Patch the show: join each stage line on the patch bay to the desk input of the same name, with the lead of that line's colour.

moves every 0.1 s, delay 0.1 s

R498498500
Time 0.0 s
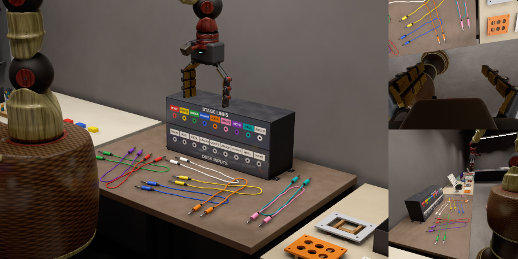C519 R510636693500600500570500428132e417517698

B503495500
B509485500
B515473500
B517469500
B514474500
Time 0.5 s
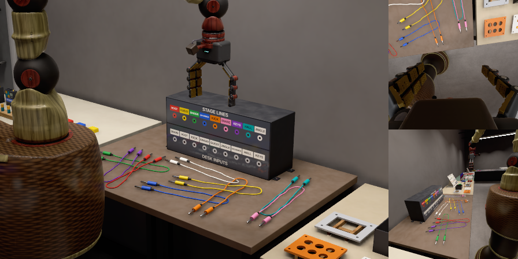C519 R516635692501600499570499428132e424517696

hold
hold
hold
hold
hold
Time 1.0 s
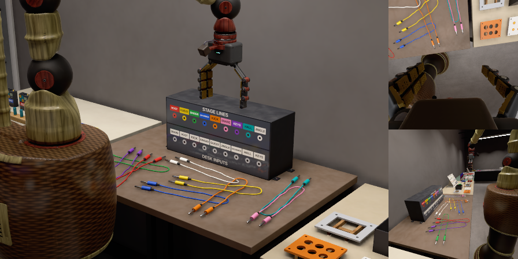C519 R521635690501600500570499428132e428517694

hold
hold
hold
hold
hold
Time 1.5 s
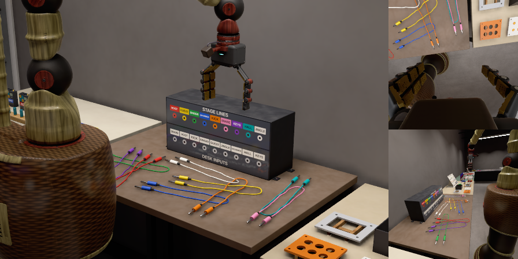C519 R524637689500600500570500428132e431517694

R496499503500500500460
R495506515500499500460
R490513530500499500460
R483519545500498500500
R479522554500498500460
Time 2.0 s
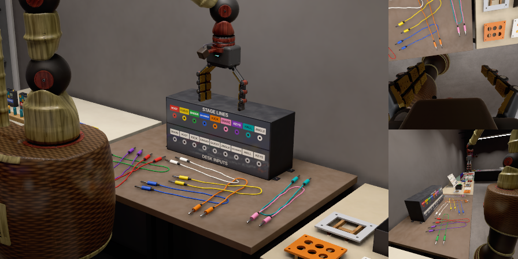C519 R520640698500600499570499429128e430518696

R477525557501498500460
R478525557501498500460
R478525556501497500460
R478525557501497500460
R478525558501497500460
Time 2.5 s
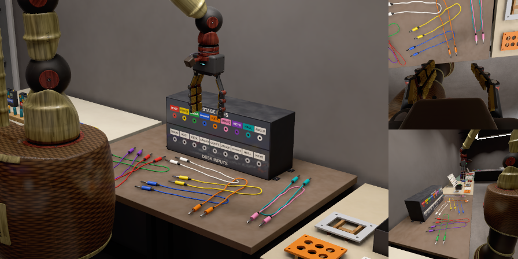C519 R510653727500600499573499432086e430520705

R479525558501497500460
R479524557502498500460
R479524556502498500463
R481521549501498500500
R485517539501498500500
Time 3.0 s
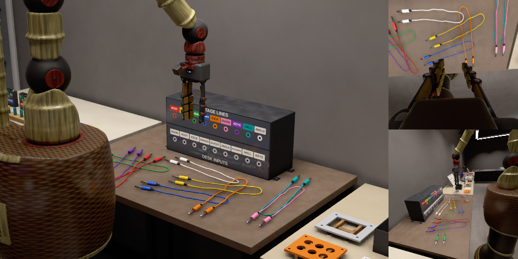C519 R500666756500600499576499435040e434524717

R491509522
R496503507
hold
hold
hold
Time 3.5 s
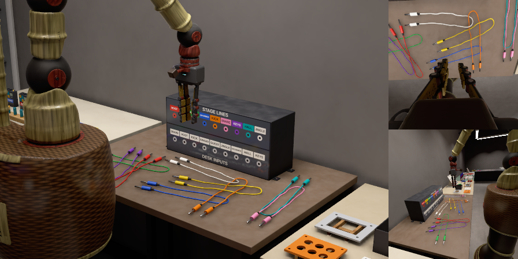C519 R497670764500600499577499436026e436527723

hold
R501498500
R500497499
hold
R499498498
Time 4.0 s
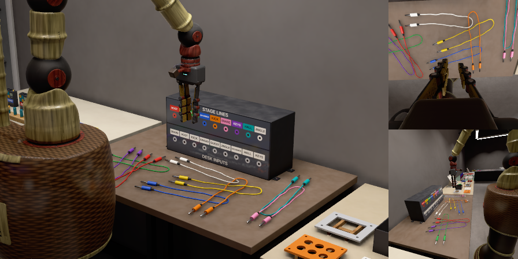C519 R497670765500600500577500436026e436527723

hold
hold
R517504498502499499500
R535510497503498498500
R552516496504497497500
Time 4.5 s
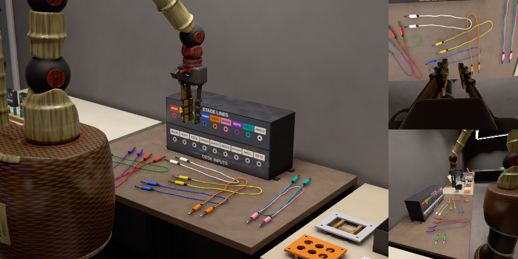C519 R501671764501600501577500437026e437528723

R561519497505496496500
R566520496506496495500
R566520496506496495500
R565519496506496495500
R564519498506496495500
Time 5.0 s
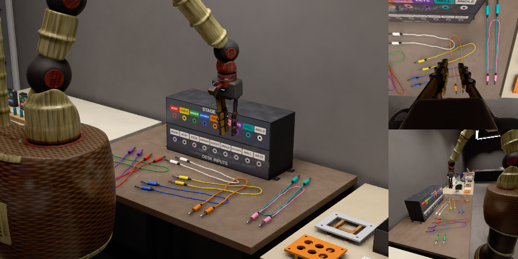C519 R533682763506599510581501442026e457540724

R564519501506496495500
R564520504505496495500
R564520509504497496500
R562521515
R557522524
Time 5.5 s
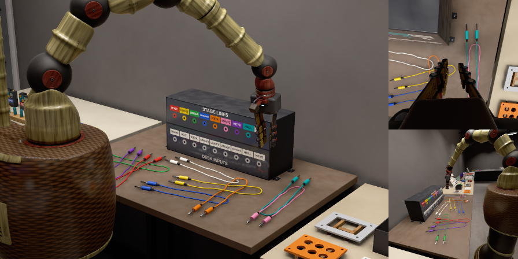C519 R567693764510598518585502447026e478560724

R550524530
R538530529
R528537523
R515539514
R506533506
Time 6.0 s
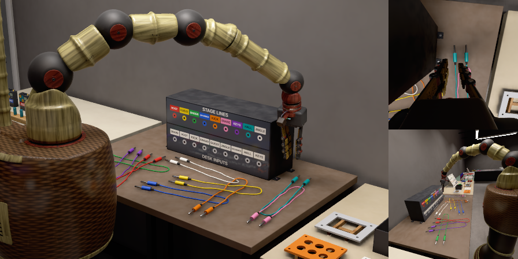C519 R589710777510598518585501447026e493589732

R500518502
R497505501
hold
R497498500500500499500
hold
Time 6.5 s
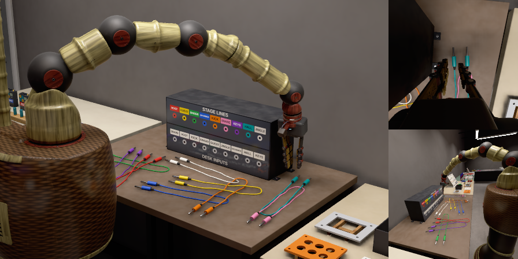C519 R589717778511598519585501447026e495597733

hold
R499498500
hold
R498504499
R498517498500499500500
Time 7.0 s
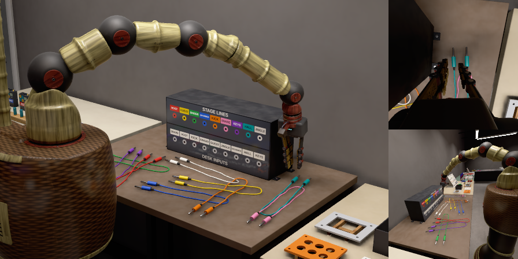C519 R590717778511598519585500447026e495597733

R498529498
R499532498
R499525499
R498514499
R497505500
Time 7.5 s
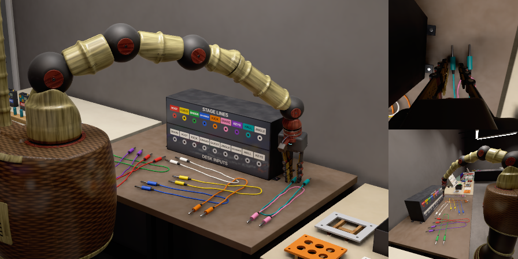C519 R590731777511598519585501448026e497608733

R497501499500499499474
hold
R498501499
hold
hold
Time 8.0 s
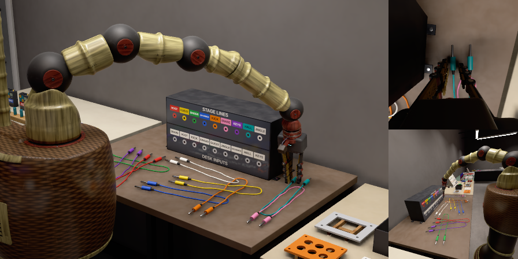C519 R590731777511598519586500449025e497609733

hold
hold
hold
hold
hold
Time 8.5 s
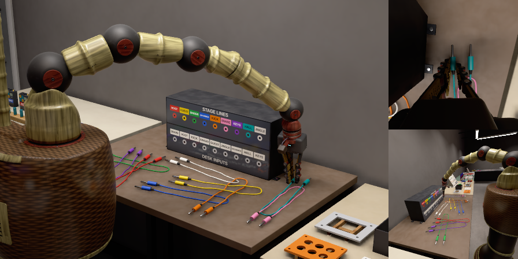C519 R590731777511598519586501449013e497610733

hold
hold
R498486499
R495471497500501500500
R486460488500502500500
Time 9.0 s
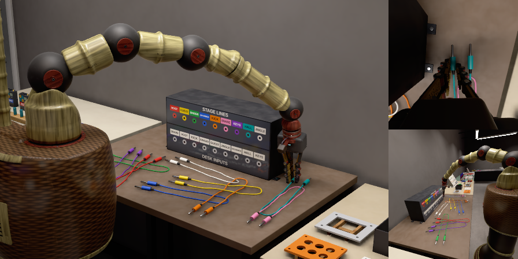C519 R590729777511598519586500449013e497608733

R472464476499503500500
R462477466499503500500
R457489462500503501500
R452498465500503502500
R450498474499504502500
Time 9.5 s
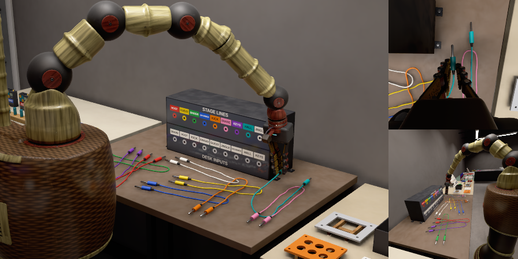C519 R574717762513597518583500444013e490583727

R446495491498503501500
R444494508499503501500
R447494525499503501500
R452494535499503501500
R457495540499503501500
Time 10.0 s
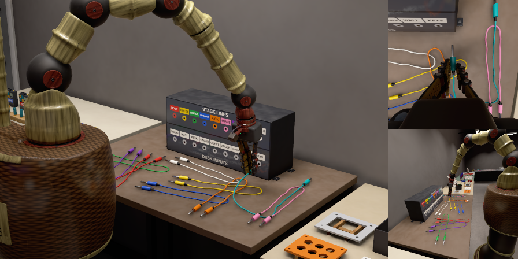C519 R548716764513598516579499439013e478568727

R462497540500503501500
R478505534
R495512526501501501500
R503511513501501501500
R503504504
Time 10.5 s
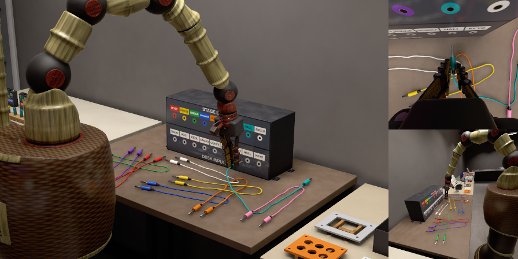C519 R536719782512598515577500436013e472567739

hold
hold
R498498499500500499500
hold
R499499500
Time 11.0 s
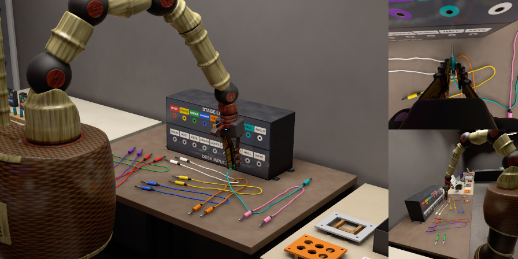C519 R537719782513598516577500436013e472568740

R502499503
R506498508501501499500
R510498512
R511498513
R508498510501500500500
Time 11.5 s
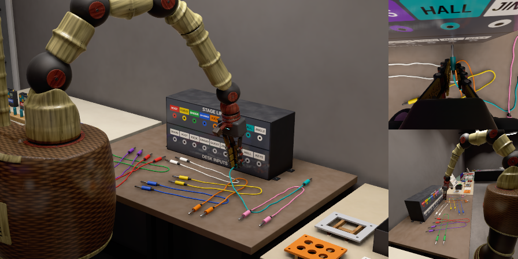C519 R540720785514598516576500435013e473569741

hold
hold
hold
hold
R504498505501500499500
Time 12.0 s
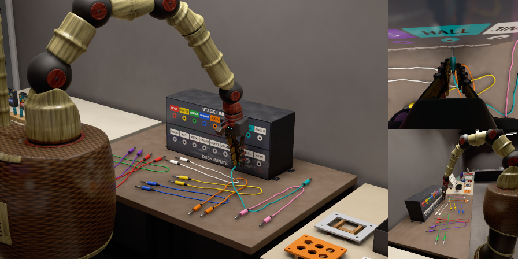C519 R541720787514598517576500435013e474571742

R509498511
R511498514502500498500
R511498514
R512497514503500497500
R514497517504500496500
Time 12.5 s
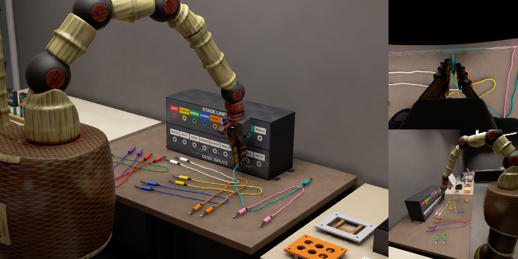C519 R544720790514598517576501435013e475573743

R511498513
hold
R503498504500500499500
R499497500499500501500
R498497499499500501500
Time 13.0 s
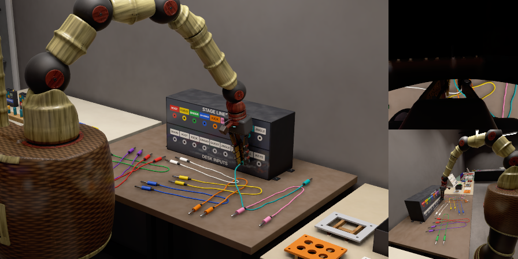C519 R545720792515597517576500435013e476575744

R498498499
hold
hold
R498498499500500500513
hold
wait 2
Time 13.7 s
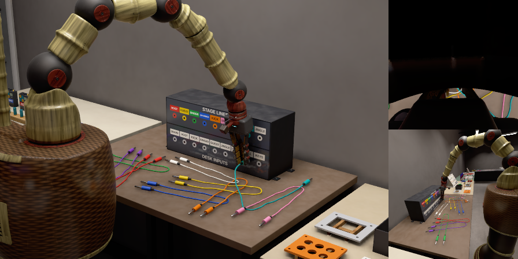C519 R545720792514598517576500435013e475573744

hold
hold
R498490498
R496476495
R494464483
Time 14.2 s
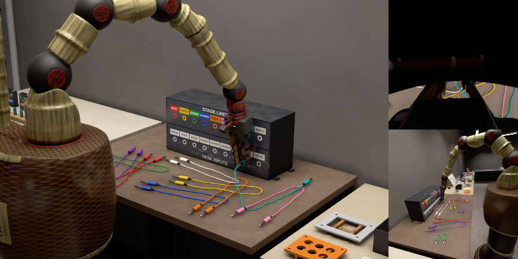C519 R545719791514598517576501435026e475573744

R491460466499499500500
R502468453499499501500
R523481450499499502500
R545494457498499502500
R562498471
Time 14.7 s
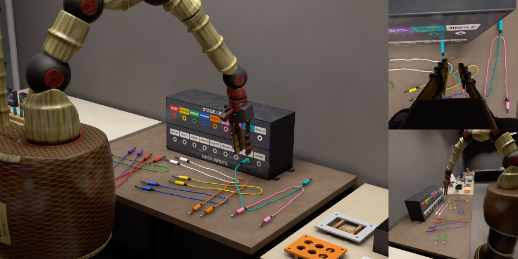C519 R546703775513598517577500436026e472560732

R569498485498499501500
R570497495
R563496504499499500500
R554496512499499499500
R548497518499499499500
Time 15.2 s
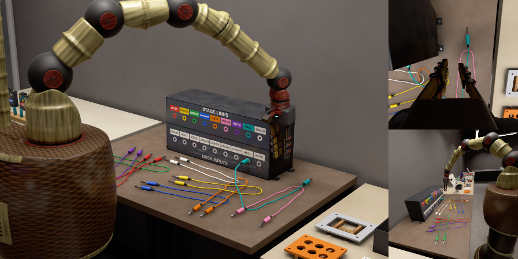C519 R580703767510598514578501438026e489577728

R537505519
R527513515
R520518512500500499500
R517518510
R509524507
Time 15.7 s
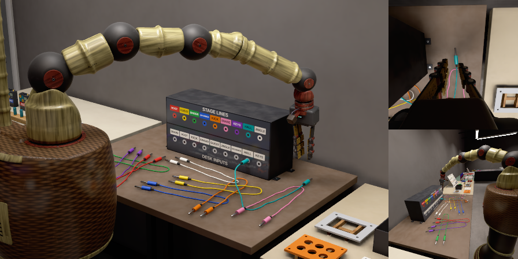C519 R599707774509599513579501438026e498603732

R502527503500500499500
R498517500
R497504500
R497496499500500499500
R495497499
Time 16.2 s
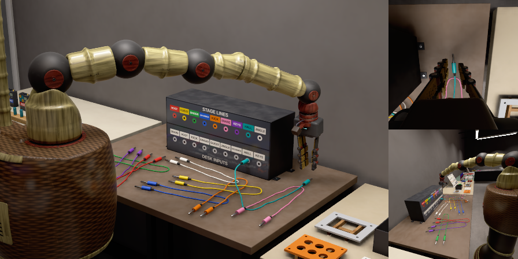C519 R603717777509599513579500438026e500619734

hold
hold
R495500498
R491510491500498500500
R486522485500497500500
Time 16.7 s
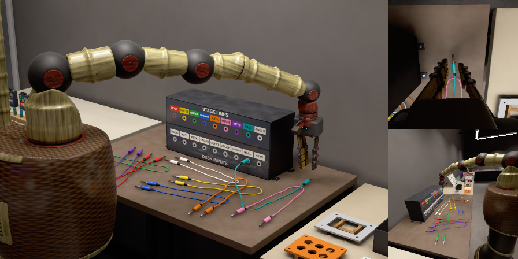C519 R603718777510599512579500439026e500619734

R486529484500497500500e499518494
R489529489500498499500e500528497
R493521495
R496511499500499500500
hold
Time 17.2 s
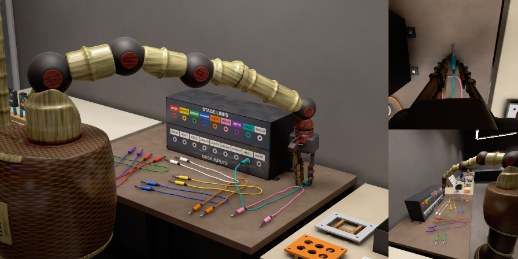C519 R599731771509599513581500442026e499622731

R497501499500500500474
hold
hold
hold
hold
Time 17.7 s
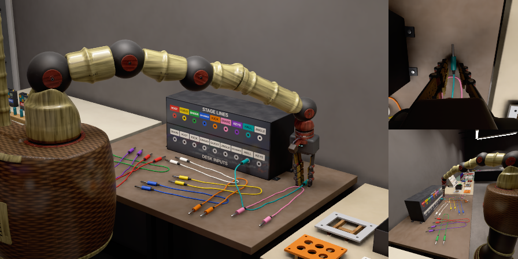C519 R599731771508599513581501442025e500624731

hold
hold
hold
R497500499
hold
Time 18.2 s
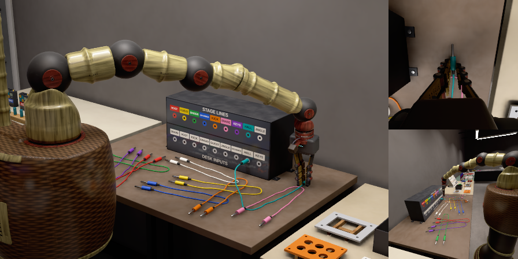C519 R599732771508599513581501442013e500625731

hold
hold
R497486499
R495471498
R488457497
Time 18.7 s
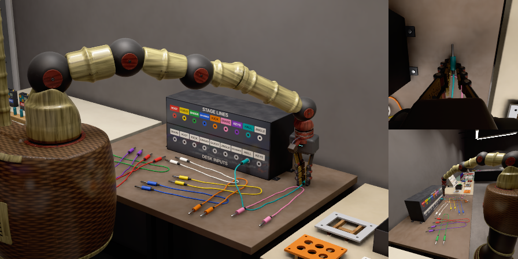C519 R599730771509599513581500442013e499623731

R477454494500501500500
R466459492
R457466489500501501500
R451473488499501501500
R449474487499502501500
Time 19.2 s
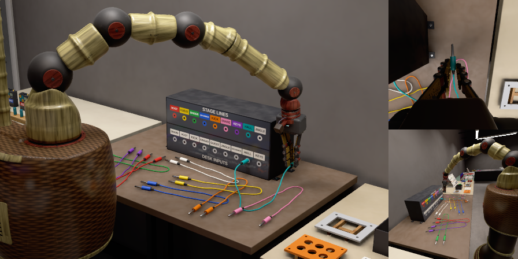C519 R584711767510599513581500441013e493590729

R448473489
R448473491500501502500
R448472496
R448473501500501501500
R449474511499502501500
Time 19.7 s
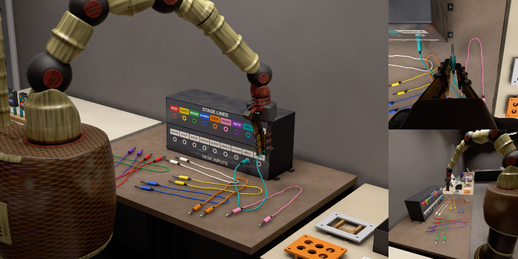C519 R558698763511599513579500439013e477564726

R451475521
R457480531
R464488538500501501500
R477502535
R493514525
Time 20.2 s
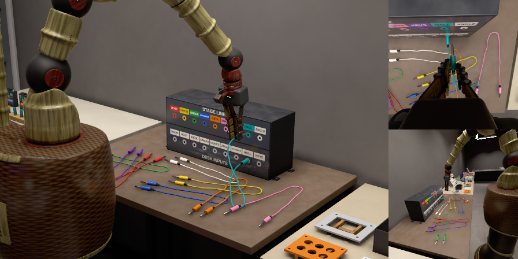C519 R536689777511599512578499437013e462550731

R502517513
hold
hold
hold
hold
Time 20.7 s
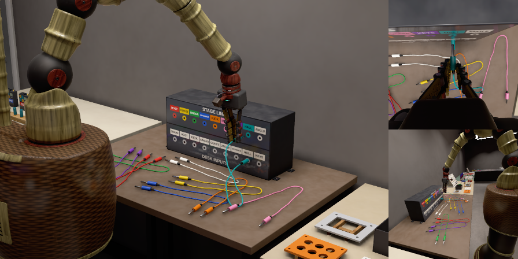C519 R537694782510599512578500437013e463554735

hold
hold
R499499501
hold
hold
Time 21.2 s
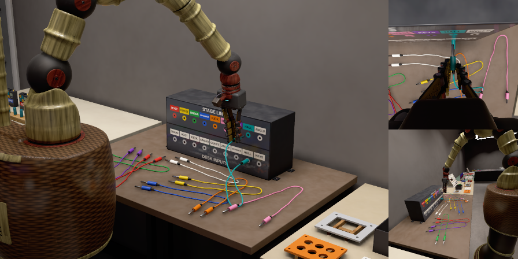C519 R537695782510599512578500437013e463554735

R499498500500501500500
R504500505501501499500
R508501510501501499500
R510500513501501499500
R510498513
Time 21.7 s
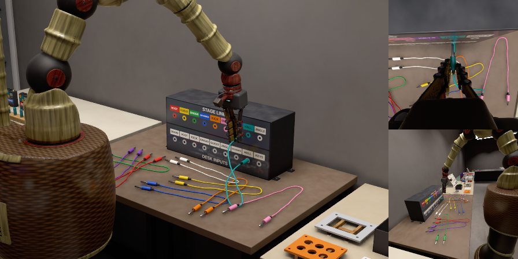C519 R539695785511599513577500436013e464555736

R510498512501500499500
R511497514502500498500
R510498513502500498500
R511497515503500497500
R511497515504500497500
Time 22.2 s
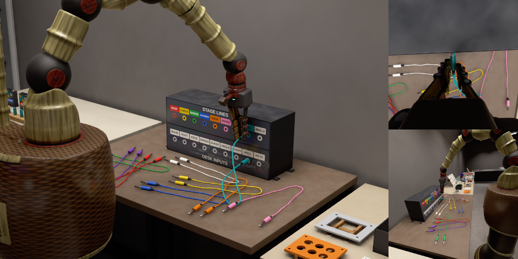C519 R543695790511599513576500435013e467559739

R513497518
R513497518
R505498509
R501497504501500498500
R498497499499500500500
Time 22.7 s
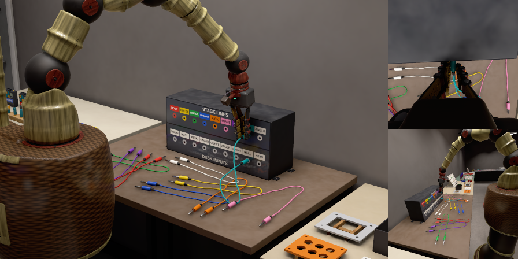C519 R545695792512598514576500435013e469561741

R497497499
hold
R497497499
hold
R497497499500500500513
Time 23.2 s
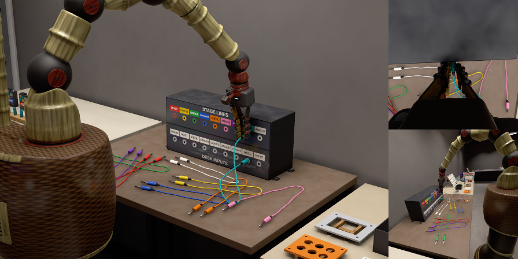C519 R545695792512598513576500435013e468560741

hold
hold
hold
hold
hold
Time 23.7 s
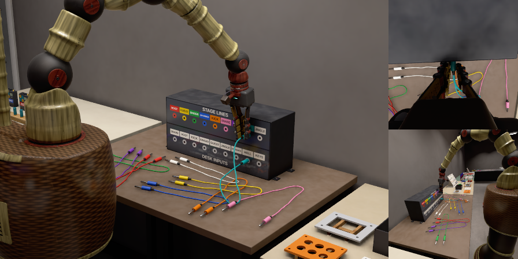C519 R545695792512598513576500435017e467559740

hold
hold
R499497499
R495485496500499500500
R488473495500498500500
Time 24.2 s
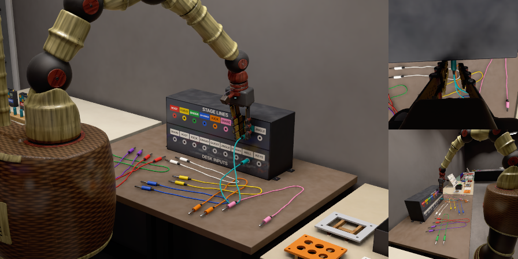C519 R545695792511598513576500435026e467559740

R473472503501496500500
R456482515501495500500
R445496527500494500500
R443504533500493500500
R442510535500492500500
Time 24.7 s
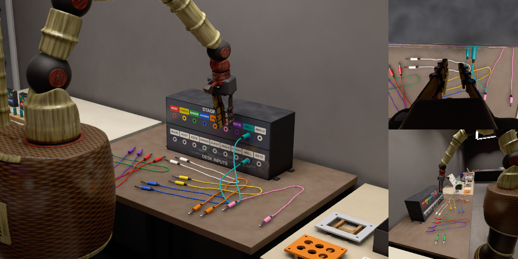C519 R526686798511598515581500442026e457549740

R443509534501493500500
R443509533501493500500
R443509532501493500500
R443508532501493500500
R443509532501493501500
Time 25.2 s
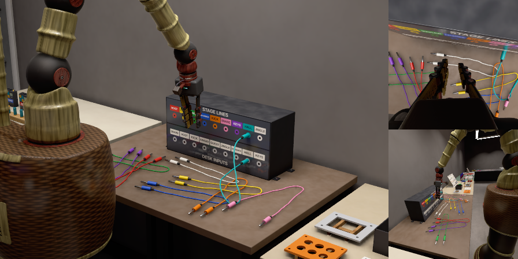C519 R497692816510598517588499453026e444548750

R444509533501492501500
R444509533501492501500
R444509533501493501500
R444509532502493500500
R445510531502493500500
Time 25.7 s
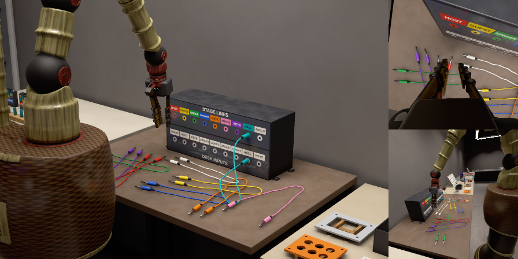C519 R468698834508598518593499464026e431550760

R448514530501493501500
R457524525501494501500
R468533519501494501500
R482536509501495501500
R494530503502496500500
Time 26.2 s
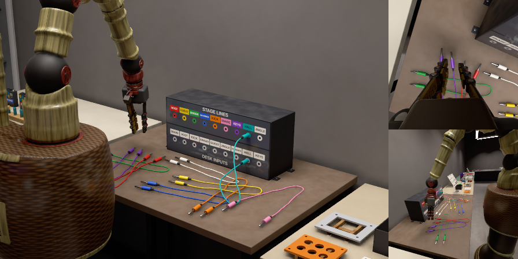C519 R446710848506598520597499475026e421558772

R500518499
R501505498501499500500
hold
hold
hold
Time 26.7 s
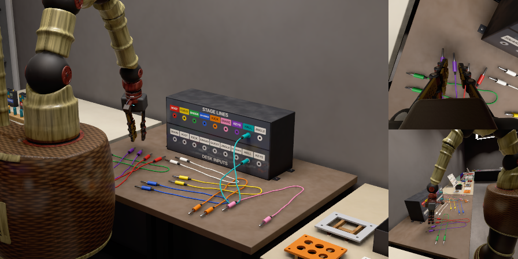C519 R445717848505598521597499478026e422564775

hold
R501498498
R501498497
hold
hold
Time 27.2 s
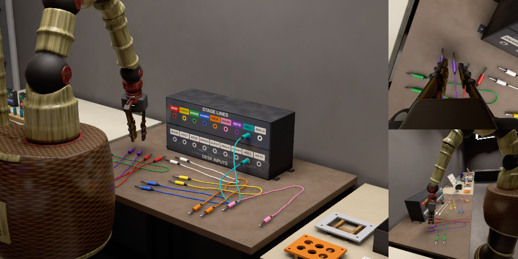C519 R446717848505598521597500478026e422564775

hold
R499511492500499500500
R499524485
R499532483500498501500
R500529490
R500520494
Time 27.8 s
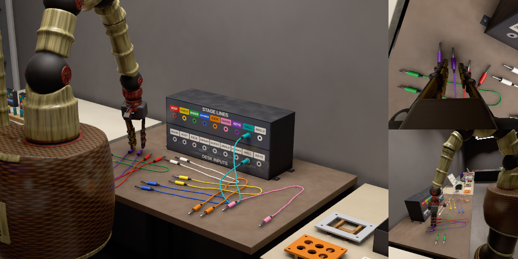C519 R445725844505598521598500479026e423569776

R500511497
hold
hold
hold
R500499499500500500474
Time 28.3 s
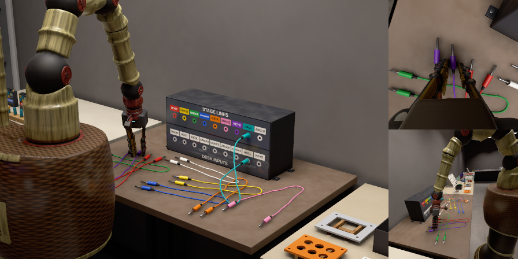C519 R445731843504598521598500480026e424573778

hold
hold
hold
hold
R500499498
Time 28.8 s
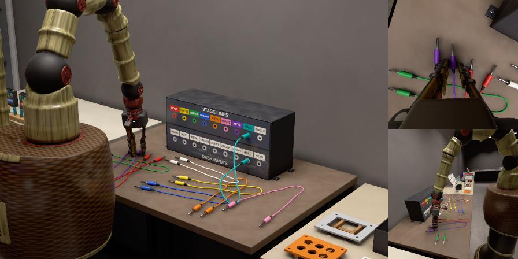C519 R445731843504598521598501480024e424574778

hold
hold
hold
hold
hold
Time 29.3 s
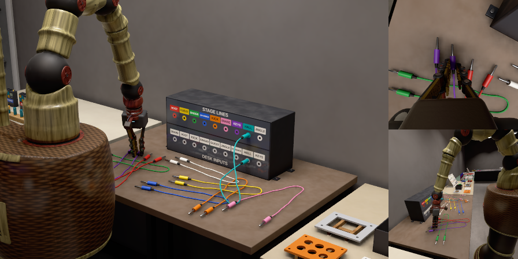C519 R445732843504598521598500480013e424574778

hold
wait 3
R499497498
hold
hold
hold
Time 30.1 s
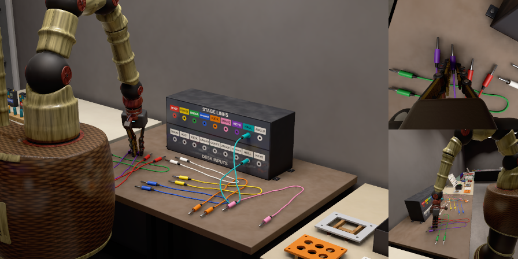C519 R445731843504598521598500480013e424573778

R501484499
R503468497500501500500
R511455492501504499500
R521454483500505500500
R533459476500506500500
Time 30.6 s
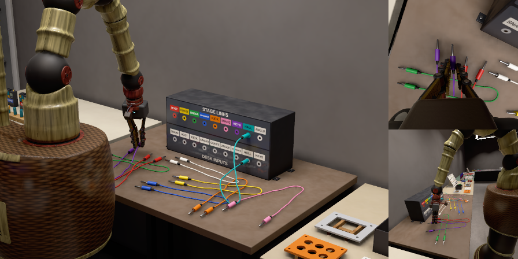C519 R448719841506597522597500476013e423565774

R541466471500506500500
R544472468500506500500
R544473468500506500500
R544473467499506500500
R544473467499506499500
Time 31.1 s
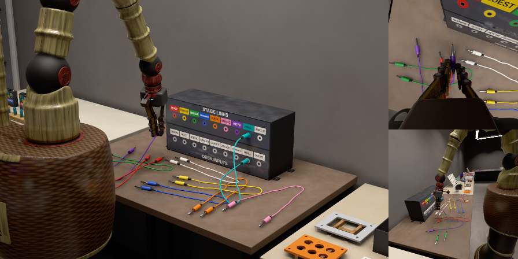C519 R468704826507597522594501467013e431552759

R545475467500506499500
R545477467500506499500
R546480466500506500500
R547481465500506500500
R548484465500506499500
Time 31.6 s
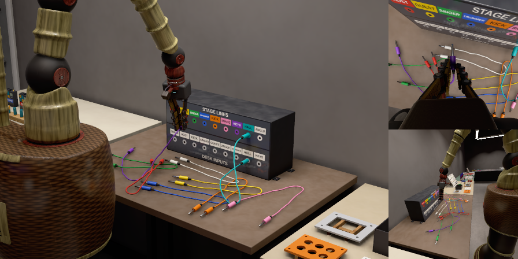C519 R491692809509597521590501457013e439544746

R548485465499506499500
R548488465499506499500
R548491465500506499500
R548494464500506499500
R547496463500506499500
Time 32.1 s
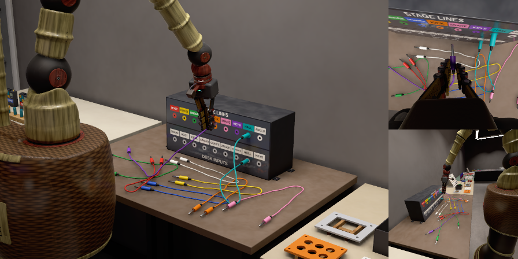C519 R516687792512597520585501448013e448543736

R548496464500506499500
R547499466500506499500
R543509469500506499500
R537522475500506499500
R525535485500506499500
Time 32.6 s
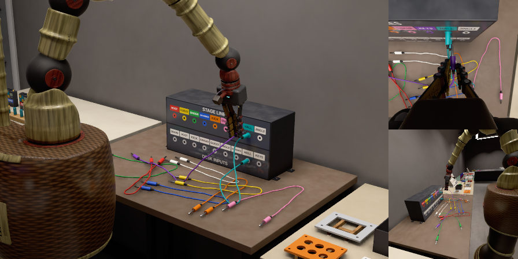C519 R539689774514597519579501439013e460547728

R514544494499504499500
R504549500499502499500
R500548504500501499500
R499542504
R499533503
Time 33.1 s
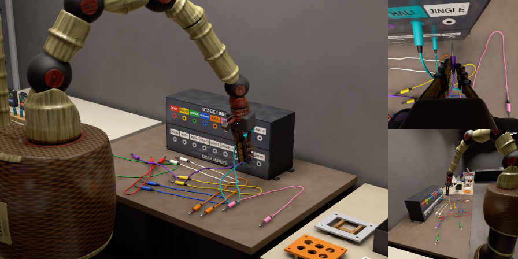C519 R546712772515597518576500435013e472563731

R498519502
hold
hold
hold
hold
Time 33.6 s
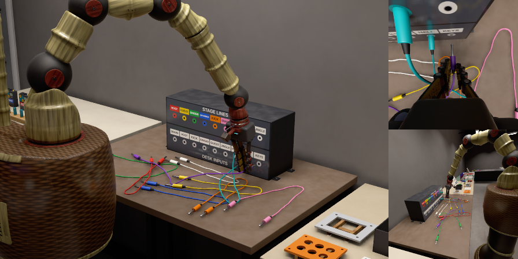C519 R546719773516597518576500435013e475570733

hold
R499499501
R498499501
hold
hold
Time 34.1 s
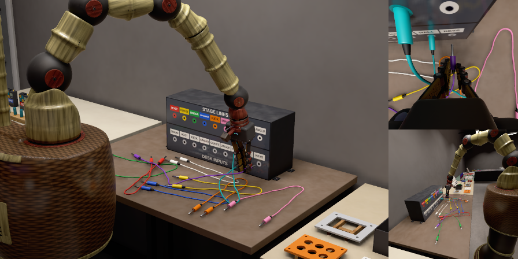C519 R546720773515597518576500435013e475571733

hold
R504499506
R509500511
R511500514
R509499513501501499500
R510497513
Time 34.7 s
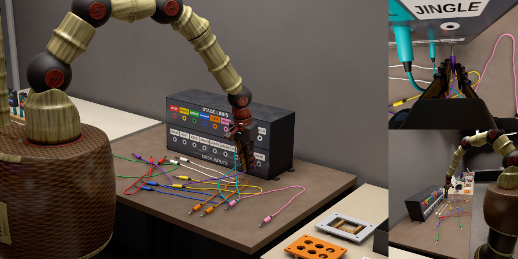C519 R550720778515597518576500435013e477573735

R509497514502500498500
R509498513502499498500
R510498514503499498500
R511497516503499497500
R513497517503500496500
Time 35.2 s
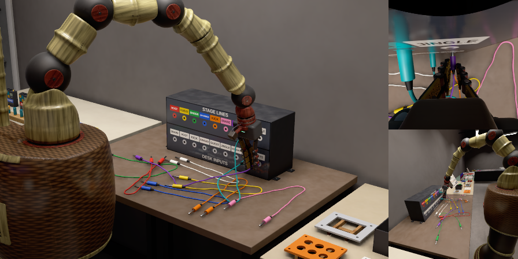C519 R553720782516597520576501435013e478576737

R508498513503500497500
R506497509503500498500
R502497505501500499500
R499497500499500501500
R498497500499500501500
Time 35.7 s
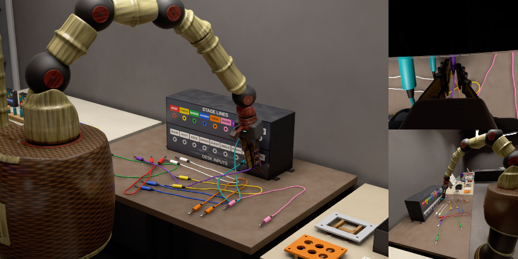C519 R555720783517597519575500434013e479577738

hold
hold
R498497500500499500513
hold
hold
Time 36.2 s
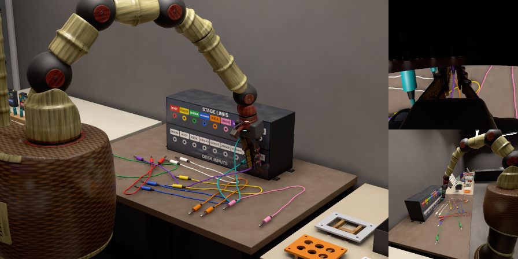C519 R555720783516597518576500435013e478576738

hold
hold
R498498499
R498496499
R497484498
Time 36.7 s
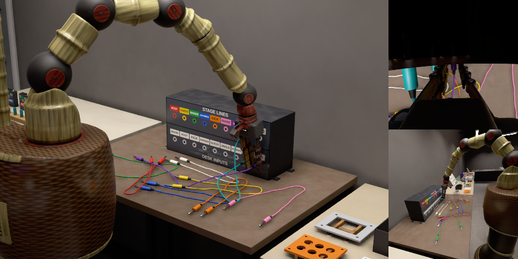C519 R554720783516597518576500435026e478576738

R496468496
R495452495
R493444494500499500500
R489441496500492500500
R481444499500483501500
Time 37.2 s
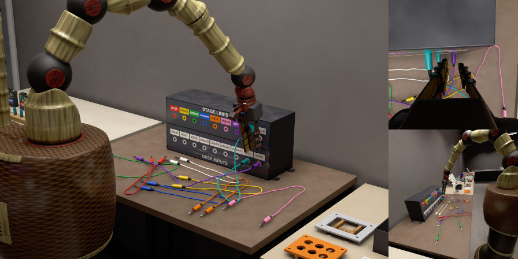C519 R552700781516597519577500436026e473563734

R465459509500476501500
R450475519499472501500
R439492527499469501500
R437501532499468501500
R439509535499468501500
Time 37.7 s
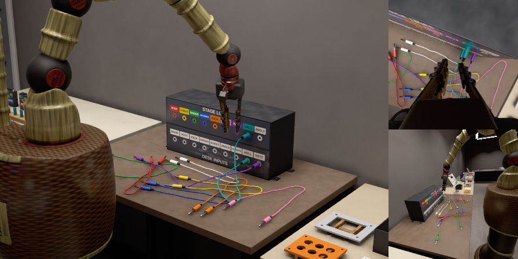C519 R531686789506597523597499476026e460549733

R443512539499468501500
R448516544500468501500
R452520548500468501500
R458524549500469500500
R463527548500470500500
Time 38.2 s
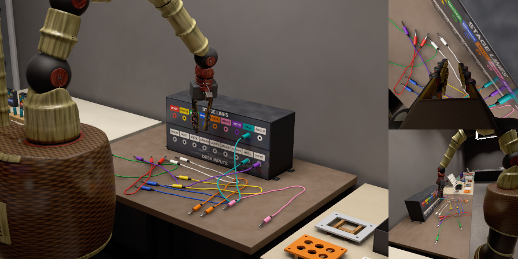C519 R505694811493598521595500531026e453552745

R469535540501471501500
R477541529501473501500
R487541515501478500500
R495534505501484500500
R498520500501491500500
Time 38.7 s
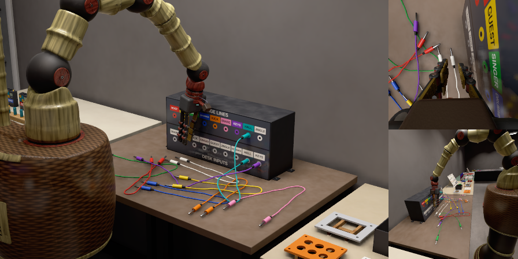C519 R494713827485598515572501569026e454569761

hold
hold
hold
hold
hold
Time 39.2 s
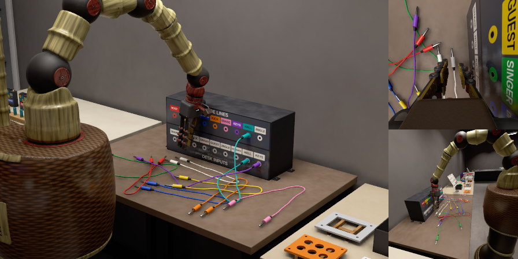C519 R493717827484598515568500573026e455573763

R501499498
R502499497
R501498497
hold
hold
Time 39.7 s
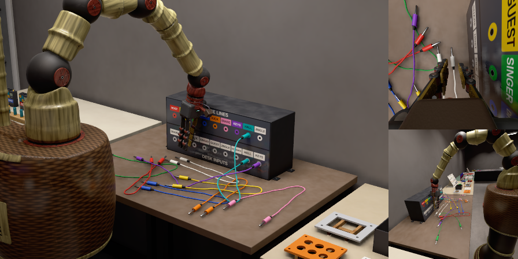C519 R494717827484598515568500573026e455573763

hold
R500512498500497500500
R500526497500495500500
R499534496500495500500
R500529498501497500500
R499519498
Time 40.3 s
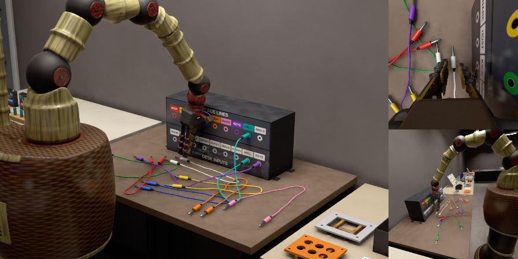C519 R494726826483598513564501576026e457580765

R499509498501499499500
R500501498
Re499511501
hold
R500499499500500500474
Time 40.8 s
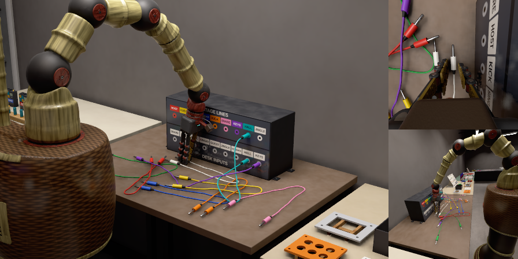C519 R494731826483598514563500578026e458585765

hold
hold
hold
R500499499
hold
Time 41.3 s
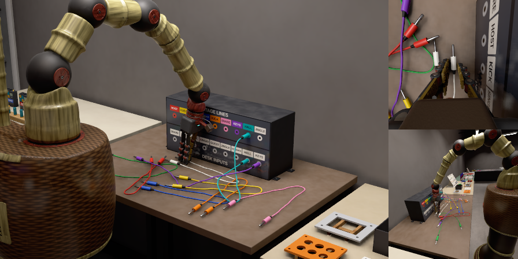C519 R494731826483598514563500578019e458585765

hold
hold
hold
hold
hold
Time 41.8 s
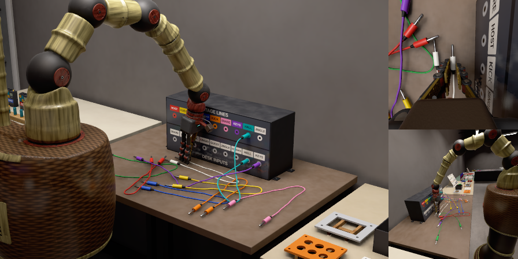C519 R494732826483598514563500578013e458585765

hold
hold
hold
R499498498
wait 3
R500484498500504500500
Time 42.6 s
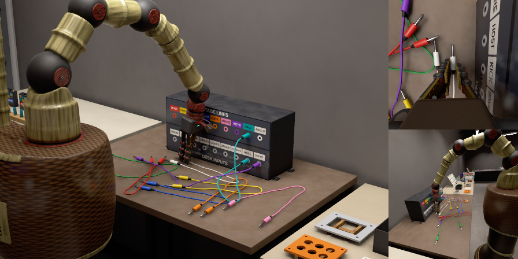C519 R493732826483598514563500578013e458585765

R501469497500509500500
R505455492500520500500
R508454485500530501500
R515456478500536501500
R520461472500538501500
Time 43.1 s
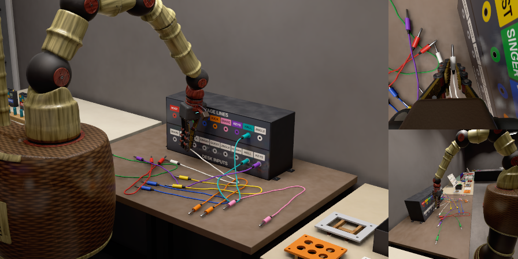C519 R496715822489598519585499553013e455571759

R523465468499538500500
R524466468499538500500
R523466469499537500500
R523468469499537500500
R524477468499538500500
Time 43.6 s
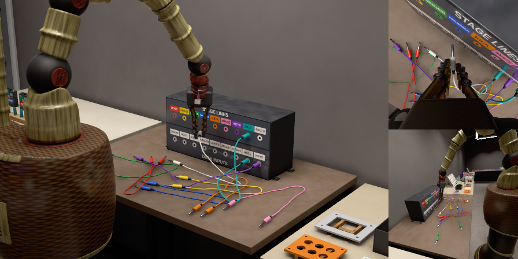C519 R507697807503597522599500489013e452554746

R525491469499537500500
R519515479500532500500
R511535492500525500500
R504548500499515500500
R502548503
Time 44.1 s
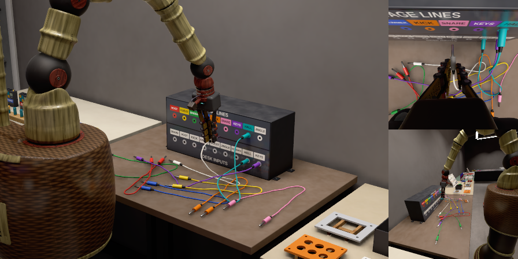C519 R516702797513598518578501438013e455552743

R501542503
R499533501
R499517500
R499506499
hold
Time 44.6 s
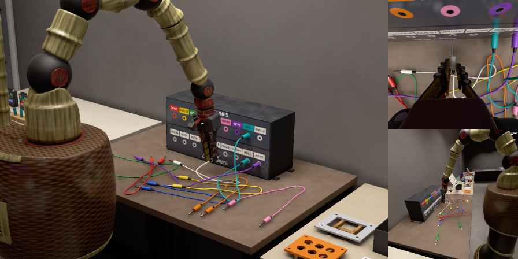C519 R517719798514598517577500436013e461565749

hold
hold
hold
hold
R499499499
hold
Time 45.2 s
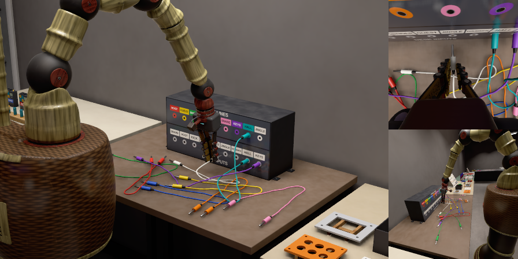C519 R517720798514598517577500437013e461566749

hold
R500498499
R501498500
R505498504500501500500
R509498509500502500500
R511498512
R510498513
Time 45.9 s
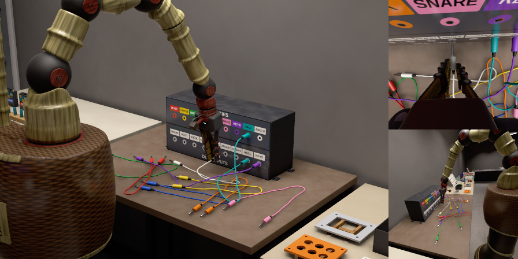C519 R520720801514598517576500435013e462567750

R510498512501500499500
R511498513502500498500
R511498512502500498500
R512497514503500497500
R512498514
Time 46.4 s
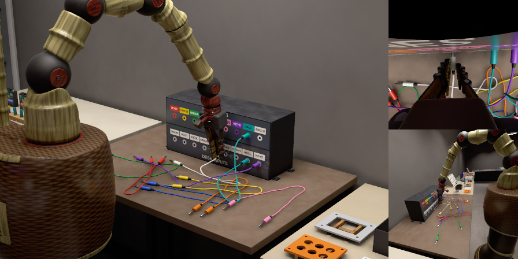C519 R524720806514598517576500435013e463570753

R515498517504500496500
R515498517
hold
R502496502501500499500
R498496498500500501500
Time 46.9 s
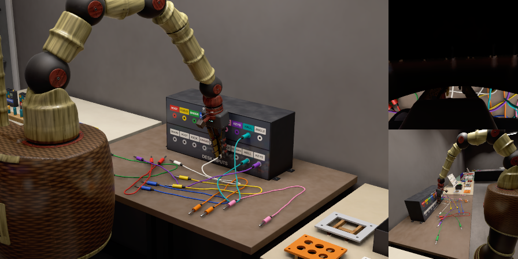C519 R526720809515597517576500435013e465572754

R497496497500500501500
hold
hold
R497497497500499500513
hold
hold
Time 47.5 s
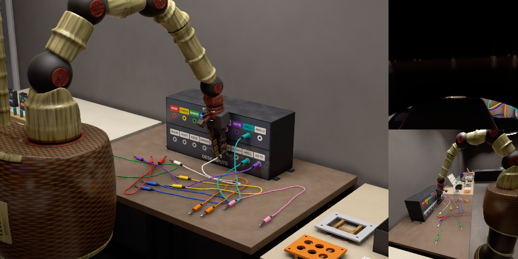C519 R526720809514598517576500435013e464571754

R497497497500500500500
hold
hold
hold
hold
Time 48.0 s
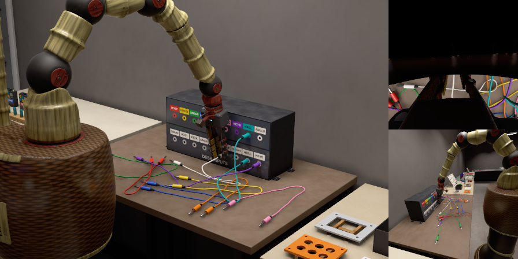C519 R525719808514598517576500435026e464570754

R500491498
R498476496
R496459495
R494448493
R492443494499494501500
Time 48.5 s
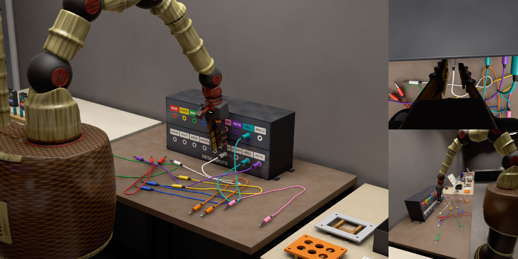C519 R524709807514597517576500435026e461564751

R488443496498483501500
R477458503497473502500
R461481512497465502500
R450502520496461502500
R446515523496460502500
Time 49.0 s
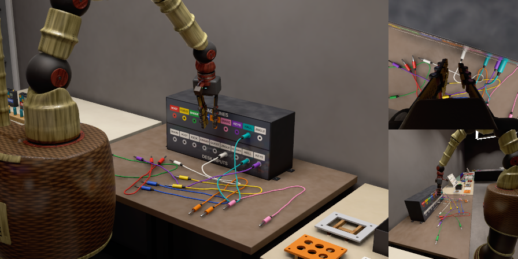C519 R512690809506598518596499471026e452549746

R447521524496461501500
R447525522496461500500
R454529519497461500500
R463537515497462500500
R476540510498466499500
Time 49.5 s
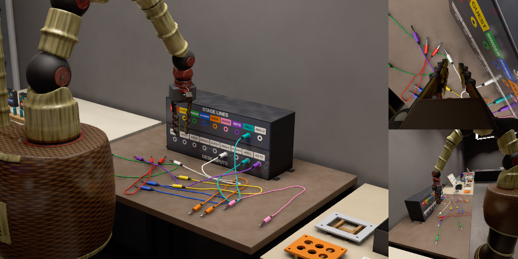C519 R487703821496599510592500539026e446555757

R488538504499473499500
R496525500500482499500
R499511498500492500500
hold
hold
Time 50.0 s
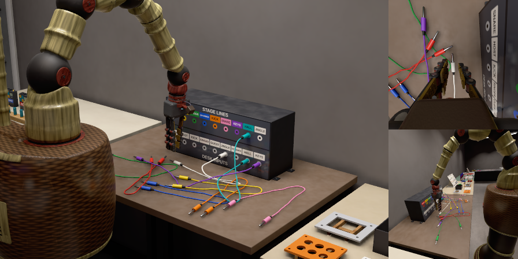C519 R482717824494600505573501568026e446566766

hold
hold
R501499499
R501498499
hold
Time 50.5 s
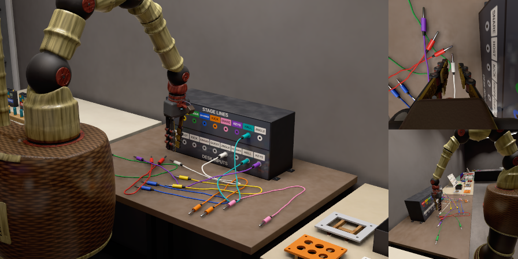C519 R482717823494600506574500568026e446566766

R501497498
R500498498
hold
R501501498500500500496
R506511491500499500500
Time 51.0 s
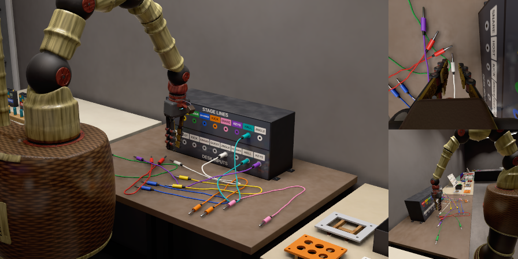C519 R483717823494600506574500568026e446566766

R511522484500498500500
R511530482501498500500
R508529487501498499500
R503521493
R500511498
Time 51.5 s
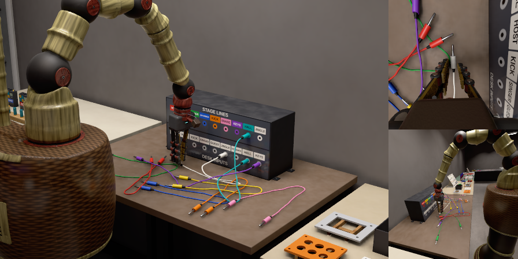C519 R487729818494600506572500570022e452574766

hold
R499499498500500500500
hold
R500499498500500500478
hold
hold
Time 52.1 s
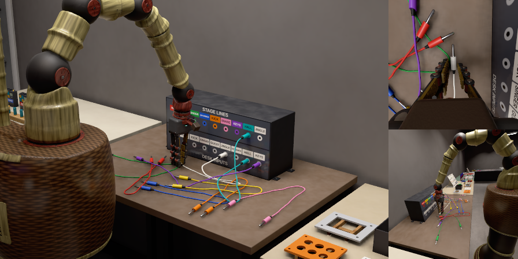C519 R487731818495600506571500570022e452576767

hold
hold
hold
hold
hold
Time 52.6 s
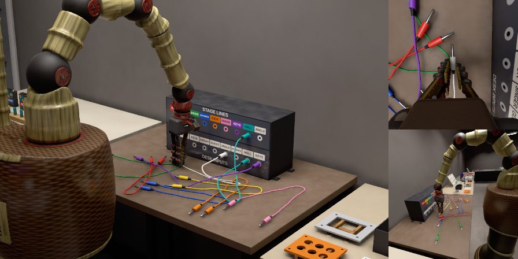C519 R487731818495600506571500570014e452576767

hold
hold
hold
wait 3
R500482498500503500500
R502466496500507500500
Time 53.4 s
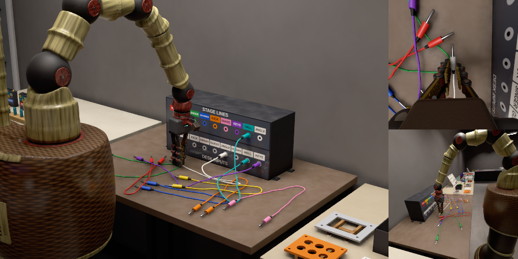C519 R487731818495600506571500570013e452576767

R510452492501514500500
R517450483500522501500e499471479
R528451476500527501500e503473475
R534456471499528501500
R538460469499527500500
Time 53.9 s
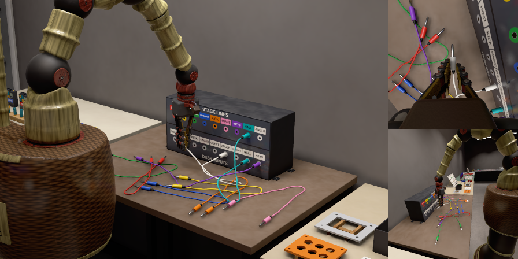C519 R493711812496600508588499547013e450561757

R539463468499527500500
R540465467499527500500
R542468465500528500500
R544473463500528500500
R545479462499528500500
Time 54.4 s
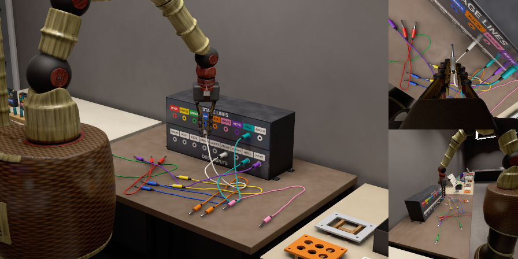C519 R513693796500600509600500500013e454550743

R546486462499527499500
R547492462499527499500
R546500465499527499500
R544506471499526500500
R533516486500520499500
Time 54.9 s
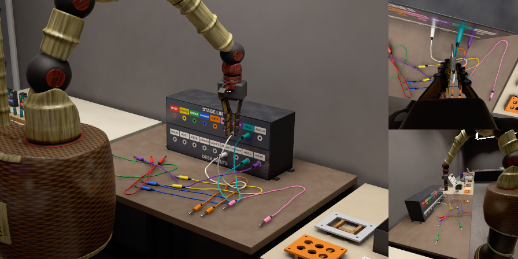C519 R537687777503600508588500453013e463550733

R520522500500513499500
R507516505
R500505504500502499500
hold
R497498499
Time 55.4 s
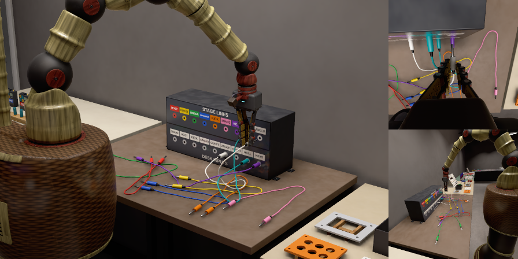C519 R547695774505600506577500436013e471558734

hold
hold
R499499501
R498499502
hold
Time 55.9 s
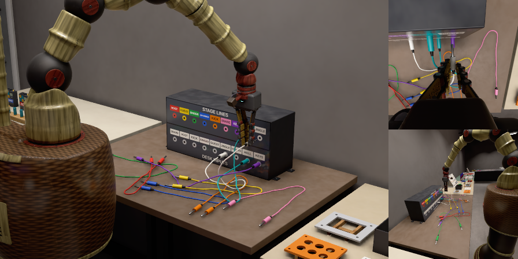C519 R547695774505600507576500436013e471558734

hold
hold
hold
R504498504
R508498509499501500500
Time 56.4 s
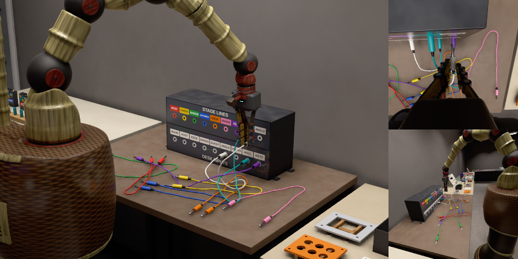C519 R547695775505600507577500436013e471558734

R510498512
R509498512
R510497513501500499500
R510497513502500498500
R510498513502500498500
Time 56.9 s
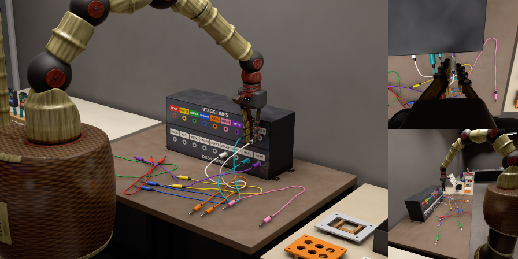C519 R552695781505600506576500435013e474562737

R511497514503500497500
R513498516503500497500
R514498517504500496500
R513498516
R507498510
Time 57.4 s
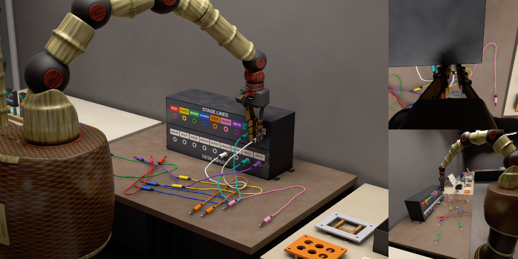C519 R555695784505600507576501435014e476566739

R502498503501500498500
R499497499499500500500
R498497498
hold
R497498499
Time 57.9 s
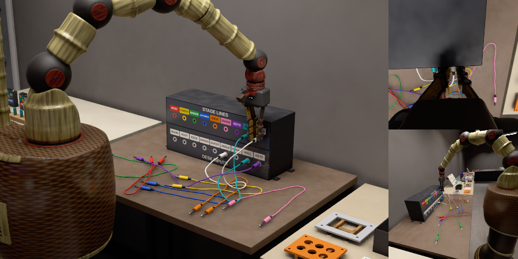C519 R555694784505600506576500435013e476566740

hold
R498498499500500500513
hold
hold
hold
hold
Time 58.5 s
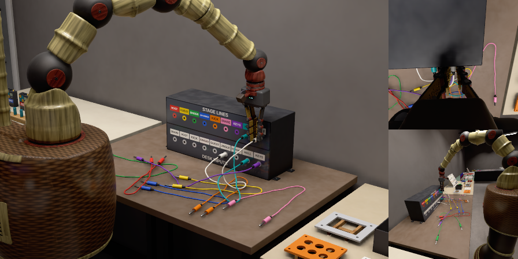C519 R555694784505600506576500435014e475565739

hold
hold
hold
R498496499
R494484496500498500500
R487472491500494500500
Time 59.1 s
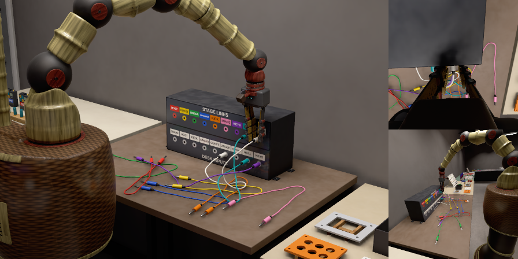C519 R555694784505600506576500435026e475565739

R468471486501483499500
R448483482502473499500
R434498482503468499500
R431506484503466499500
R430512485502466500500
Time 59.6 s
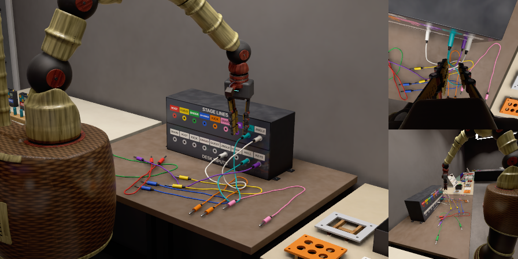C519 R537686777505599510593499463026e463549732

R431512487502466501500
R431513489502466501500
R430513491503465501500
R430513495503465502500
R430514498502466502500
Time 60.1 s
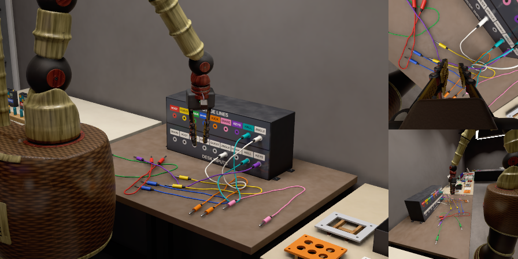C519 R502693771498599515597499523026e448541728

R432516502502466502500
R435520505502467503500
R446528505502469503500
R459537504502471503500
R477538502502476503500
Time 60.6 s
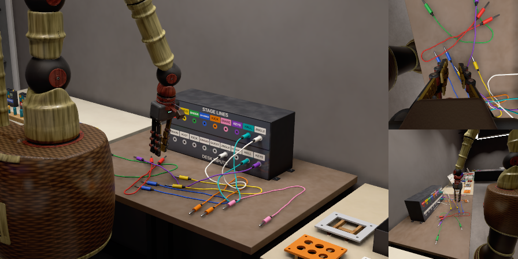C519 R469703772487598513568500573026e439544732

R491533500502482502500
R499519499501490501500
R500507498
hold
hold
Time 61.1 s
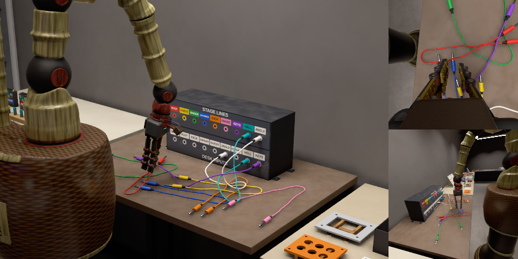C519 R463717773480598509546501589026e443555738

hold
hold
R501498499
hold
hold
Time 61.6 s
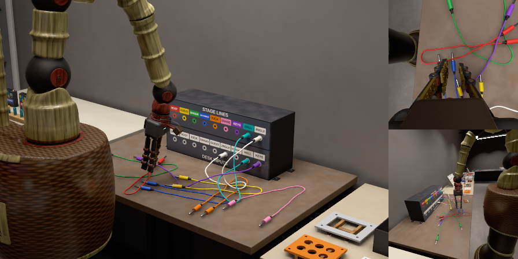C519 R463717773481598510546500589026e443555738

R500498498
hold
R501501498
R505512496501497500500
R509525494501495500500
R509532494500495500500
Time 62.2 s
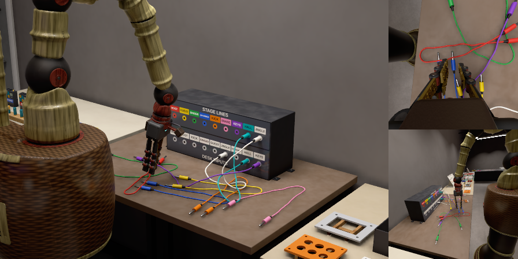C519 R464720773481598510544500590026e444556738

R506530495500497500500
R503520497
R500510497
R499503499
R499500499
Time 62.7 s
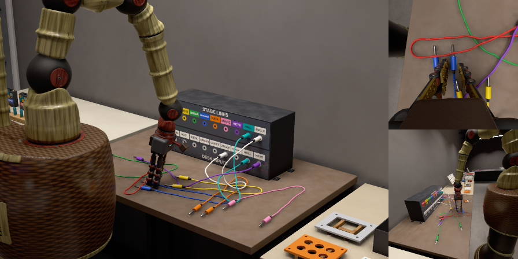C519 R467732771480597509541500591026e450567740

hold
R499500499500500500474
hold
hold
hold
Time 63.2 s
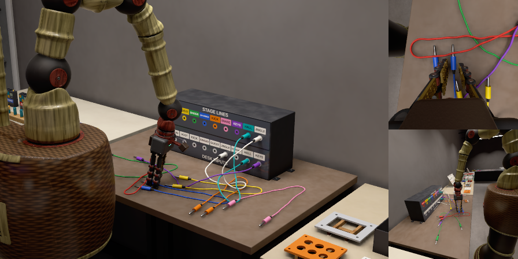C519 R467732771480598509540500591026e450567741

hold
R500499500
hold
hold
hold
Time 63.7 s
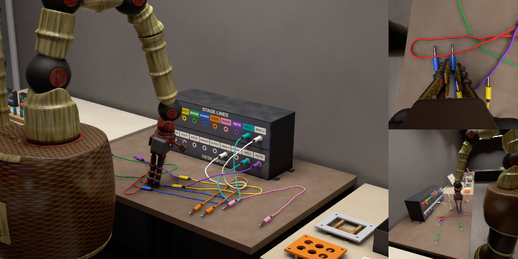C519 R466732771480598509540500591014e450567741

hold
hold
hold
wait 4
R508497495
R516491491500501500500
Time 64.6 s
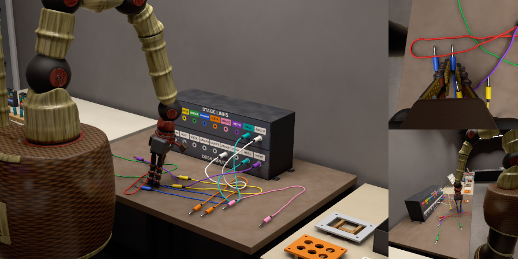C519 R466732771480598509540500591013e450567741

R518474492500507500500
R517457495500516500500
R524451503500527500500
R534455510500536500500
R543463516499541500500
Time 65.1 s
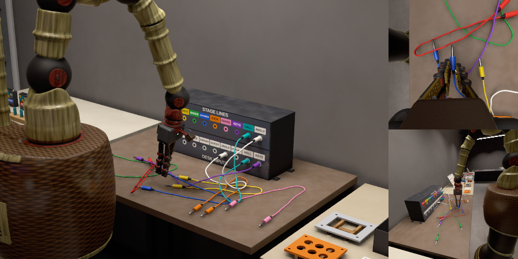C519 R476718769483598514559499581013e449557733

R549467518499542500500
R550470518500542500500
R549470517500542500500
R548469517500543500500
R548469517500543499500
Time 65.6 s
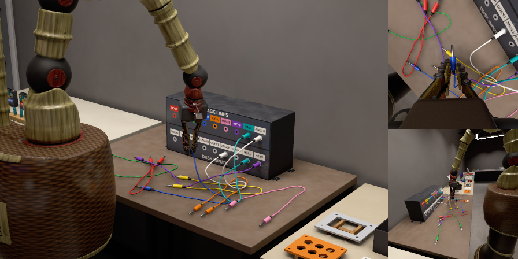C519 R500701778495598521598500520013e452548731

R548475518500542499500
R547486519500541500500
R536511516500538500500
R523535512500533499500
R509550506500521499500
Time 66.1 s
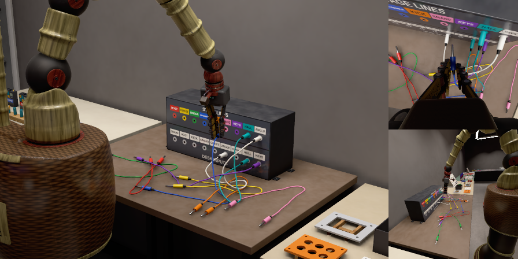C519 R524693787510598519587501450013e458548736

R503550504
R500545501
R499537500
R499521499
hold
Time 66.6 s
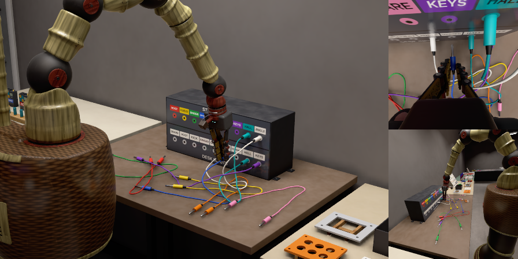C519 R527717790514598516576500435013e466564744

R499498499
hold
hold
hold
hold
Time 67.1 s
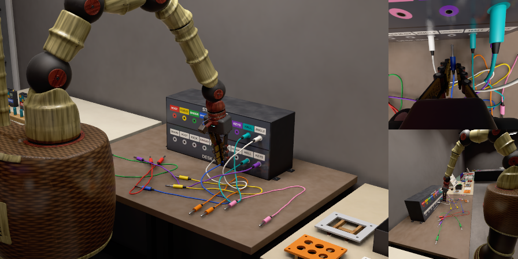C519 R527719790514598516576500435013e467566745

R504499505500501500500
R509500511
R511500514
R510499513
R510498512501500499500
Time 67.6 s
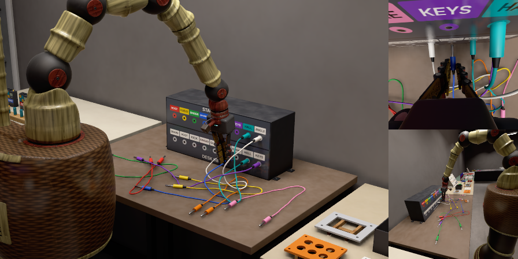C519 R530720794514598516576500435013e468568747

R512497515503500497500
R510499513
R510498512502500498500
R512498514503500497500
R514498516504501496500
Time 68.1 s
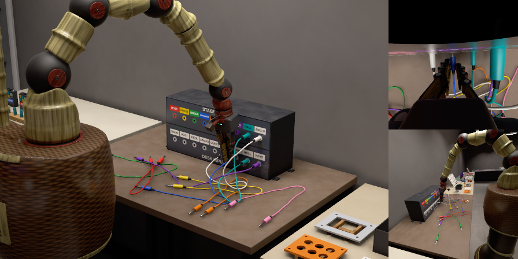C519 R534720798514598517576500435013e470571749

hold
hold
R504498504501500499500
R501498500499500501500
R500498499
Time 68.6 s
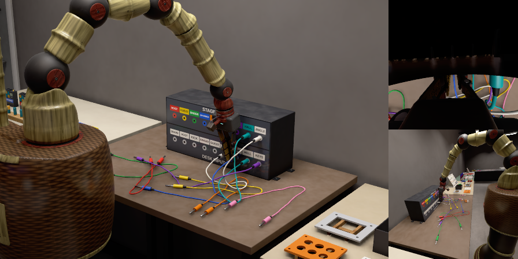C519 R535720800515597517576500434013e470573750

hold
hold
R499498500500500500513
hold
hold
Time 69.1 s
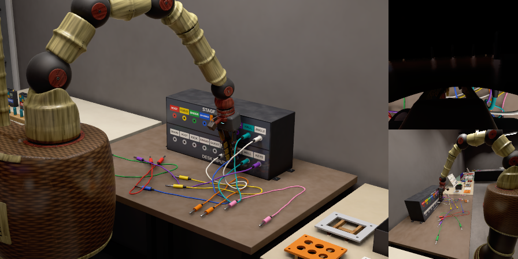C519 R535720800514598516576500435013e470572750

hold
hold
hold
R499490497
R498476496
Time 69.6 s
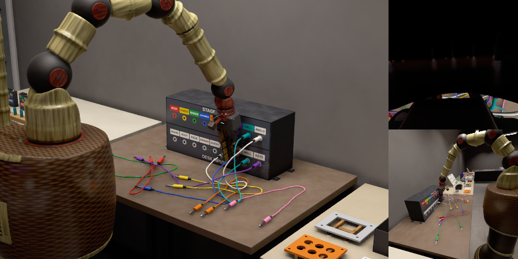C519 R535720800514598516576500435026e470571750

R496459495
R494447494
R490442494500496500500
R485441497499489501500
R472454503498482502500
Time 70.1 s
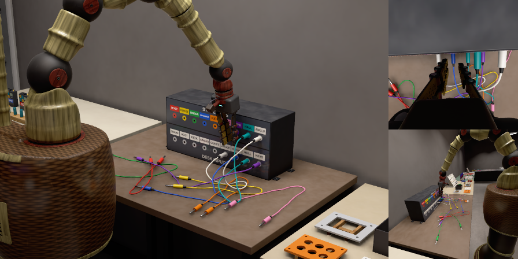C519 R533700798515597517577500436026e463556744

R456473514497477502500
R441494522497474502500
R435505527497473501500
R434510527498472501500
R435511526498472501500
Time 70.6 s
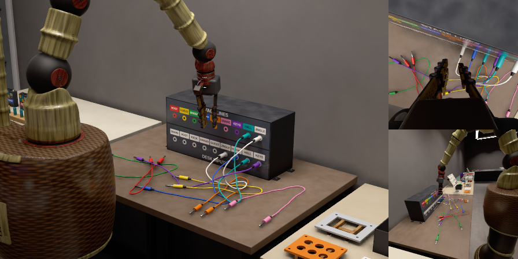C519 R511689806506598517595499470026e451546745

R435511525498473501500
R435511525498473501500
R436510526498473501500
R436511526498473501500
R436512526498473501500
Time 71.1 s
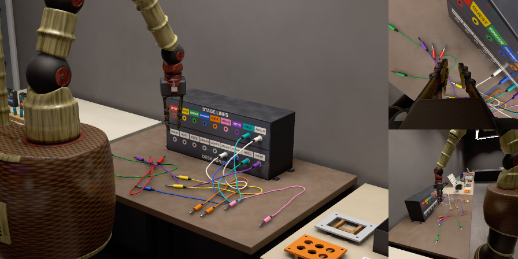C519 R478695820499599513598499518026e438547755

R437514525498473500500
R443520522498474500500
R454530518499476500500
R470536512499479500500
R485536505500483500500
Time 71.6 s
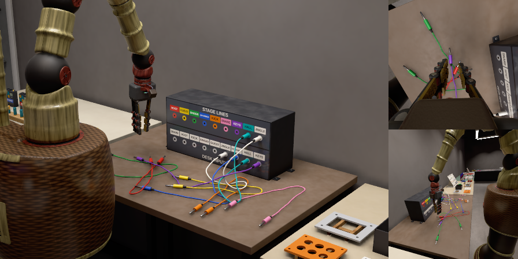C519 R449705833495600507580500560026e426553768

R495526501501489500500
R500512498501495500500
R500501498
hold
hold
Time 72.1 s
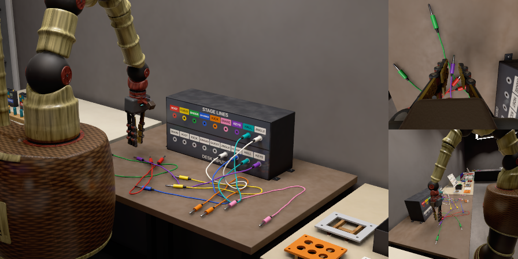C519 R445716834494600505568500573026e426561774

R506510491507506507500
R513521482513512513500
R517528477514513513500
R514528483513510510500
R506523490508506506500
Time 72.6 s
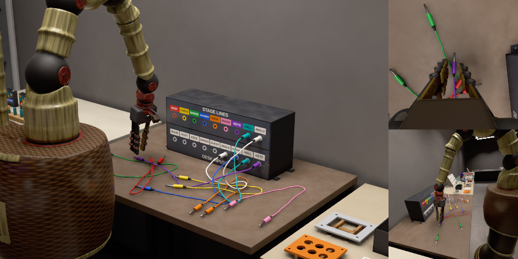C519 R448724829483597520577500564026e434567768

R501515495504503502474
R499505500
R499502498500500500500
hold
hold
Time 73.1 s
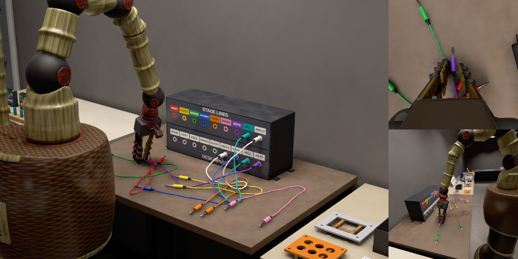C519 R450731827480594527580500560026e437574765

hold
hold
hold
R499498499
hold
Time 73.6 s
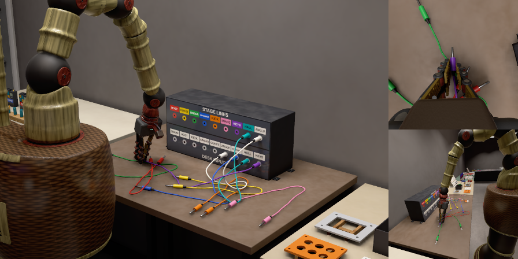C519 R450731827480594527580500560014e437574765

hold
hold
hold
R504497506
R509496513
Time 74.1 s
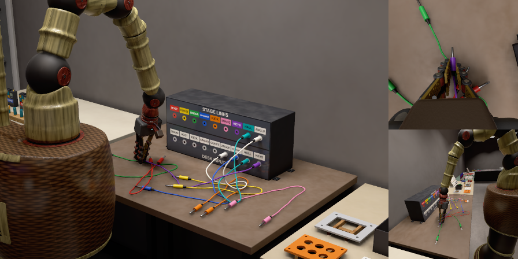C519 R450731827480594527580500560013e437574765

R513496521
R515497525
R515497526
R514498523
R511499518
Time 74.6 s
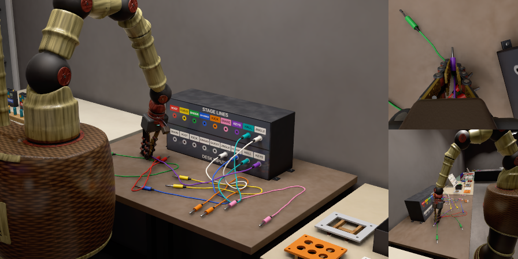C519 R456730838479594527580501560013e440577770

R508499512501500500510
R505499506501500500509
hold
hold
hold
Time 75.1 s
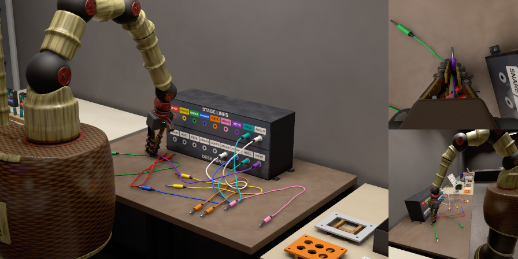C519 R460731844479594527580501560013e442580773

hold
R499496499500500499500
R499484499497500497500
R499470500493500495504
R499464500487500490500
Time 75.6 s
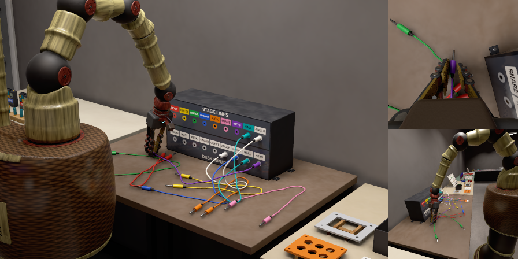C519 R460729844481595526580500560022e441578773

R499469498483500487500
R500480499487500489500
R501491499
R501497498498500499500
R502497498
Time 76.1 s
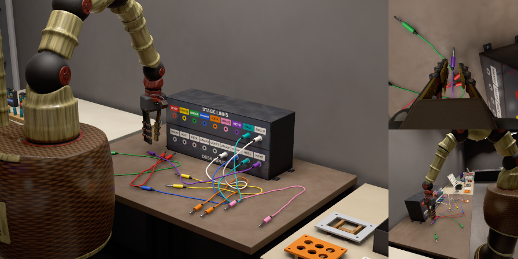C519 R459717844496600507580499560026e433568778

hold
hold
hold
hold
R500511496495504497496
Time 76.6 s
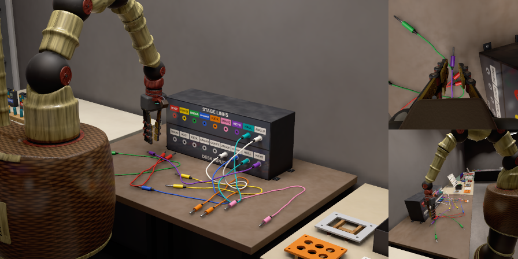C519 R460717844495600506580500560026e433568778

R500525493491508494500
R499533494491508494500
R499529497494505495500
R500518497
R500509497500501499500
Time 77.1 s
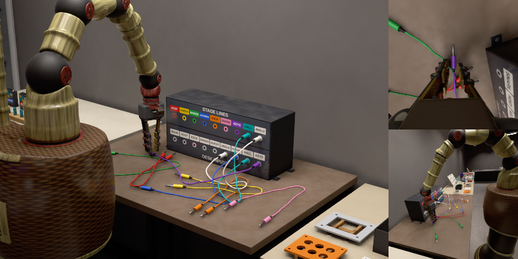C519 R460729843502600495585500552022e432578784

R500501497
Re503504509
R500500498
R500500499500500500478
hold
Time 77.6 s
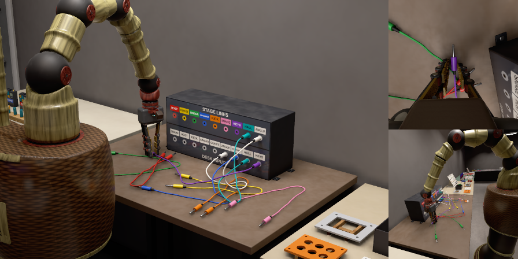C519 R460731842503600495586500551022e432580786

hold
hold
hold
hold
hold
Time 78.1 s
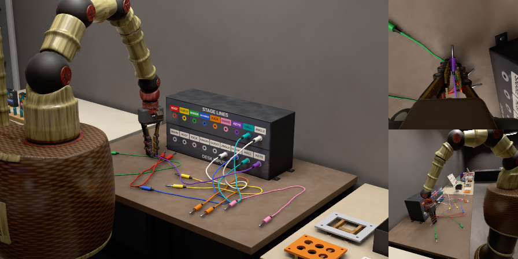C519 R460732842503600495586500551014e432580786

hold
hold
hold
hold
hold
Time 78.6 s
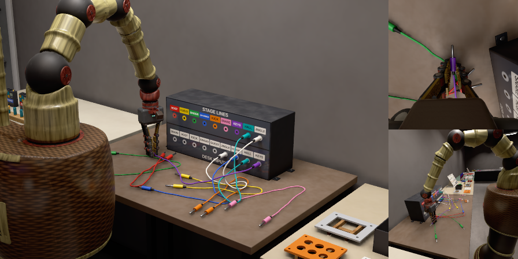C519 R460732842503600495586500551013e432580786

R501485499500502500500
R503470497500504500500
R511457491501510500500
R520456481502516501500
R531462472502520501500
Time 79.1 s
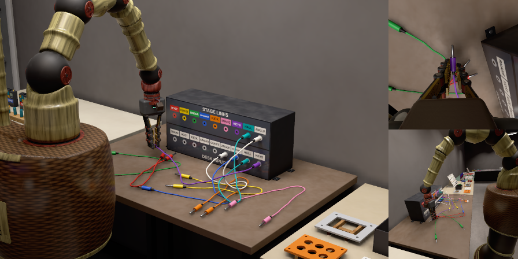C519 R462720840503600496590499543013e432572782

R538471466502521501500
R541478464501520501500
R542479465502520501500
R541479465502520500500
R540478464502521499500
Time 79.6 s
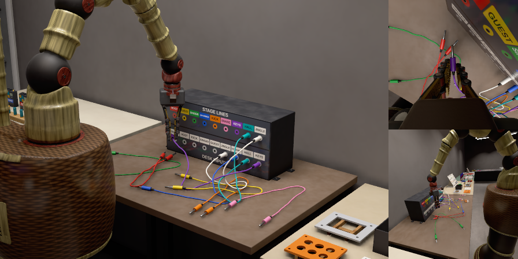C519 R482707824500600500600500508013e442559768

R540478463501520499500
R541479463501520500500
R542479464502520500500
R542479464502520499500
R541479464501520499500
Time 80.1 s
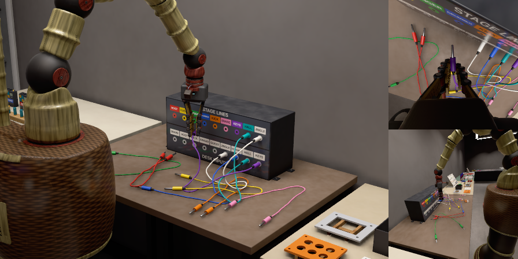C519 R503697805500600504596501472013e451551754

R540479464501520498500
R541484468501520498500
R540492473502519498500
R532507487501515499500
R519518500500510499500
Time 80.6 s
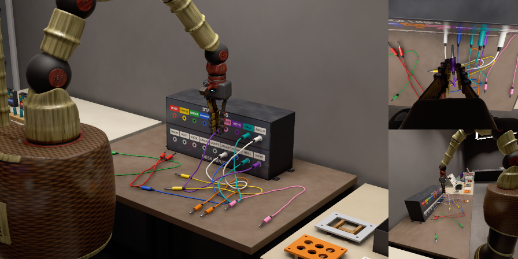C519 R524690790504600506581500441013e458548742

R507516505
hold
R497497500501500499500
hold
hold
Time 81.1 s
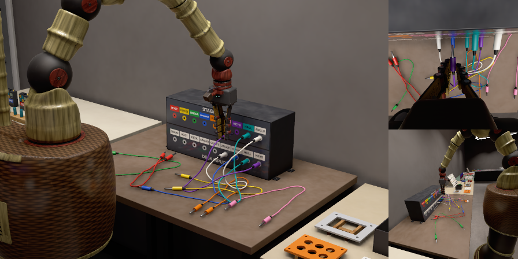C519 R527695791505600506577500436013e462552743

hold
R506500505
R509500510500501500500
R511500512
R510499512501500499500
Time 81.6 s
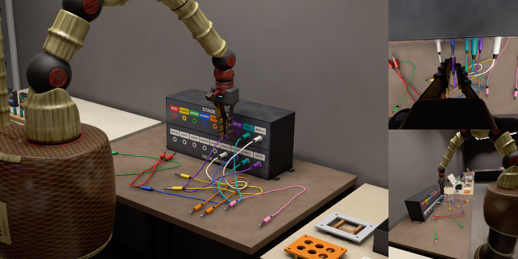C519 R530696793505600506576500435013e464554745

R510498512
R513496515502500498500
R512499514502500498500
R510499512503500497500
R510498512503500497500
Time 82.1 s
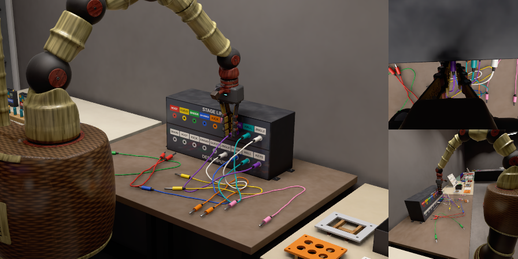C519 R534696799506600507577500436013e466558748

R512498514504500497500
R510498511
hold
R504498504500500499500
R500498499499500500500
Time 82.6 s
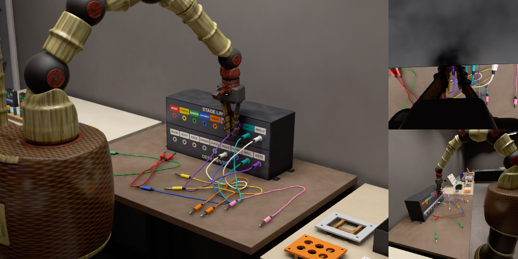C519 R536696800506599508577500436013e467560749

R499498499499500500500
hold
hold
R499499499500500500513
hold
hold
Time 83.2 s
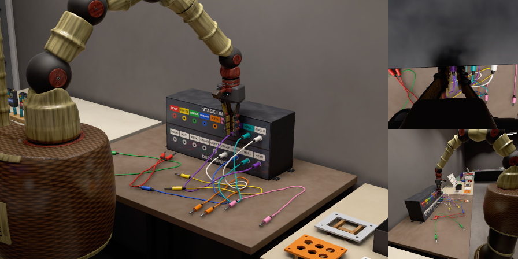C519 R536696800506600506577500436013e467559749

hold
hold
hold
R498495497500501500500
R496484494500504500500
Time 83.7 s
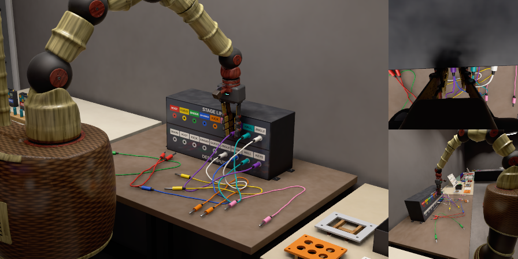C519 R536696801506600506577500436026e466559748

R494472488501508500500
R497469475501520499500
R501477461501532499500
R507489452500539499500
R511497450500540499500
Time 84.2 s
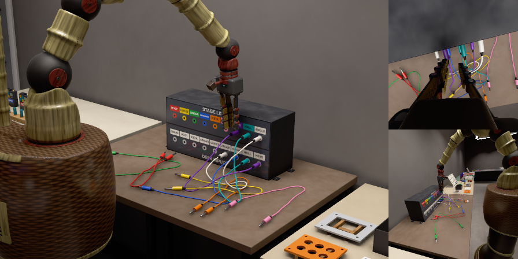C519 R535686791509599506557500418026e462549742

R512502449500540499500
R512502449500540498500
R511502448499540498500
R511503449499540498500
R510505449499540498500
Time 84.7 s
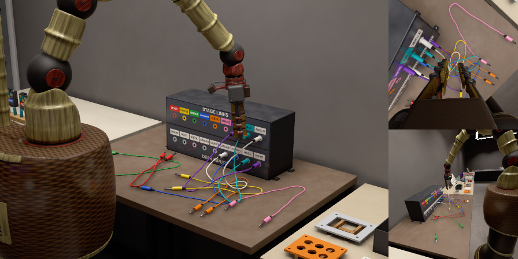C519 R541686765513599499489500401026e463546731

R511507450498540498500
R512507450498540499500
R512509451498540499500
R511511450498540499500
R511511451498540498500
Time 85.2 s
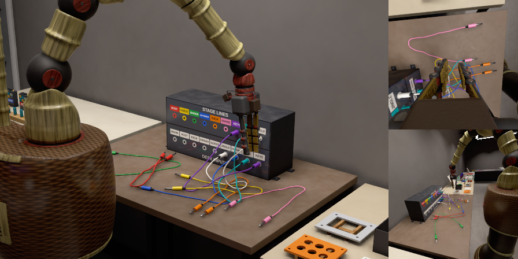C519 R547690740510599489427500432026e469549722

R511512451497540499500
R512513452497540499500
R512516453497540499500
R511520454497540499500
R509528461498540500500
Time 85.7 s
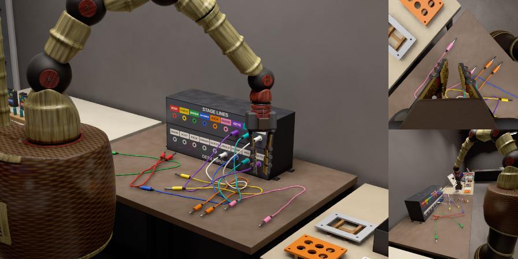C519 R554698714500598482400499496026e479557713

R506535469498539500500
R504537482498534500500
R501531493498527500500
R499518500499516499500
R498505500499506499500
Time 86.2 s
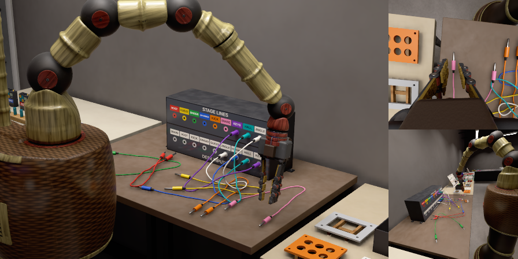C519 R558715701487598483417499556026e490575706

hold
hold
R499498500
hold
R499498501
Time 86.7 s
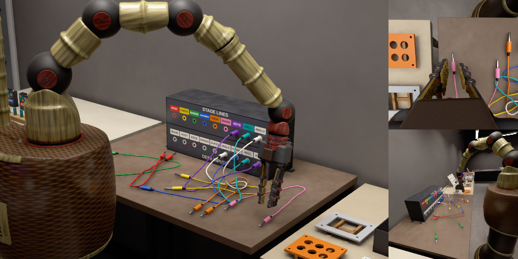C519 R557717701486598483420500561026e491576706

hold
R498498501
hold
hold
hold
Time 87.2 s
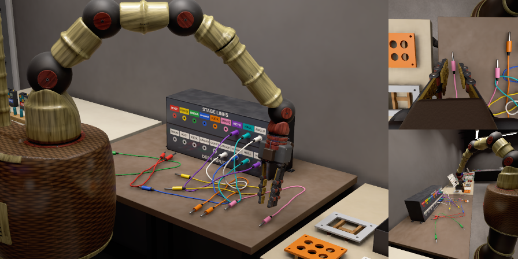C519 R557717701486598483420500560026e491576706

R502511505500498500500
R504524510500497500500
R503533511500497500500
R503530507
R500520503
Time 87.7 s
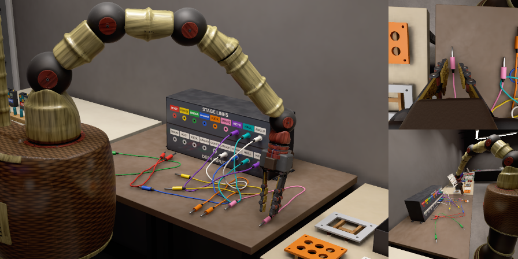C519 R559727705487597482418499558026e494584708

R498509500
R498501499
hold
hold
R498500500500500500474
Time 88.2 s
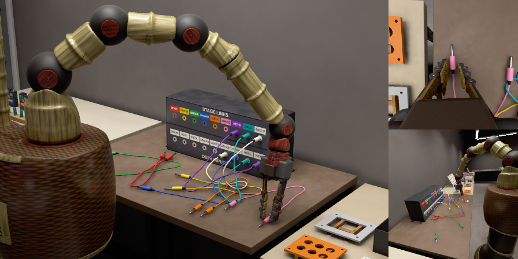C519 R560731705487598482418500557026e495589708

hold
hold
hold
hold
hold
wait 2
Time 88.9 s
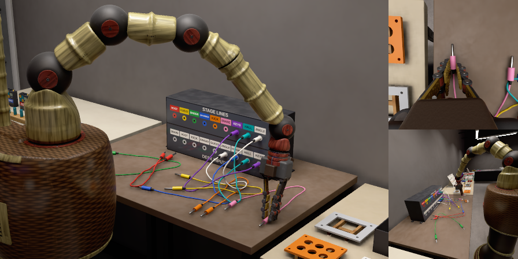C519 R560731705488598482418500558014e495589708

hold
hold
hold
hold
R498484500500497500500
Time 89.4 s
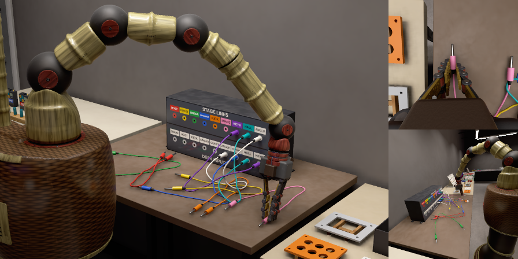C519 R560732705488598482418500557013e495589709

R495469502500493500500
R487456510500485499500
R473457520500477500500
R463464530500471501500
R457473535500470501500
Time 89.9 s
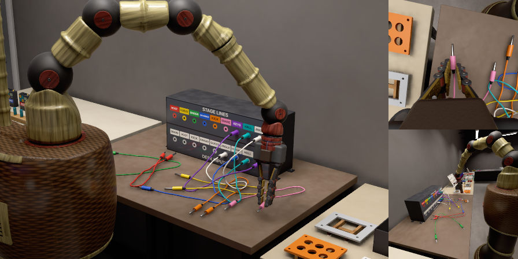C519 R555718709492598480408501540013e488573711

R455480536500471501500
R455481536500471501500
R455481536500471501500
R454481536500471501500
R454481537500471501500
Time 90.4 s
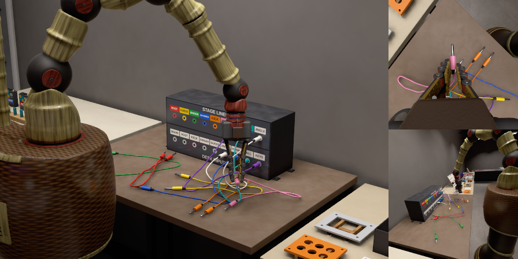C519 R533707727503598478401501488013e471555722

R455483539500471501500
R456486541500471501500
R458488542501470501500
R460491544501470501500
R461494545501471501500
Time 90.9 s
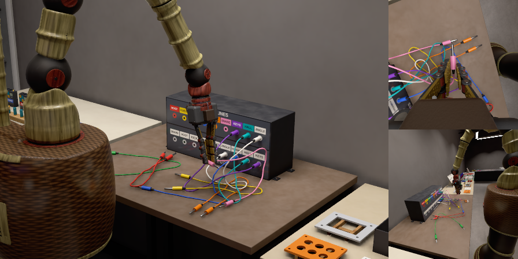C519 R510700748514597482420500440013e453544731

R463497547500471501500
R466500549500471501500
R469503550501471501500
R471506551501471501500
R474508551501470501500
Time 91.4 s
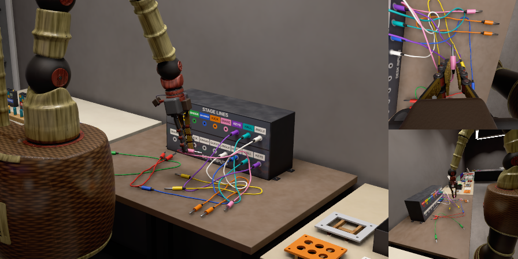C519 R492699773521597490460499408013e440542741

R475510552501470501500
R477512552501470501500
R478513552501471501500
R479513552501471501500
R478513552502470501500
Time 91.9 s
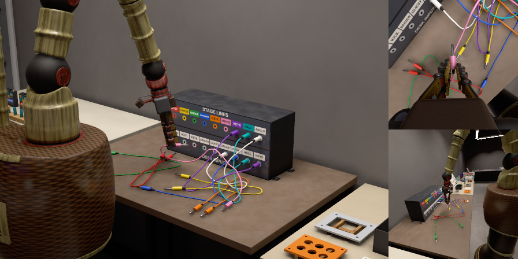C519 R479705799522598501512499401013e435547755

R478512553502470500500
R479513552501471500500
R480513552501471501500
R483516550501472501500
R495518541502478501500
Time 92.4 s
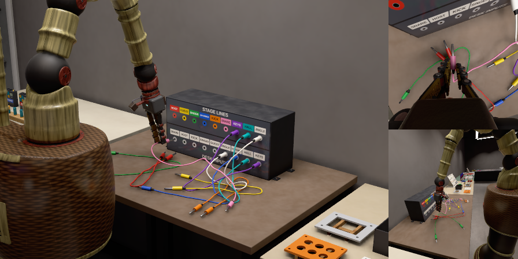C519 R468712826518598512560499420013e432554770

R505519527501485500500
R508512513
R504504503501498500500
hold
hold
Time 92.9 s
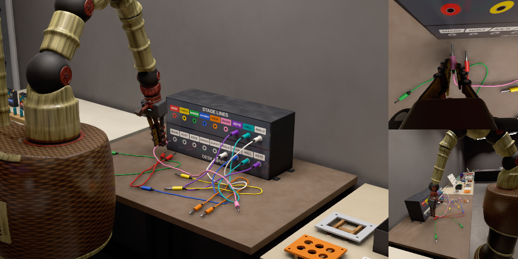C519 R468720839514598516577499436013e434562778

hold
hold
Re506500508
R501498498
hold
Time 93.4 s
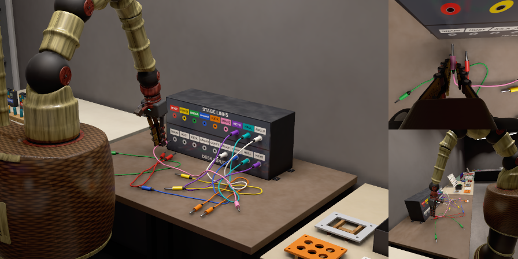C519 R468719839514598516577500436013e434562779

hold
hold
R505499504
R509499510501500500500
R512499513
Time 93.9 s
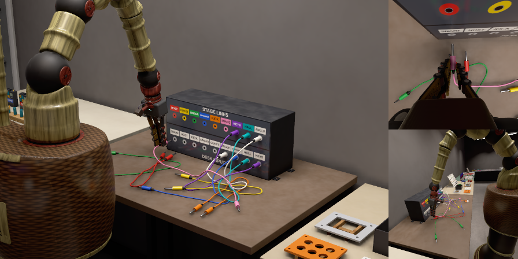C519 R469719840514598516577500436013e435562779

R511498512
R511498511501500499500
R512497514502500498500
R511498512502500498500
R511498512503500498500
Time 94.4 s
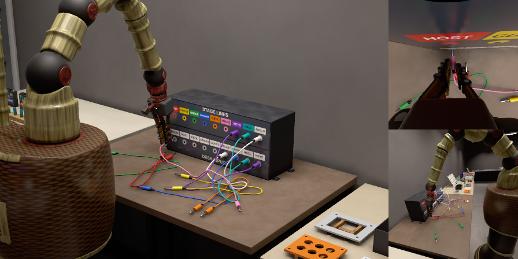C519 R474720846514597517577500436013e437566781

R513498514504500497500
R515498517
R515498517505500497500
R510499510503500498500
R503498502501500499500
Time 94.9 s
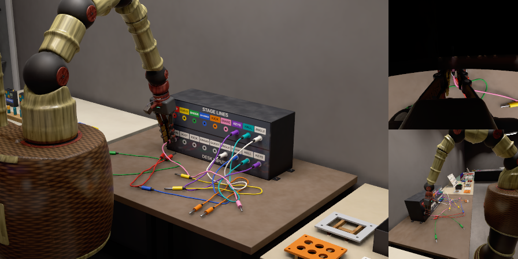C519 R477720849516597518577500436014e438569782

R499498497499500501500
R498498496
hold
hold
R499498497
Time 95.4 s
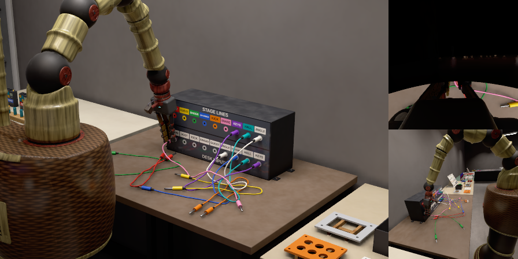C519 R477720849515597517577500436013e438567782

R500498498499500500510
R500498498499500500506
hold
R500499498
hold
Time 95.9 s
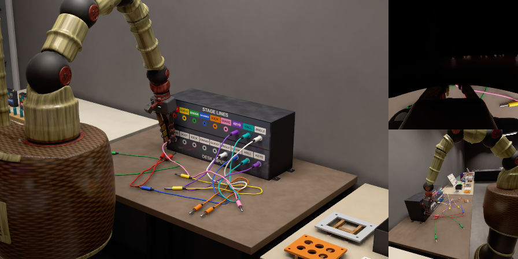C519 R477720849515597517577499436013e438567782

hold
hold
R500500498
R499502498500500501481
hold
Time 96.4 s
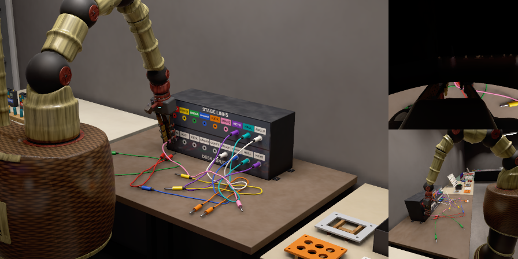C519 R477720849515598516577499436018e438568782

hold
hold
hold
hold
hold
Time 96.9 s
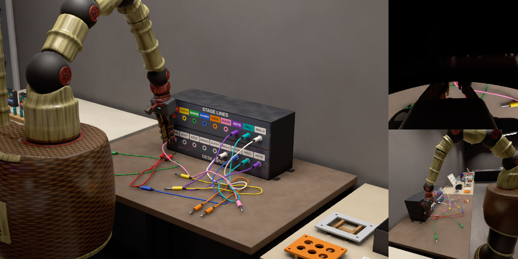C519 R476721849514598516577500436013e438568782

hold
R503498501502500499500
R505498504503500498500
R508498507503500497500
R510498511504500497500
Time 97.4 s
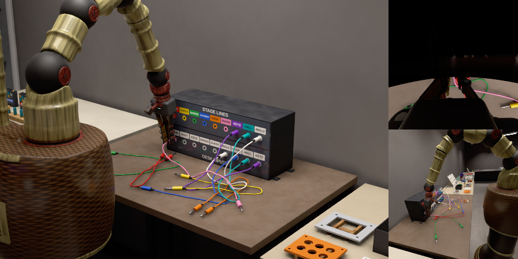C519 R476721849514598517577500436013e439568782

R511498511
R510498510
R505498504501501499500
R500497499499501501500
R499497497
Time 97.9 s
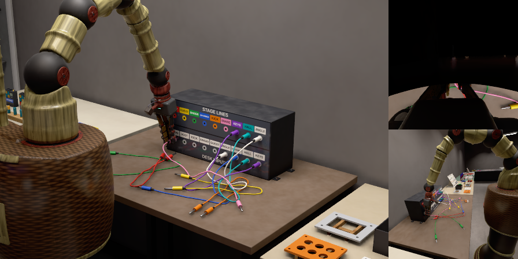C519 R477721850514597517577500436013e439570783

hold
R500498497
hold
R500498497499500500513
hold
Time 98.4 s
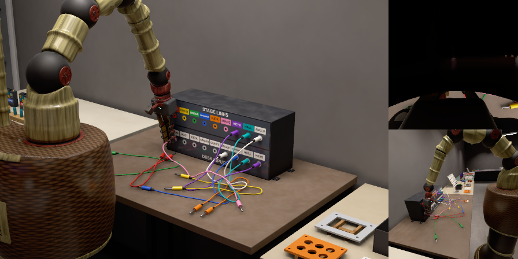C519 R477721850514598517577500436013e439568782

hold
hold
hold
hold
R499496499
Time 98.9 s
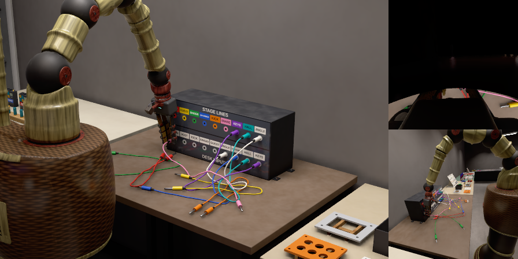C519 R477721849514598516577500436026e439568782

R497483496500499500500
R494468489500497501500
R490459474498493502500
R486462456496489503500
R484474442494486504500
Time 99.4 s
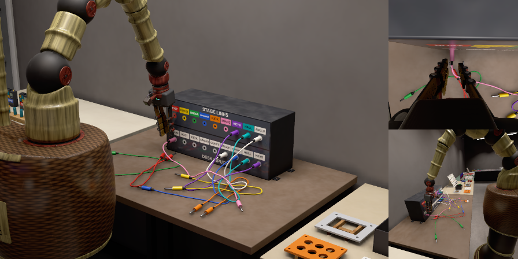C519 R474709843511598515581500442026e437559777

R483487433493485504500
R482496429493484504500
R483500431493485503500
R484512439493486503500
R487525451493487502500
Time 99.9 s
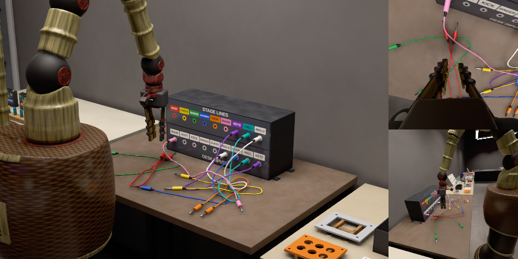C519 R465704810503600507594500465026e436544763

R492533469494489502500
R497532486495491501500
R499520496
Re507506510
hold
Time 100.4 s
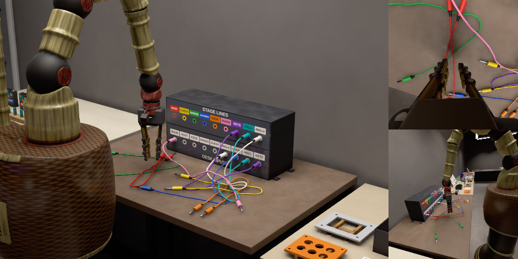C519 R462718800500600500598500479026e440552766

hold
R498510489500502500489
R497523481500503500500
R496532479500503501500
R498530485501502500500
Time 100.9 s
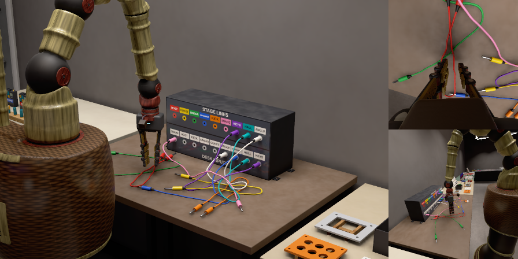C519 R461724795500600500597500476026e442555768

R499521492
R499511496
R500502499
hold
R500498499
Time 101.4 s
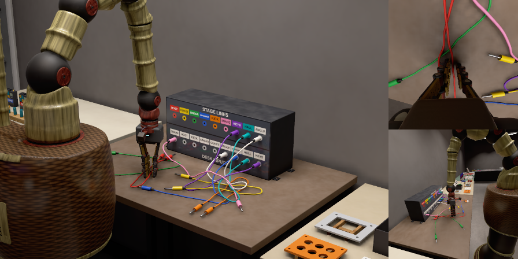C519 R461733792500600500597500475015e445562770

R500499499500500500485
hold
hold
hold
hold
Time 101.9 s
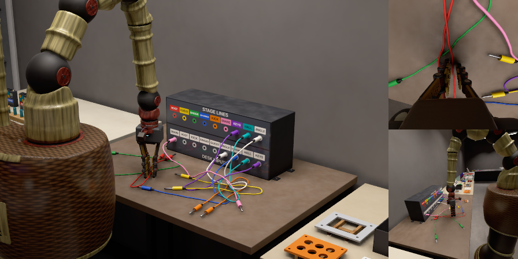C519 R461733792500600500597500475012e446562770

hold
hold
R500498499
hold
hold
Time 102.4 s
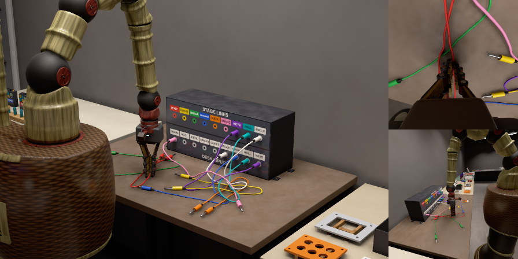C519 R461733792500600500597500475003e445562770

hold
hold
R499498498
hold
R500498498
R500498498
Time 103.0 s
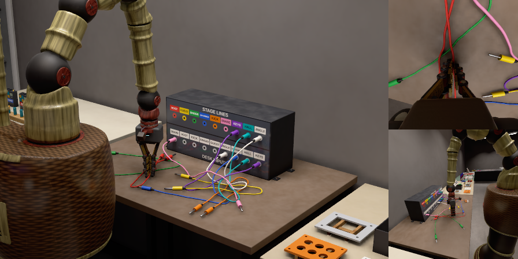C519 R461732792500600500597500475002e445562770

hold
R500498497
R500498489
R500497479500499500500
R499497470500498500500
R499497464500497500500
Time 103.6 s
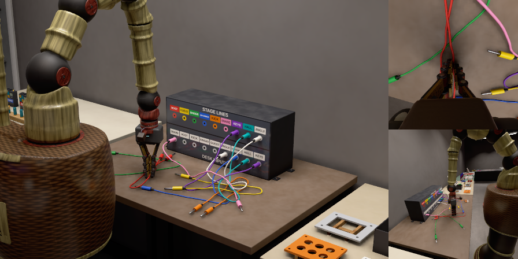C519 R461732789500600500597500476002e446561769

R499497463
R500497462500498500500
R500498463500497500500
R499498463500497501500
R499498463499497501500
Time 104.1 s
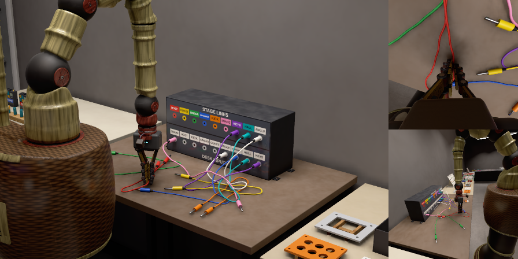C519 R461731770501600500598500480002e452559761

R500498463500498500500
R500499465500498500500
R499499466500498500500
R500499470499498500500
R500499474499498500500
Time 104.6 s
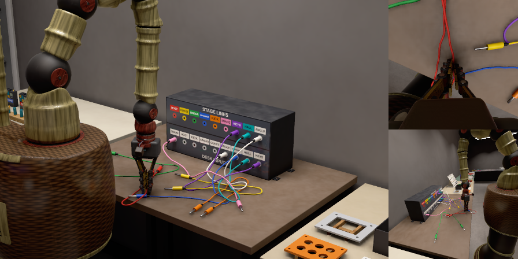C519 R460732752500600501599501484002e458558750

R500500479499498500500
R499500483500499500516
R499500489
Re517502512
Re515501514
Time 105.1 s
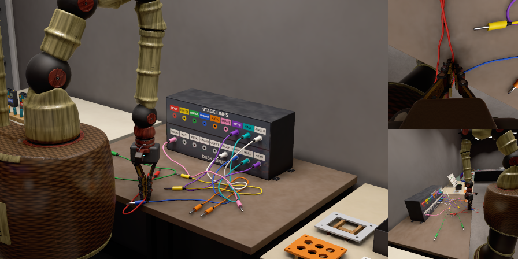C519 R460732743499600500599501487002e462559744

hold
hold
Re511501511
Re511501511
R500496499
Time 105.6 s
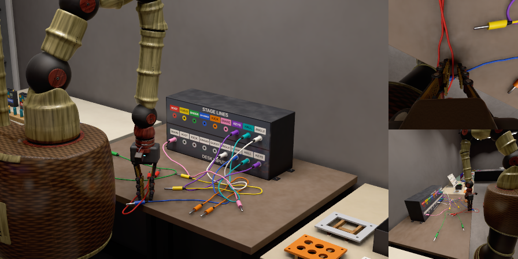C519 R460732743500600500599500486019e463559745

R500481499
R500463499500499500508
R500453499
R499456499500500500500
R499472499
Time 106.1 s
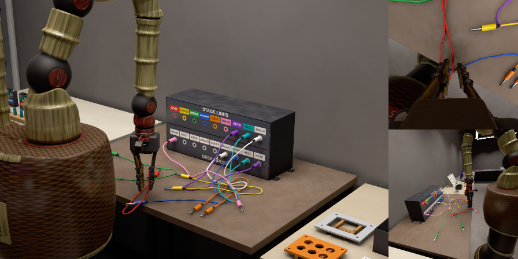C519 R460720743500600500599500487019e456547740

R500488500
hold
R501500500
hold
hold
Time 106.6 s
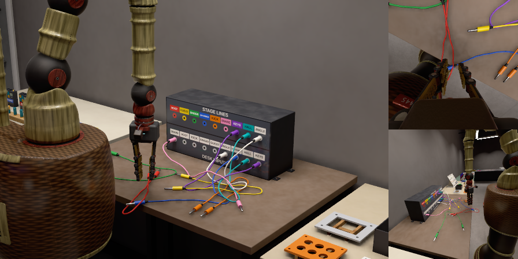C519 R460713743500600500599500487027e453540737

hold
hold
R502495514502501500500
R504492530503501499500
R504491537503501500500
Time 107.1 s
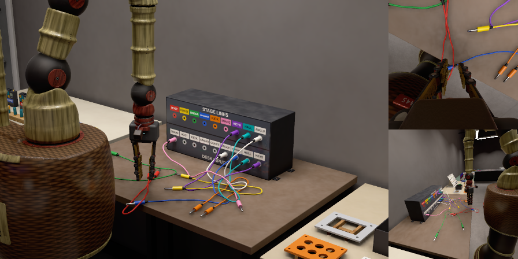C519 R460713744500600500599500486027e452540739

R503492534504501501500
R503492531504501501500
R502493527504501501500
R501494522503501500500
R500496516503501500500
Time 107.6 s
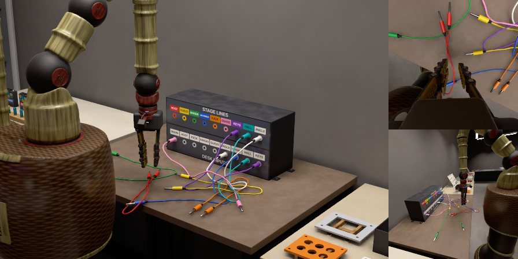C519 R463708762501600505599499485027e452536750

R500496515
R501496515502501501500
R502496516502501501500e497501505
R503496517
R502494524502501500500
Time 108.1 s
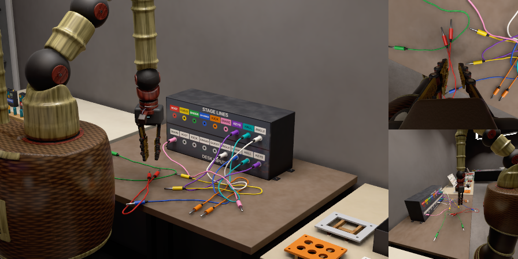C519 R464707771502600509599500483027e451535753

R505485540504502499500
R504494544504502500500
R504509538503502500500
R504519531503502500500
R503524519503502500500
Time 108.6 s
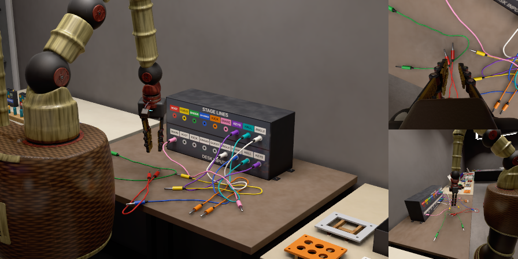C519 R466706789503599514598500481027e446537758

R502524508504501499500
R500518498
R498508495
R499499497
hold
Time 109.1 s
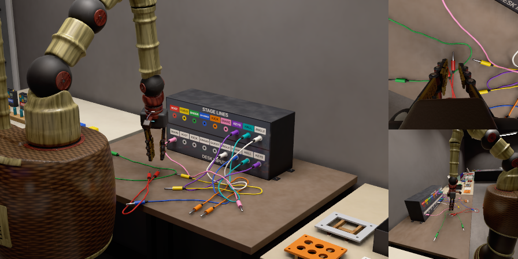C519 R467716795503598517598500479027e448546763

hold
hold
hold
hold
R497500496
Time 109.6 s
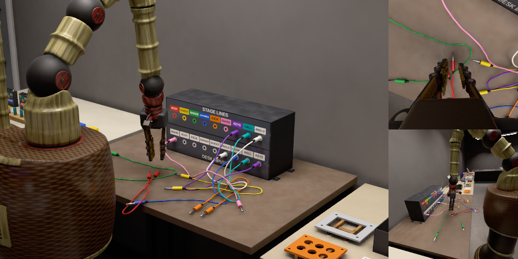C519 R467716795504598517598500479027e448547763

hold
R498500496
hold
hold
R499500498
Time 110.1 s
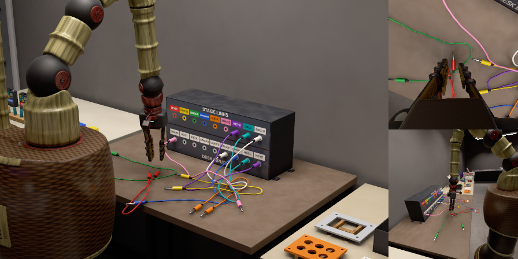C519 R466716794504598517598500479027e448547763

hold
hold
Re498505497
hold
hold
hold
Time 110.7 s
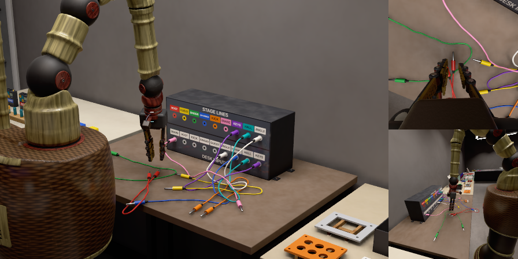C519 R466716794504598517598500479027e447547761

R501502501499501500494e503505506
R501505503498501501500e503507509
R500506504497501501500
R500506503497501501500
R501507503497501500500
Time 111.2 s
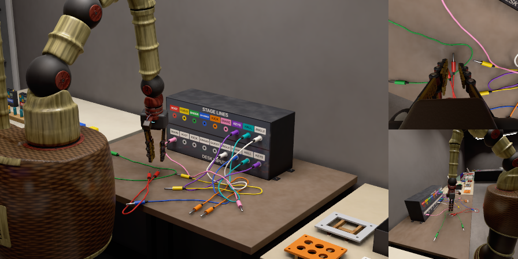C519 R467718796503599514598500478026e448549764

R501506504498500501500
R499505504497500501500
R500505503497501501500
R500507501496501500500
R501508501497501501500
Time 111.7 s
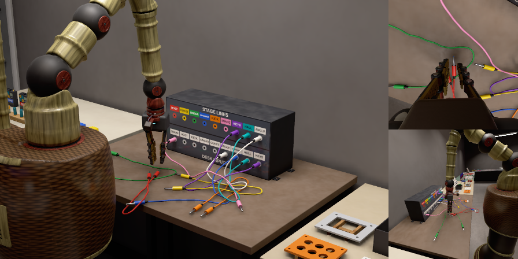C519 R467722799502600510597501477021e449552769

R501511504498501502500
R501511504
R501507502499500501500
R500501499500500500500
R500498498
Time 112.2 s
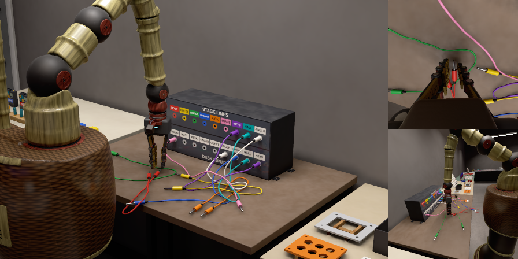C519 R468727801499600506597502476021e450557773

hold
hold
hold
hold
R500498499
R500498500
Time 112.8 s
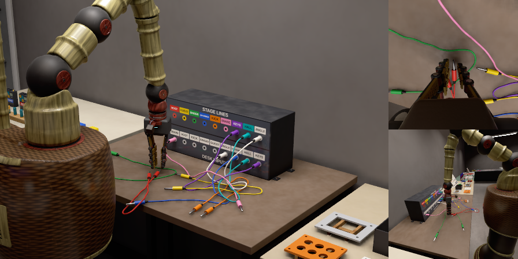C519 R468727801500600506597502476021e450557773

hold
hold
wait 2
R500496498
R500490498
R500489498
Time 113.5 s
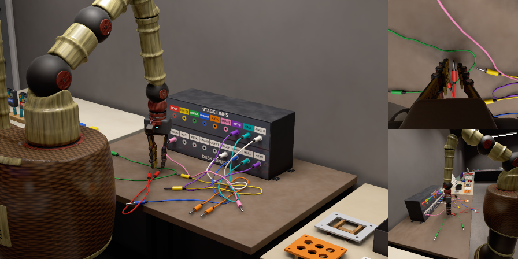C519 R468726801500600506597502476021e450557773

hold
hold
hold
R500501500
hold
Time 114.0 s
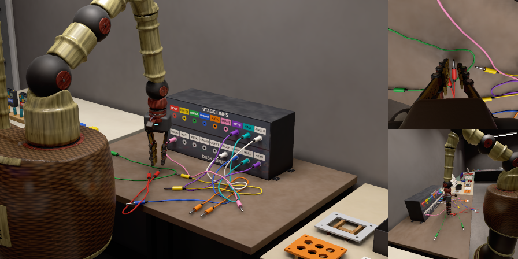C519 R468724801500600506597502476021e449555772

hold
hold
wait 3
R500497499
R500489499501500501500
R500487499
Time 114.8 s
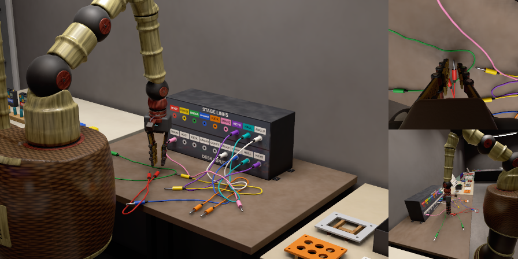C519 R468724802500600506597502476021e449555772

hold
hold
R500499499
hold
hold
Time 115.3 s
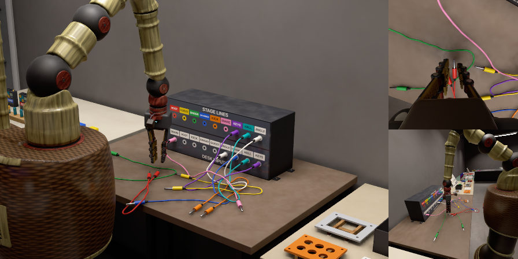C519 R468721802499600507597503476021e449553770

R500498498
R501498499
R501498502501500499500
R502497504502500499500
R503497506503500499500
R504496507504500499500
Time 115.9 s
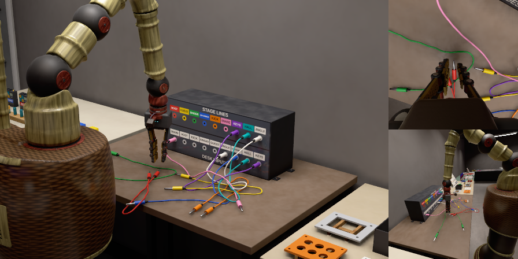C519 R468721803500600508597502476021e449553770

R505496508504500498500
R507496508504500497500
R508495509504500496500
R510495509505500496500
R512494509505500495500
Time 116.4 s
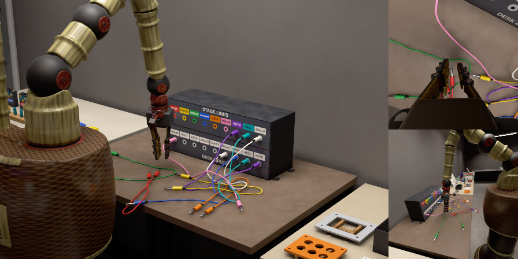C519 R471720808504599514597500476021e448552770

R513495507504501495500
R514494505503501494500
R514495503503501494500
R515495501502501493500
R516496499501501493500
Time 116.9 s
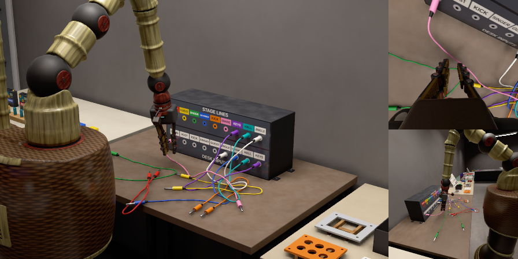C519 R479717813513597519596492475021e448552770

R515496496500501493500e500504501
R515496494498502494500
R512496493497502494500
R510497492496502495500
R507499491495502497500
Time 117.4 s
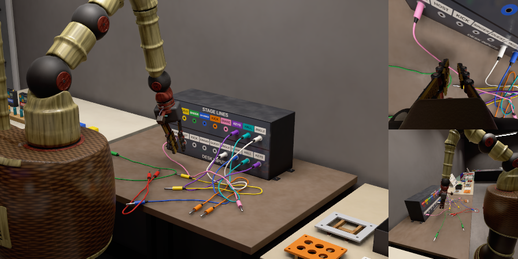C519 R487715813525595518594481472021e447551769

R505500490495502498500
R503499491495501499500
R500500490495501500500
R496500490495501501500
R493502490495501502500
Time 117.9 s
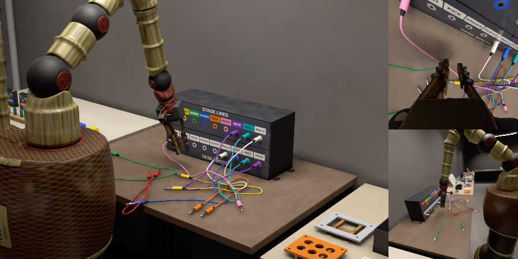C519 R490715809528596508593476472021e447552770

R490502491495501504500
R489502492496501505500
R487501494497500506500
R485501495497500506500
R484501497498500506500
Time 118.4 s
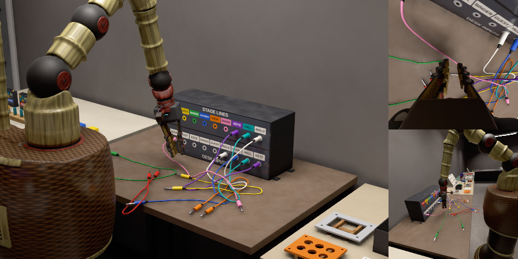C519 R485716806521598500594480473021e446552771

R484501498499500507500
R484501500499499507500
R485500501500499507500
R485500501500499506500
R486499502501499506500
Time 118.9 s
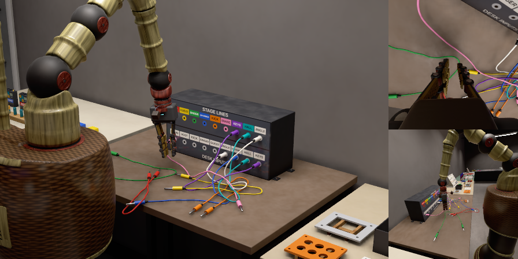C519 R477717806510599498596490474021e446553772

R488499502501499505500
R490499502501499504500
R492499502501499504500
R493499502501500503500
R496498501501500502500
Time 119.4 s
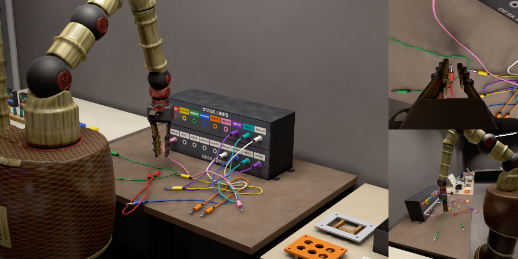C519 R471718808502600499597498475021e445553772

hold
hold
hold
hold
hold
Re500505500
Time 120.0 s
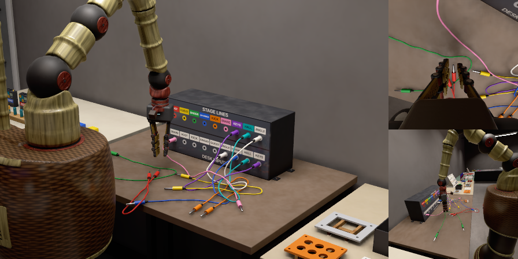C519 R470718808500600500597500475021e445553772

Re498505498
R499497498e497506496
Re497506495
Re497508495
Re496509494
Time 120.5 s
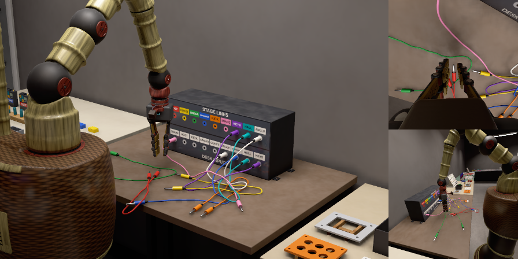C519 R470717808500600500597500475021e444554770

Re496510493
Re495511492
Re495511491
Re495512491
R500498499e495512492
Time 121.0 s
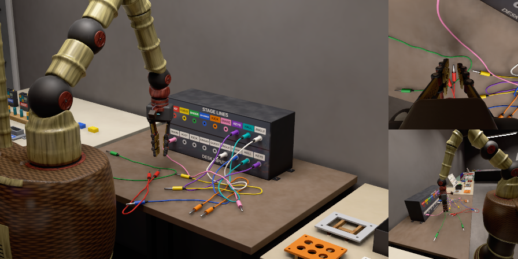C519 R470717808500600500597500475021e441557765

Re495512492
Re495513492
R500499499e495513492
Re495513492
Re496513493
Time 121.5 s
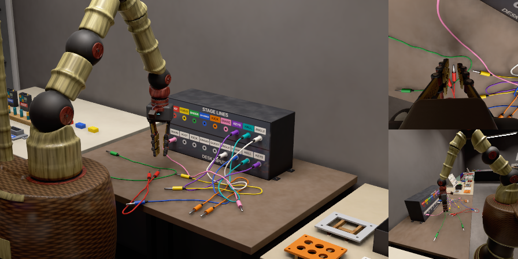C519 R470718808500600500597500475021e437561759

Re497511495
Re498510497
R500499499e499509498
Re500508500
hold
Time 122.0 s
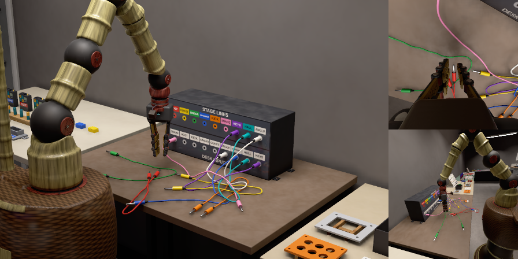C519 R470718808500600500597500475021e434565755

hold
hold
hold
R499513491
R497526485
R496534484
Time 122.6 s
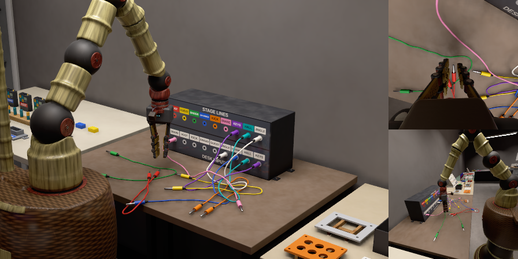C519 R469721807500600500597500475021e434566755

R498530490
R499521494
R500511497
hold
hold
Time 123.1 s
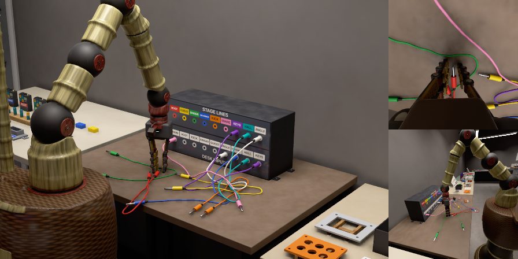C519 R469733803500600500597500476021e439572760

hold
R500500499500500500490
R500500499500500500490
R500500499500500500490
hold
R500500498500500500481
R500499498
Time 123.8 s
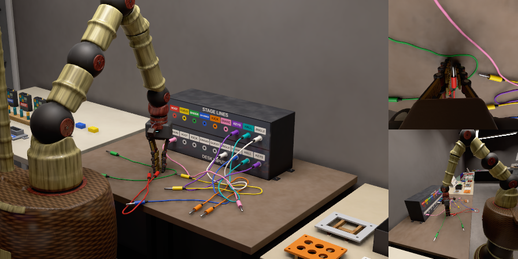C519 R469733803500600500597500476008e439573760

hold
hold
hold
hold
hold
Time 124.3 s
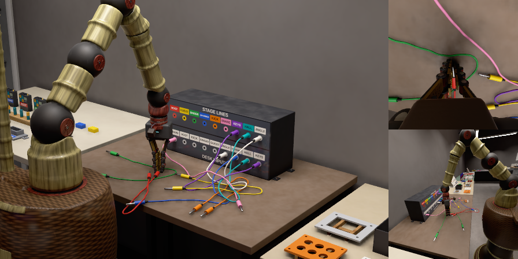C519 R469733803500600500597500476004e439573760

hold
R505493506
R510489514
R513491520
R513497520
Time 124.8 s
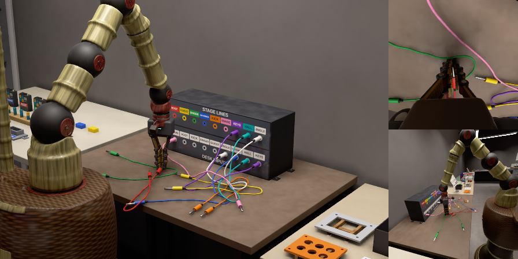C519 R471730807500600500597500476004e439573760

R512501518
R511503514500500500512
R506502507
hold
R500498499
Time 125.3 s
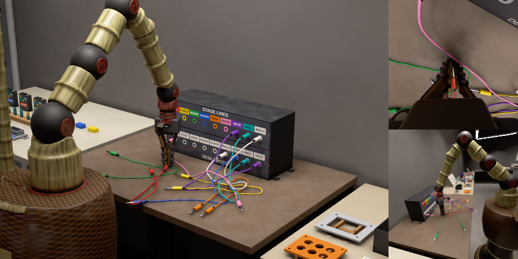C519 R476732815500600499597500475004e441577764

hold
hold
hold
hold
R500496498501500500500
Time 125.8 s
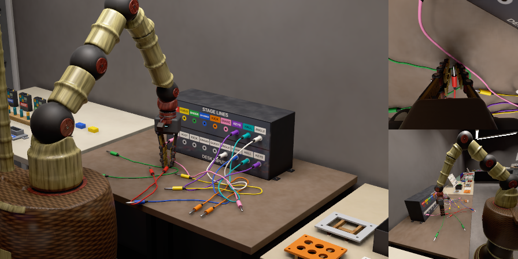C519 R476732815500600499597500475017e441577764

R499482497504500499500
R498467494507500498508
R495461481513500497500
R492467469517500496500
R494480473513500497500
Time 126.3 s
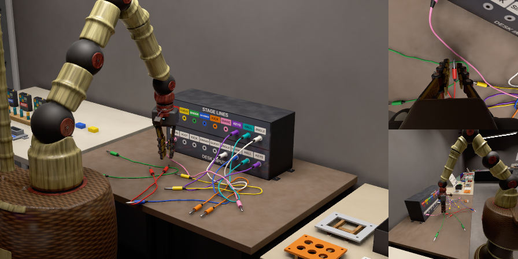C519 R475720810503599513597500476021e437568755

R499491488
hold
hold
R500499499500500500500
hold
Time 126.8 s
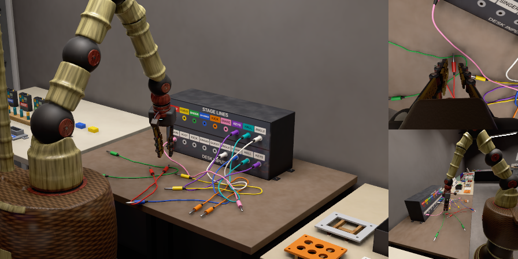C519 R474717806505598520597500476026e435562747

hold
hold
hold
hold
hold
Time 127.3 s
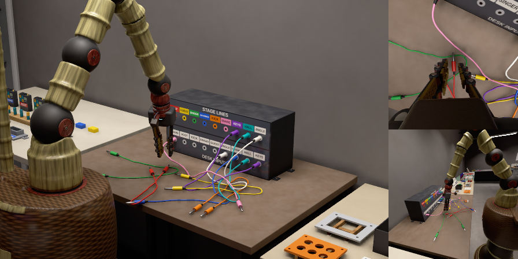C519 R474717806505598521597500475026e435561746

R497515491500500500496
R495530485
R496536486
R499527494
R499517496
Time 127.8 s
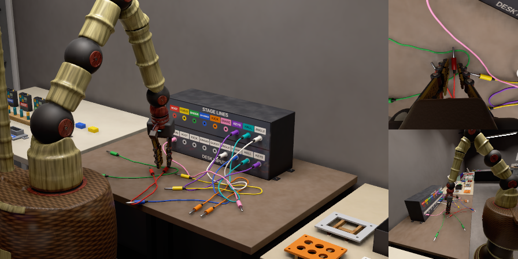C519 R473728802505598521597500475022e439566751

R499508498
R499503498
hold
hold
R500501498500500500478
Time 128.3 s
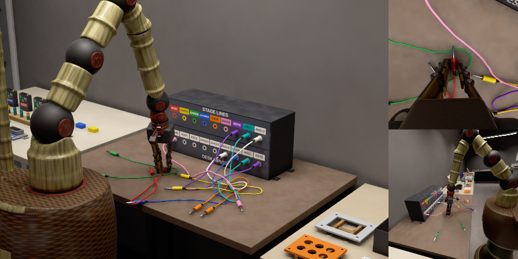C519 R473732802505598521597500476022e441569754

hold
hold
hold
hold
hold
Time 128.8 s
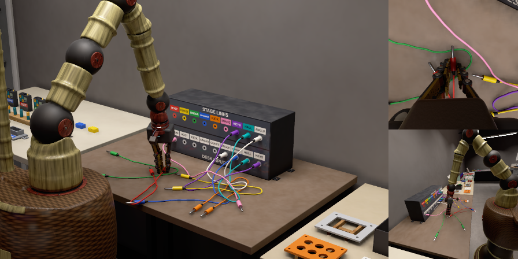C519 R472732802505598521597500475014e441569754

hold
hold
hold
hold
R500487499500501500500
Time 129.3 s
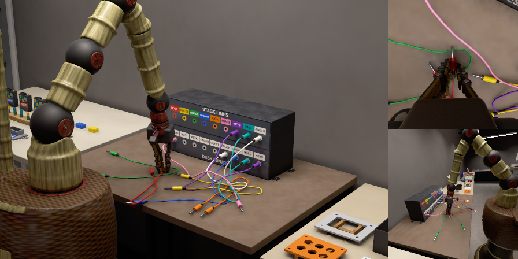C519 R473732802505598521597500475013e442569754

R500475501500503500500
R501465509500508500500
R501464518499513500500
R503471532499517500500
R506482543499519501500
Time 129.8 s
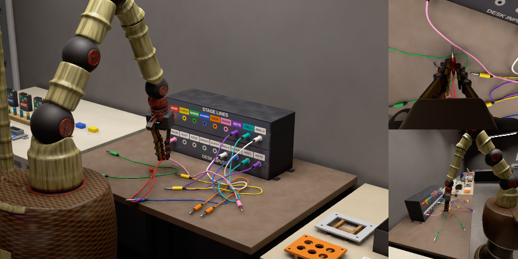C519 R473719807508598519593500463013e435563749

R507492548499519501500
R509496548500518501500
R510503538501514500500
R510509525501510500500
R507509511
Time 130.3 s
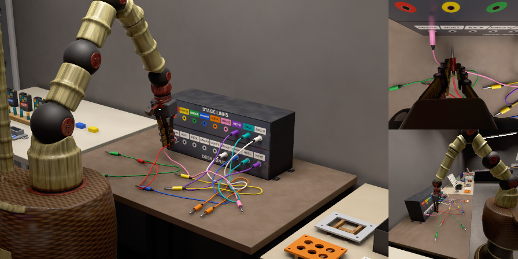C519 R477717830512598514578500438013e433569759

R503503503501502500500
R501499499
R500498498
hold
hold
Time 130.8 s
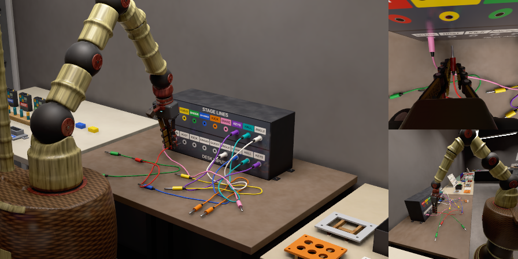C519 R479719832512598515576500435013e435572762

R505499504
R509499509501500499500
R511499512
R510499511
R510498511502500499500
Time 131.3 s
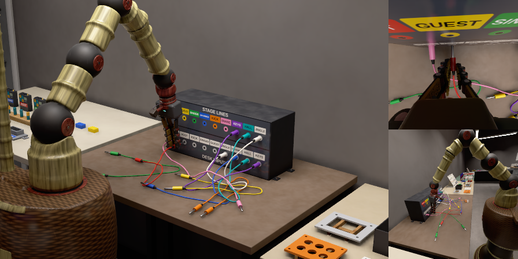C519 R482720836513598515576500435013e436574764

R511498512503500498500
R511498512503500497500
R512498513503501497500
R512498514504501497500
R513499514504500497500
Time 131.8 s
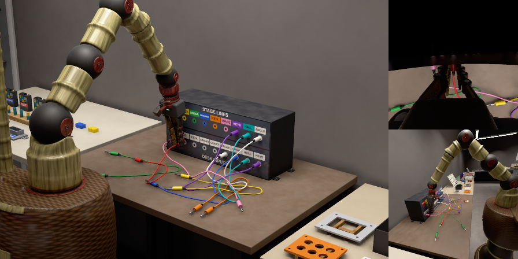C519 R486720841515597517576500435013e438577766

R510498510
R508498508
R504498503502500499500
R500498498500500501500
R499498497
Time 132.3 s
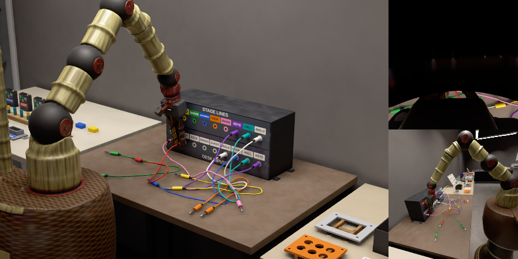C519 R487720842514597517576500436013e439579767

hold
hold
R499498498499500500513
hold
hold
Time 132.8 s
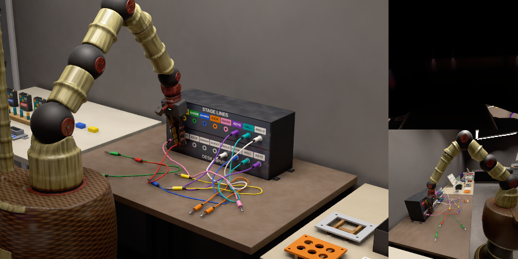C519 R487720842514598516576500436013e438577767

hold
hold
hold
R499491497500499500500
R496479494500497500500
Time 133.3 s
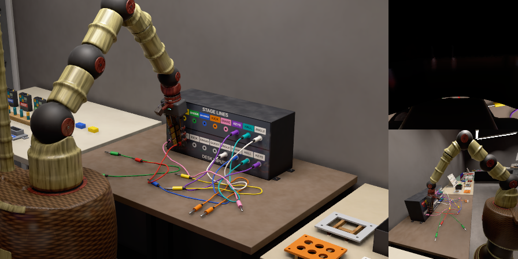C519 R487720841514598516576500436026e438577767

R490466491500488500500
R482461489499475501500
R472465488497466502500
R462476490497463502500
R455486491496462501500
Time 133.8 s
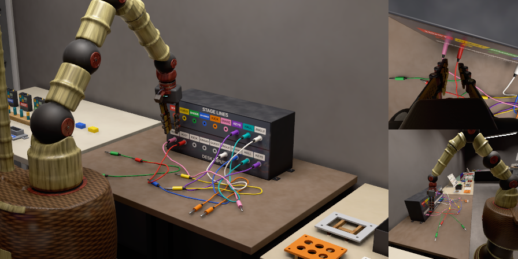C519 R478704837506598518594500467026e433568758

R453491491496462501500
R453492491496462501500
R453494491497463500500
R455503491497463500500
R460516493497462499500
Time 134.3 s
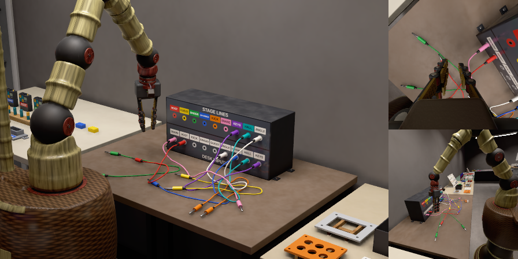C519 R454701833497599512595499532026e424562754

R472528494497465499500
R486531497497471499500
R496523498498480500500
R500510498
R500500498501498500500
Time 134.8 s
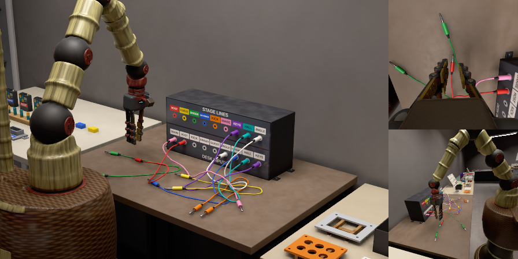C519 R444714832494600504567501574026e421567762

hold
hold
R503506495499502499496
R506515490498505497500
R508523485496508496500
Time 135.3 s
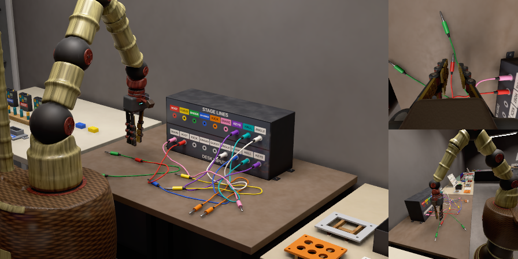C519 R444715831495600504568500573026e422567763

R509526483496509496500
R507526485496507496500
R505523489498505497500
R502517494499503498500
R501512496
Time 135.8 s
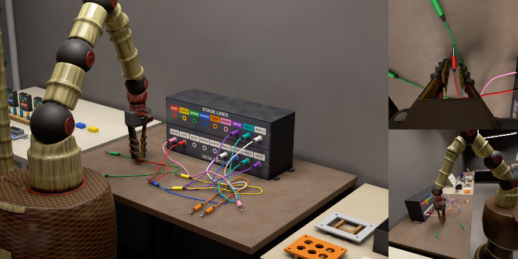C519 R448729825501600499577500564022e424573769

R500507499
R500506498
R500503499
hold
hold
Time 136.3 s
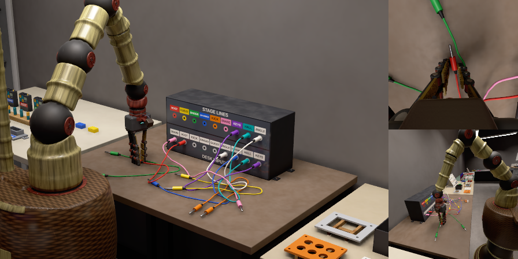C519 R448732825501600498577500564022e425576771

R500499499500500500478
hold
hold
hold
hold
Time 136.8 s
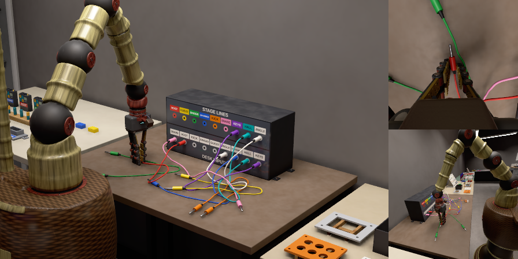C519 R448733825501600498577500564014e425576771

hold
hold
hold
hold
hold
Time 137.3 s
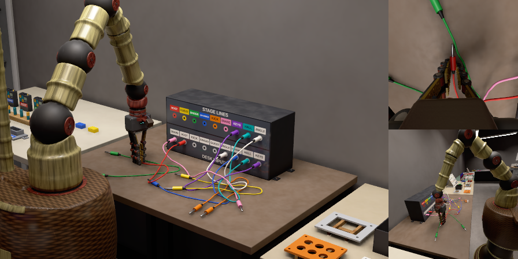C519 R448733825501600498577500564013e425576771

R504490494
R507480490500502500500
R507465491501512500500
R503455495500523500500
R503450501500532501500
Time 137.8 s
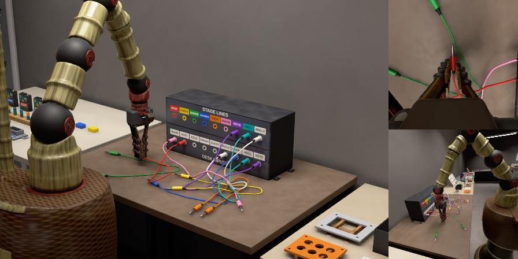C519 R450723822501600499583499555013e425571766

R505452504500536501500
R512456510501537501500
R518459516501537500500
R522462520501537500500
R524466521501537500500
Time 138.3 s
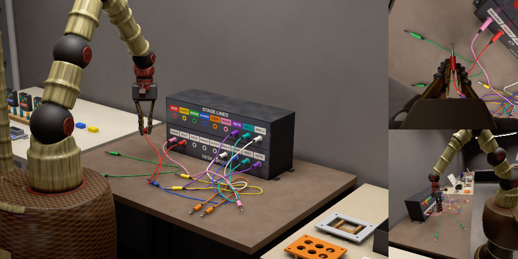C519 R456701827500600500600500495013e422562756

R525473523501538499500
R526482524501536499500
R521499521501528499500
R515513515501519499500
R507513506501510499500
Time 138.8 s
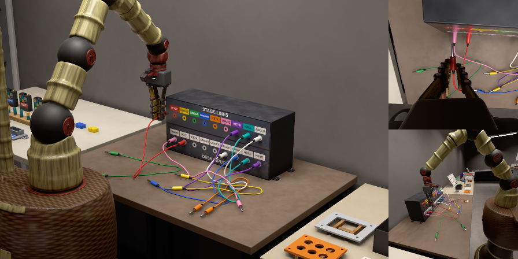C519 R468693839501600501581500441013e427566759

R502504501
R500497498
hold
hold
hold
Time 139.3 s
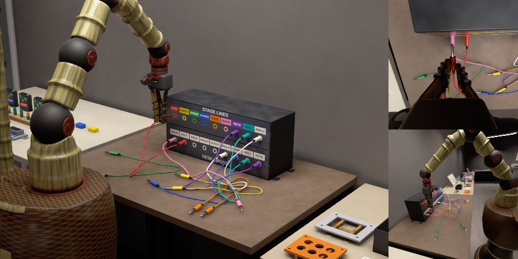C519 R469696840502600502577500436013e428568761

R504498503498501502500
R508497507497501502500
R510497511498501502500
R510498511
R511497512503500498500
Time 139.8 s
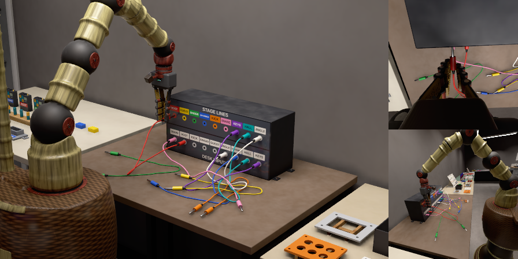C519 R472696844499600499576500435013e430572764

R511497512505500496500
R510498511505500496500
R512497512504500496500
R513497514504500497500
R514498515504500497500
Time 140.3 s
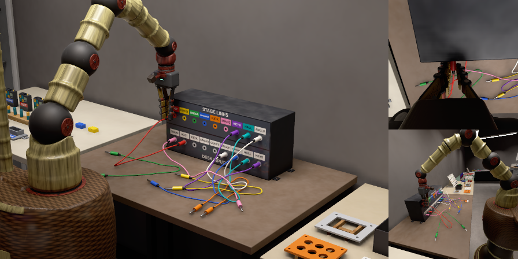C519 R476696848503600502577499436013e432574766

R511498512504501497500
R507498507
R502498501502500499500
R499498497500500501500
R498498495499500501500
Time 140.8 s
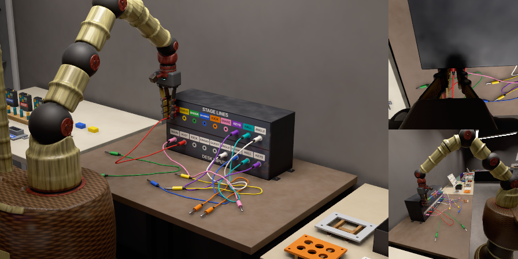C519 R477696850503600503576500435013e433576767

hold
hold
R498498496
hold
hold
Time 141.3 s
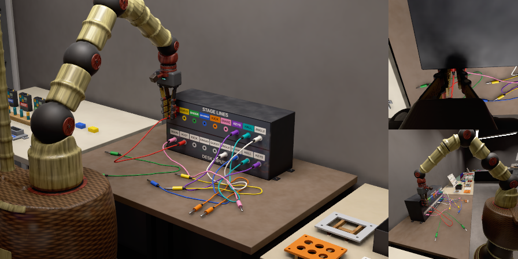C519 R477696850502600502576500436013e432574766

hold
hold
R498498495500500500513
hold
hold
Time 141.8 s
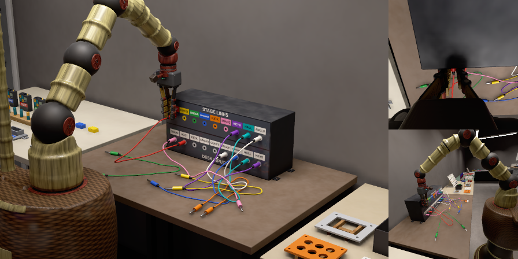C519 R477696850502600503577500436013e432574766

R498498496
hold
hold
R500498499
R497485494500497500500
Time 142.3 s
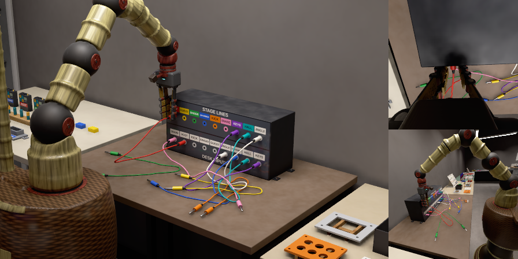C519 R477696849502600502576500435026e432574766

R495471487501492500500
R499466471502480499500
R506472454503467498500
R513483443504460499500
R518491440505458500500
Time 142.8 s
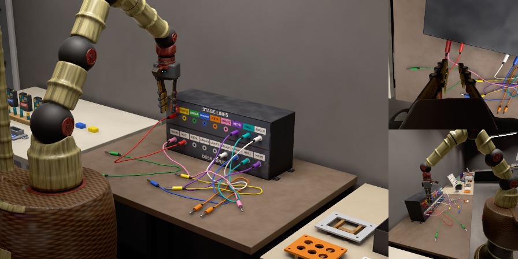C519 R477684836503600506594500465026e429564755

R520496440504458500500
R520495441504458500500
R519496440504458501500
R519498440504457501500
R518509445504457502500
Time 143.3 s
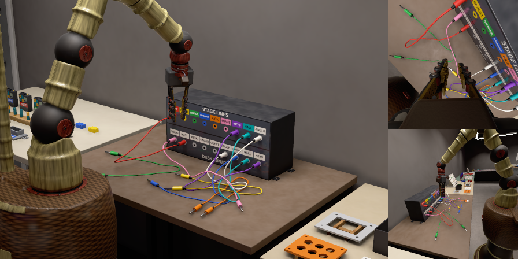C519 R487682805494599514593500537026e431554735

R515523453503459503500
R510533470502464503500
R505533487501471502500
R500521497501483501500
R499507499
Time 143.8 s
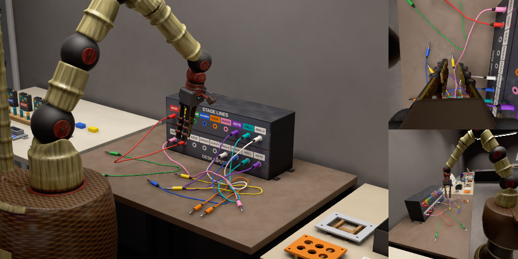C519 R493696789481597512554500584026e442558732

R499498498500499499500
hold
hold
hold
hold
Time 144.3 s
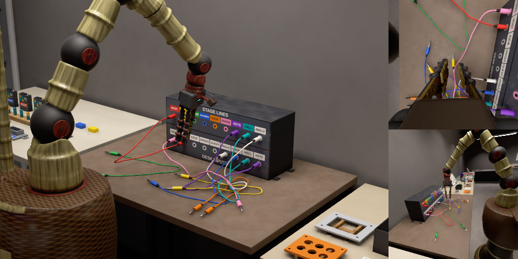C519 R492696789481598511552500585026e443559733

hold
R499498499
hold
hold
hold
R494509502498500497494
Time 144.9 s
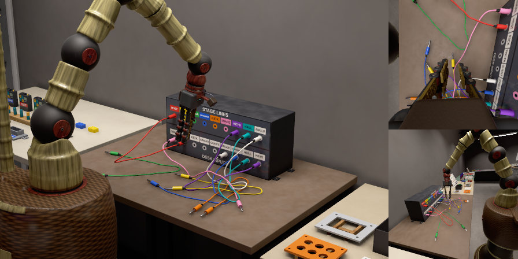C519 R492696789481598511552500585026e443559733

R488521505496500493500
R482532508494500490500
R481536509493500488500
R483538507494500490500
R488538504496499493500
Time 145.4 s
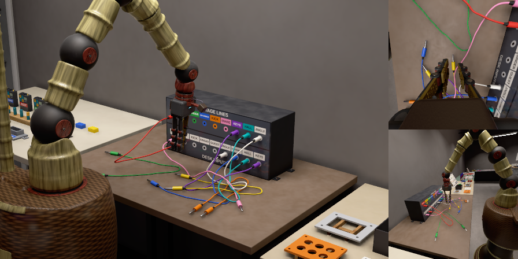C519 R487708792493600503552501585020e441562740

R494537501
R499536499500500498500
R500531498
R499525498
R499515499501500500500
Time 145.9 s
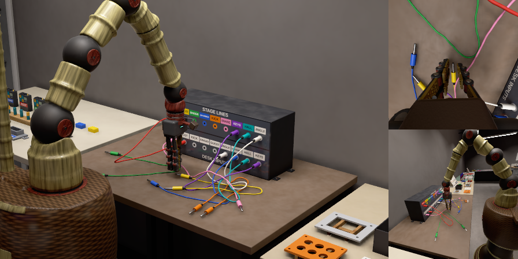C519 R484727794500600499552501586020e445571751

R500508498
hold
R500500498
hold
R499499499500500500480
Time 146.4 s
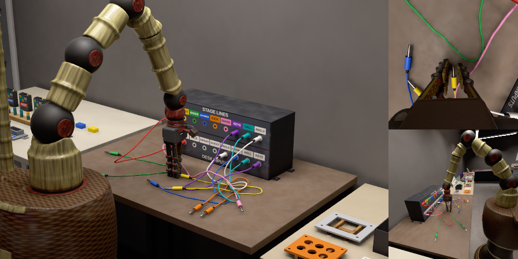C519 R484733794500600500552500586020e447574753

R500498499
hold
hold
hold
hold
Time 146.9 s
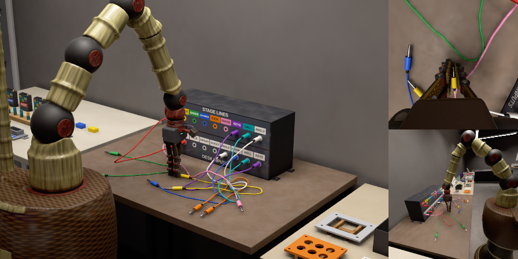C519 R484732794500600500552500586006e447574753

hold
hold
hold
hold
hold
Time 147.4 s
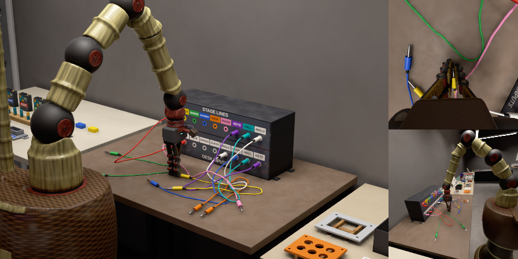C519 R484732794500600500552500586004e447574753

hold
hold
hold
R500498498
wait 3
R491497495
R483495491
R479497489
R483499491500500500512
R490501494
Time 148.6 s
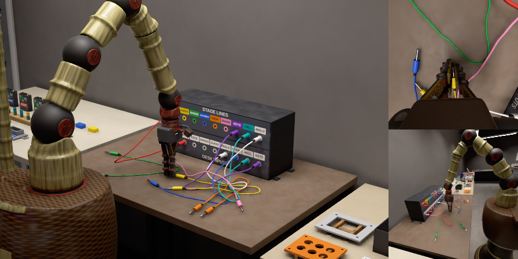C519 R478732791500600500552500586004e444571752

R497499498
hold
hold
hold
hold
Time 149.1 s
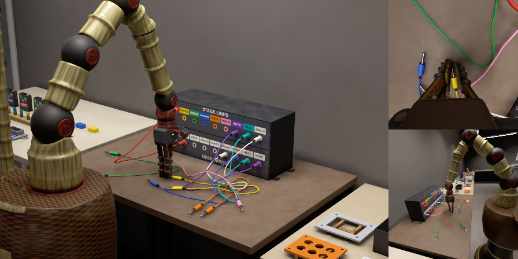C519 R476732790500600500552500586015e443571752

hold
R501495499501500501500
R503473497503500503500
R508448494505500507508
R517433488507500512500
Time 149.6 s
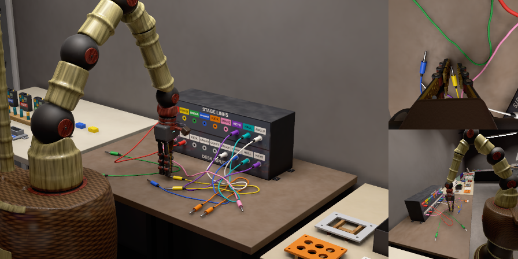C519 R477726790497600502552500586018e442569750

R524435484508500515500
R520458488506500511500
R509483496503500505500
R500498500
hold
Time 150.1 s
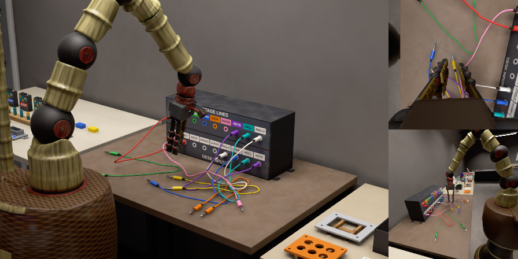C519 R484705785482598512552500585026e442560734

hold
hold
hold
hold
hold
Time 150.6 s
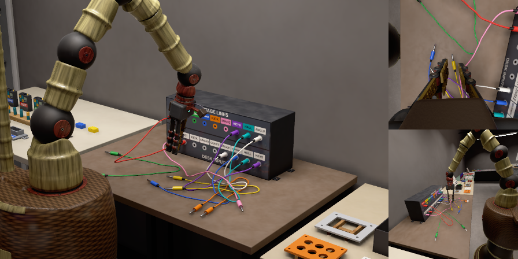C519 R484705785482598511552500585026e442559733

R506510496500495500496
R512520492500490500500
R514528491500489501500
R511528493500492500500
R505527496
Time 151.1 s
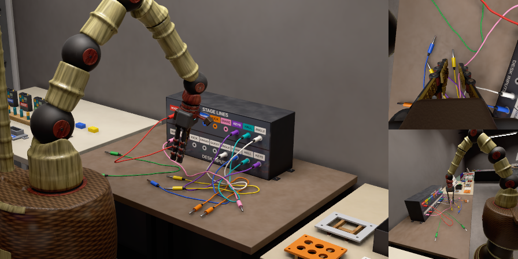C519 R488714783479597509541501591026e448564736

R500525497
R498523499
R499522499
R500519500
R500517499
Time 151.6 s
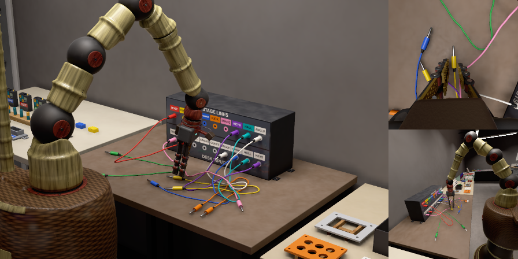C519 R489727783480598508540500592022e455572741

R499511499
R499507499
hold
hold
R499500498500499500478
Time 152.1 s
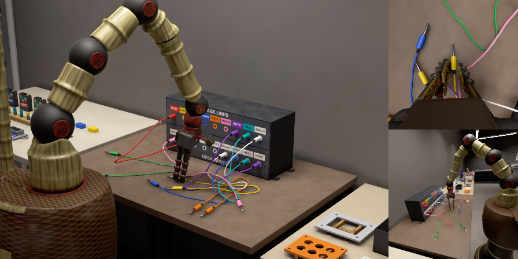C519 R489732783480598508540500592022e458575743

hold
hold
hold
hold
R500500500
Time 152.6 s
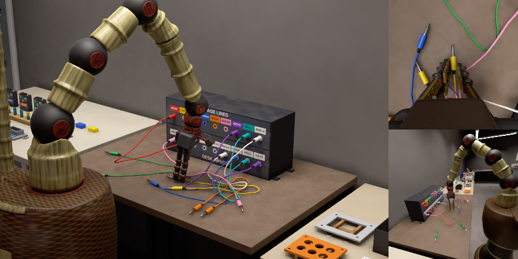C519 R489732782480598508539500592014e458575743

hold
hold
hold
hold
hold
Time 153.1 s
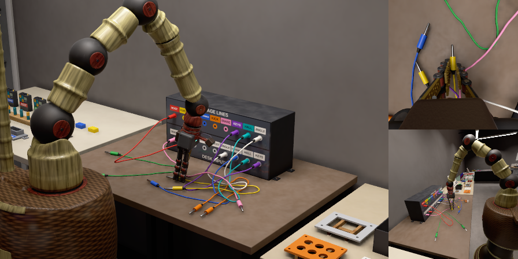C519 R489732782480598508539501592013e458576743

hold
R500486500501502500500
R500471500501505500500
R501459500500517500500
R501458501500530500500
R505460505500537500500
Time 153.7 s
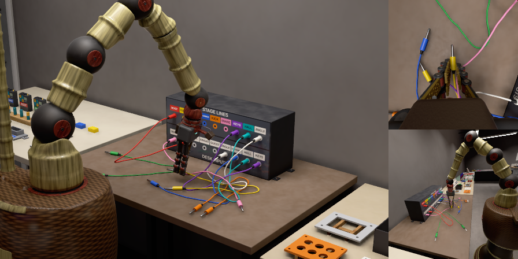C519 R489723783481598510548500588013e453569739

R508463509500538501500
R512465514499539501500
R514467518499539500500
R515470520500539500500
R515471521500538500500
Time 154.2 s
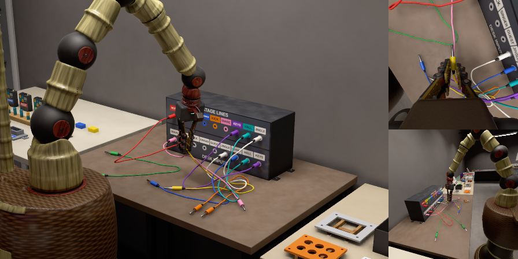C519 R494704788492598519593500538013e443560732

R517472521500538500500
R518474523500539500500
R518486523500539500500
R518500523500538499500
R513520517500535500500
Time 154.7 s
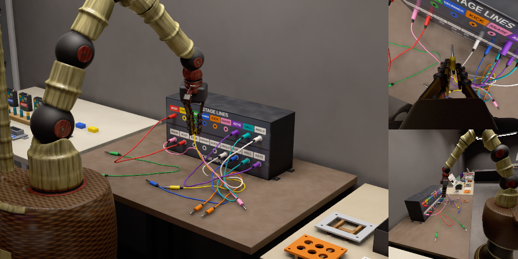C519 R503692800506598520596500471013e438557733

R507534510500529500500
R503544504500518500500
R502546501
R501542500
R501534499
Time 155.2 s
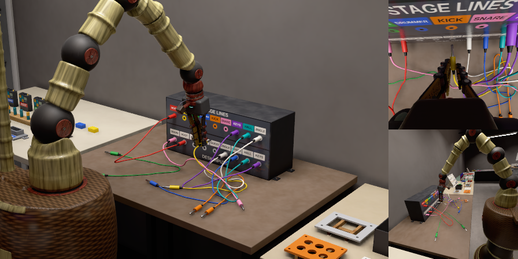C519 R507710806513598515576500435013e445567744

R500519499
hold
hold
hold
hold
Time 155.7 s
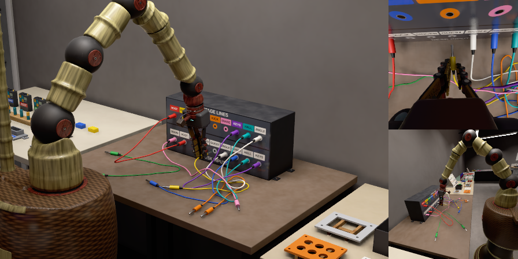C519 R508719807513598516577500436013e449572748

hold
hold
hold
hold
hold
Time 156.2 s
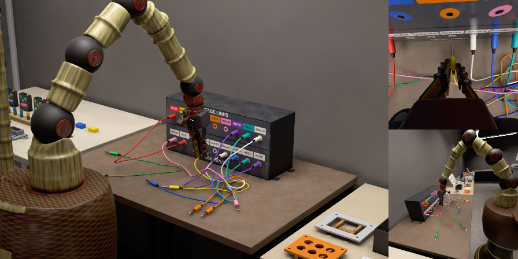C519 R508719807513598516577500436013e449572748

R504499504501501499500
R509500509501502499500
R511500512
R511499512
R510498511501500499500
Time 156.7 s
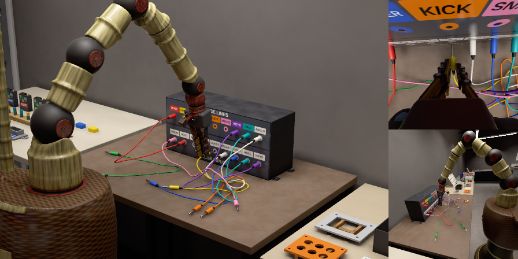C519 R510720810514598516575500434013e450574750

R511497512
R511498512502500498500
R512498513503500498500
R513497513504500497500
R515497516505500496500
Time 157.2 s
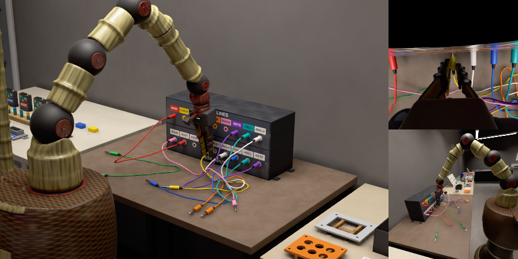C519 R514720814514598516576500434013e453577753

hold
hold
R503496502501501499500
R499495497499501501500
R498495496
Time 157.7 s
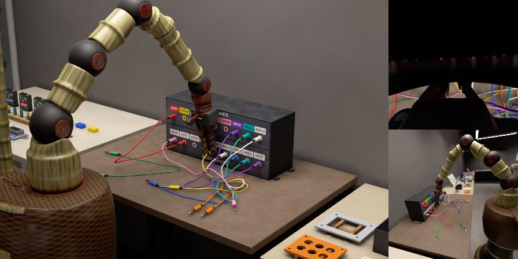C519 R516720817515597518576500435013e453578754

R498496496
hold
R498496497500500500500
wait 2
R498496496500500500513
hold
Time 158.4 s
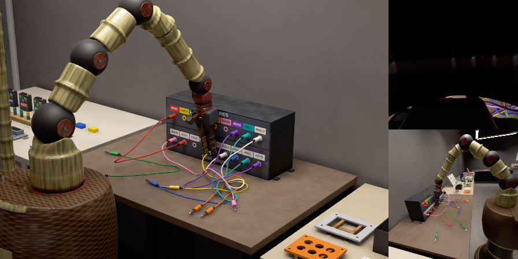C519 R516720817515598516575500434013e453577753

hold
hold
hold
hold
hold
hold
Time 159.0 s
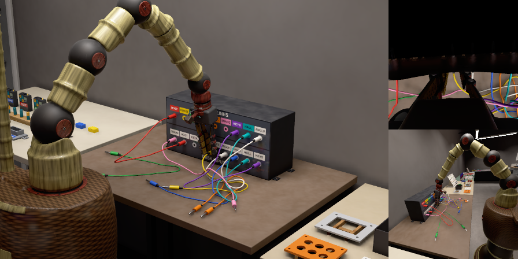C519 R515719816515598516575500434026e452577753

R500497499
R498483497
R497467495
R496451494
R495444492500502500500
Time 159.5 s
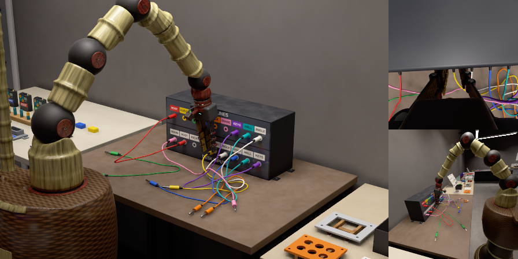C519 R515714816515598516575500434026e450574750

R496441487500512501500
R498445480499524502500
R505459466498534502500
R510475452498539502500
R514490442498541503500
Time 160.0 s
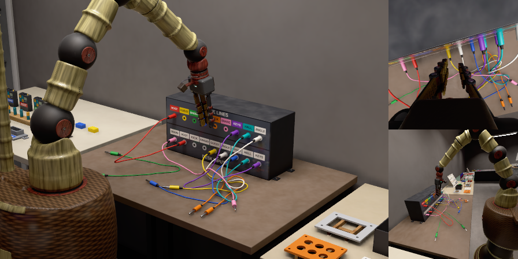C519 R514687807518598512554500416026e439560739

R516497439499541503500
R516501438499541503500
R515503438499541503500
R516501439499541502500
R516502439500541502500
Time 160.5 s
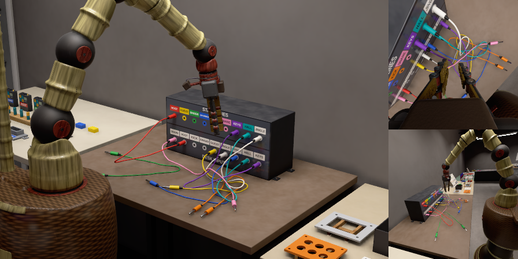C519 R521686778516599499485501401026e441557729

R516502438500542502500
R516503438500542502500
R516503438501541502500
R515506440501541502500
R513517446501540501500
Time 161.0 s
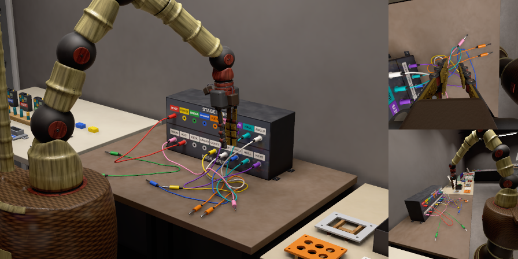C519 R530687747507599492423500436026e446557718

R511529456501538501500
R506536473500532500500
R502532489500525500500
R499519499500514499500
R497506500
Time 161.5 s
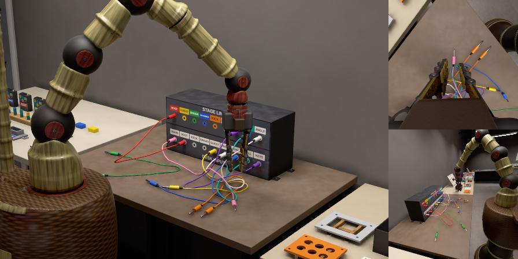C519 R535701728500600492400499491026e458563713

Re506500502
hold
R499499500500500500500
R500501501500500500496
R498509506
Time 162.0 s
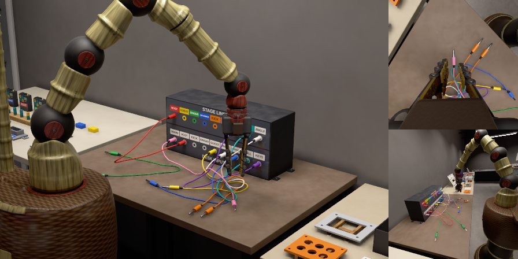C519 R534703728500600492400500496026e459564713

R496519511
R495530514500501500500
R496536512
R497538506
R498536502
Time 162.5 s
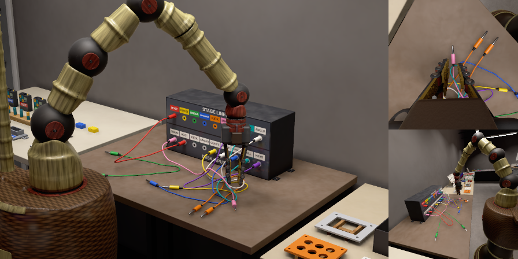C519 R534715733500600492400499497022e465570717

R498530499
R498524499
R499515500
R498509500
R498503500
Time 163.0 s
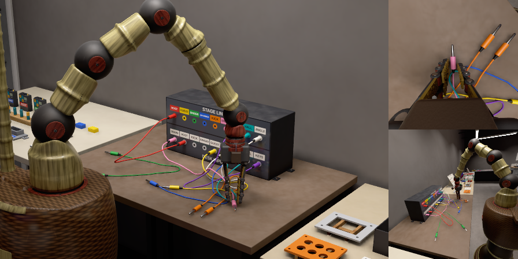C519 R533730734500600492400499497022e472578720

hold
hold
R499498500500500500478
hold
hold
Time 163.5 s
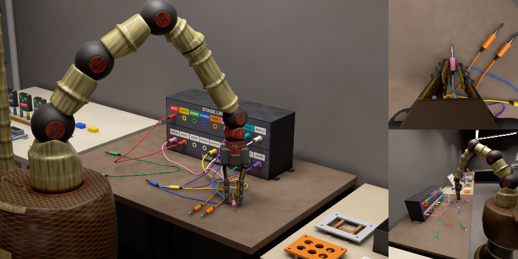C519 R533731734500600492400500497022e473579720

hold
hold
hold
hold
hold
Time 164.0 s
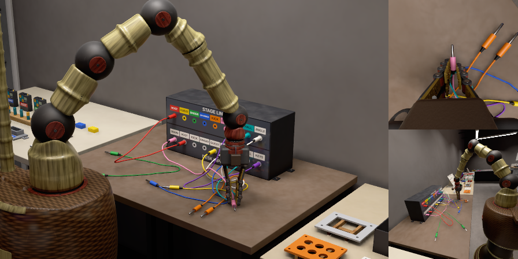C519 R533731734500600492400500497014e473579720

hold
hold
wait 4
R498498501
hold
R498498501
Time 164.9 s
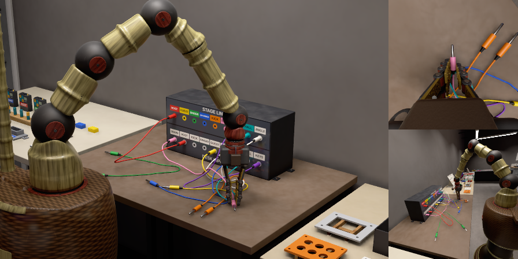C519 R533731734500600492400500497013e473579720

hold
hold
R498483500500498500500
R498466500500494500500
R497449500500482499500
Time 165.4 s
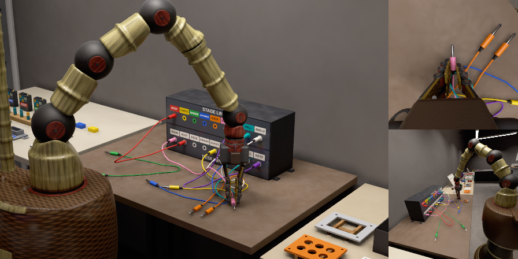C519 R533728734500600492400500495013e472578720

R493444499499469500500
R490441499499461500500
R487442500499460500500
R483446509499460500500
R481453521499460501500
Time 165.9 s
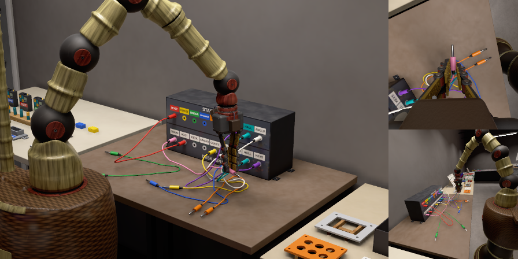C519 R529700734506600493419501441013e454561715

R481465537499459501500
R483477548500460501500
R486487555500460500500
R488491557501460500500
R488495557501460500500
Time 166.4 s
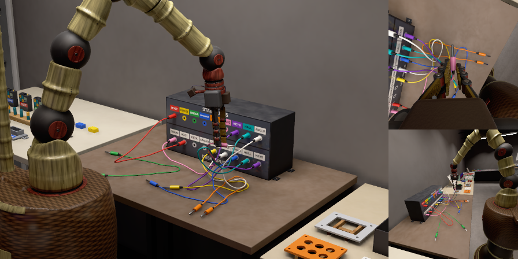C519 R521687756510599497477499403013e440554718

R489497557501460500500
R489498557501460500500
R490499557502460500500
R493504555502460500500
R497511551502462499500
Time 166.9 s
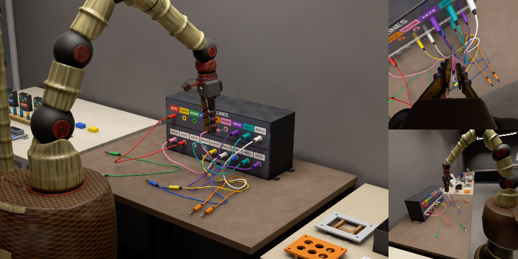C519 R516686785510599504546499411013e440557728

R502519538502470500500
R506522524502480500500
R506516509501490500500
hold
hold
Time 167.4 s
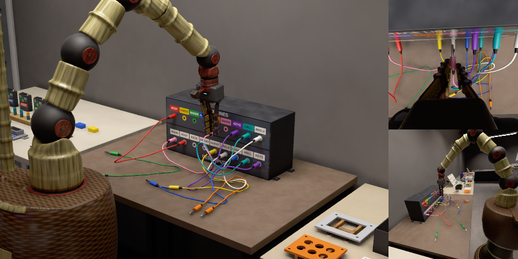C519 R518695799507599508577500436013e446564738

R499498499
hold
R501500501
R505500504
R508500508
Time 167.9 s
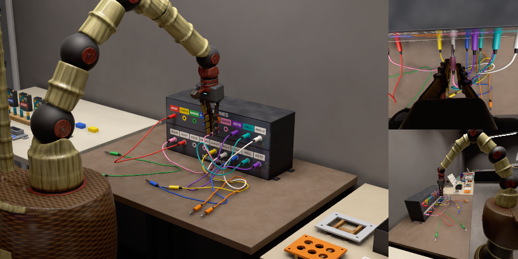C519 R518695799507599509577500436013e446565739

R510499511
R510498512501500499500
R510498512
R511498514502500498500
R511499513502500498500
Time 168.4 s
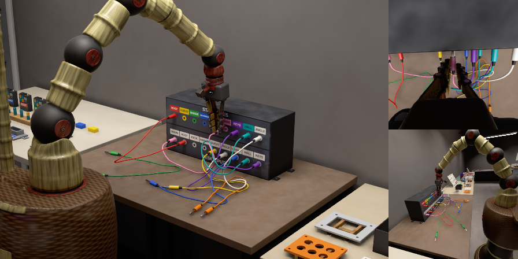C519 R523695805508599509576500435013e450568742

R511498513503500498500
R512498515504499497500
R514498517
R509498512504500497500
R507498509504500497500
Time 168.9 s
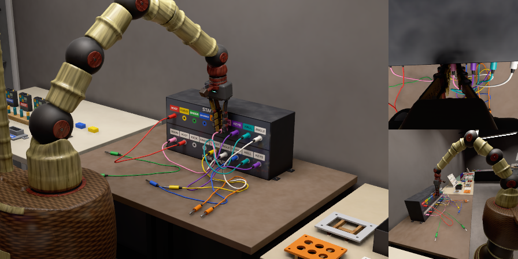C519 R526695808508599510577500436013e453572745

R503498504502500498500
R499497500499500500500
R498497499
hold
R498498499501500500500
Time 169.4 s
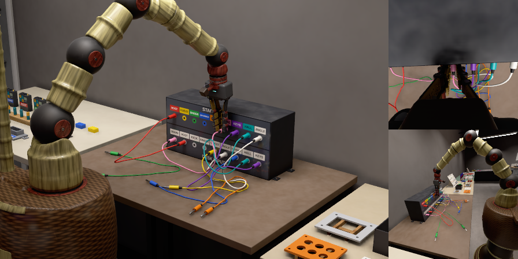C519 R526695809508599509576499435013e452571745

hold
R498498499500500500513
hold
hold
hold
hold
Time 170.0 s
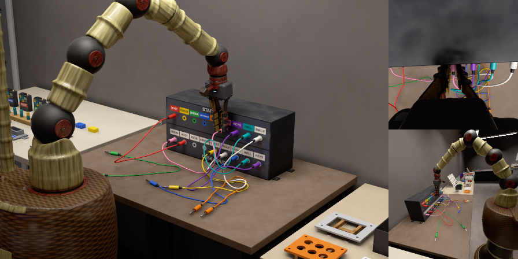C519 R526695809508599509576499435013e452571744

hold
hold
hold
R500496498
R497485495501503500500
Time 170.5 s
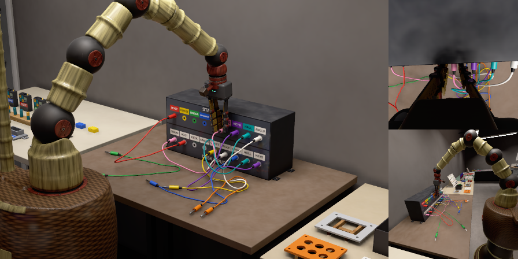C519 R525695809508599509576499435026e452571744

R492473489501508500500
R486471479501520500500
R481477469500531499500
R480490462500538499500
R482500459500539499500
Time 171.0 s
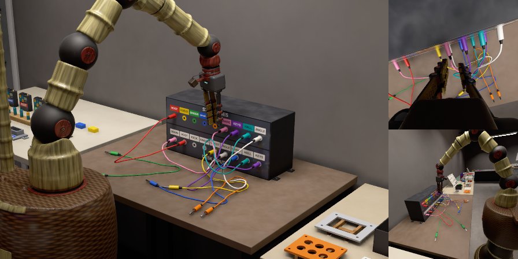C519 R519684799512599507552500414026e444563737

R485507457500539500500
R487508456500539499500
R488508455499540499500
R488508455499540499500
R490508456499539499500
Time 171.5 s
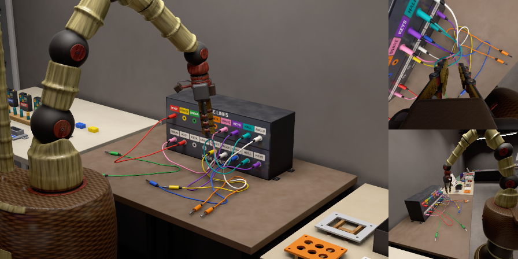C519 R512689777515599498485500401026e436556728

R491509455499539499500
R491509455499539499500
R491509455498539499500
R492509456498539499500
R493509456498539500500
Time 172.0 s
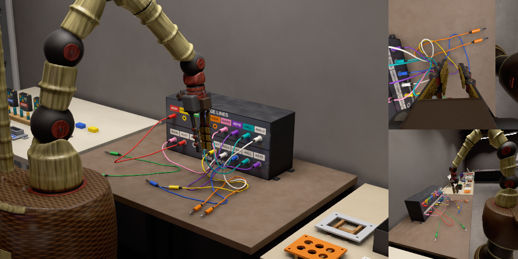C519 R507694755512598487425500434026e435555722

R492509455498539500500
R492510455498539500500
R493513456498539499500
R493517459498539499500
R494526465498539500500
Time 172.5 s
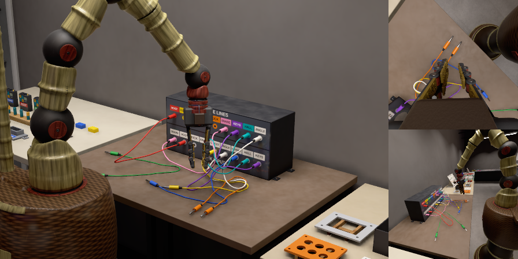C519 R504700733500598481400500497026e438555717

R496533474498538500500
R498535485498534500500
R499529493499527500500
R498516498499516500500
R498504499
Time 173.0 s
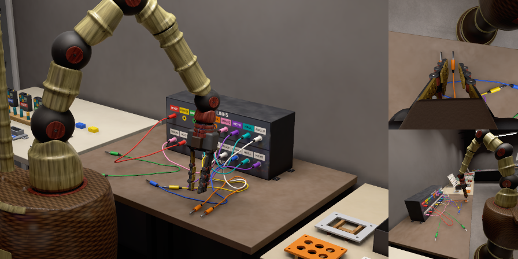C519 R503716723488598482415499553026e452564716

hold
hold
R501513505
R503527509500498500500
R503534508500498500500
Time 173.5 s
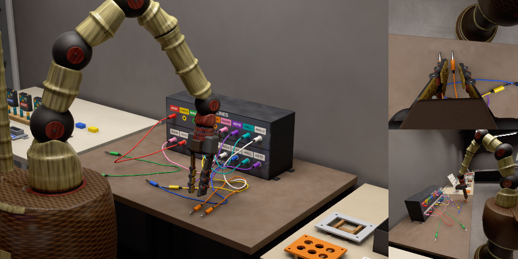C519 R503720724488598482416500554026e454565717

R502530505
R499520502
R498510500
R499502500
hold
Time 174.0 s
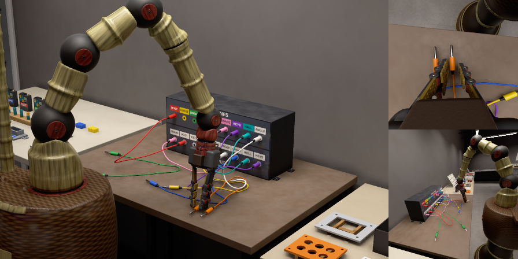C519 R504731726489598481415500553026e462574721

R499501500500499500500
R499501499500499500474
hold
hold
hold
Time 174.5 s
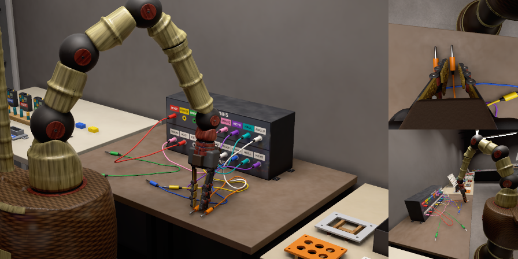C519 R504732726490598481415501552024e462574721

hold
hold
hold
hold
R497500500500500501500
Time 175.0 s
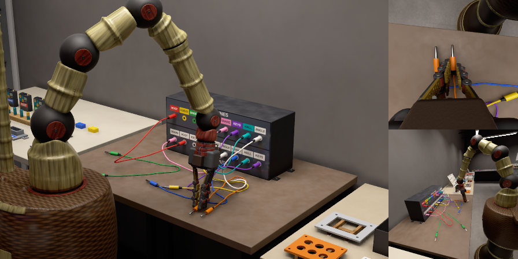C519 R505732726490598481415501552013e462574721

hold
hold
R497484501500496501500
R496468503500489501500
R494455514500477500500
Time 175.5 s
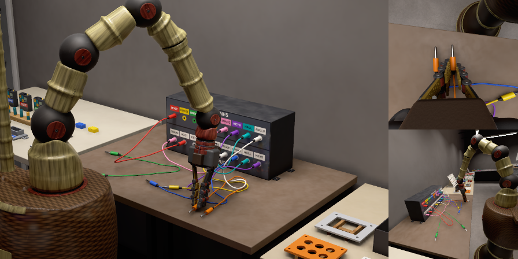C519 R504729726489598481413500549013e461573721

R487454524500466500500
R483459537500459500500
R481466545500458501500
R481472548500458501500
R482473549500459501500
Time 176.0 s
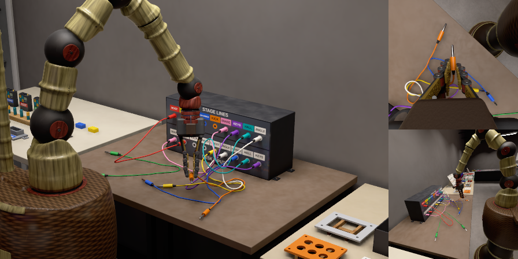C519 R497709743503597478401500488013e442560723

R482474548501459501500
R483476549501459501500
R486478550501458501500
R489480552501458501500
R492482553501458501500
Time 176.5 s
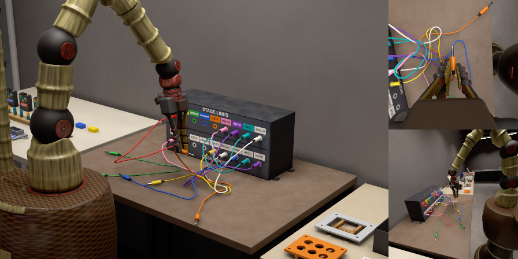C519 R489697769517597485435500424013e427555727

R493484553501458501500
R495486554501458501500
R496486554501459500500
R497488554501459500500
R498490554502458501500
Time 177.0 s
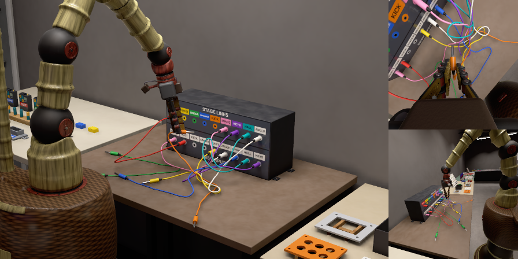C519 R486690797523597499503499400013e423554732

R500498553502458501500
R501509549501459501500
R502526536501462500500
R504541522502467500500
R504551509502479500500
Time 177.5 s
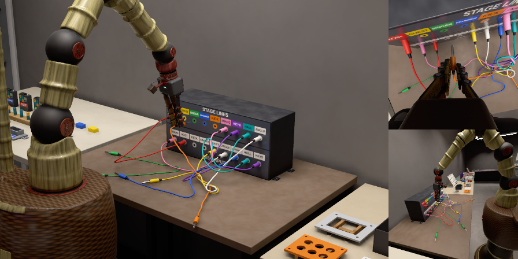C519 R486695821517598514568499427013e427560743

R504551503
R503546500501499500500
R503537500
R502521498
hold
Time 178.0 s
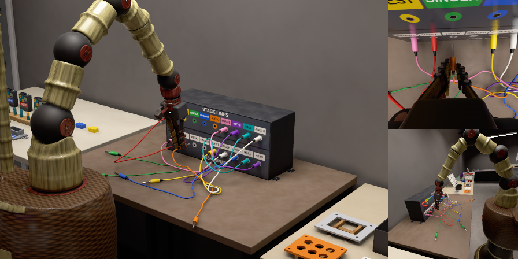C519 R488718824514598517577500436013e436571754

R500498497
hold
hold
hold
R501499499
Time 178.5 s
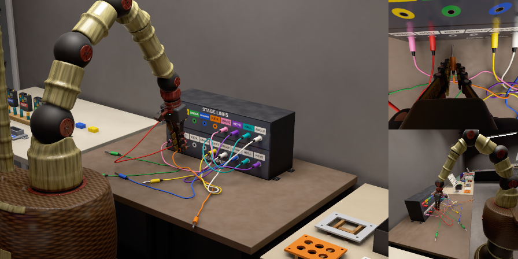C519 R488719823514597517577500436013e437573755

R502499498
hold
hold
hold
R505499504
R509500509501499499500
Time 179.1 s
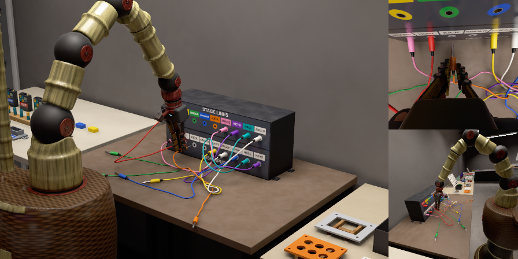C519 R488719823514597517576500436013e438573755

R512500512
R511500512
R511498512501500499500
R512498512502500499500
R511498512503500498500
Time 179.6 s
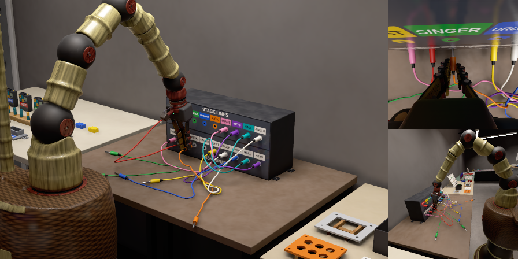C519 R493720829515597518577500436013e440576758

R513497514
R513498514504500497500
R515498516505500497500
R510498511
R508498507
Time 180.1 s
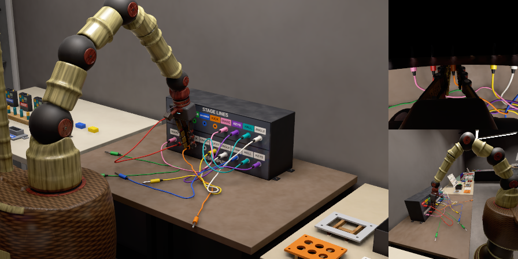C519 R496720833516597520577500436014e442579760

R504497503501500499500
R500497498499500500500
R499497497499500500500
hold
hold
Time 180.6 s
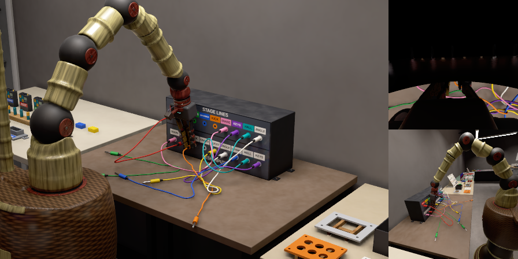C519 R497720833515597518577500436013e442579760

R499498497500500500513
hold
hold
hold
hold
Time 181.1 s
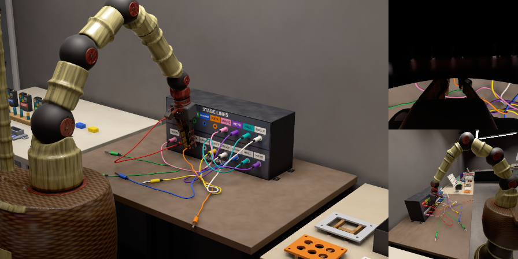C519 R496720833515597518577500436018e442578760

hold
R500496499
R499484497
R497468495
R496453494
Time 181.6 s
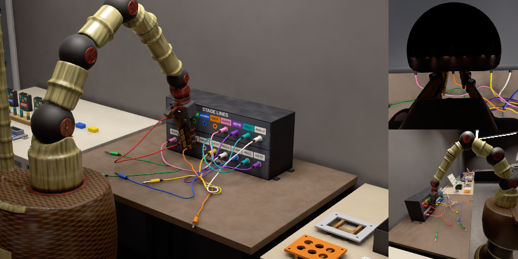C519 R496716832515597518577500436026e441577759

R495447492500498501500
R495446492499489501500
R494452488498478501500
R490464481498468501500
R486475473498463502500
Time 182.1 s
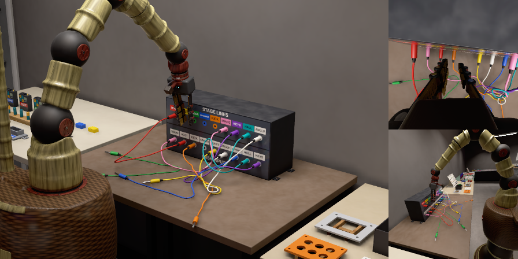C519 R493692828511597520588499453026e434565747

R482489467498461502500
R480500464498461501500
R479508463497461500500
R480510464497461500500
R480510465497461500500
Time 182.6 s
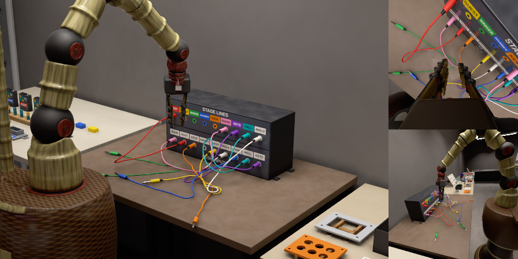C519 R483690811497598518598500519026e431558737

R480510464498461499500
R479510463498461499500
R480509464498461499500
R480509465498461498500
R480511465498461498500
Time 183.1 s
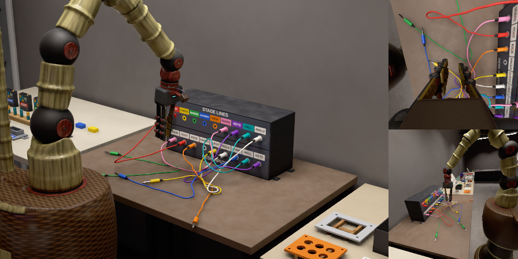C519 R473696794489599509563500577026e428557732

R480515466499461498500
R481520469499461498500
R485526475499461498500
R489531481499462498500
R493532489500467498500
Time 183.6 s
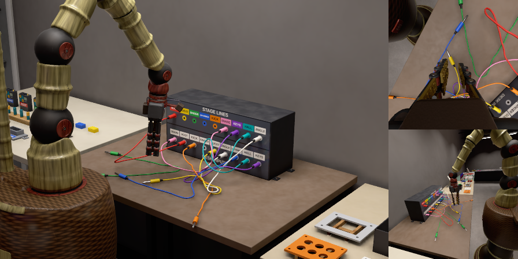C519 R464707779490600500499500600026e426557730

R497527495501474498500
R499515498501485499500
hold
R500498498500499500500
hold
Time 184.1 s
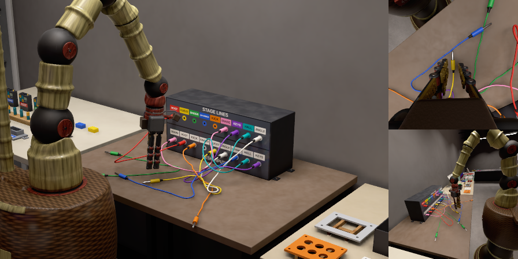C519 R463717778492600497468500595026e429561735

R501501499
R507513501
R513527503
R514535503
R511532502
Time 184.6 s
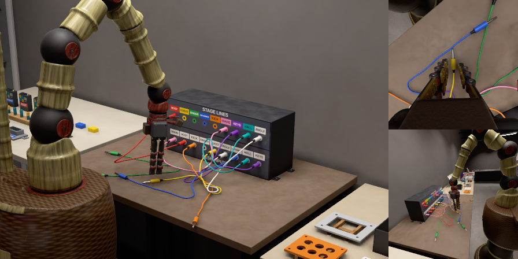C519 R466724779492600497468500595026e434565739

R504522499
R500510498
R499502499
hold
hold
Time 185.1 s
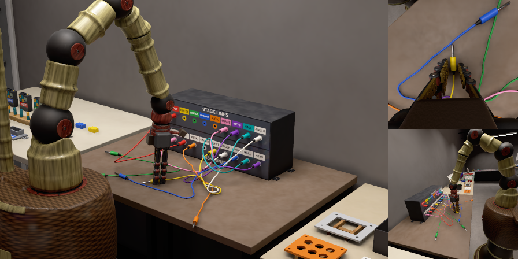C519 R468732779493600497468500595026e439571744

R499501499500500500474
hold
hold
hold
hold
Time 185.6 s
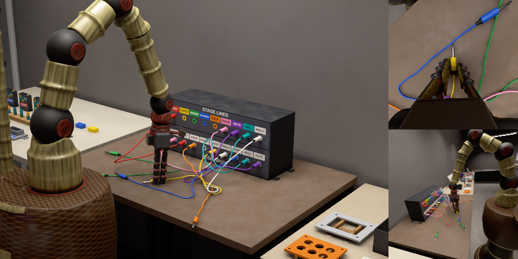C519 R468732779493600497468501595017e439571745

hold
hold
hold
hold
hold
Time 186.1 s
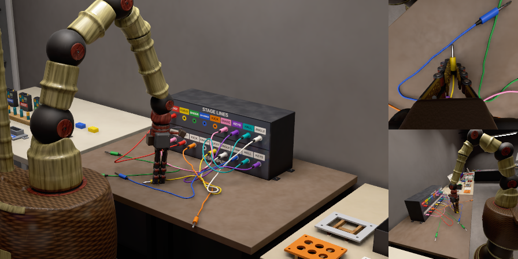C519 R468732779493600497468501595013e439571745

R500485499501504501500
R500469500501511500500
R501458503500524500500
R500457506500535500500
R503460514500541501500
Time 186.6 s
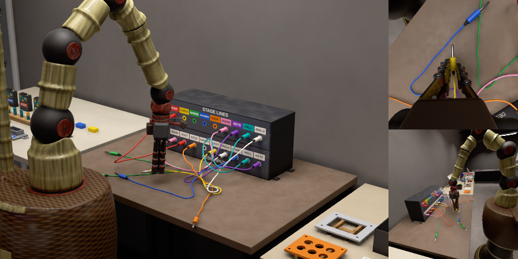C519 R468721780493600499491500600013e435565739

R504463520500542500500
R505467525499542501500
R505469529500541500500
R505472531500542500500
R504474532500542500500
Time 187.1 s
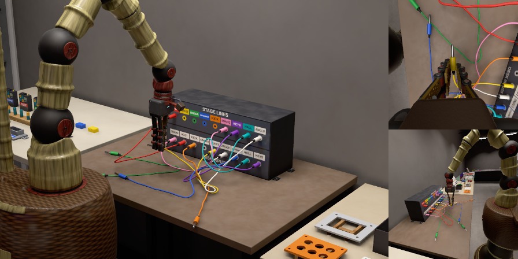C519 R470704792494600504560500580013e428559734

R505475533500542500500
R505476533500542500500
R506476534501542500500
R505477535501542500500
R506480536501542500500
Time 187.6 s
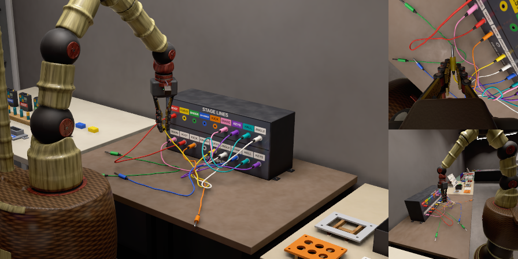C519 R473692810499600507598500518013e426558738

R506485536500542500500
R507496536500542500500
R509507533500540500500
R509518525501533500500
R509520516501523499500
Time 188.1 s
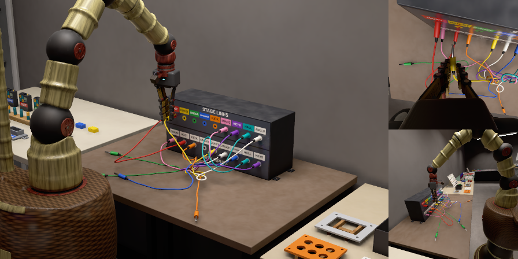C519 R477690829503600505586500449013e427563748

R505513506501512499500
hold
R500498498501501500500
hold
R500499499
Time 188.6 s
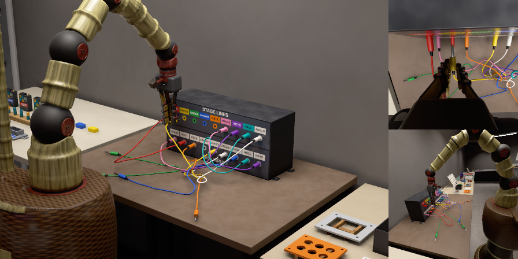C519 R479695832505600506577500436013e430567753

R501499500
R504498504
R508498509500501500500
R510498511
R510499512
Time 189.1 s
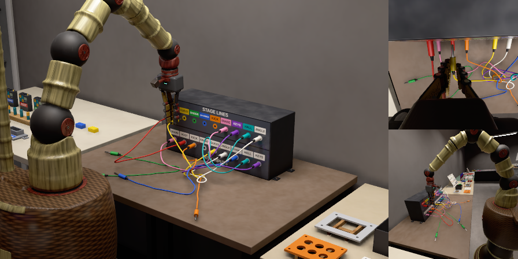C519 R481695834505600505576500436013e431569755

R511498512502500499500
R513497514
R512498512502500498500
R512497513503500497500
R513497515504500497500
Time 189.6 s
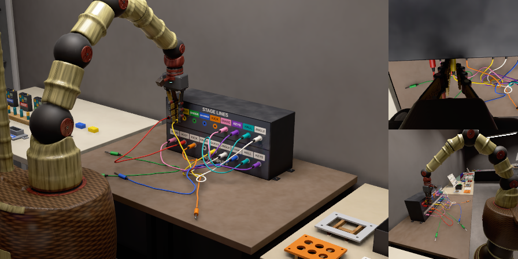C519 R485696839505600505576499436013e434573759

R514497516505500497500
R513498514
R507497507
R502497502502500499500
R499497497500500500500
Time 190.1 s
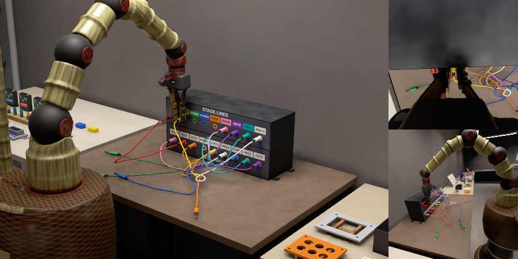C519 R487696842506600507577500436013e436575761

R498497496499500501500
hold
hold
R498498497500500500513
hold
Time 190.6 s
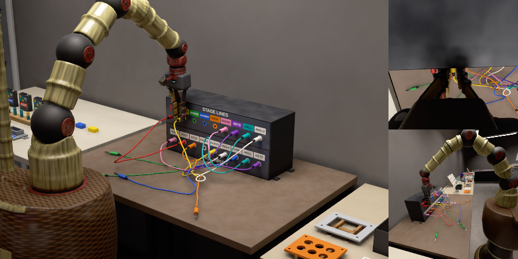C519 R487696842505600506577500436013e435574760

hold
hold
hold
hold
R500496498
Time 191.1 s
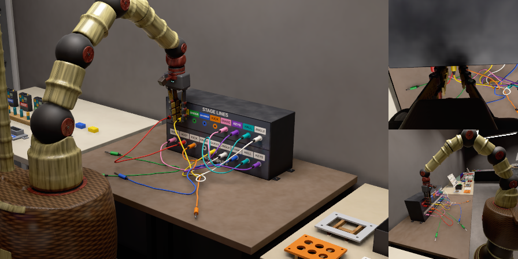C519 R487695841505600506577500436026e435574760

R497485495501498500500
R490472491501494500500
R473469492502482499500
R456475495502470499500
R445487501502463499500
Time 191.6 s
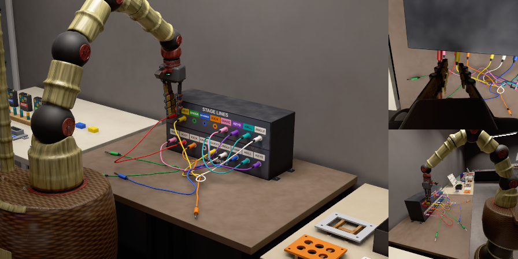C519 R480686839505600509587500450026e430568755

R441496505502462499500
R440505506503462500500
R441507505503462501500
R442511504503462502500
R443515505503461502500
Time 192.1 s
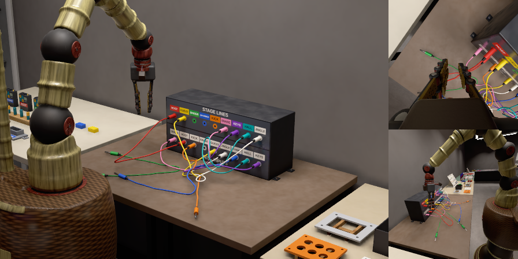C519 R450687842499599514599499515026e418562750

R444521505503462502500
R447526505503462502500
R457534504503463503500
R469540503502466503500
R483540501501472503500
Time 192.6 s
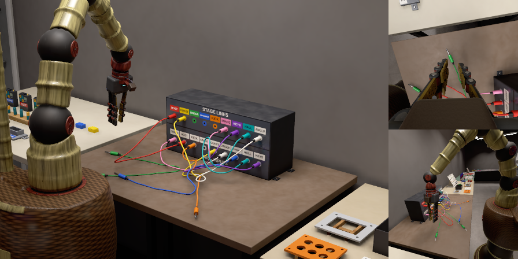C519 R424701845487598513569500573026e412565756

R494533500502478503500
R500518498502487502500
R500505498
hold
R499498498
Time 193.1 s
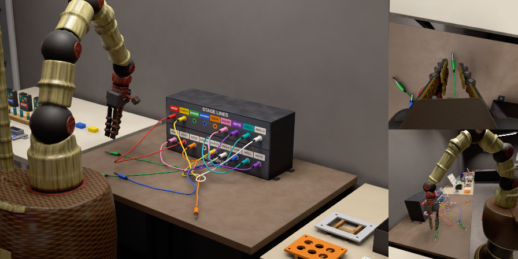C519 R421712846481598510547500588026e414573764

hold
hold
R505517497500498500500
R509535494500497500500
R510547493499496500500
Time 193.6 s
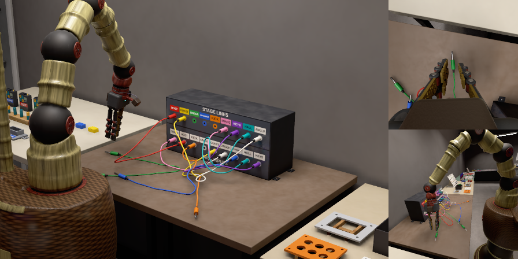C519 R422716846481598510546500589026e414574765

R509541496
R504527496
R501512497
hold
hold
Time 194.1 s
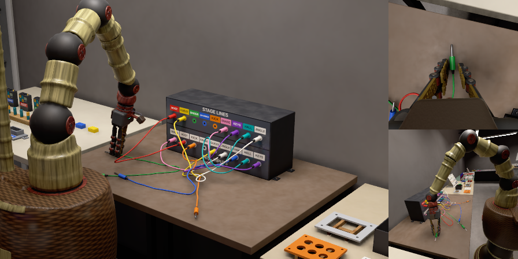C519 R425731845481598509543500590026e418584773

hold
R500501499500500500474
hold
hold
hold
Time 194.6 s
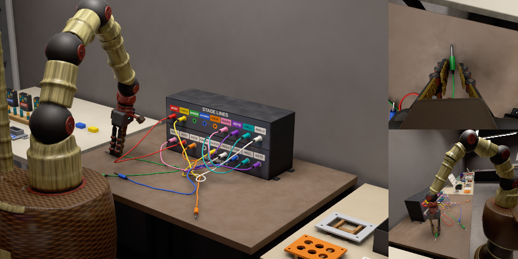C519 R425731845481598508543501590026e418584773

hold
hold
hold
hold
R500500499
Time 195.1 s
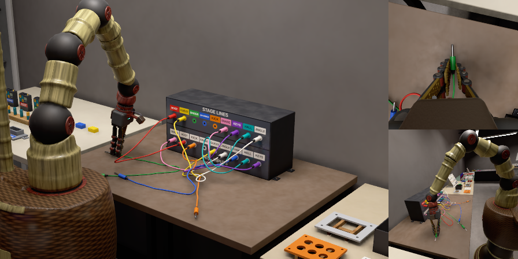C519 R425732844481598508543501590014e418585773

hold
hold
hold
R500485499501502500500
R502469497501506500500
R507453489501515500500
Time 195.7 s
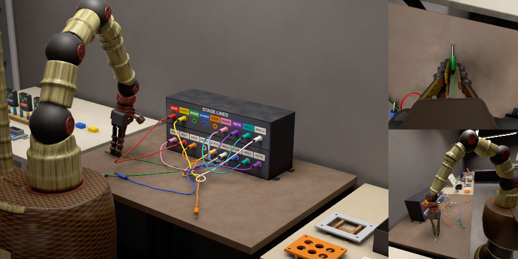C519 R425731844481598509544501590013e418584772

R513448478500523500500
R520450469499528500500
R526456463499529500500
R530462461499529500500
R533463462499529500500
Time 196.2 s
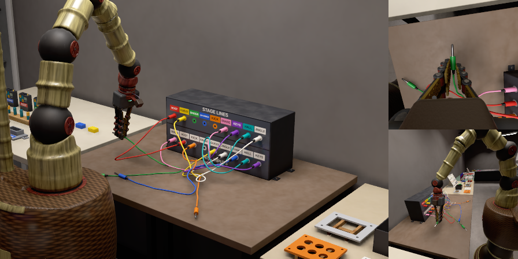C519 R432708833486598517575500566013e416566752

R537465464498530500500
R541468468498530500500
R547473473498529499500
R553478479498529499500
R557484486498529499500
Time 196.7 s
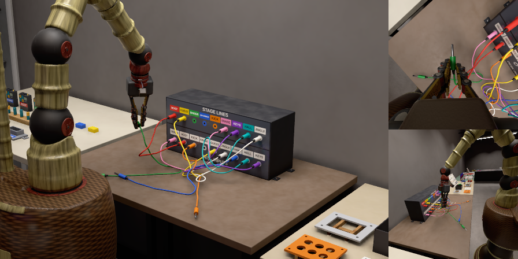C519 R452691817495598521598500521013e416555733

R560489491499530500500
R561493495499530500500
R560497498499529499500
R556507499499529499500
R549519500499528499500
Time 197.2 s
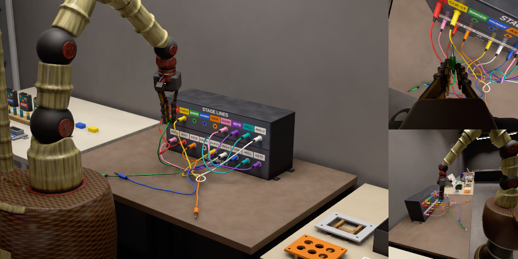C519 R481686812505598519595501470013e425556733

R535534501499525499500
R520544502500520499500
R509551502500512498500
R504550502
R501545501
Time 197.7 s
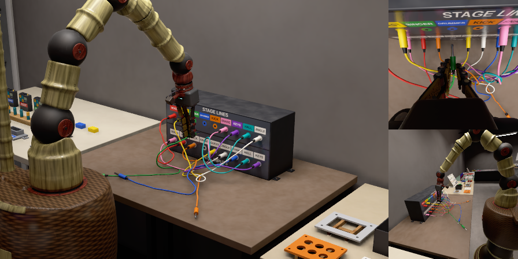C519 R497704814512598515577500436013e437567744

R502535501501500500500
R501520500
hold
hold
hold
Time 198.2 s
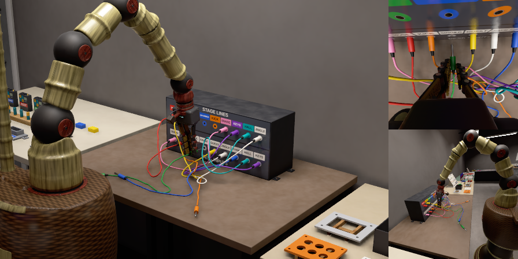C519 R498719815512598515577500436013e442574750

hold
hold
hold
hold
hold
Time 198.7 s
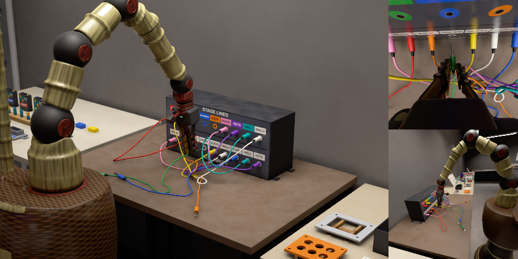C519 R498719815512598515577500436013e442574750

hold
hold
hold
hold
hold
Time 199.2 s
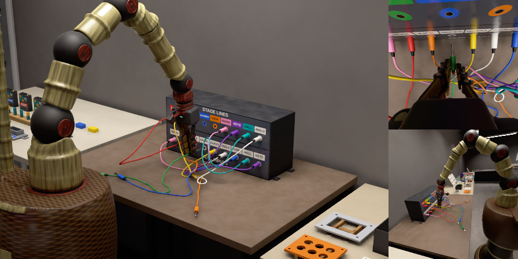C519 R498719815512598515577500436013e442574750

hold
hold
hold
hold
hold
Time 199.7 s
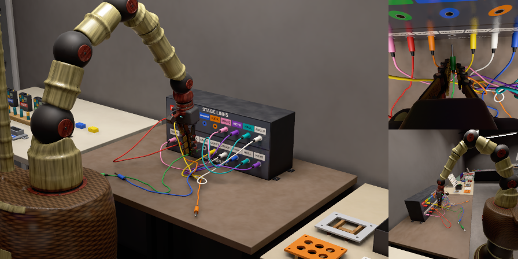C519 R498719815512598515577500436013e442574750

hold
hold
R505500504501501499500
R509501509
R511500512501501499500
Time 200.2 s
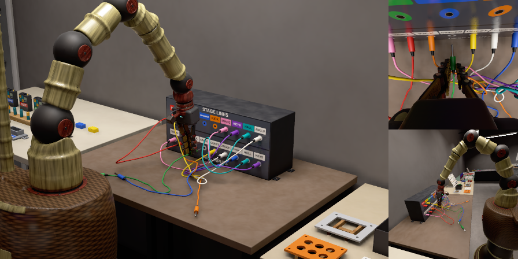C519 R498719815513598515576500435013e442575751

R511498512
R511498512502500499500
R512498513502500498500
R511498512502500498500
R512498513503500498500
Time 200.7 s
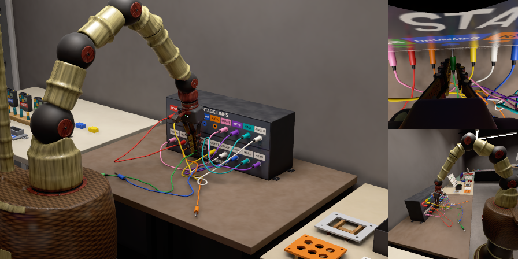C519 R503720821514598516576500435013e445578754

R513498514504500497500
R515498517505500496500
R515498517
R508498508
R502497502501500500500
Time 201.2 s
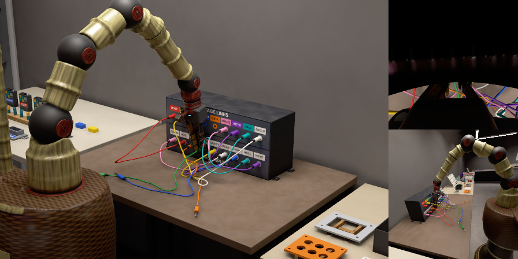C519 R506720825515597518576500435014e447581756

R499497497499500501500
R498497496499500501500
hold
hold
hold
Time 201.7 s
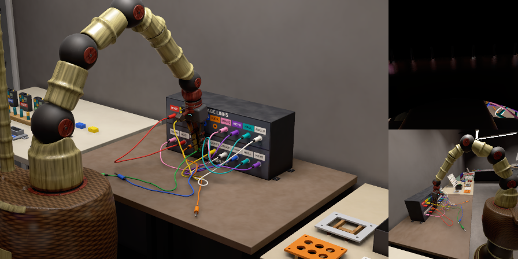C519 R506720825514598517576500435013e446580755

hold
R498498496500500500513
hold
hold
hold
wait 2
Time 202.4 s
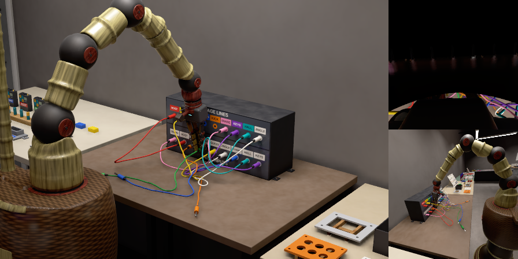C519 R506720824514598517576500435016e446580755

hold
R501499500
R499490499
R497475496
R496458494
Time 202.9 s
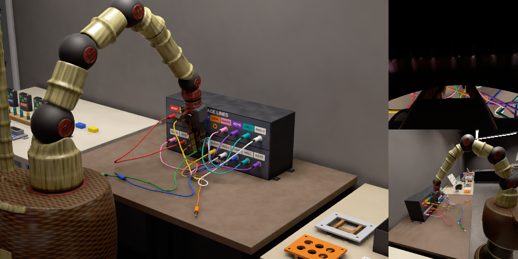C519 R506719824514598516576500435026e446579755

R496446493
R492441492500494500500
R486442489499484501500
R472454485498474502500
R455474481497467502500
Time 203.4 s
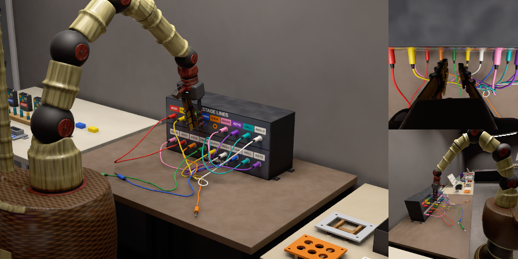C519 R502694821513598518582500443026e437566744

R440494479497463501500
R434506478497462501500
R433511478497461501500
R433512478497461501500
R433512478497461501500
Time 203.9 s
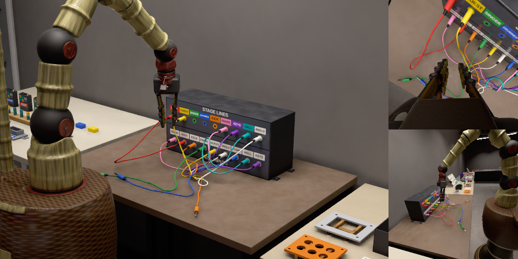C519 R473690811501599517600499501026e424557734

R433512477497461501500
R433512477498461500500
R432512477498461500500
R432513478498462500500
R434514478498462500500
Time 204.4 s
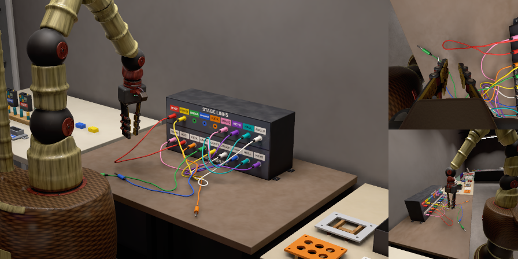C519 R440697801493599510577499564026e411554728

R441521481498463499500
R452532484499465499500
R467538488499470500500
R483537493499476500500
R494527497500484500500
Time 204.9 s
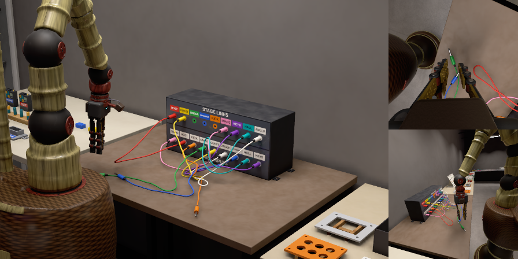C519 R413710793493600502526500597026e404556733

R499513498
R500501497501498500500
hold
R499498498
R504507499500498501500
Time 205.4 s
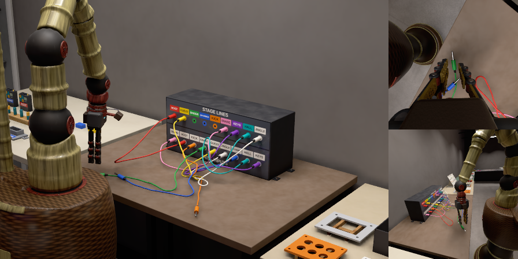C519 R411717793493600501512500599026e404560738

R512519500500494501500
R516529499500492500500
R513532498500493500500
R507526498
R503515498
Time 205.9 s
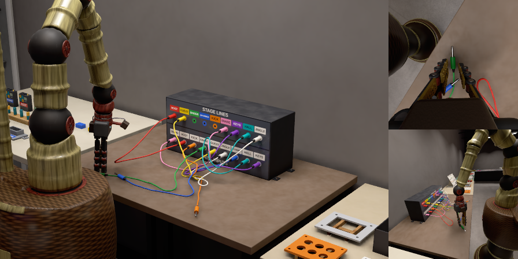C519 R416728793492600499503501600026e409566747

R500505498
hold
R500500498
R500500499
R500500499501499500474
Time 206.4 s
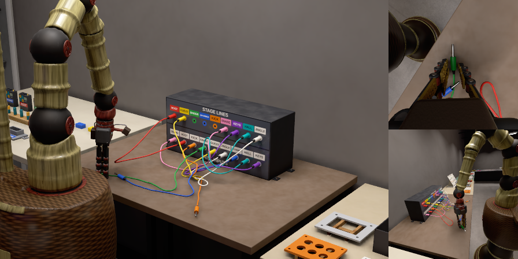C519 R417732793492600500502500600026e410569750

hold
R500500498500500500500
hold
hold
hold
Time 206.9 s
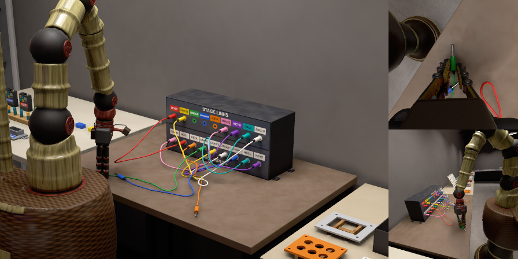C519 R417733793492600499501501600014e410569750

hold
hold
hold
hold
hold
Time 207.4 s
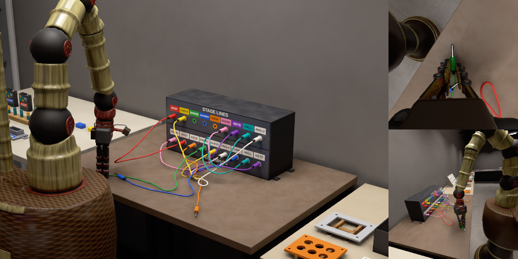C519 R417733793492600500501501600013e410569750

hold
R500483499501504500500
R502466500501510500500
R511451503500522500500
R521448506499534500500
R533451512499541500500
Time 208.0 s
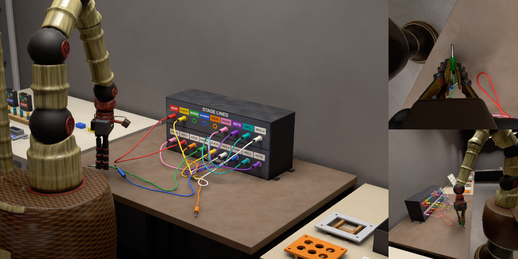C519 R418722793493600502516499599013e409562741

R542459516499542500500
R548466519500542500500
R551470520500542500500
R552472519500542499500
R553473519499542499500
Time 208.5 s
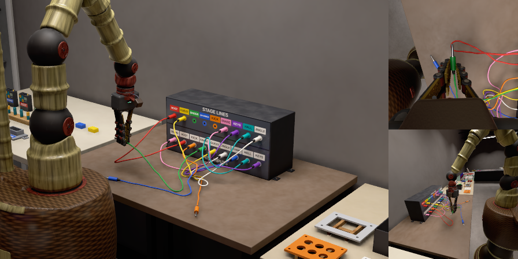C519 R439702801494600506578501563013e413556733

R552474520499542499500
R553476520500542499500
R554478521500542499500
R554482521500542499500
R553493522500541499500
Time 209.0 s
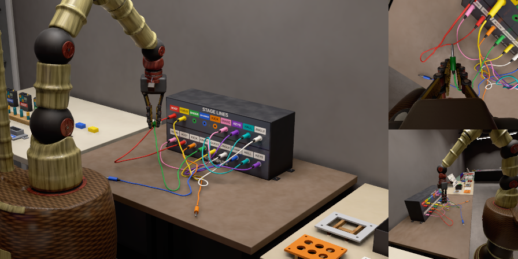C519 R467690812500600508600501493013e421558736

R548505522500539499500
R535517518500531499500
R521522514501521498500
R508516507501510498500
Re508502512
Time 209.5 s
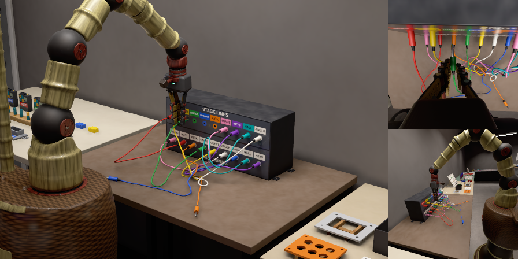C519 R488694823504600505579500439013e433566748

R499498498
Re506500508
hold
hold
hold
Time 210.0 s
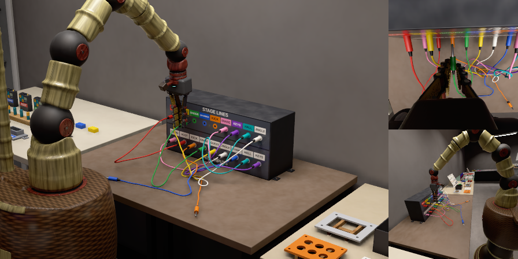C519 R489695823505600506577500436013e434566749

hold
hold
R499497498
R499497498
hold
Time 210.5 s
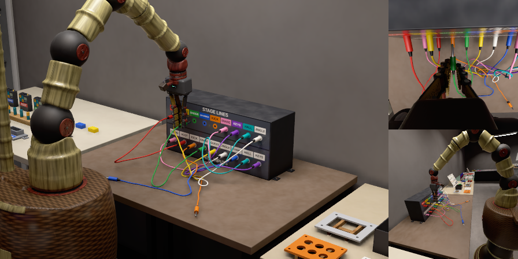C519 R488695823505600506577500437013e434566749

R499498498
hold
hold
R505499504500501500500
R509500509500502500500
R511500512
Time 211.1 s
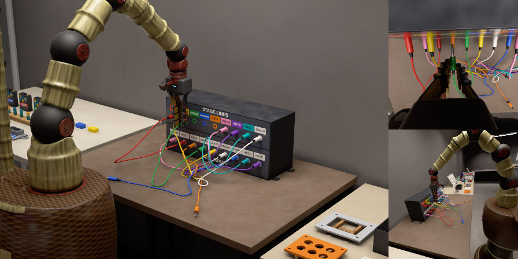C519 R489695824505600506577500436013e434567749

R511499512
R511498511501500499500
R512497512502500499500
R511497512503500498500
R512497513
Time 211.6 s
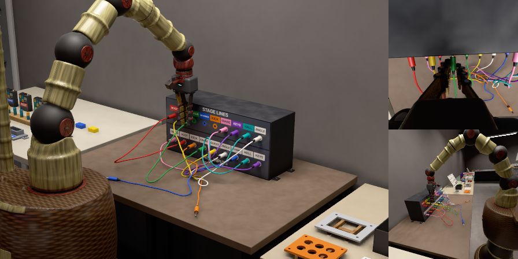C519 R494696830505600506576500435013e437571754

R513497514504500497500
R514497515504500496500
R511497511
R507497507
R503497503502500499500
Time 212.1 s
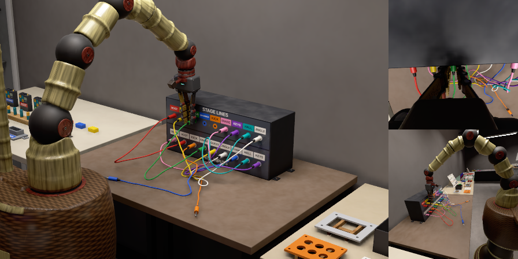C519 R497695833506600506576499435013e439574757

R500497499500500501500
R499497498
hold
hold
R499498498500500500513
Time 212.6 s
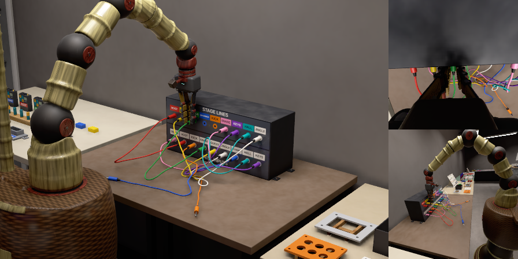C519 R497695833505600506576500435013e439573756

hold
hold
hold
hold
hold
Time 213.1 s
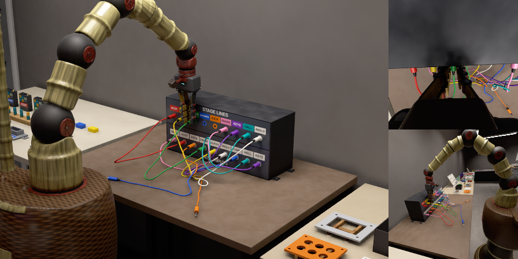C519 R496695833505600506576500435016e439573756

R500498498
hold
R499491496500502500500
R496478492500504500500
R494471478500512500500
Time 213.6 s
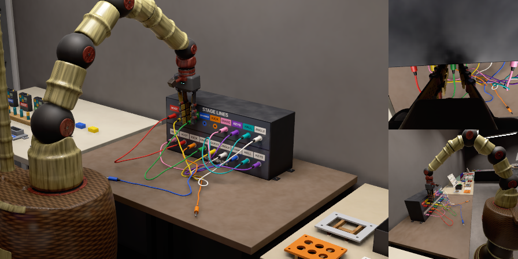C519 R496694832505600505575500434026e439572755

R496475459500523500500
R499488442500533500500
R503500435500537500500
R505508433500538500500
R506510433499537500500
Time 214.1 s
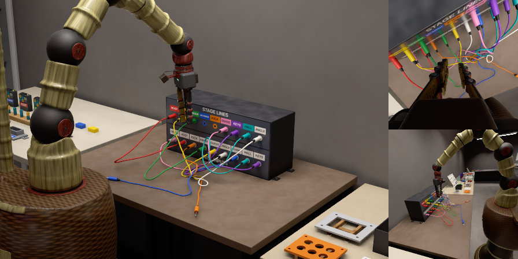C519 R495687808508600503536500407026e433561741

R506509434499537500500
R505509433499537501500
R505509432499538500500
R505509432499538500500
R506509433499537500500e505494480
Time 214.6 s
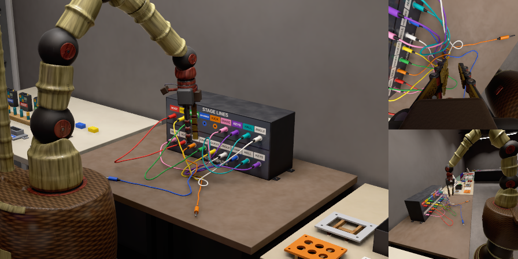C519 R498693775508600498471501404026e431556726

R506510432499537500500e506496481
R506509433499538500500
R505510432499538500500
R505510434499537500500
R505512435498536500500
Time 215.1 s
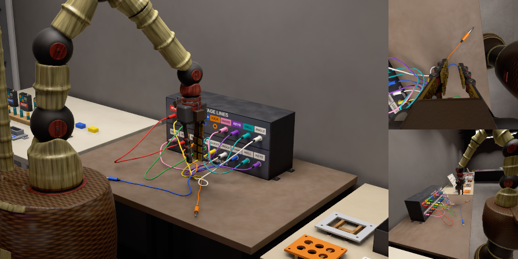C519 R500698741504600495418501443026e432554714

R505519442498535500500
R504530453498533500500
R503536469499529500500
R501536485499523499500
R500525495499515499500
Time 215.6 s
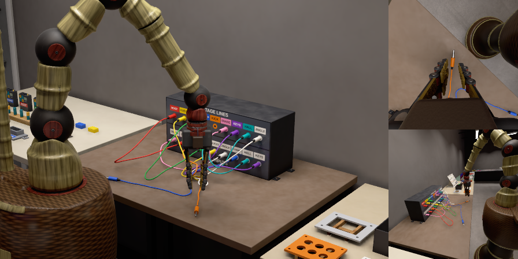C519 R503712717499600493400499497026e441558707

R499512499499507499500
R499501500
hold
hold
hold
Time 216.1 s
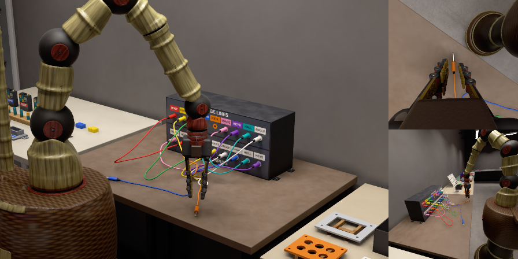C519 R502717716499600492400500507026e446562708

hold
R500499502
R499499502
hold
hold
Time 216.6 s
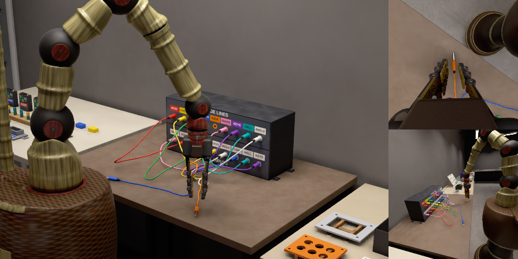C519 R503717717499600492400500507026e446562708

R499498500
hold
R499507505
R498520513
R498530516
R499532514500501500500
R498525508
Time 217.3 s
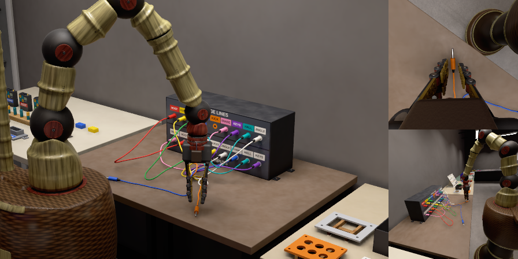C519 R503725721499600492400500507026e452566712

R498515502
R498505499
R498501499
hold
R498501499499500500474
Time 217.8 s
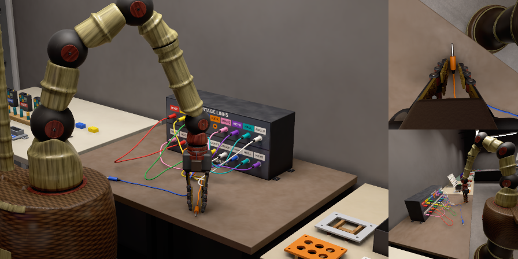C519 R503732723500600493400500507026e456571714

hold
hold
R498500499500500501500
hold
hold
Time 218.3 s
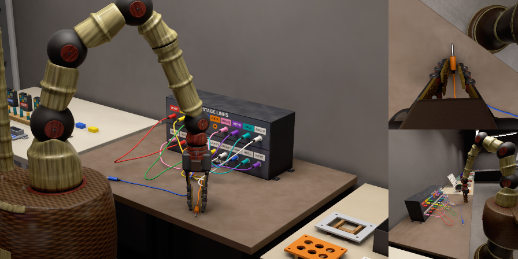C519 R503732723500600492400501507024e456571714

R497500499
hold
hold
hold
hold
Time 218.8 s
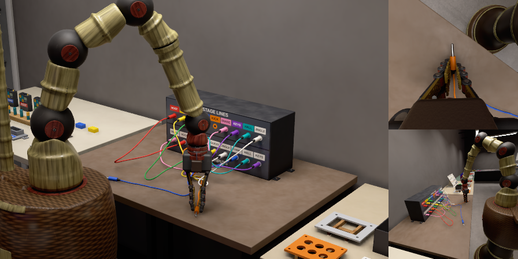C519 R503732723500600492400500507013e456571714

hold
R498484500500496500500
R498468502500490500500
R499453511500477500500
R498450521500466501500
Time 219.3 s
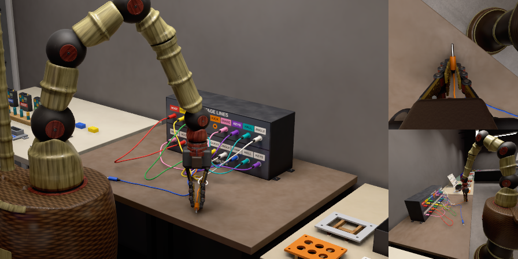C519 R503727723500600492400501501013e452567713

R499453534500460501500
R500459542500459501500
R500464546500459500500
R501465548501459500500
R500466548501458501500
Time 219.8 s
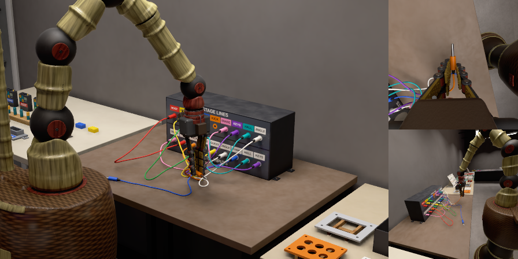C519 R503705740505600493420500440013e437557716

R500468549501458501500
R500473551501459501500
R501476554501459501500
R501482555501458501500
R501486556501458501500
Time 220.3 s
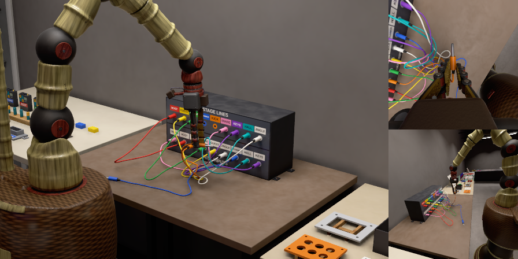C519 R503691766507600498481499402013e432555722

R501491556501459500500
R502494557502459500500
R503501555501459500500
R505508551501461501500
R507517538501469501500
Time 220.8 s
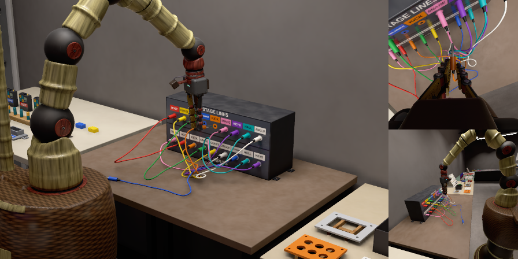C519 R504687795506600503552499415013e436560734

R509521523502479500500
R507516508502489500500
hold
hold
R499498498
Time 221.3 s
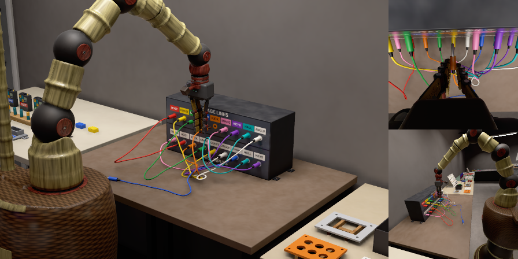C519 R508695807504600505577500437013e442567742

hold
hold
R501499498
hold
hold
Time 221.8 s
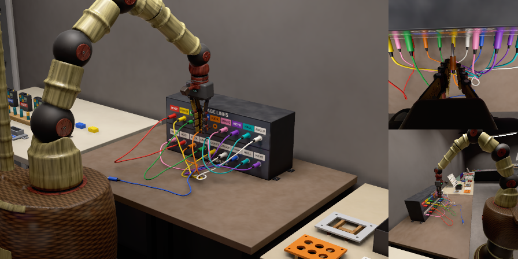C519 R507695807504600505577500436013e442567742

R500499498
hold
hold
R505499504
R509499509501500499500
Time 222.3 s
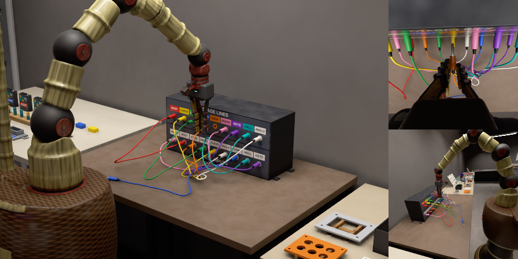C519 R508695807504600505577500436013e443567742

R511500512
R510499512
R510499511501500499500
R513497514
R512498513502500498500
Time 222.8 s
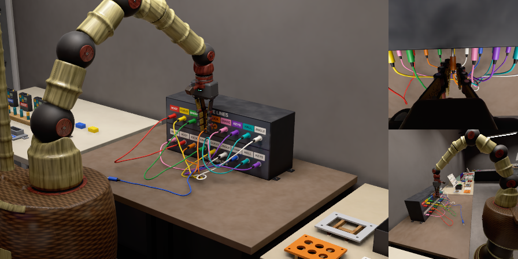C519 R512695812505600506577500436013e446570746

R512497513503500498500
R513498514504500497500
R514498516505500496500
R511498511
R507498507
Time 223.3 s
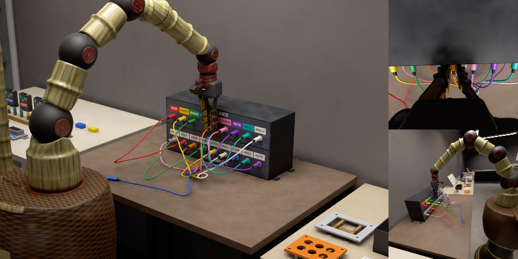C519 R516696817506600507577500436014e448574749

R503498503501500499500
R500497498500500500500
R499498497499500501500
hold
hold
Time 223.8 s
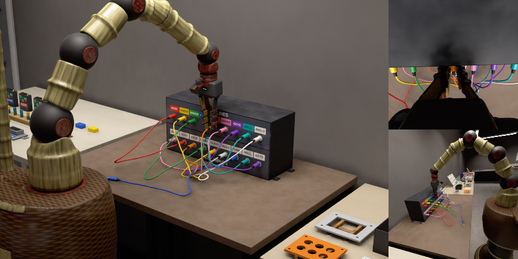C519 R516695817505600506577500436013e448573749

R499498498
hold
R499498498500500500513
hold
hold
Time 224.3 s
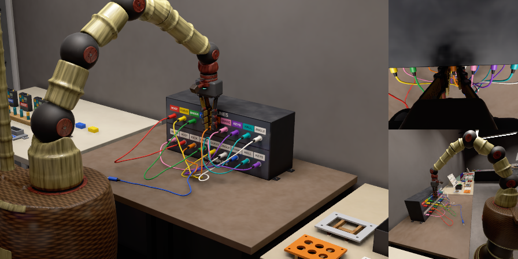C519 R516695817505600506577500436013e448573749

hold
hold
R500498498
R499494497501499500500
R495481493501497500500
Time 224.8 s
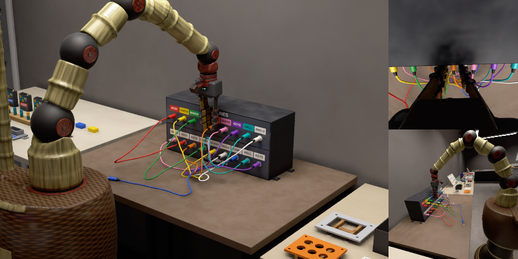C519 R516695816505600506577500436026e448573748

R486470486500492500500
R469472474500481500500
R452485466500471500500
R440499466500466500500
R435508472500465501500
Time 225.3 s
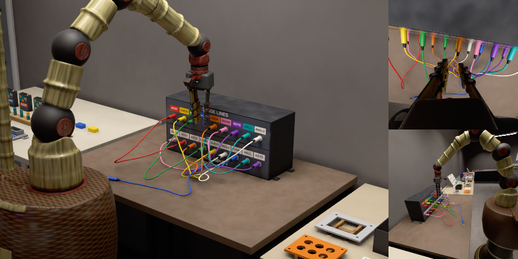C519 R504686808504600508590500457026e438562739

R433513477499465501500
R432514479499465501500
R431514480499465501500
R430514480500465501500
R430514481500465501500
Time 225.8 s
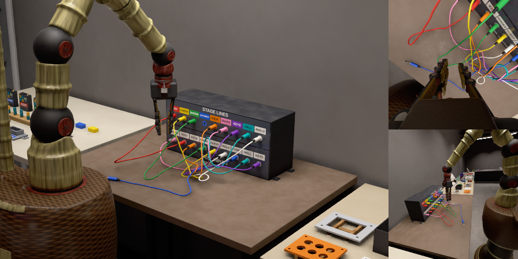C519 R470692796499600508598499517026e421554729

R431514481500465501500
R432515482500465501500
R436520483500466502500
R447530486500468502500
R461538490500471501500
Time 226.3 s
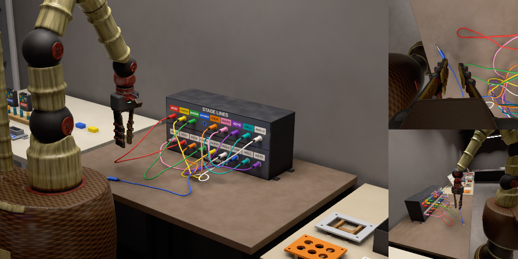C519 R436701787496600506570499571026e409552723

R479539494500477501500
R491531497500483501500
R498517498500491501500
hold
hold
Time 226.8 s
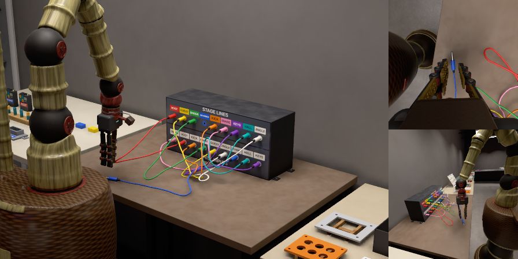C519 R425718785493600503540500592026e410558734

hold
hold
R508513497500499500500
R514526493500498500500
R514534492500497501500
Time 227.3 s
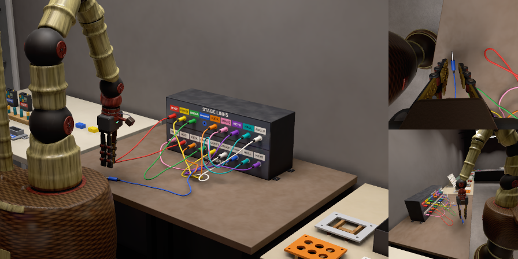C519 R425719785493600503540500592026e411559735

R510530494
R504521496
R501510497501500499500
R499503498
R499501498500500499474
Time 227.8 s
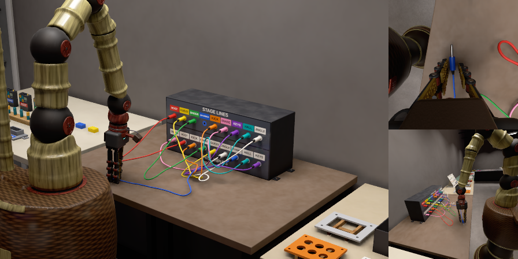C519 R430732783492600503537501593026e418567744

R500501498500500500500
R500501499
hold
hold
hold
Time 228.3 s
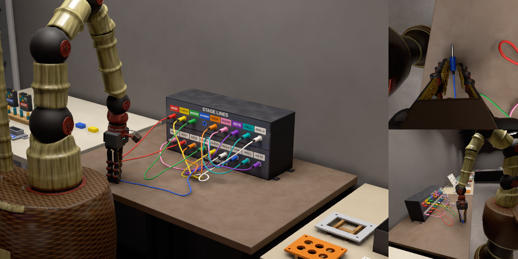C519 R430732782493600502537501593021e418567744

hold
hold
hold
hold
hold
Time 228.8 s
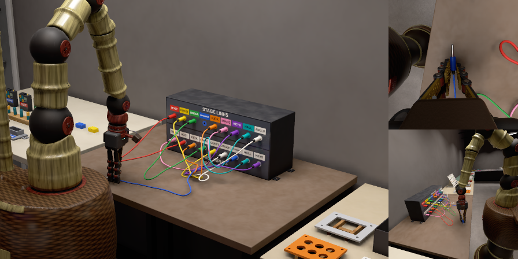C519 R430733782493600502537501593013e418567744

hold
R501484500501503500500
R503468501501508500500
R512452502500519500500
R522448502500528500500
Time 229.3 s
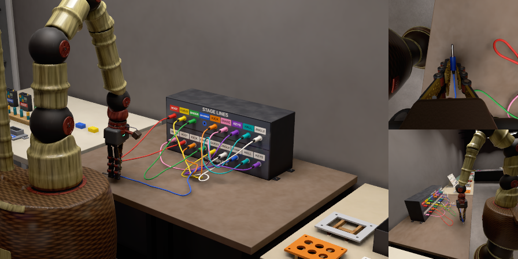C519 R430727783493600504542500591013e416564740

R536451507500534500500
R545457509499535500500
R550461512498536500500
R551462512499536500500
R550463513499536499500
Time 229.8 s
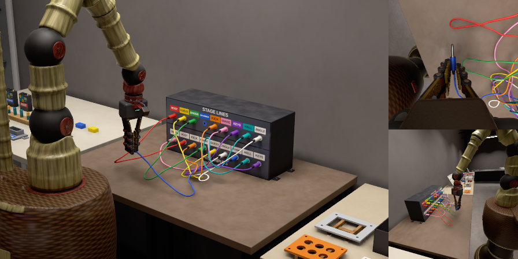C519 R448704787495600507584500555013e415554727

R550464513499535499500
R551468517499535499500
R552472522500535499500
R552481528500535499500
R550491533500535499500
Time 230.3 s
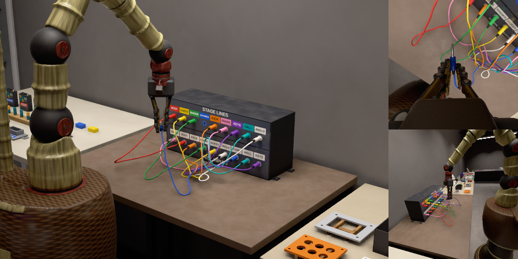C519 R474687795500600507600501495013e422554727

R545505537500535499500
R539515536500533499500
R528522528500525499500
R518523519501517499500
R507515508
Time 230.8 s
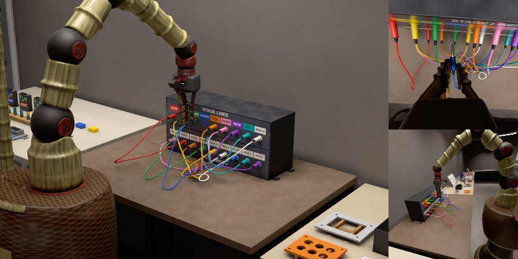C519 R496691813503600504581500442013e436564743

R501505501501503499500
hold
hold
hold
hold
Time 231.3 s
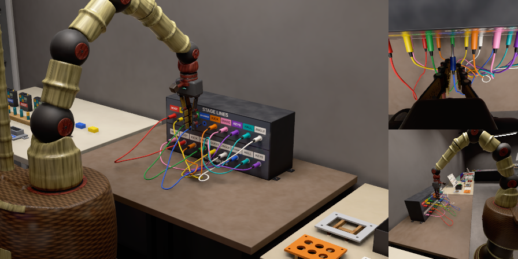C519 R498695815505600505577500436013e438567746

R504500504501500500500
R508500509
R510499511
R510499511
R511498512501500499500
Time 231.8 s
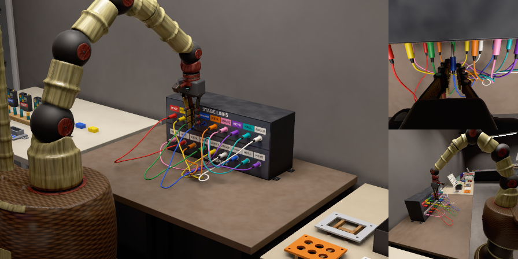C519 R501695819505600506577500436013e440569748

R511499512502500498500
R511498512
R513497514503500497500
R513498515504500497500
R515498517505499496500
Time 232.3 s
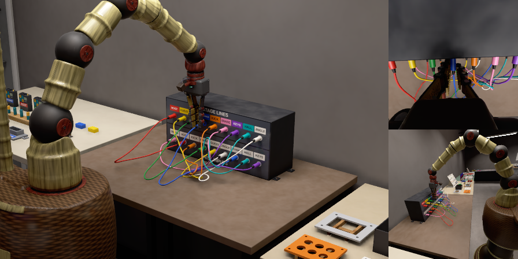C519 R504696823505600505576500436013e443573752

hold
hold
R502497502501500499500
R498497497500500501500
R497497496500500501500
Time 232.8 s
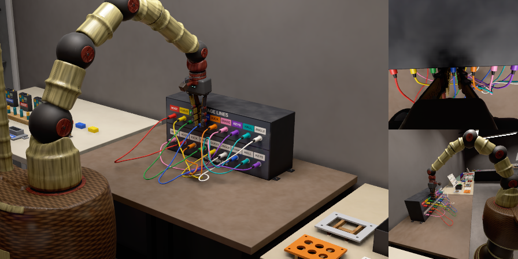C519 R507696825506600507577500436013e444574753

hold
hold
R497498497500500500513
hold
hold
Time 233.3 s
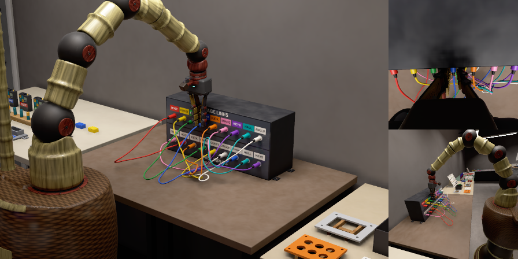C519 R507696825506600506577500436013e443573752

hold
hold
hold
hold
hold
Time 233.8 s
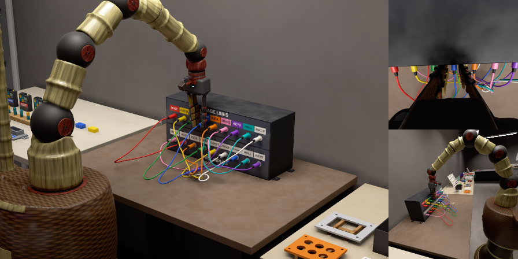C519 R506695825505600506577500436026e443573752

R501497498
R498486495
R495474492
R489460486499500500500
R484452479498500501540
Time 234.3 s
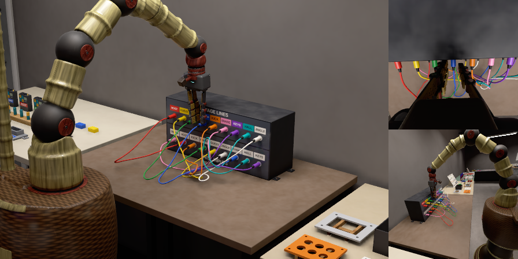C519 R505689823505600506577500436026e441570750

R478447472498500502540
R474447467498500503540
R472447464497500503540
R472449465497500503540
R475455469497500502540
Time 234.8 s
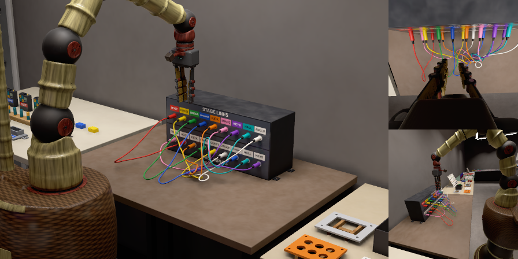C519 R492664808503600503577500436030e428556734

R480464475497500502540
R489478485498500502540
R497491494499500502540
R500499498499500501540
R500500499499500500532
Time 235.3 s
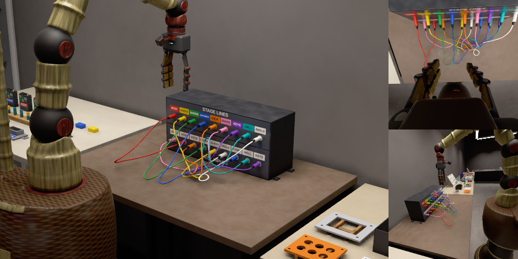C519 R486652800500600501577500436073e420550725

hold
R499498497
hold
hold
hold
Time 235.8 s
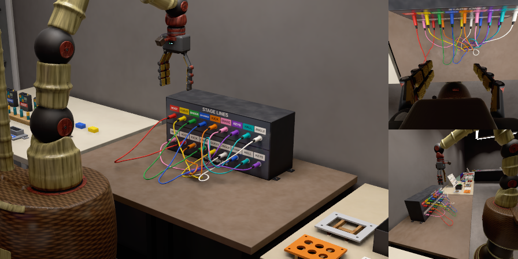C519 R485652800500600500577499436100e420550725

hold
hold
R499497498
R499497497
hold
hold
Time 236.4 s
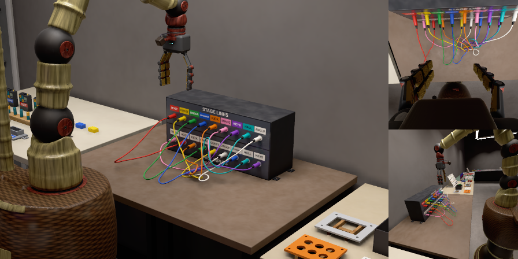C519 R485652800500600500577499436100e420550725

hold
hold
hold
hold
hold
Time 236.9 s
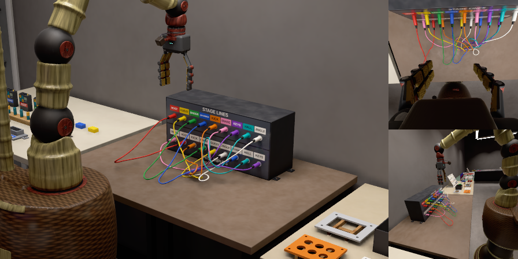C519 R485652800500600500577500436100e420550724

hold
hold
hold
hold
hold
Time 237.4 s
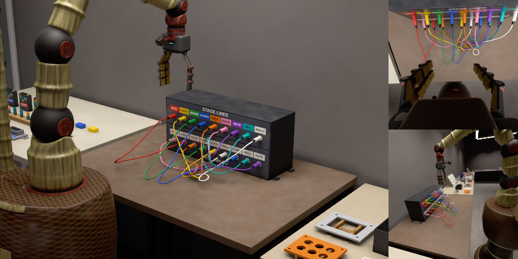C519 R485652800500600500577500436100e420550724

done
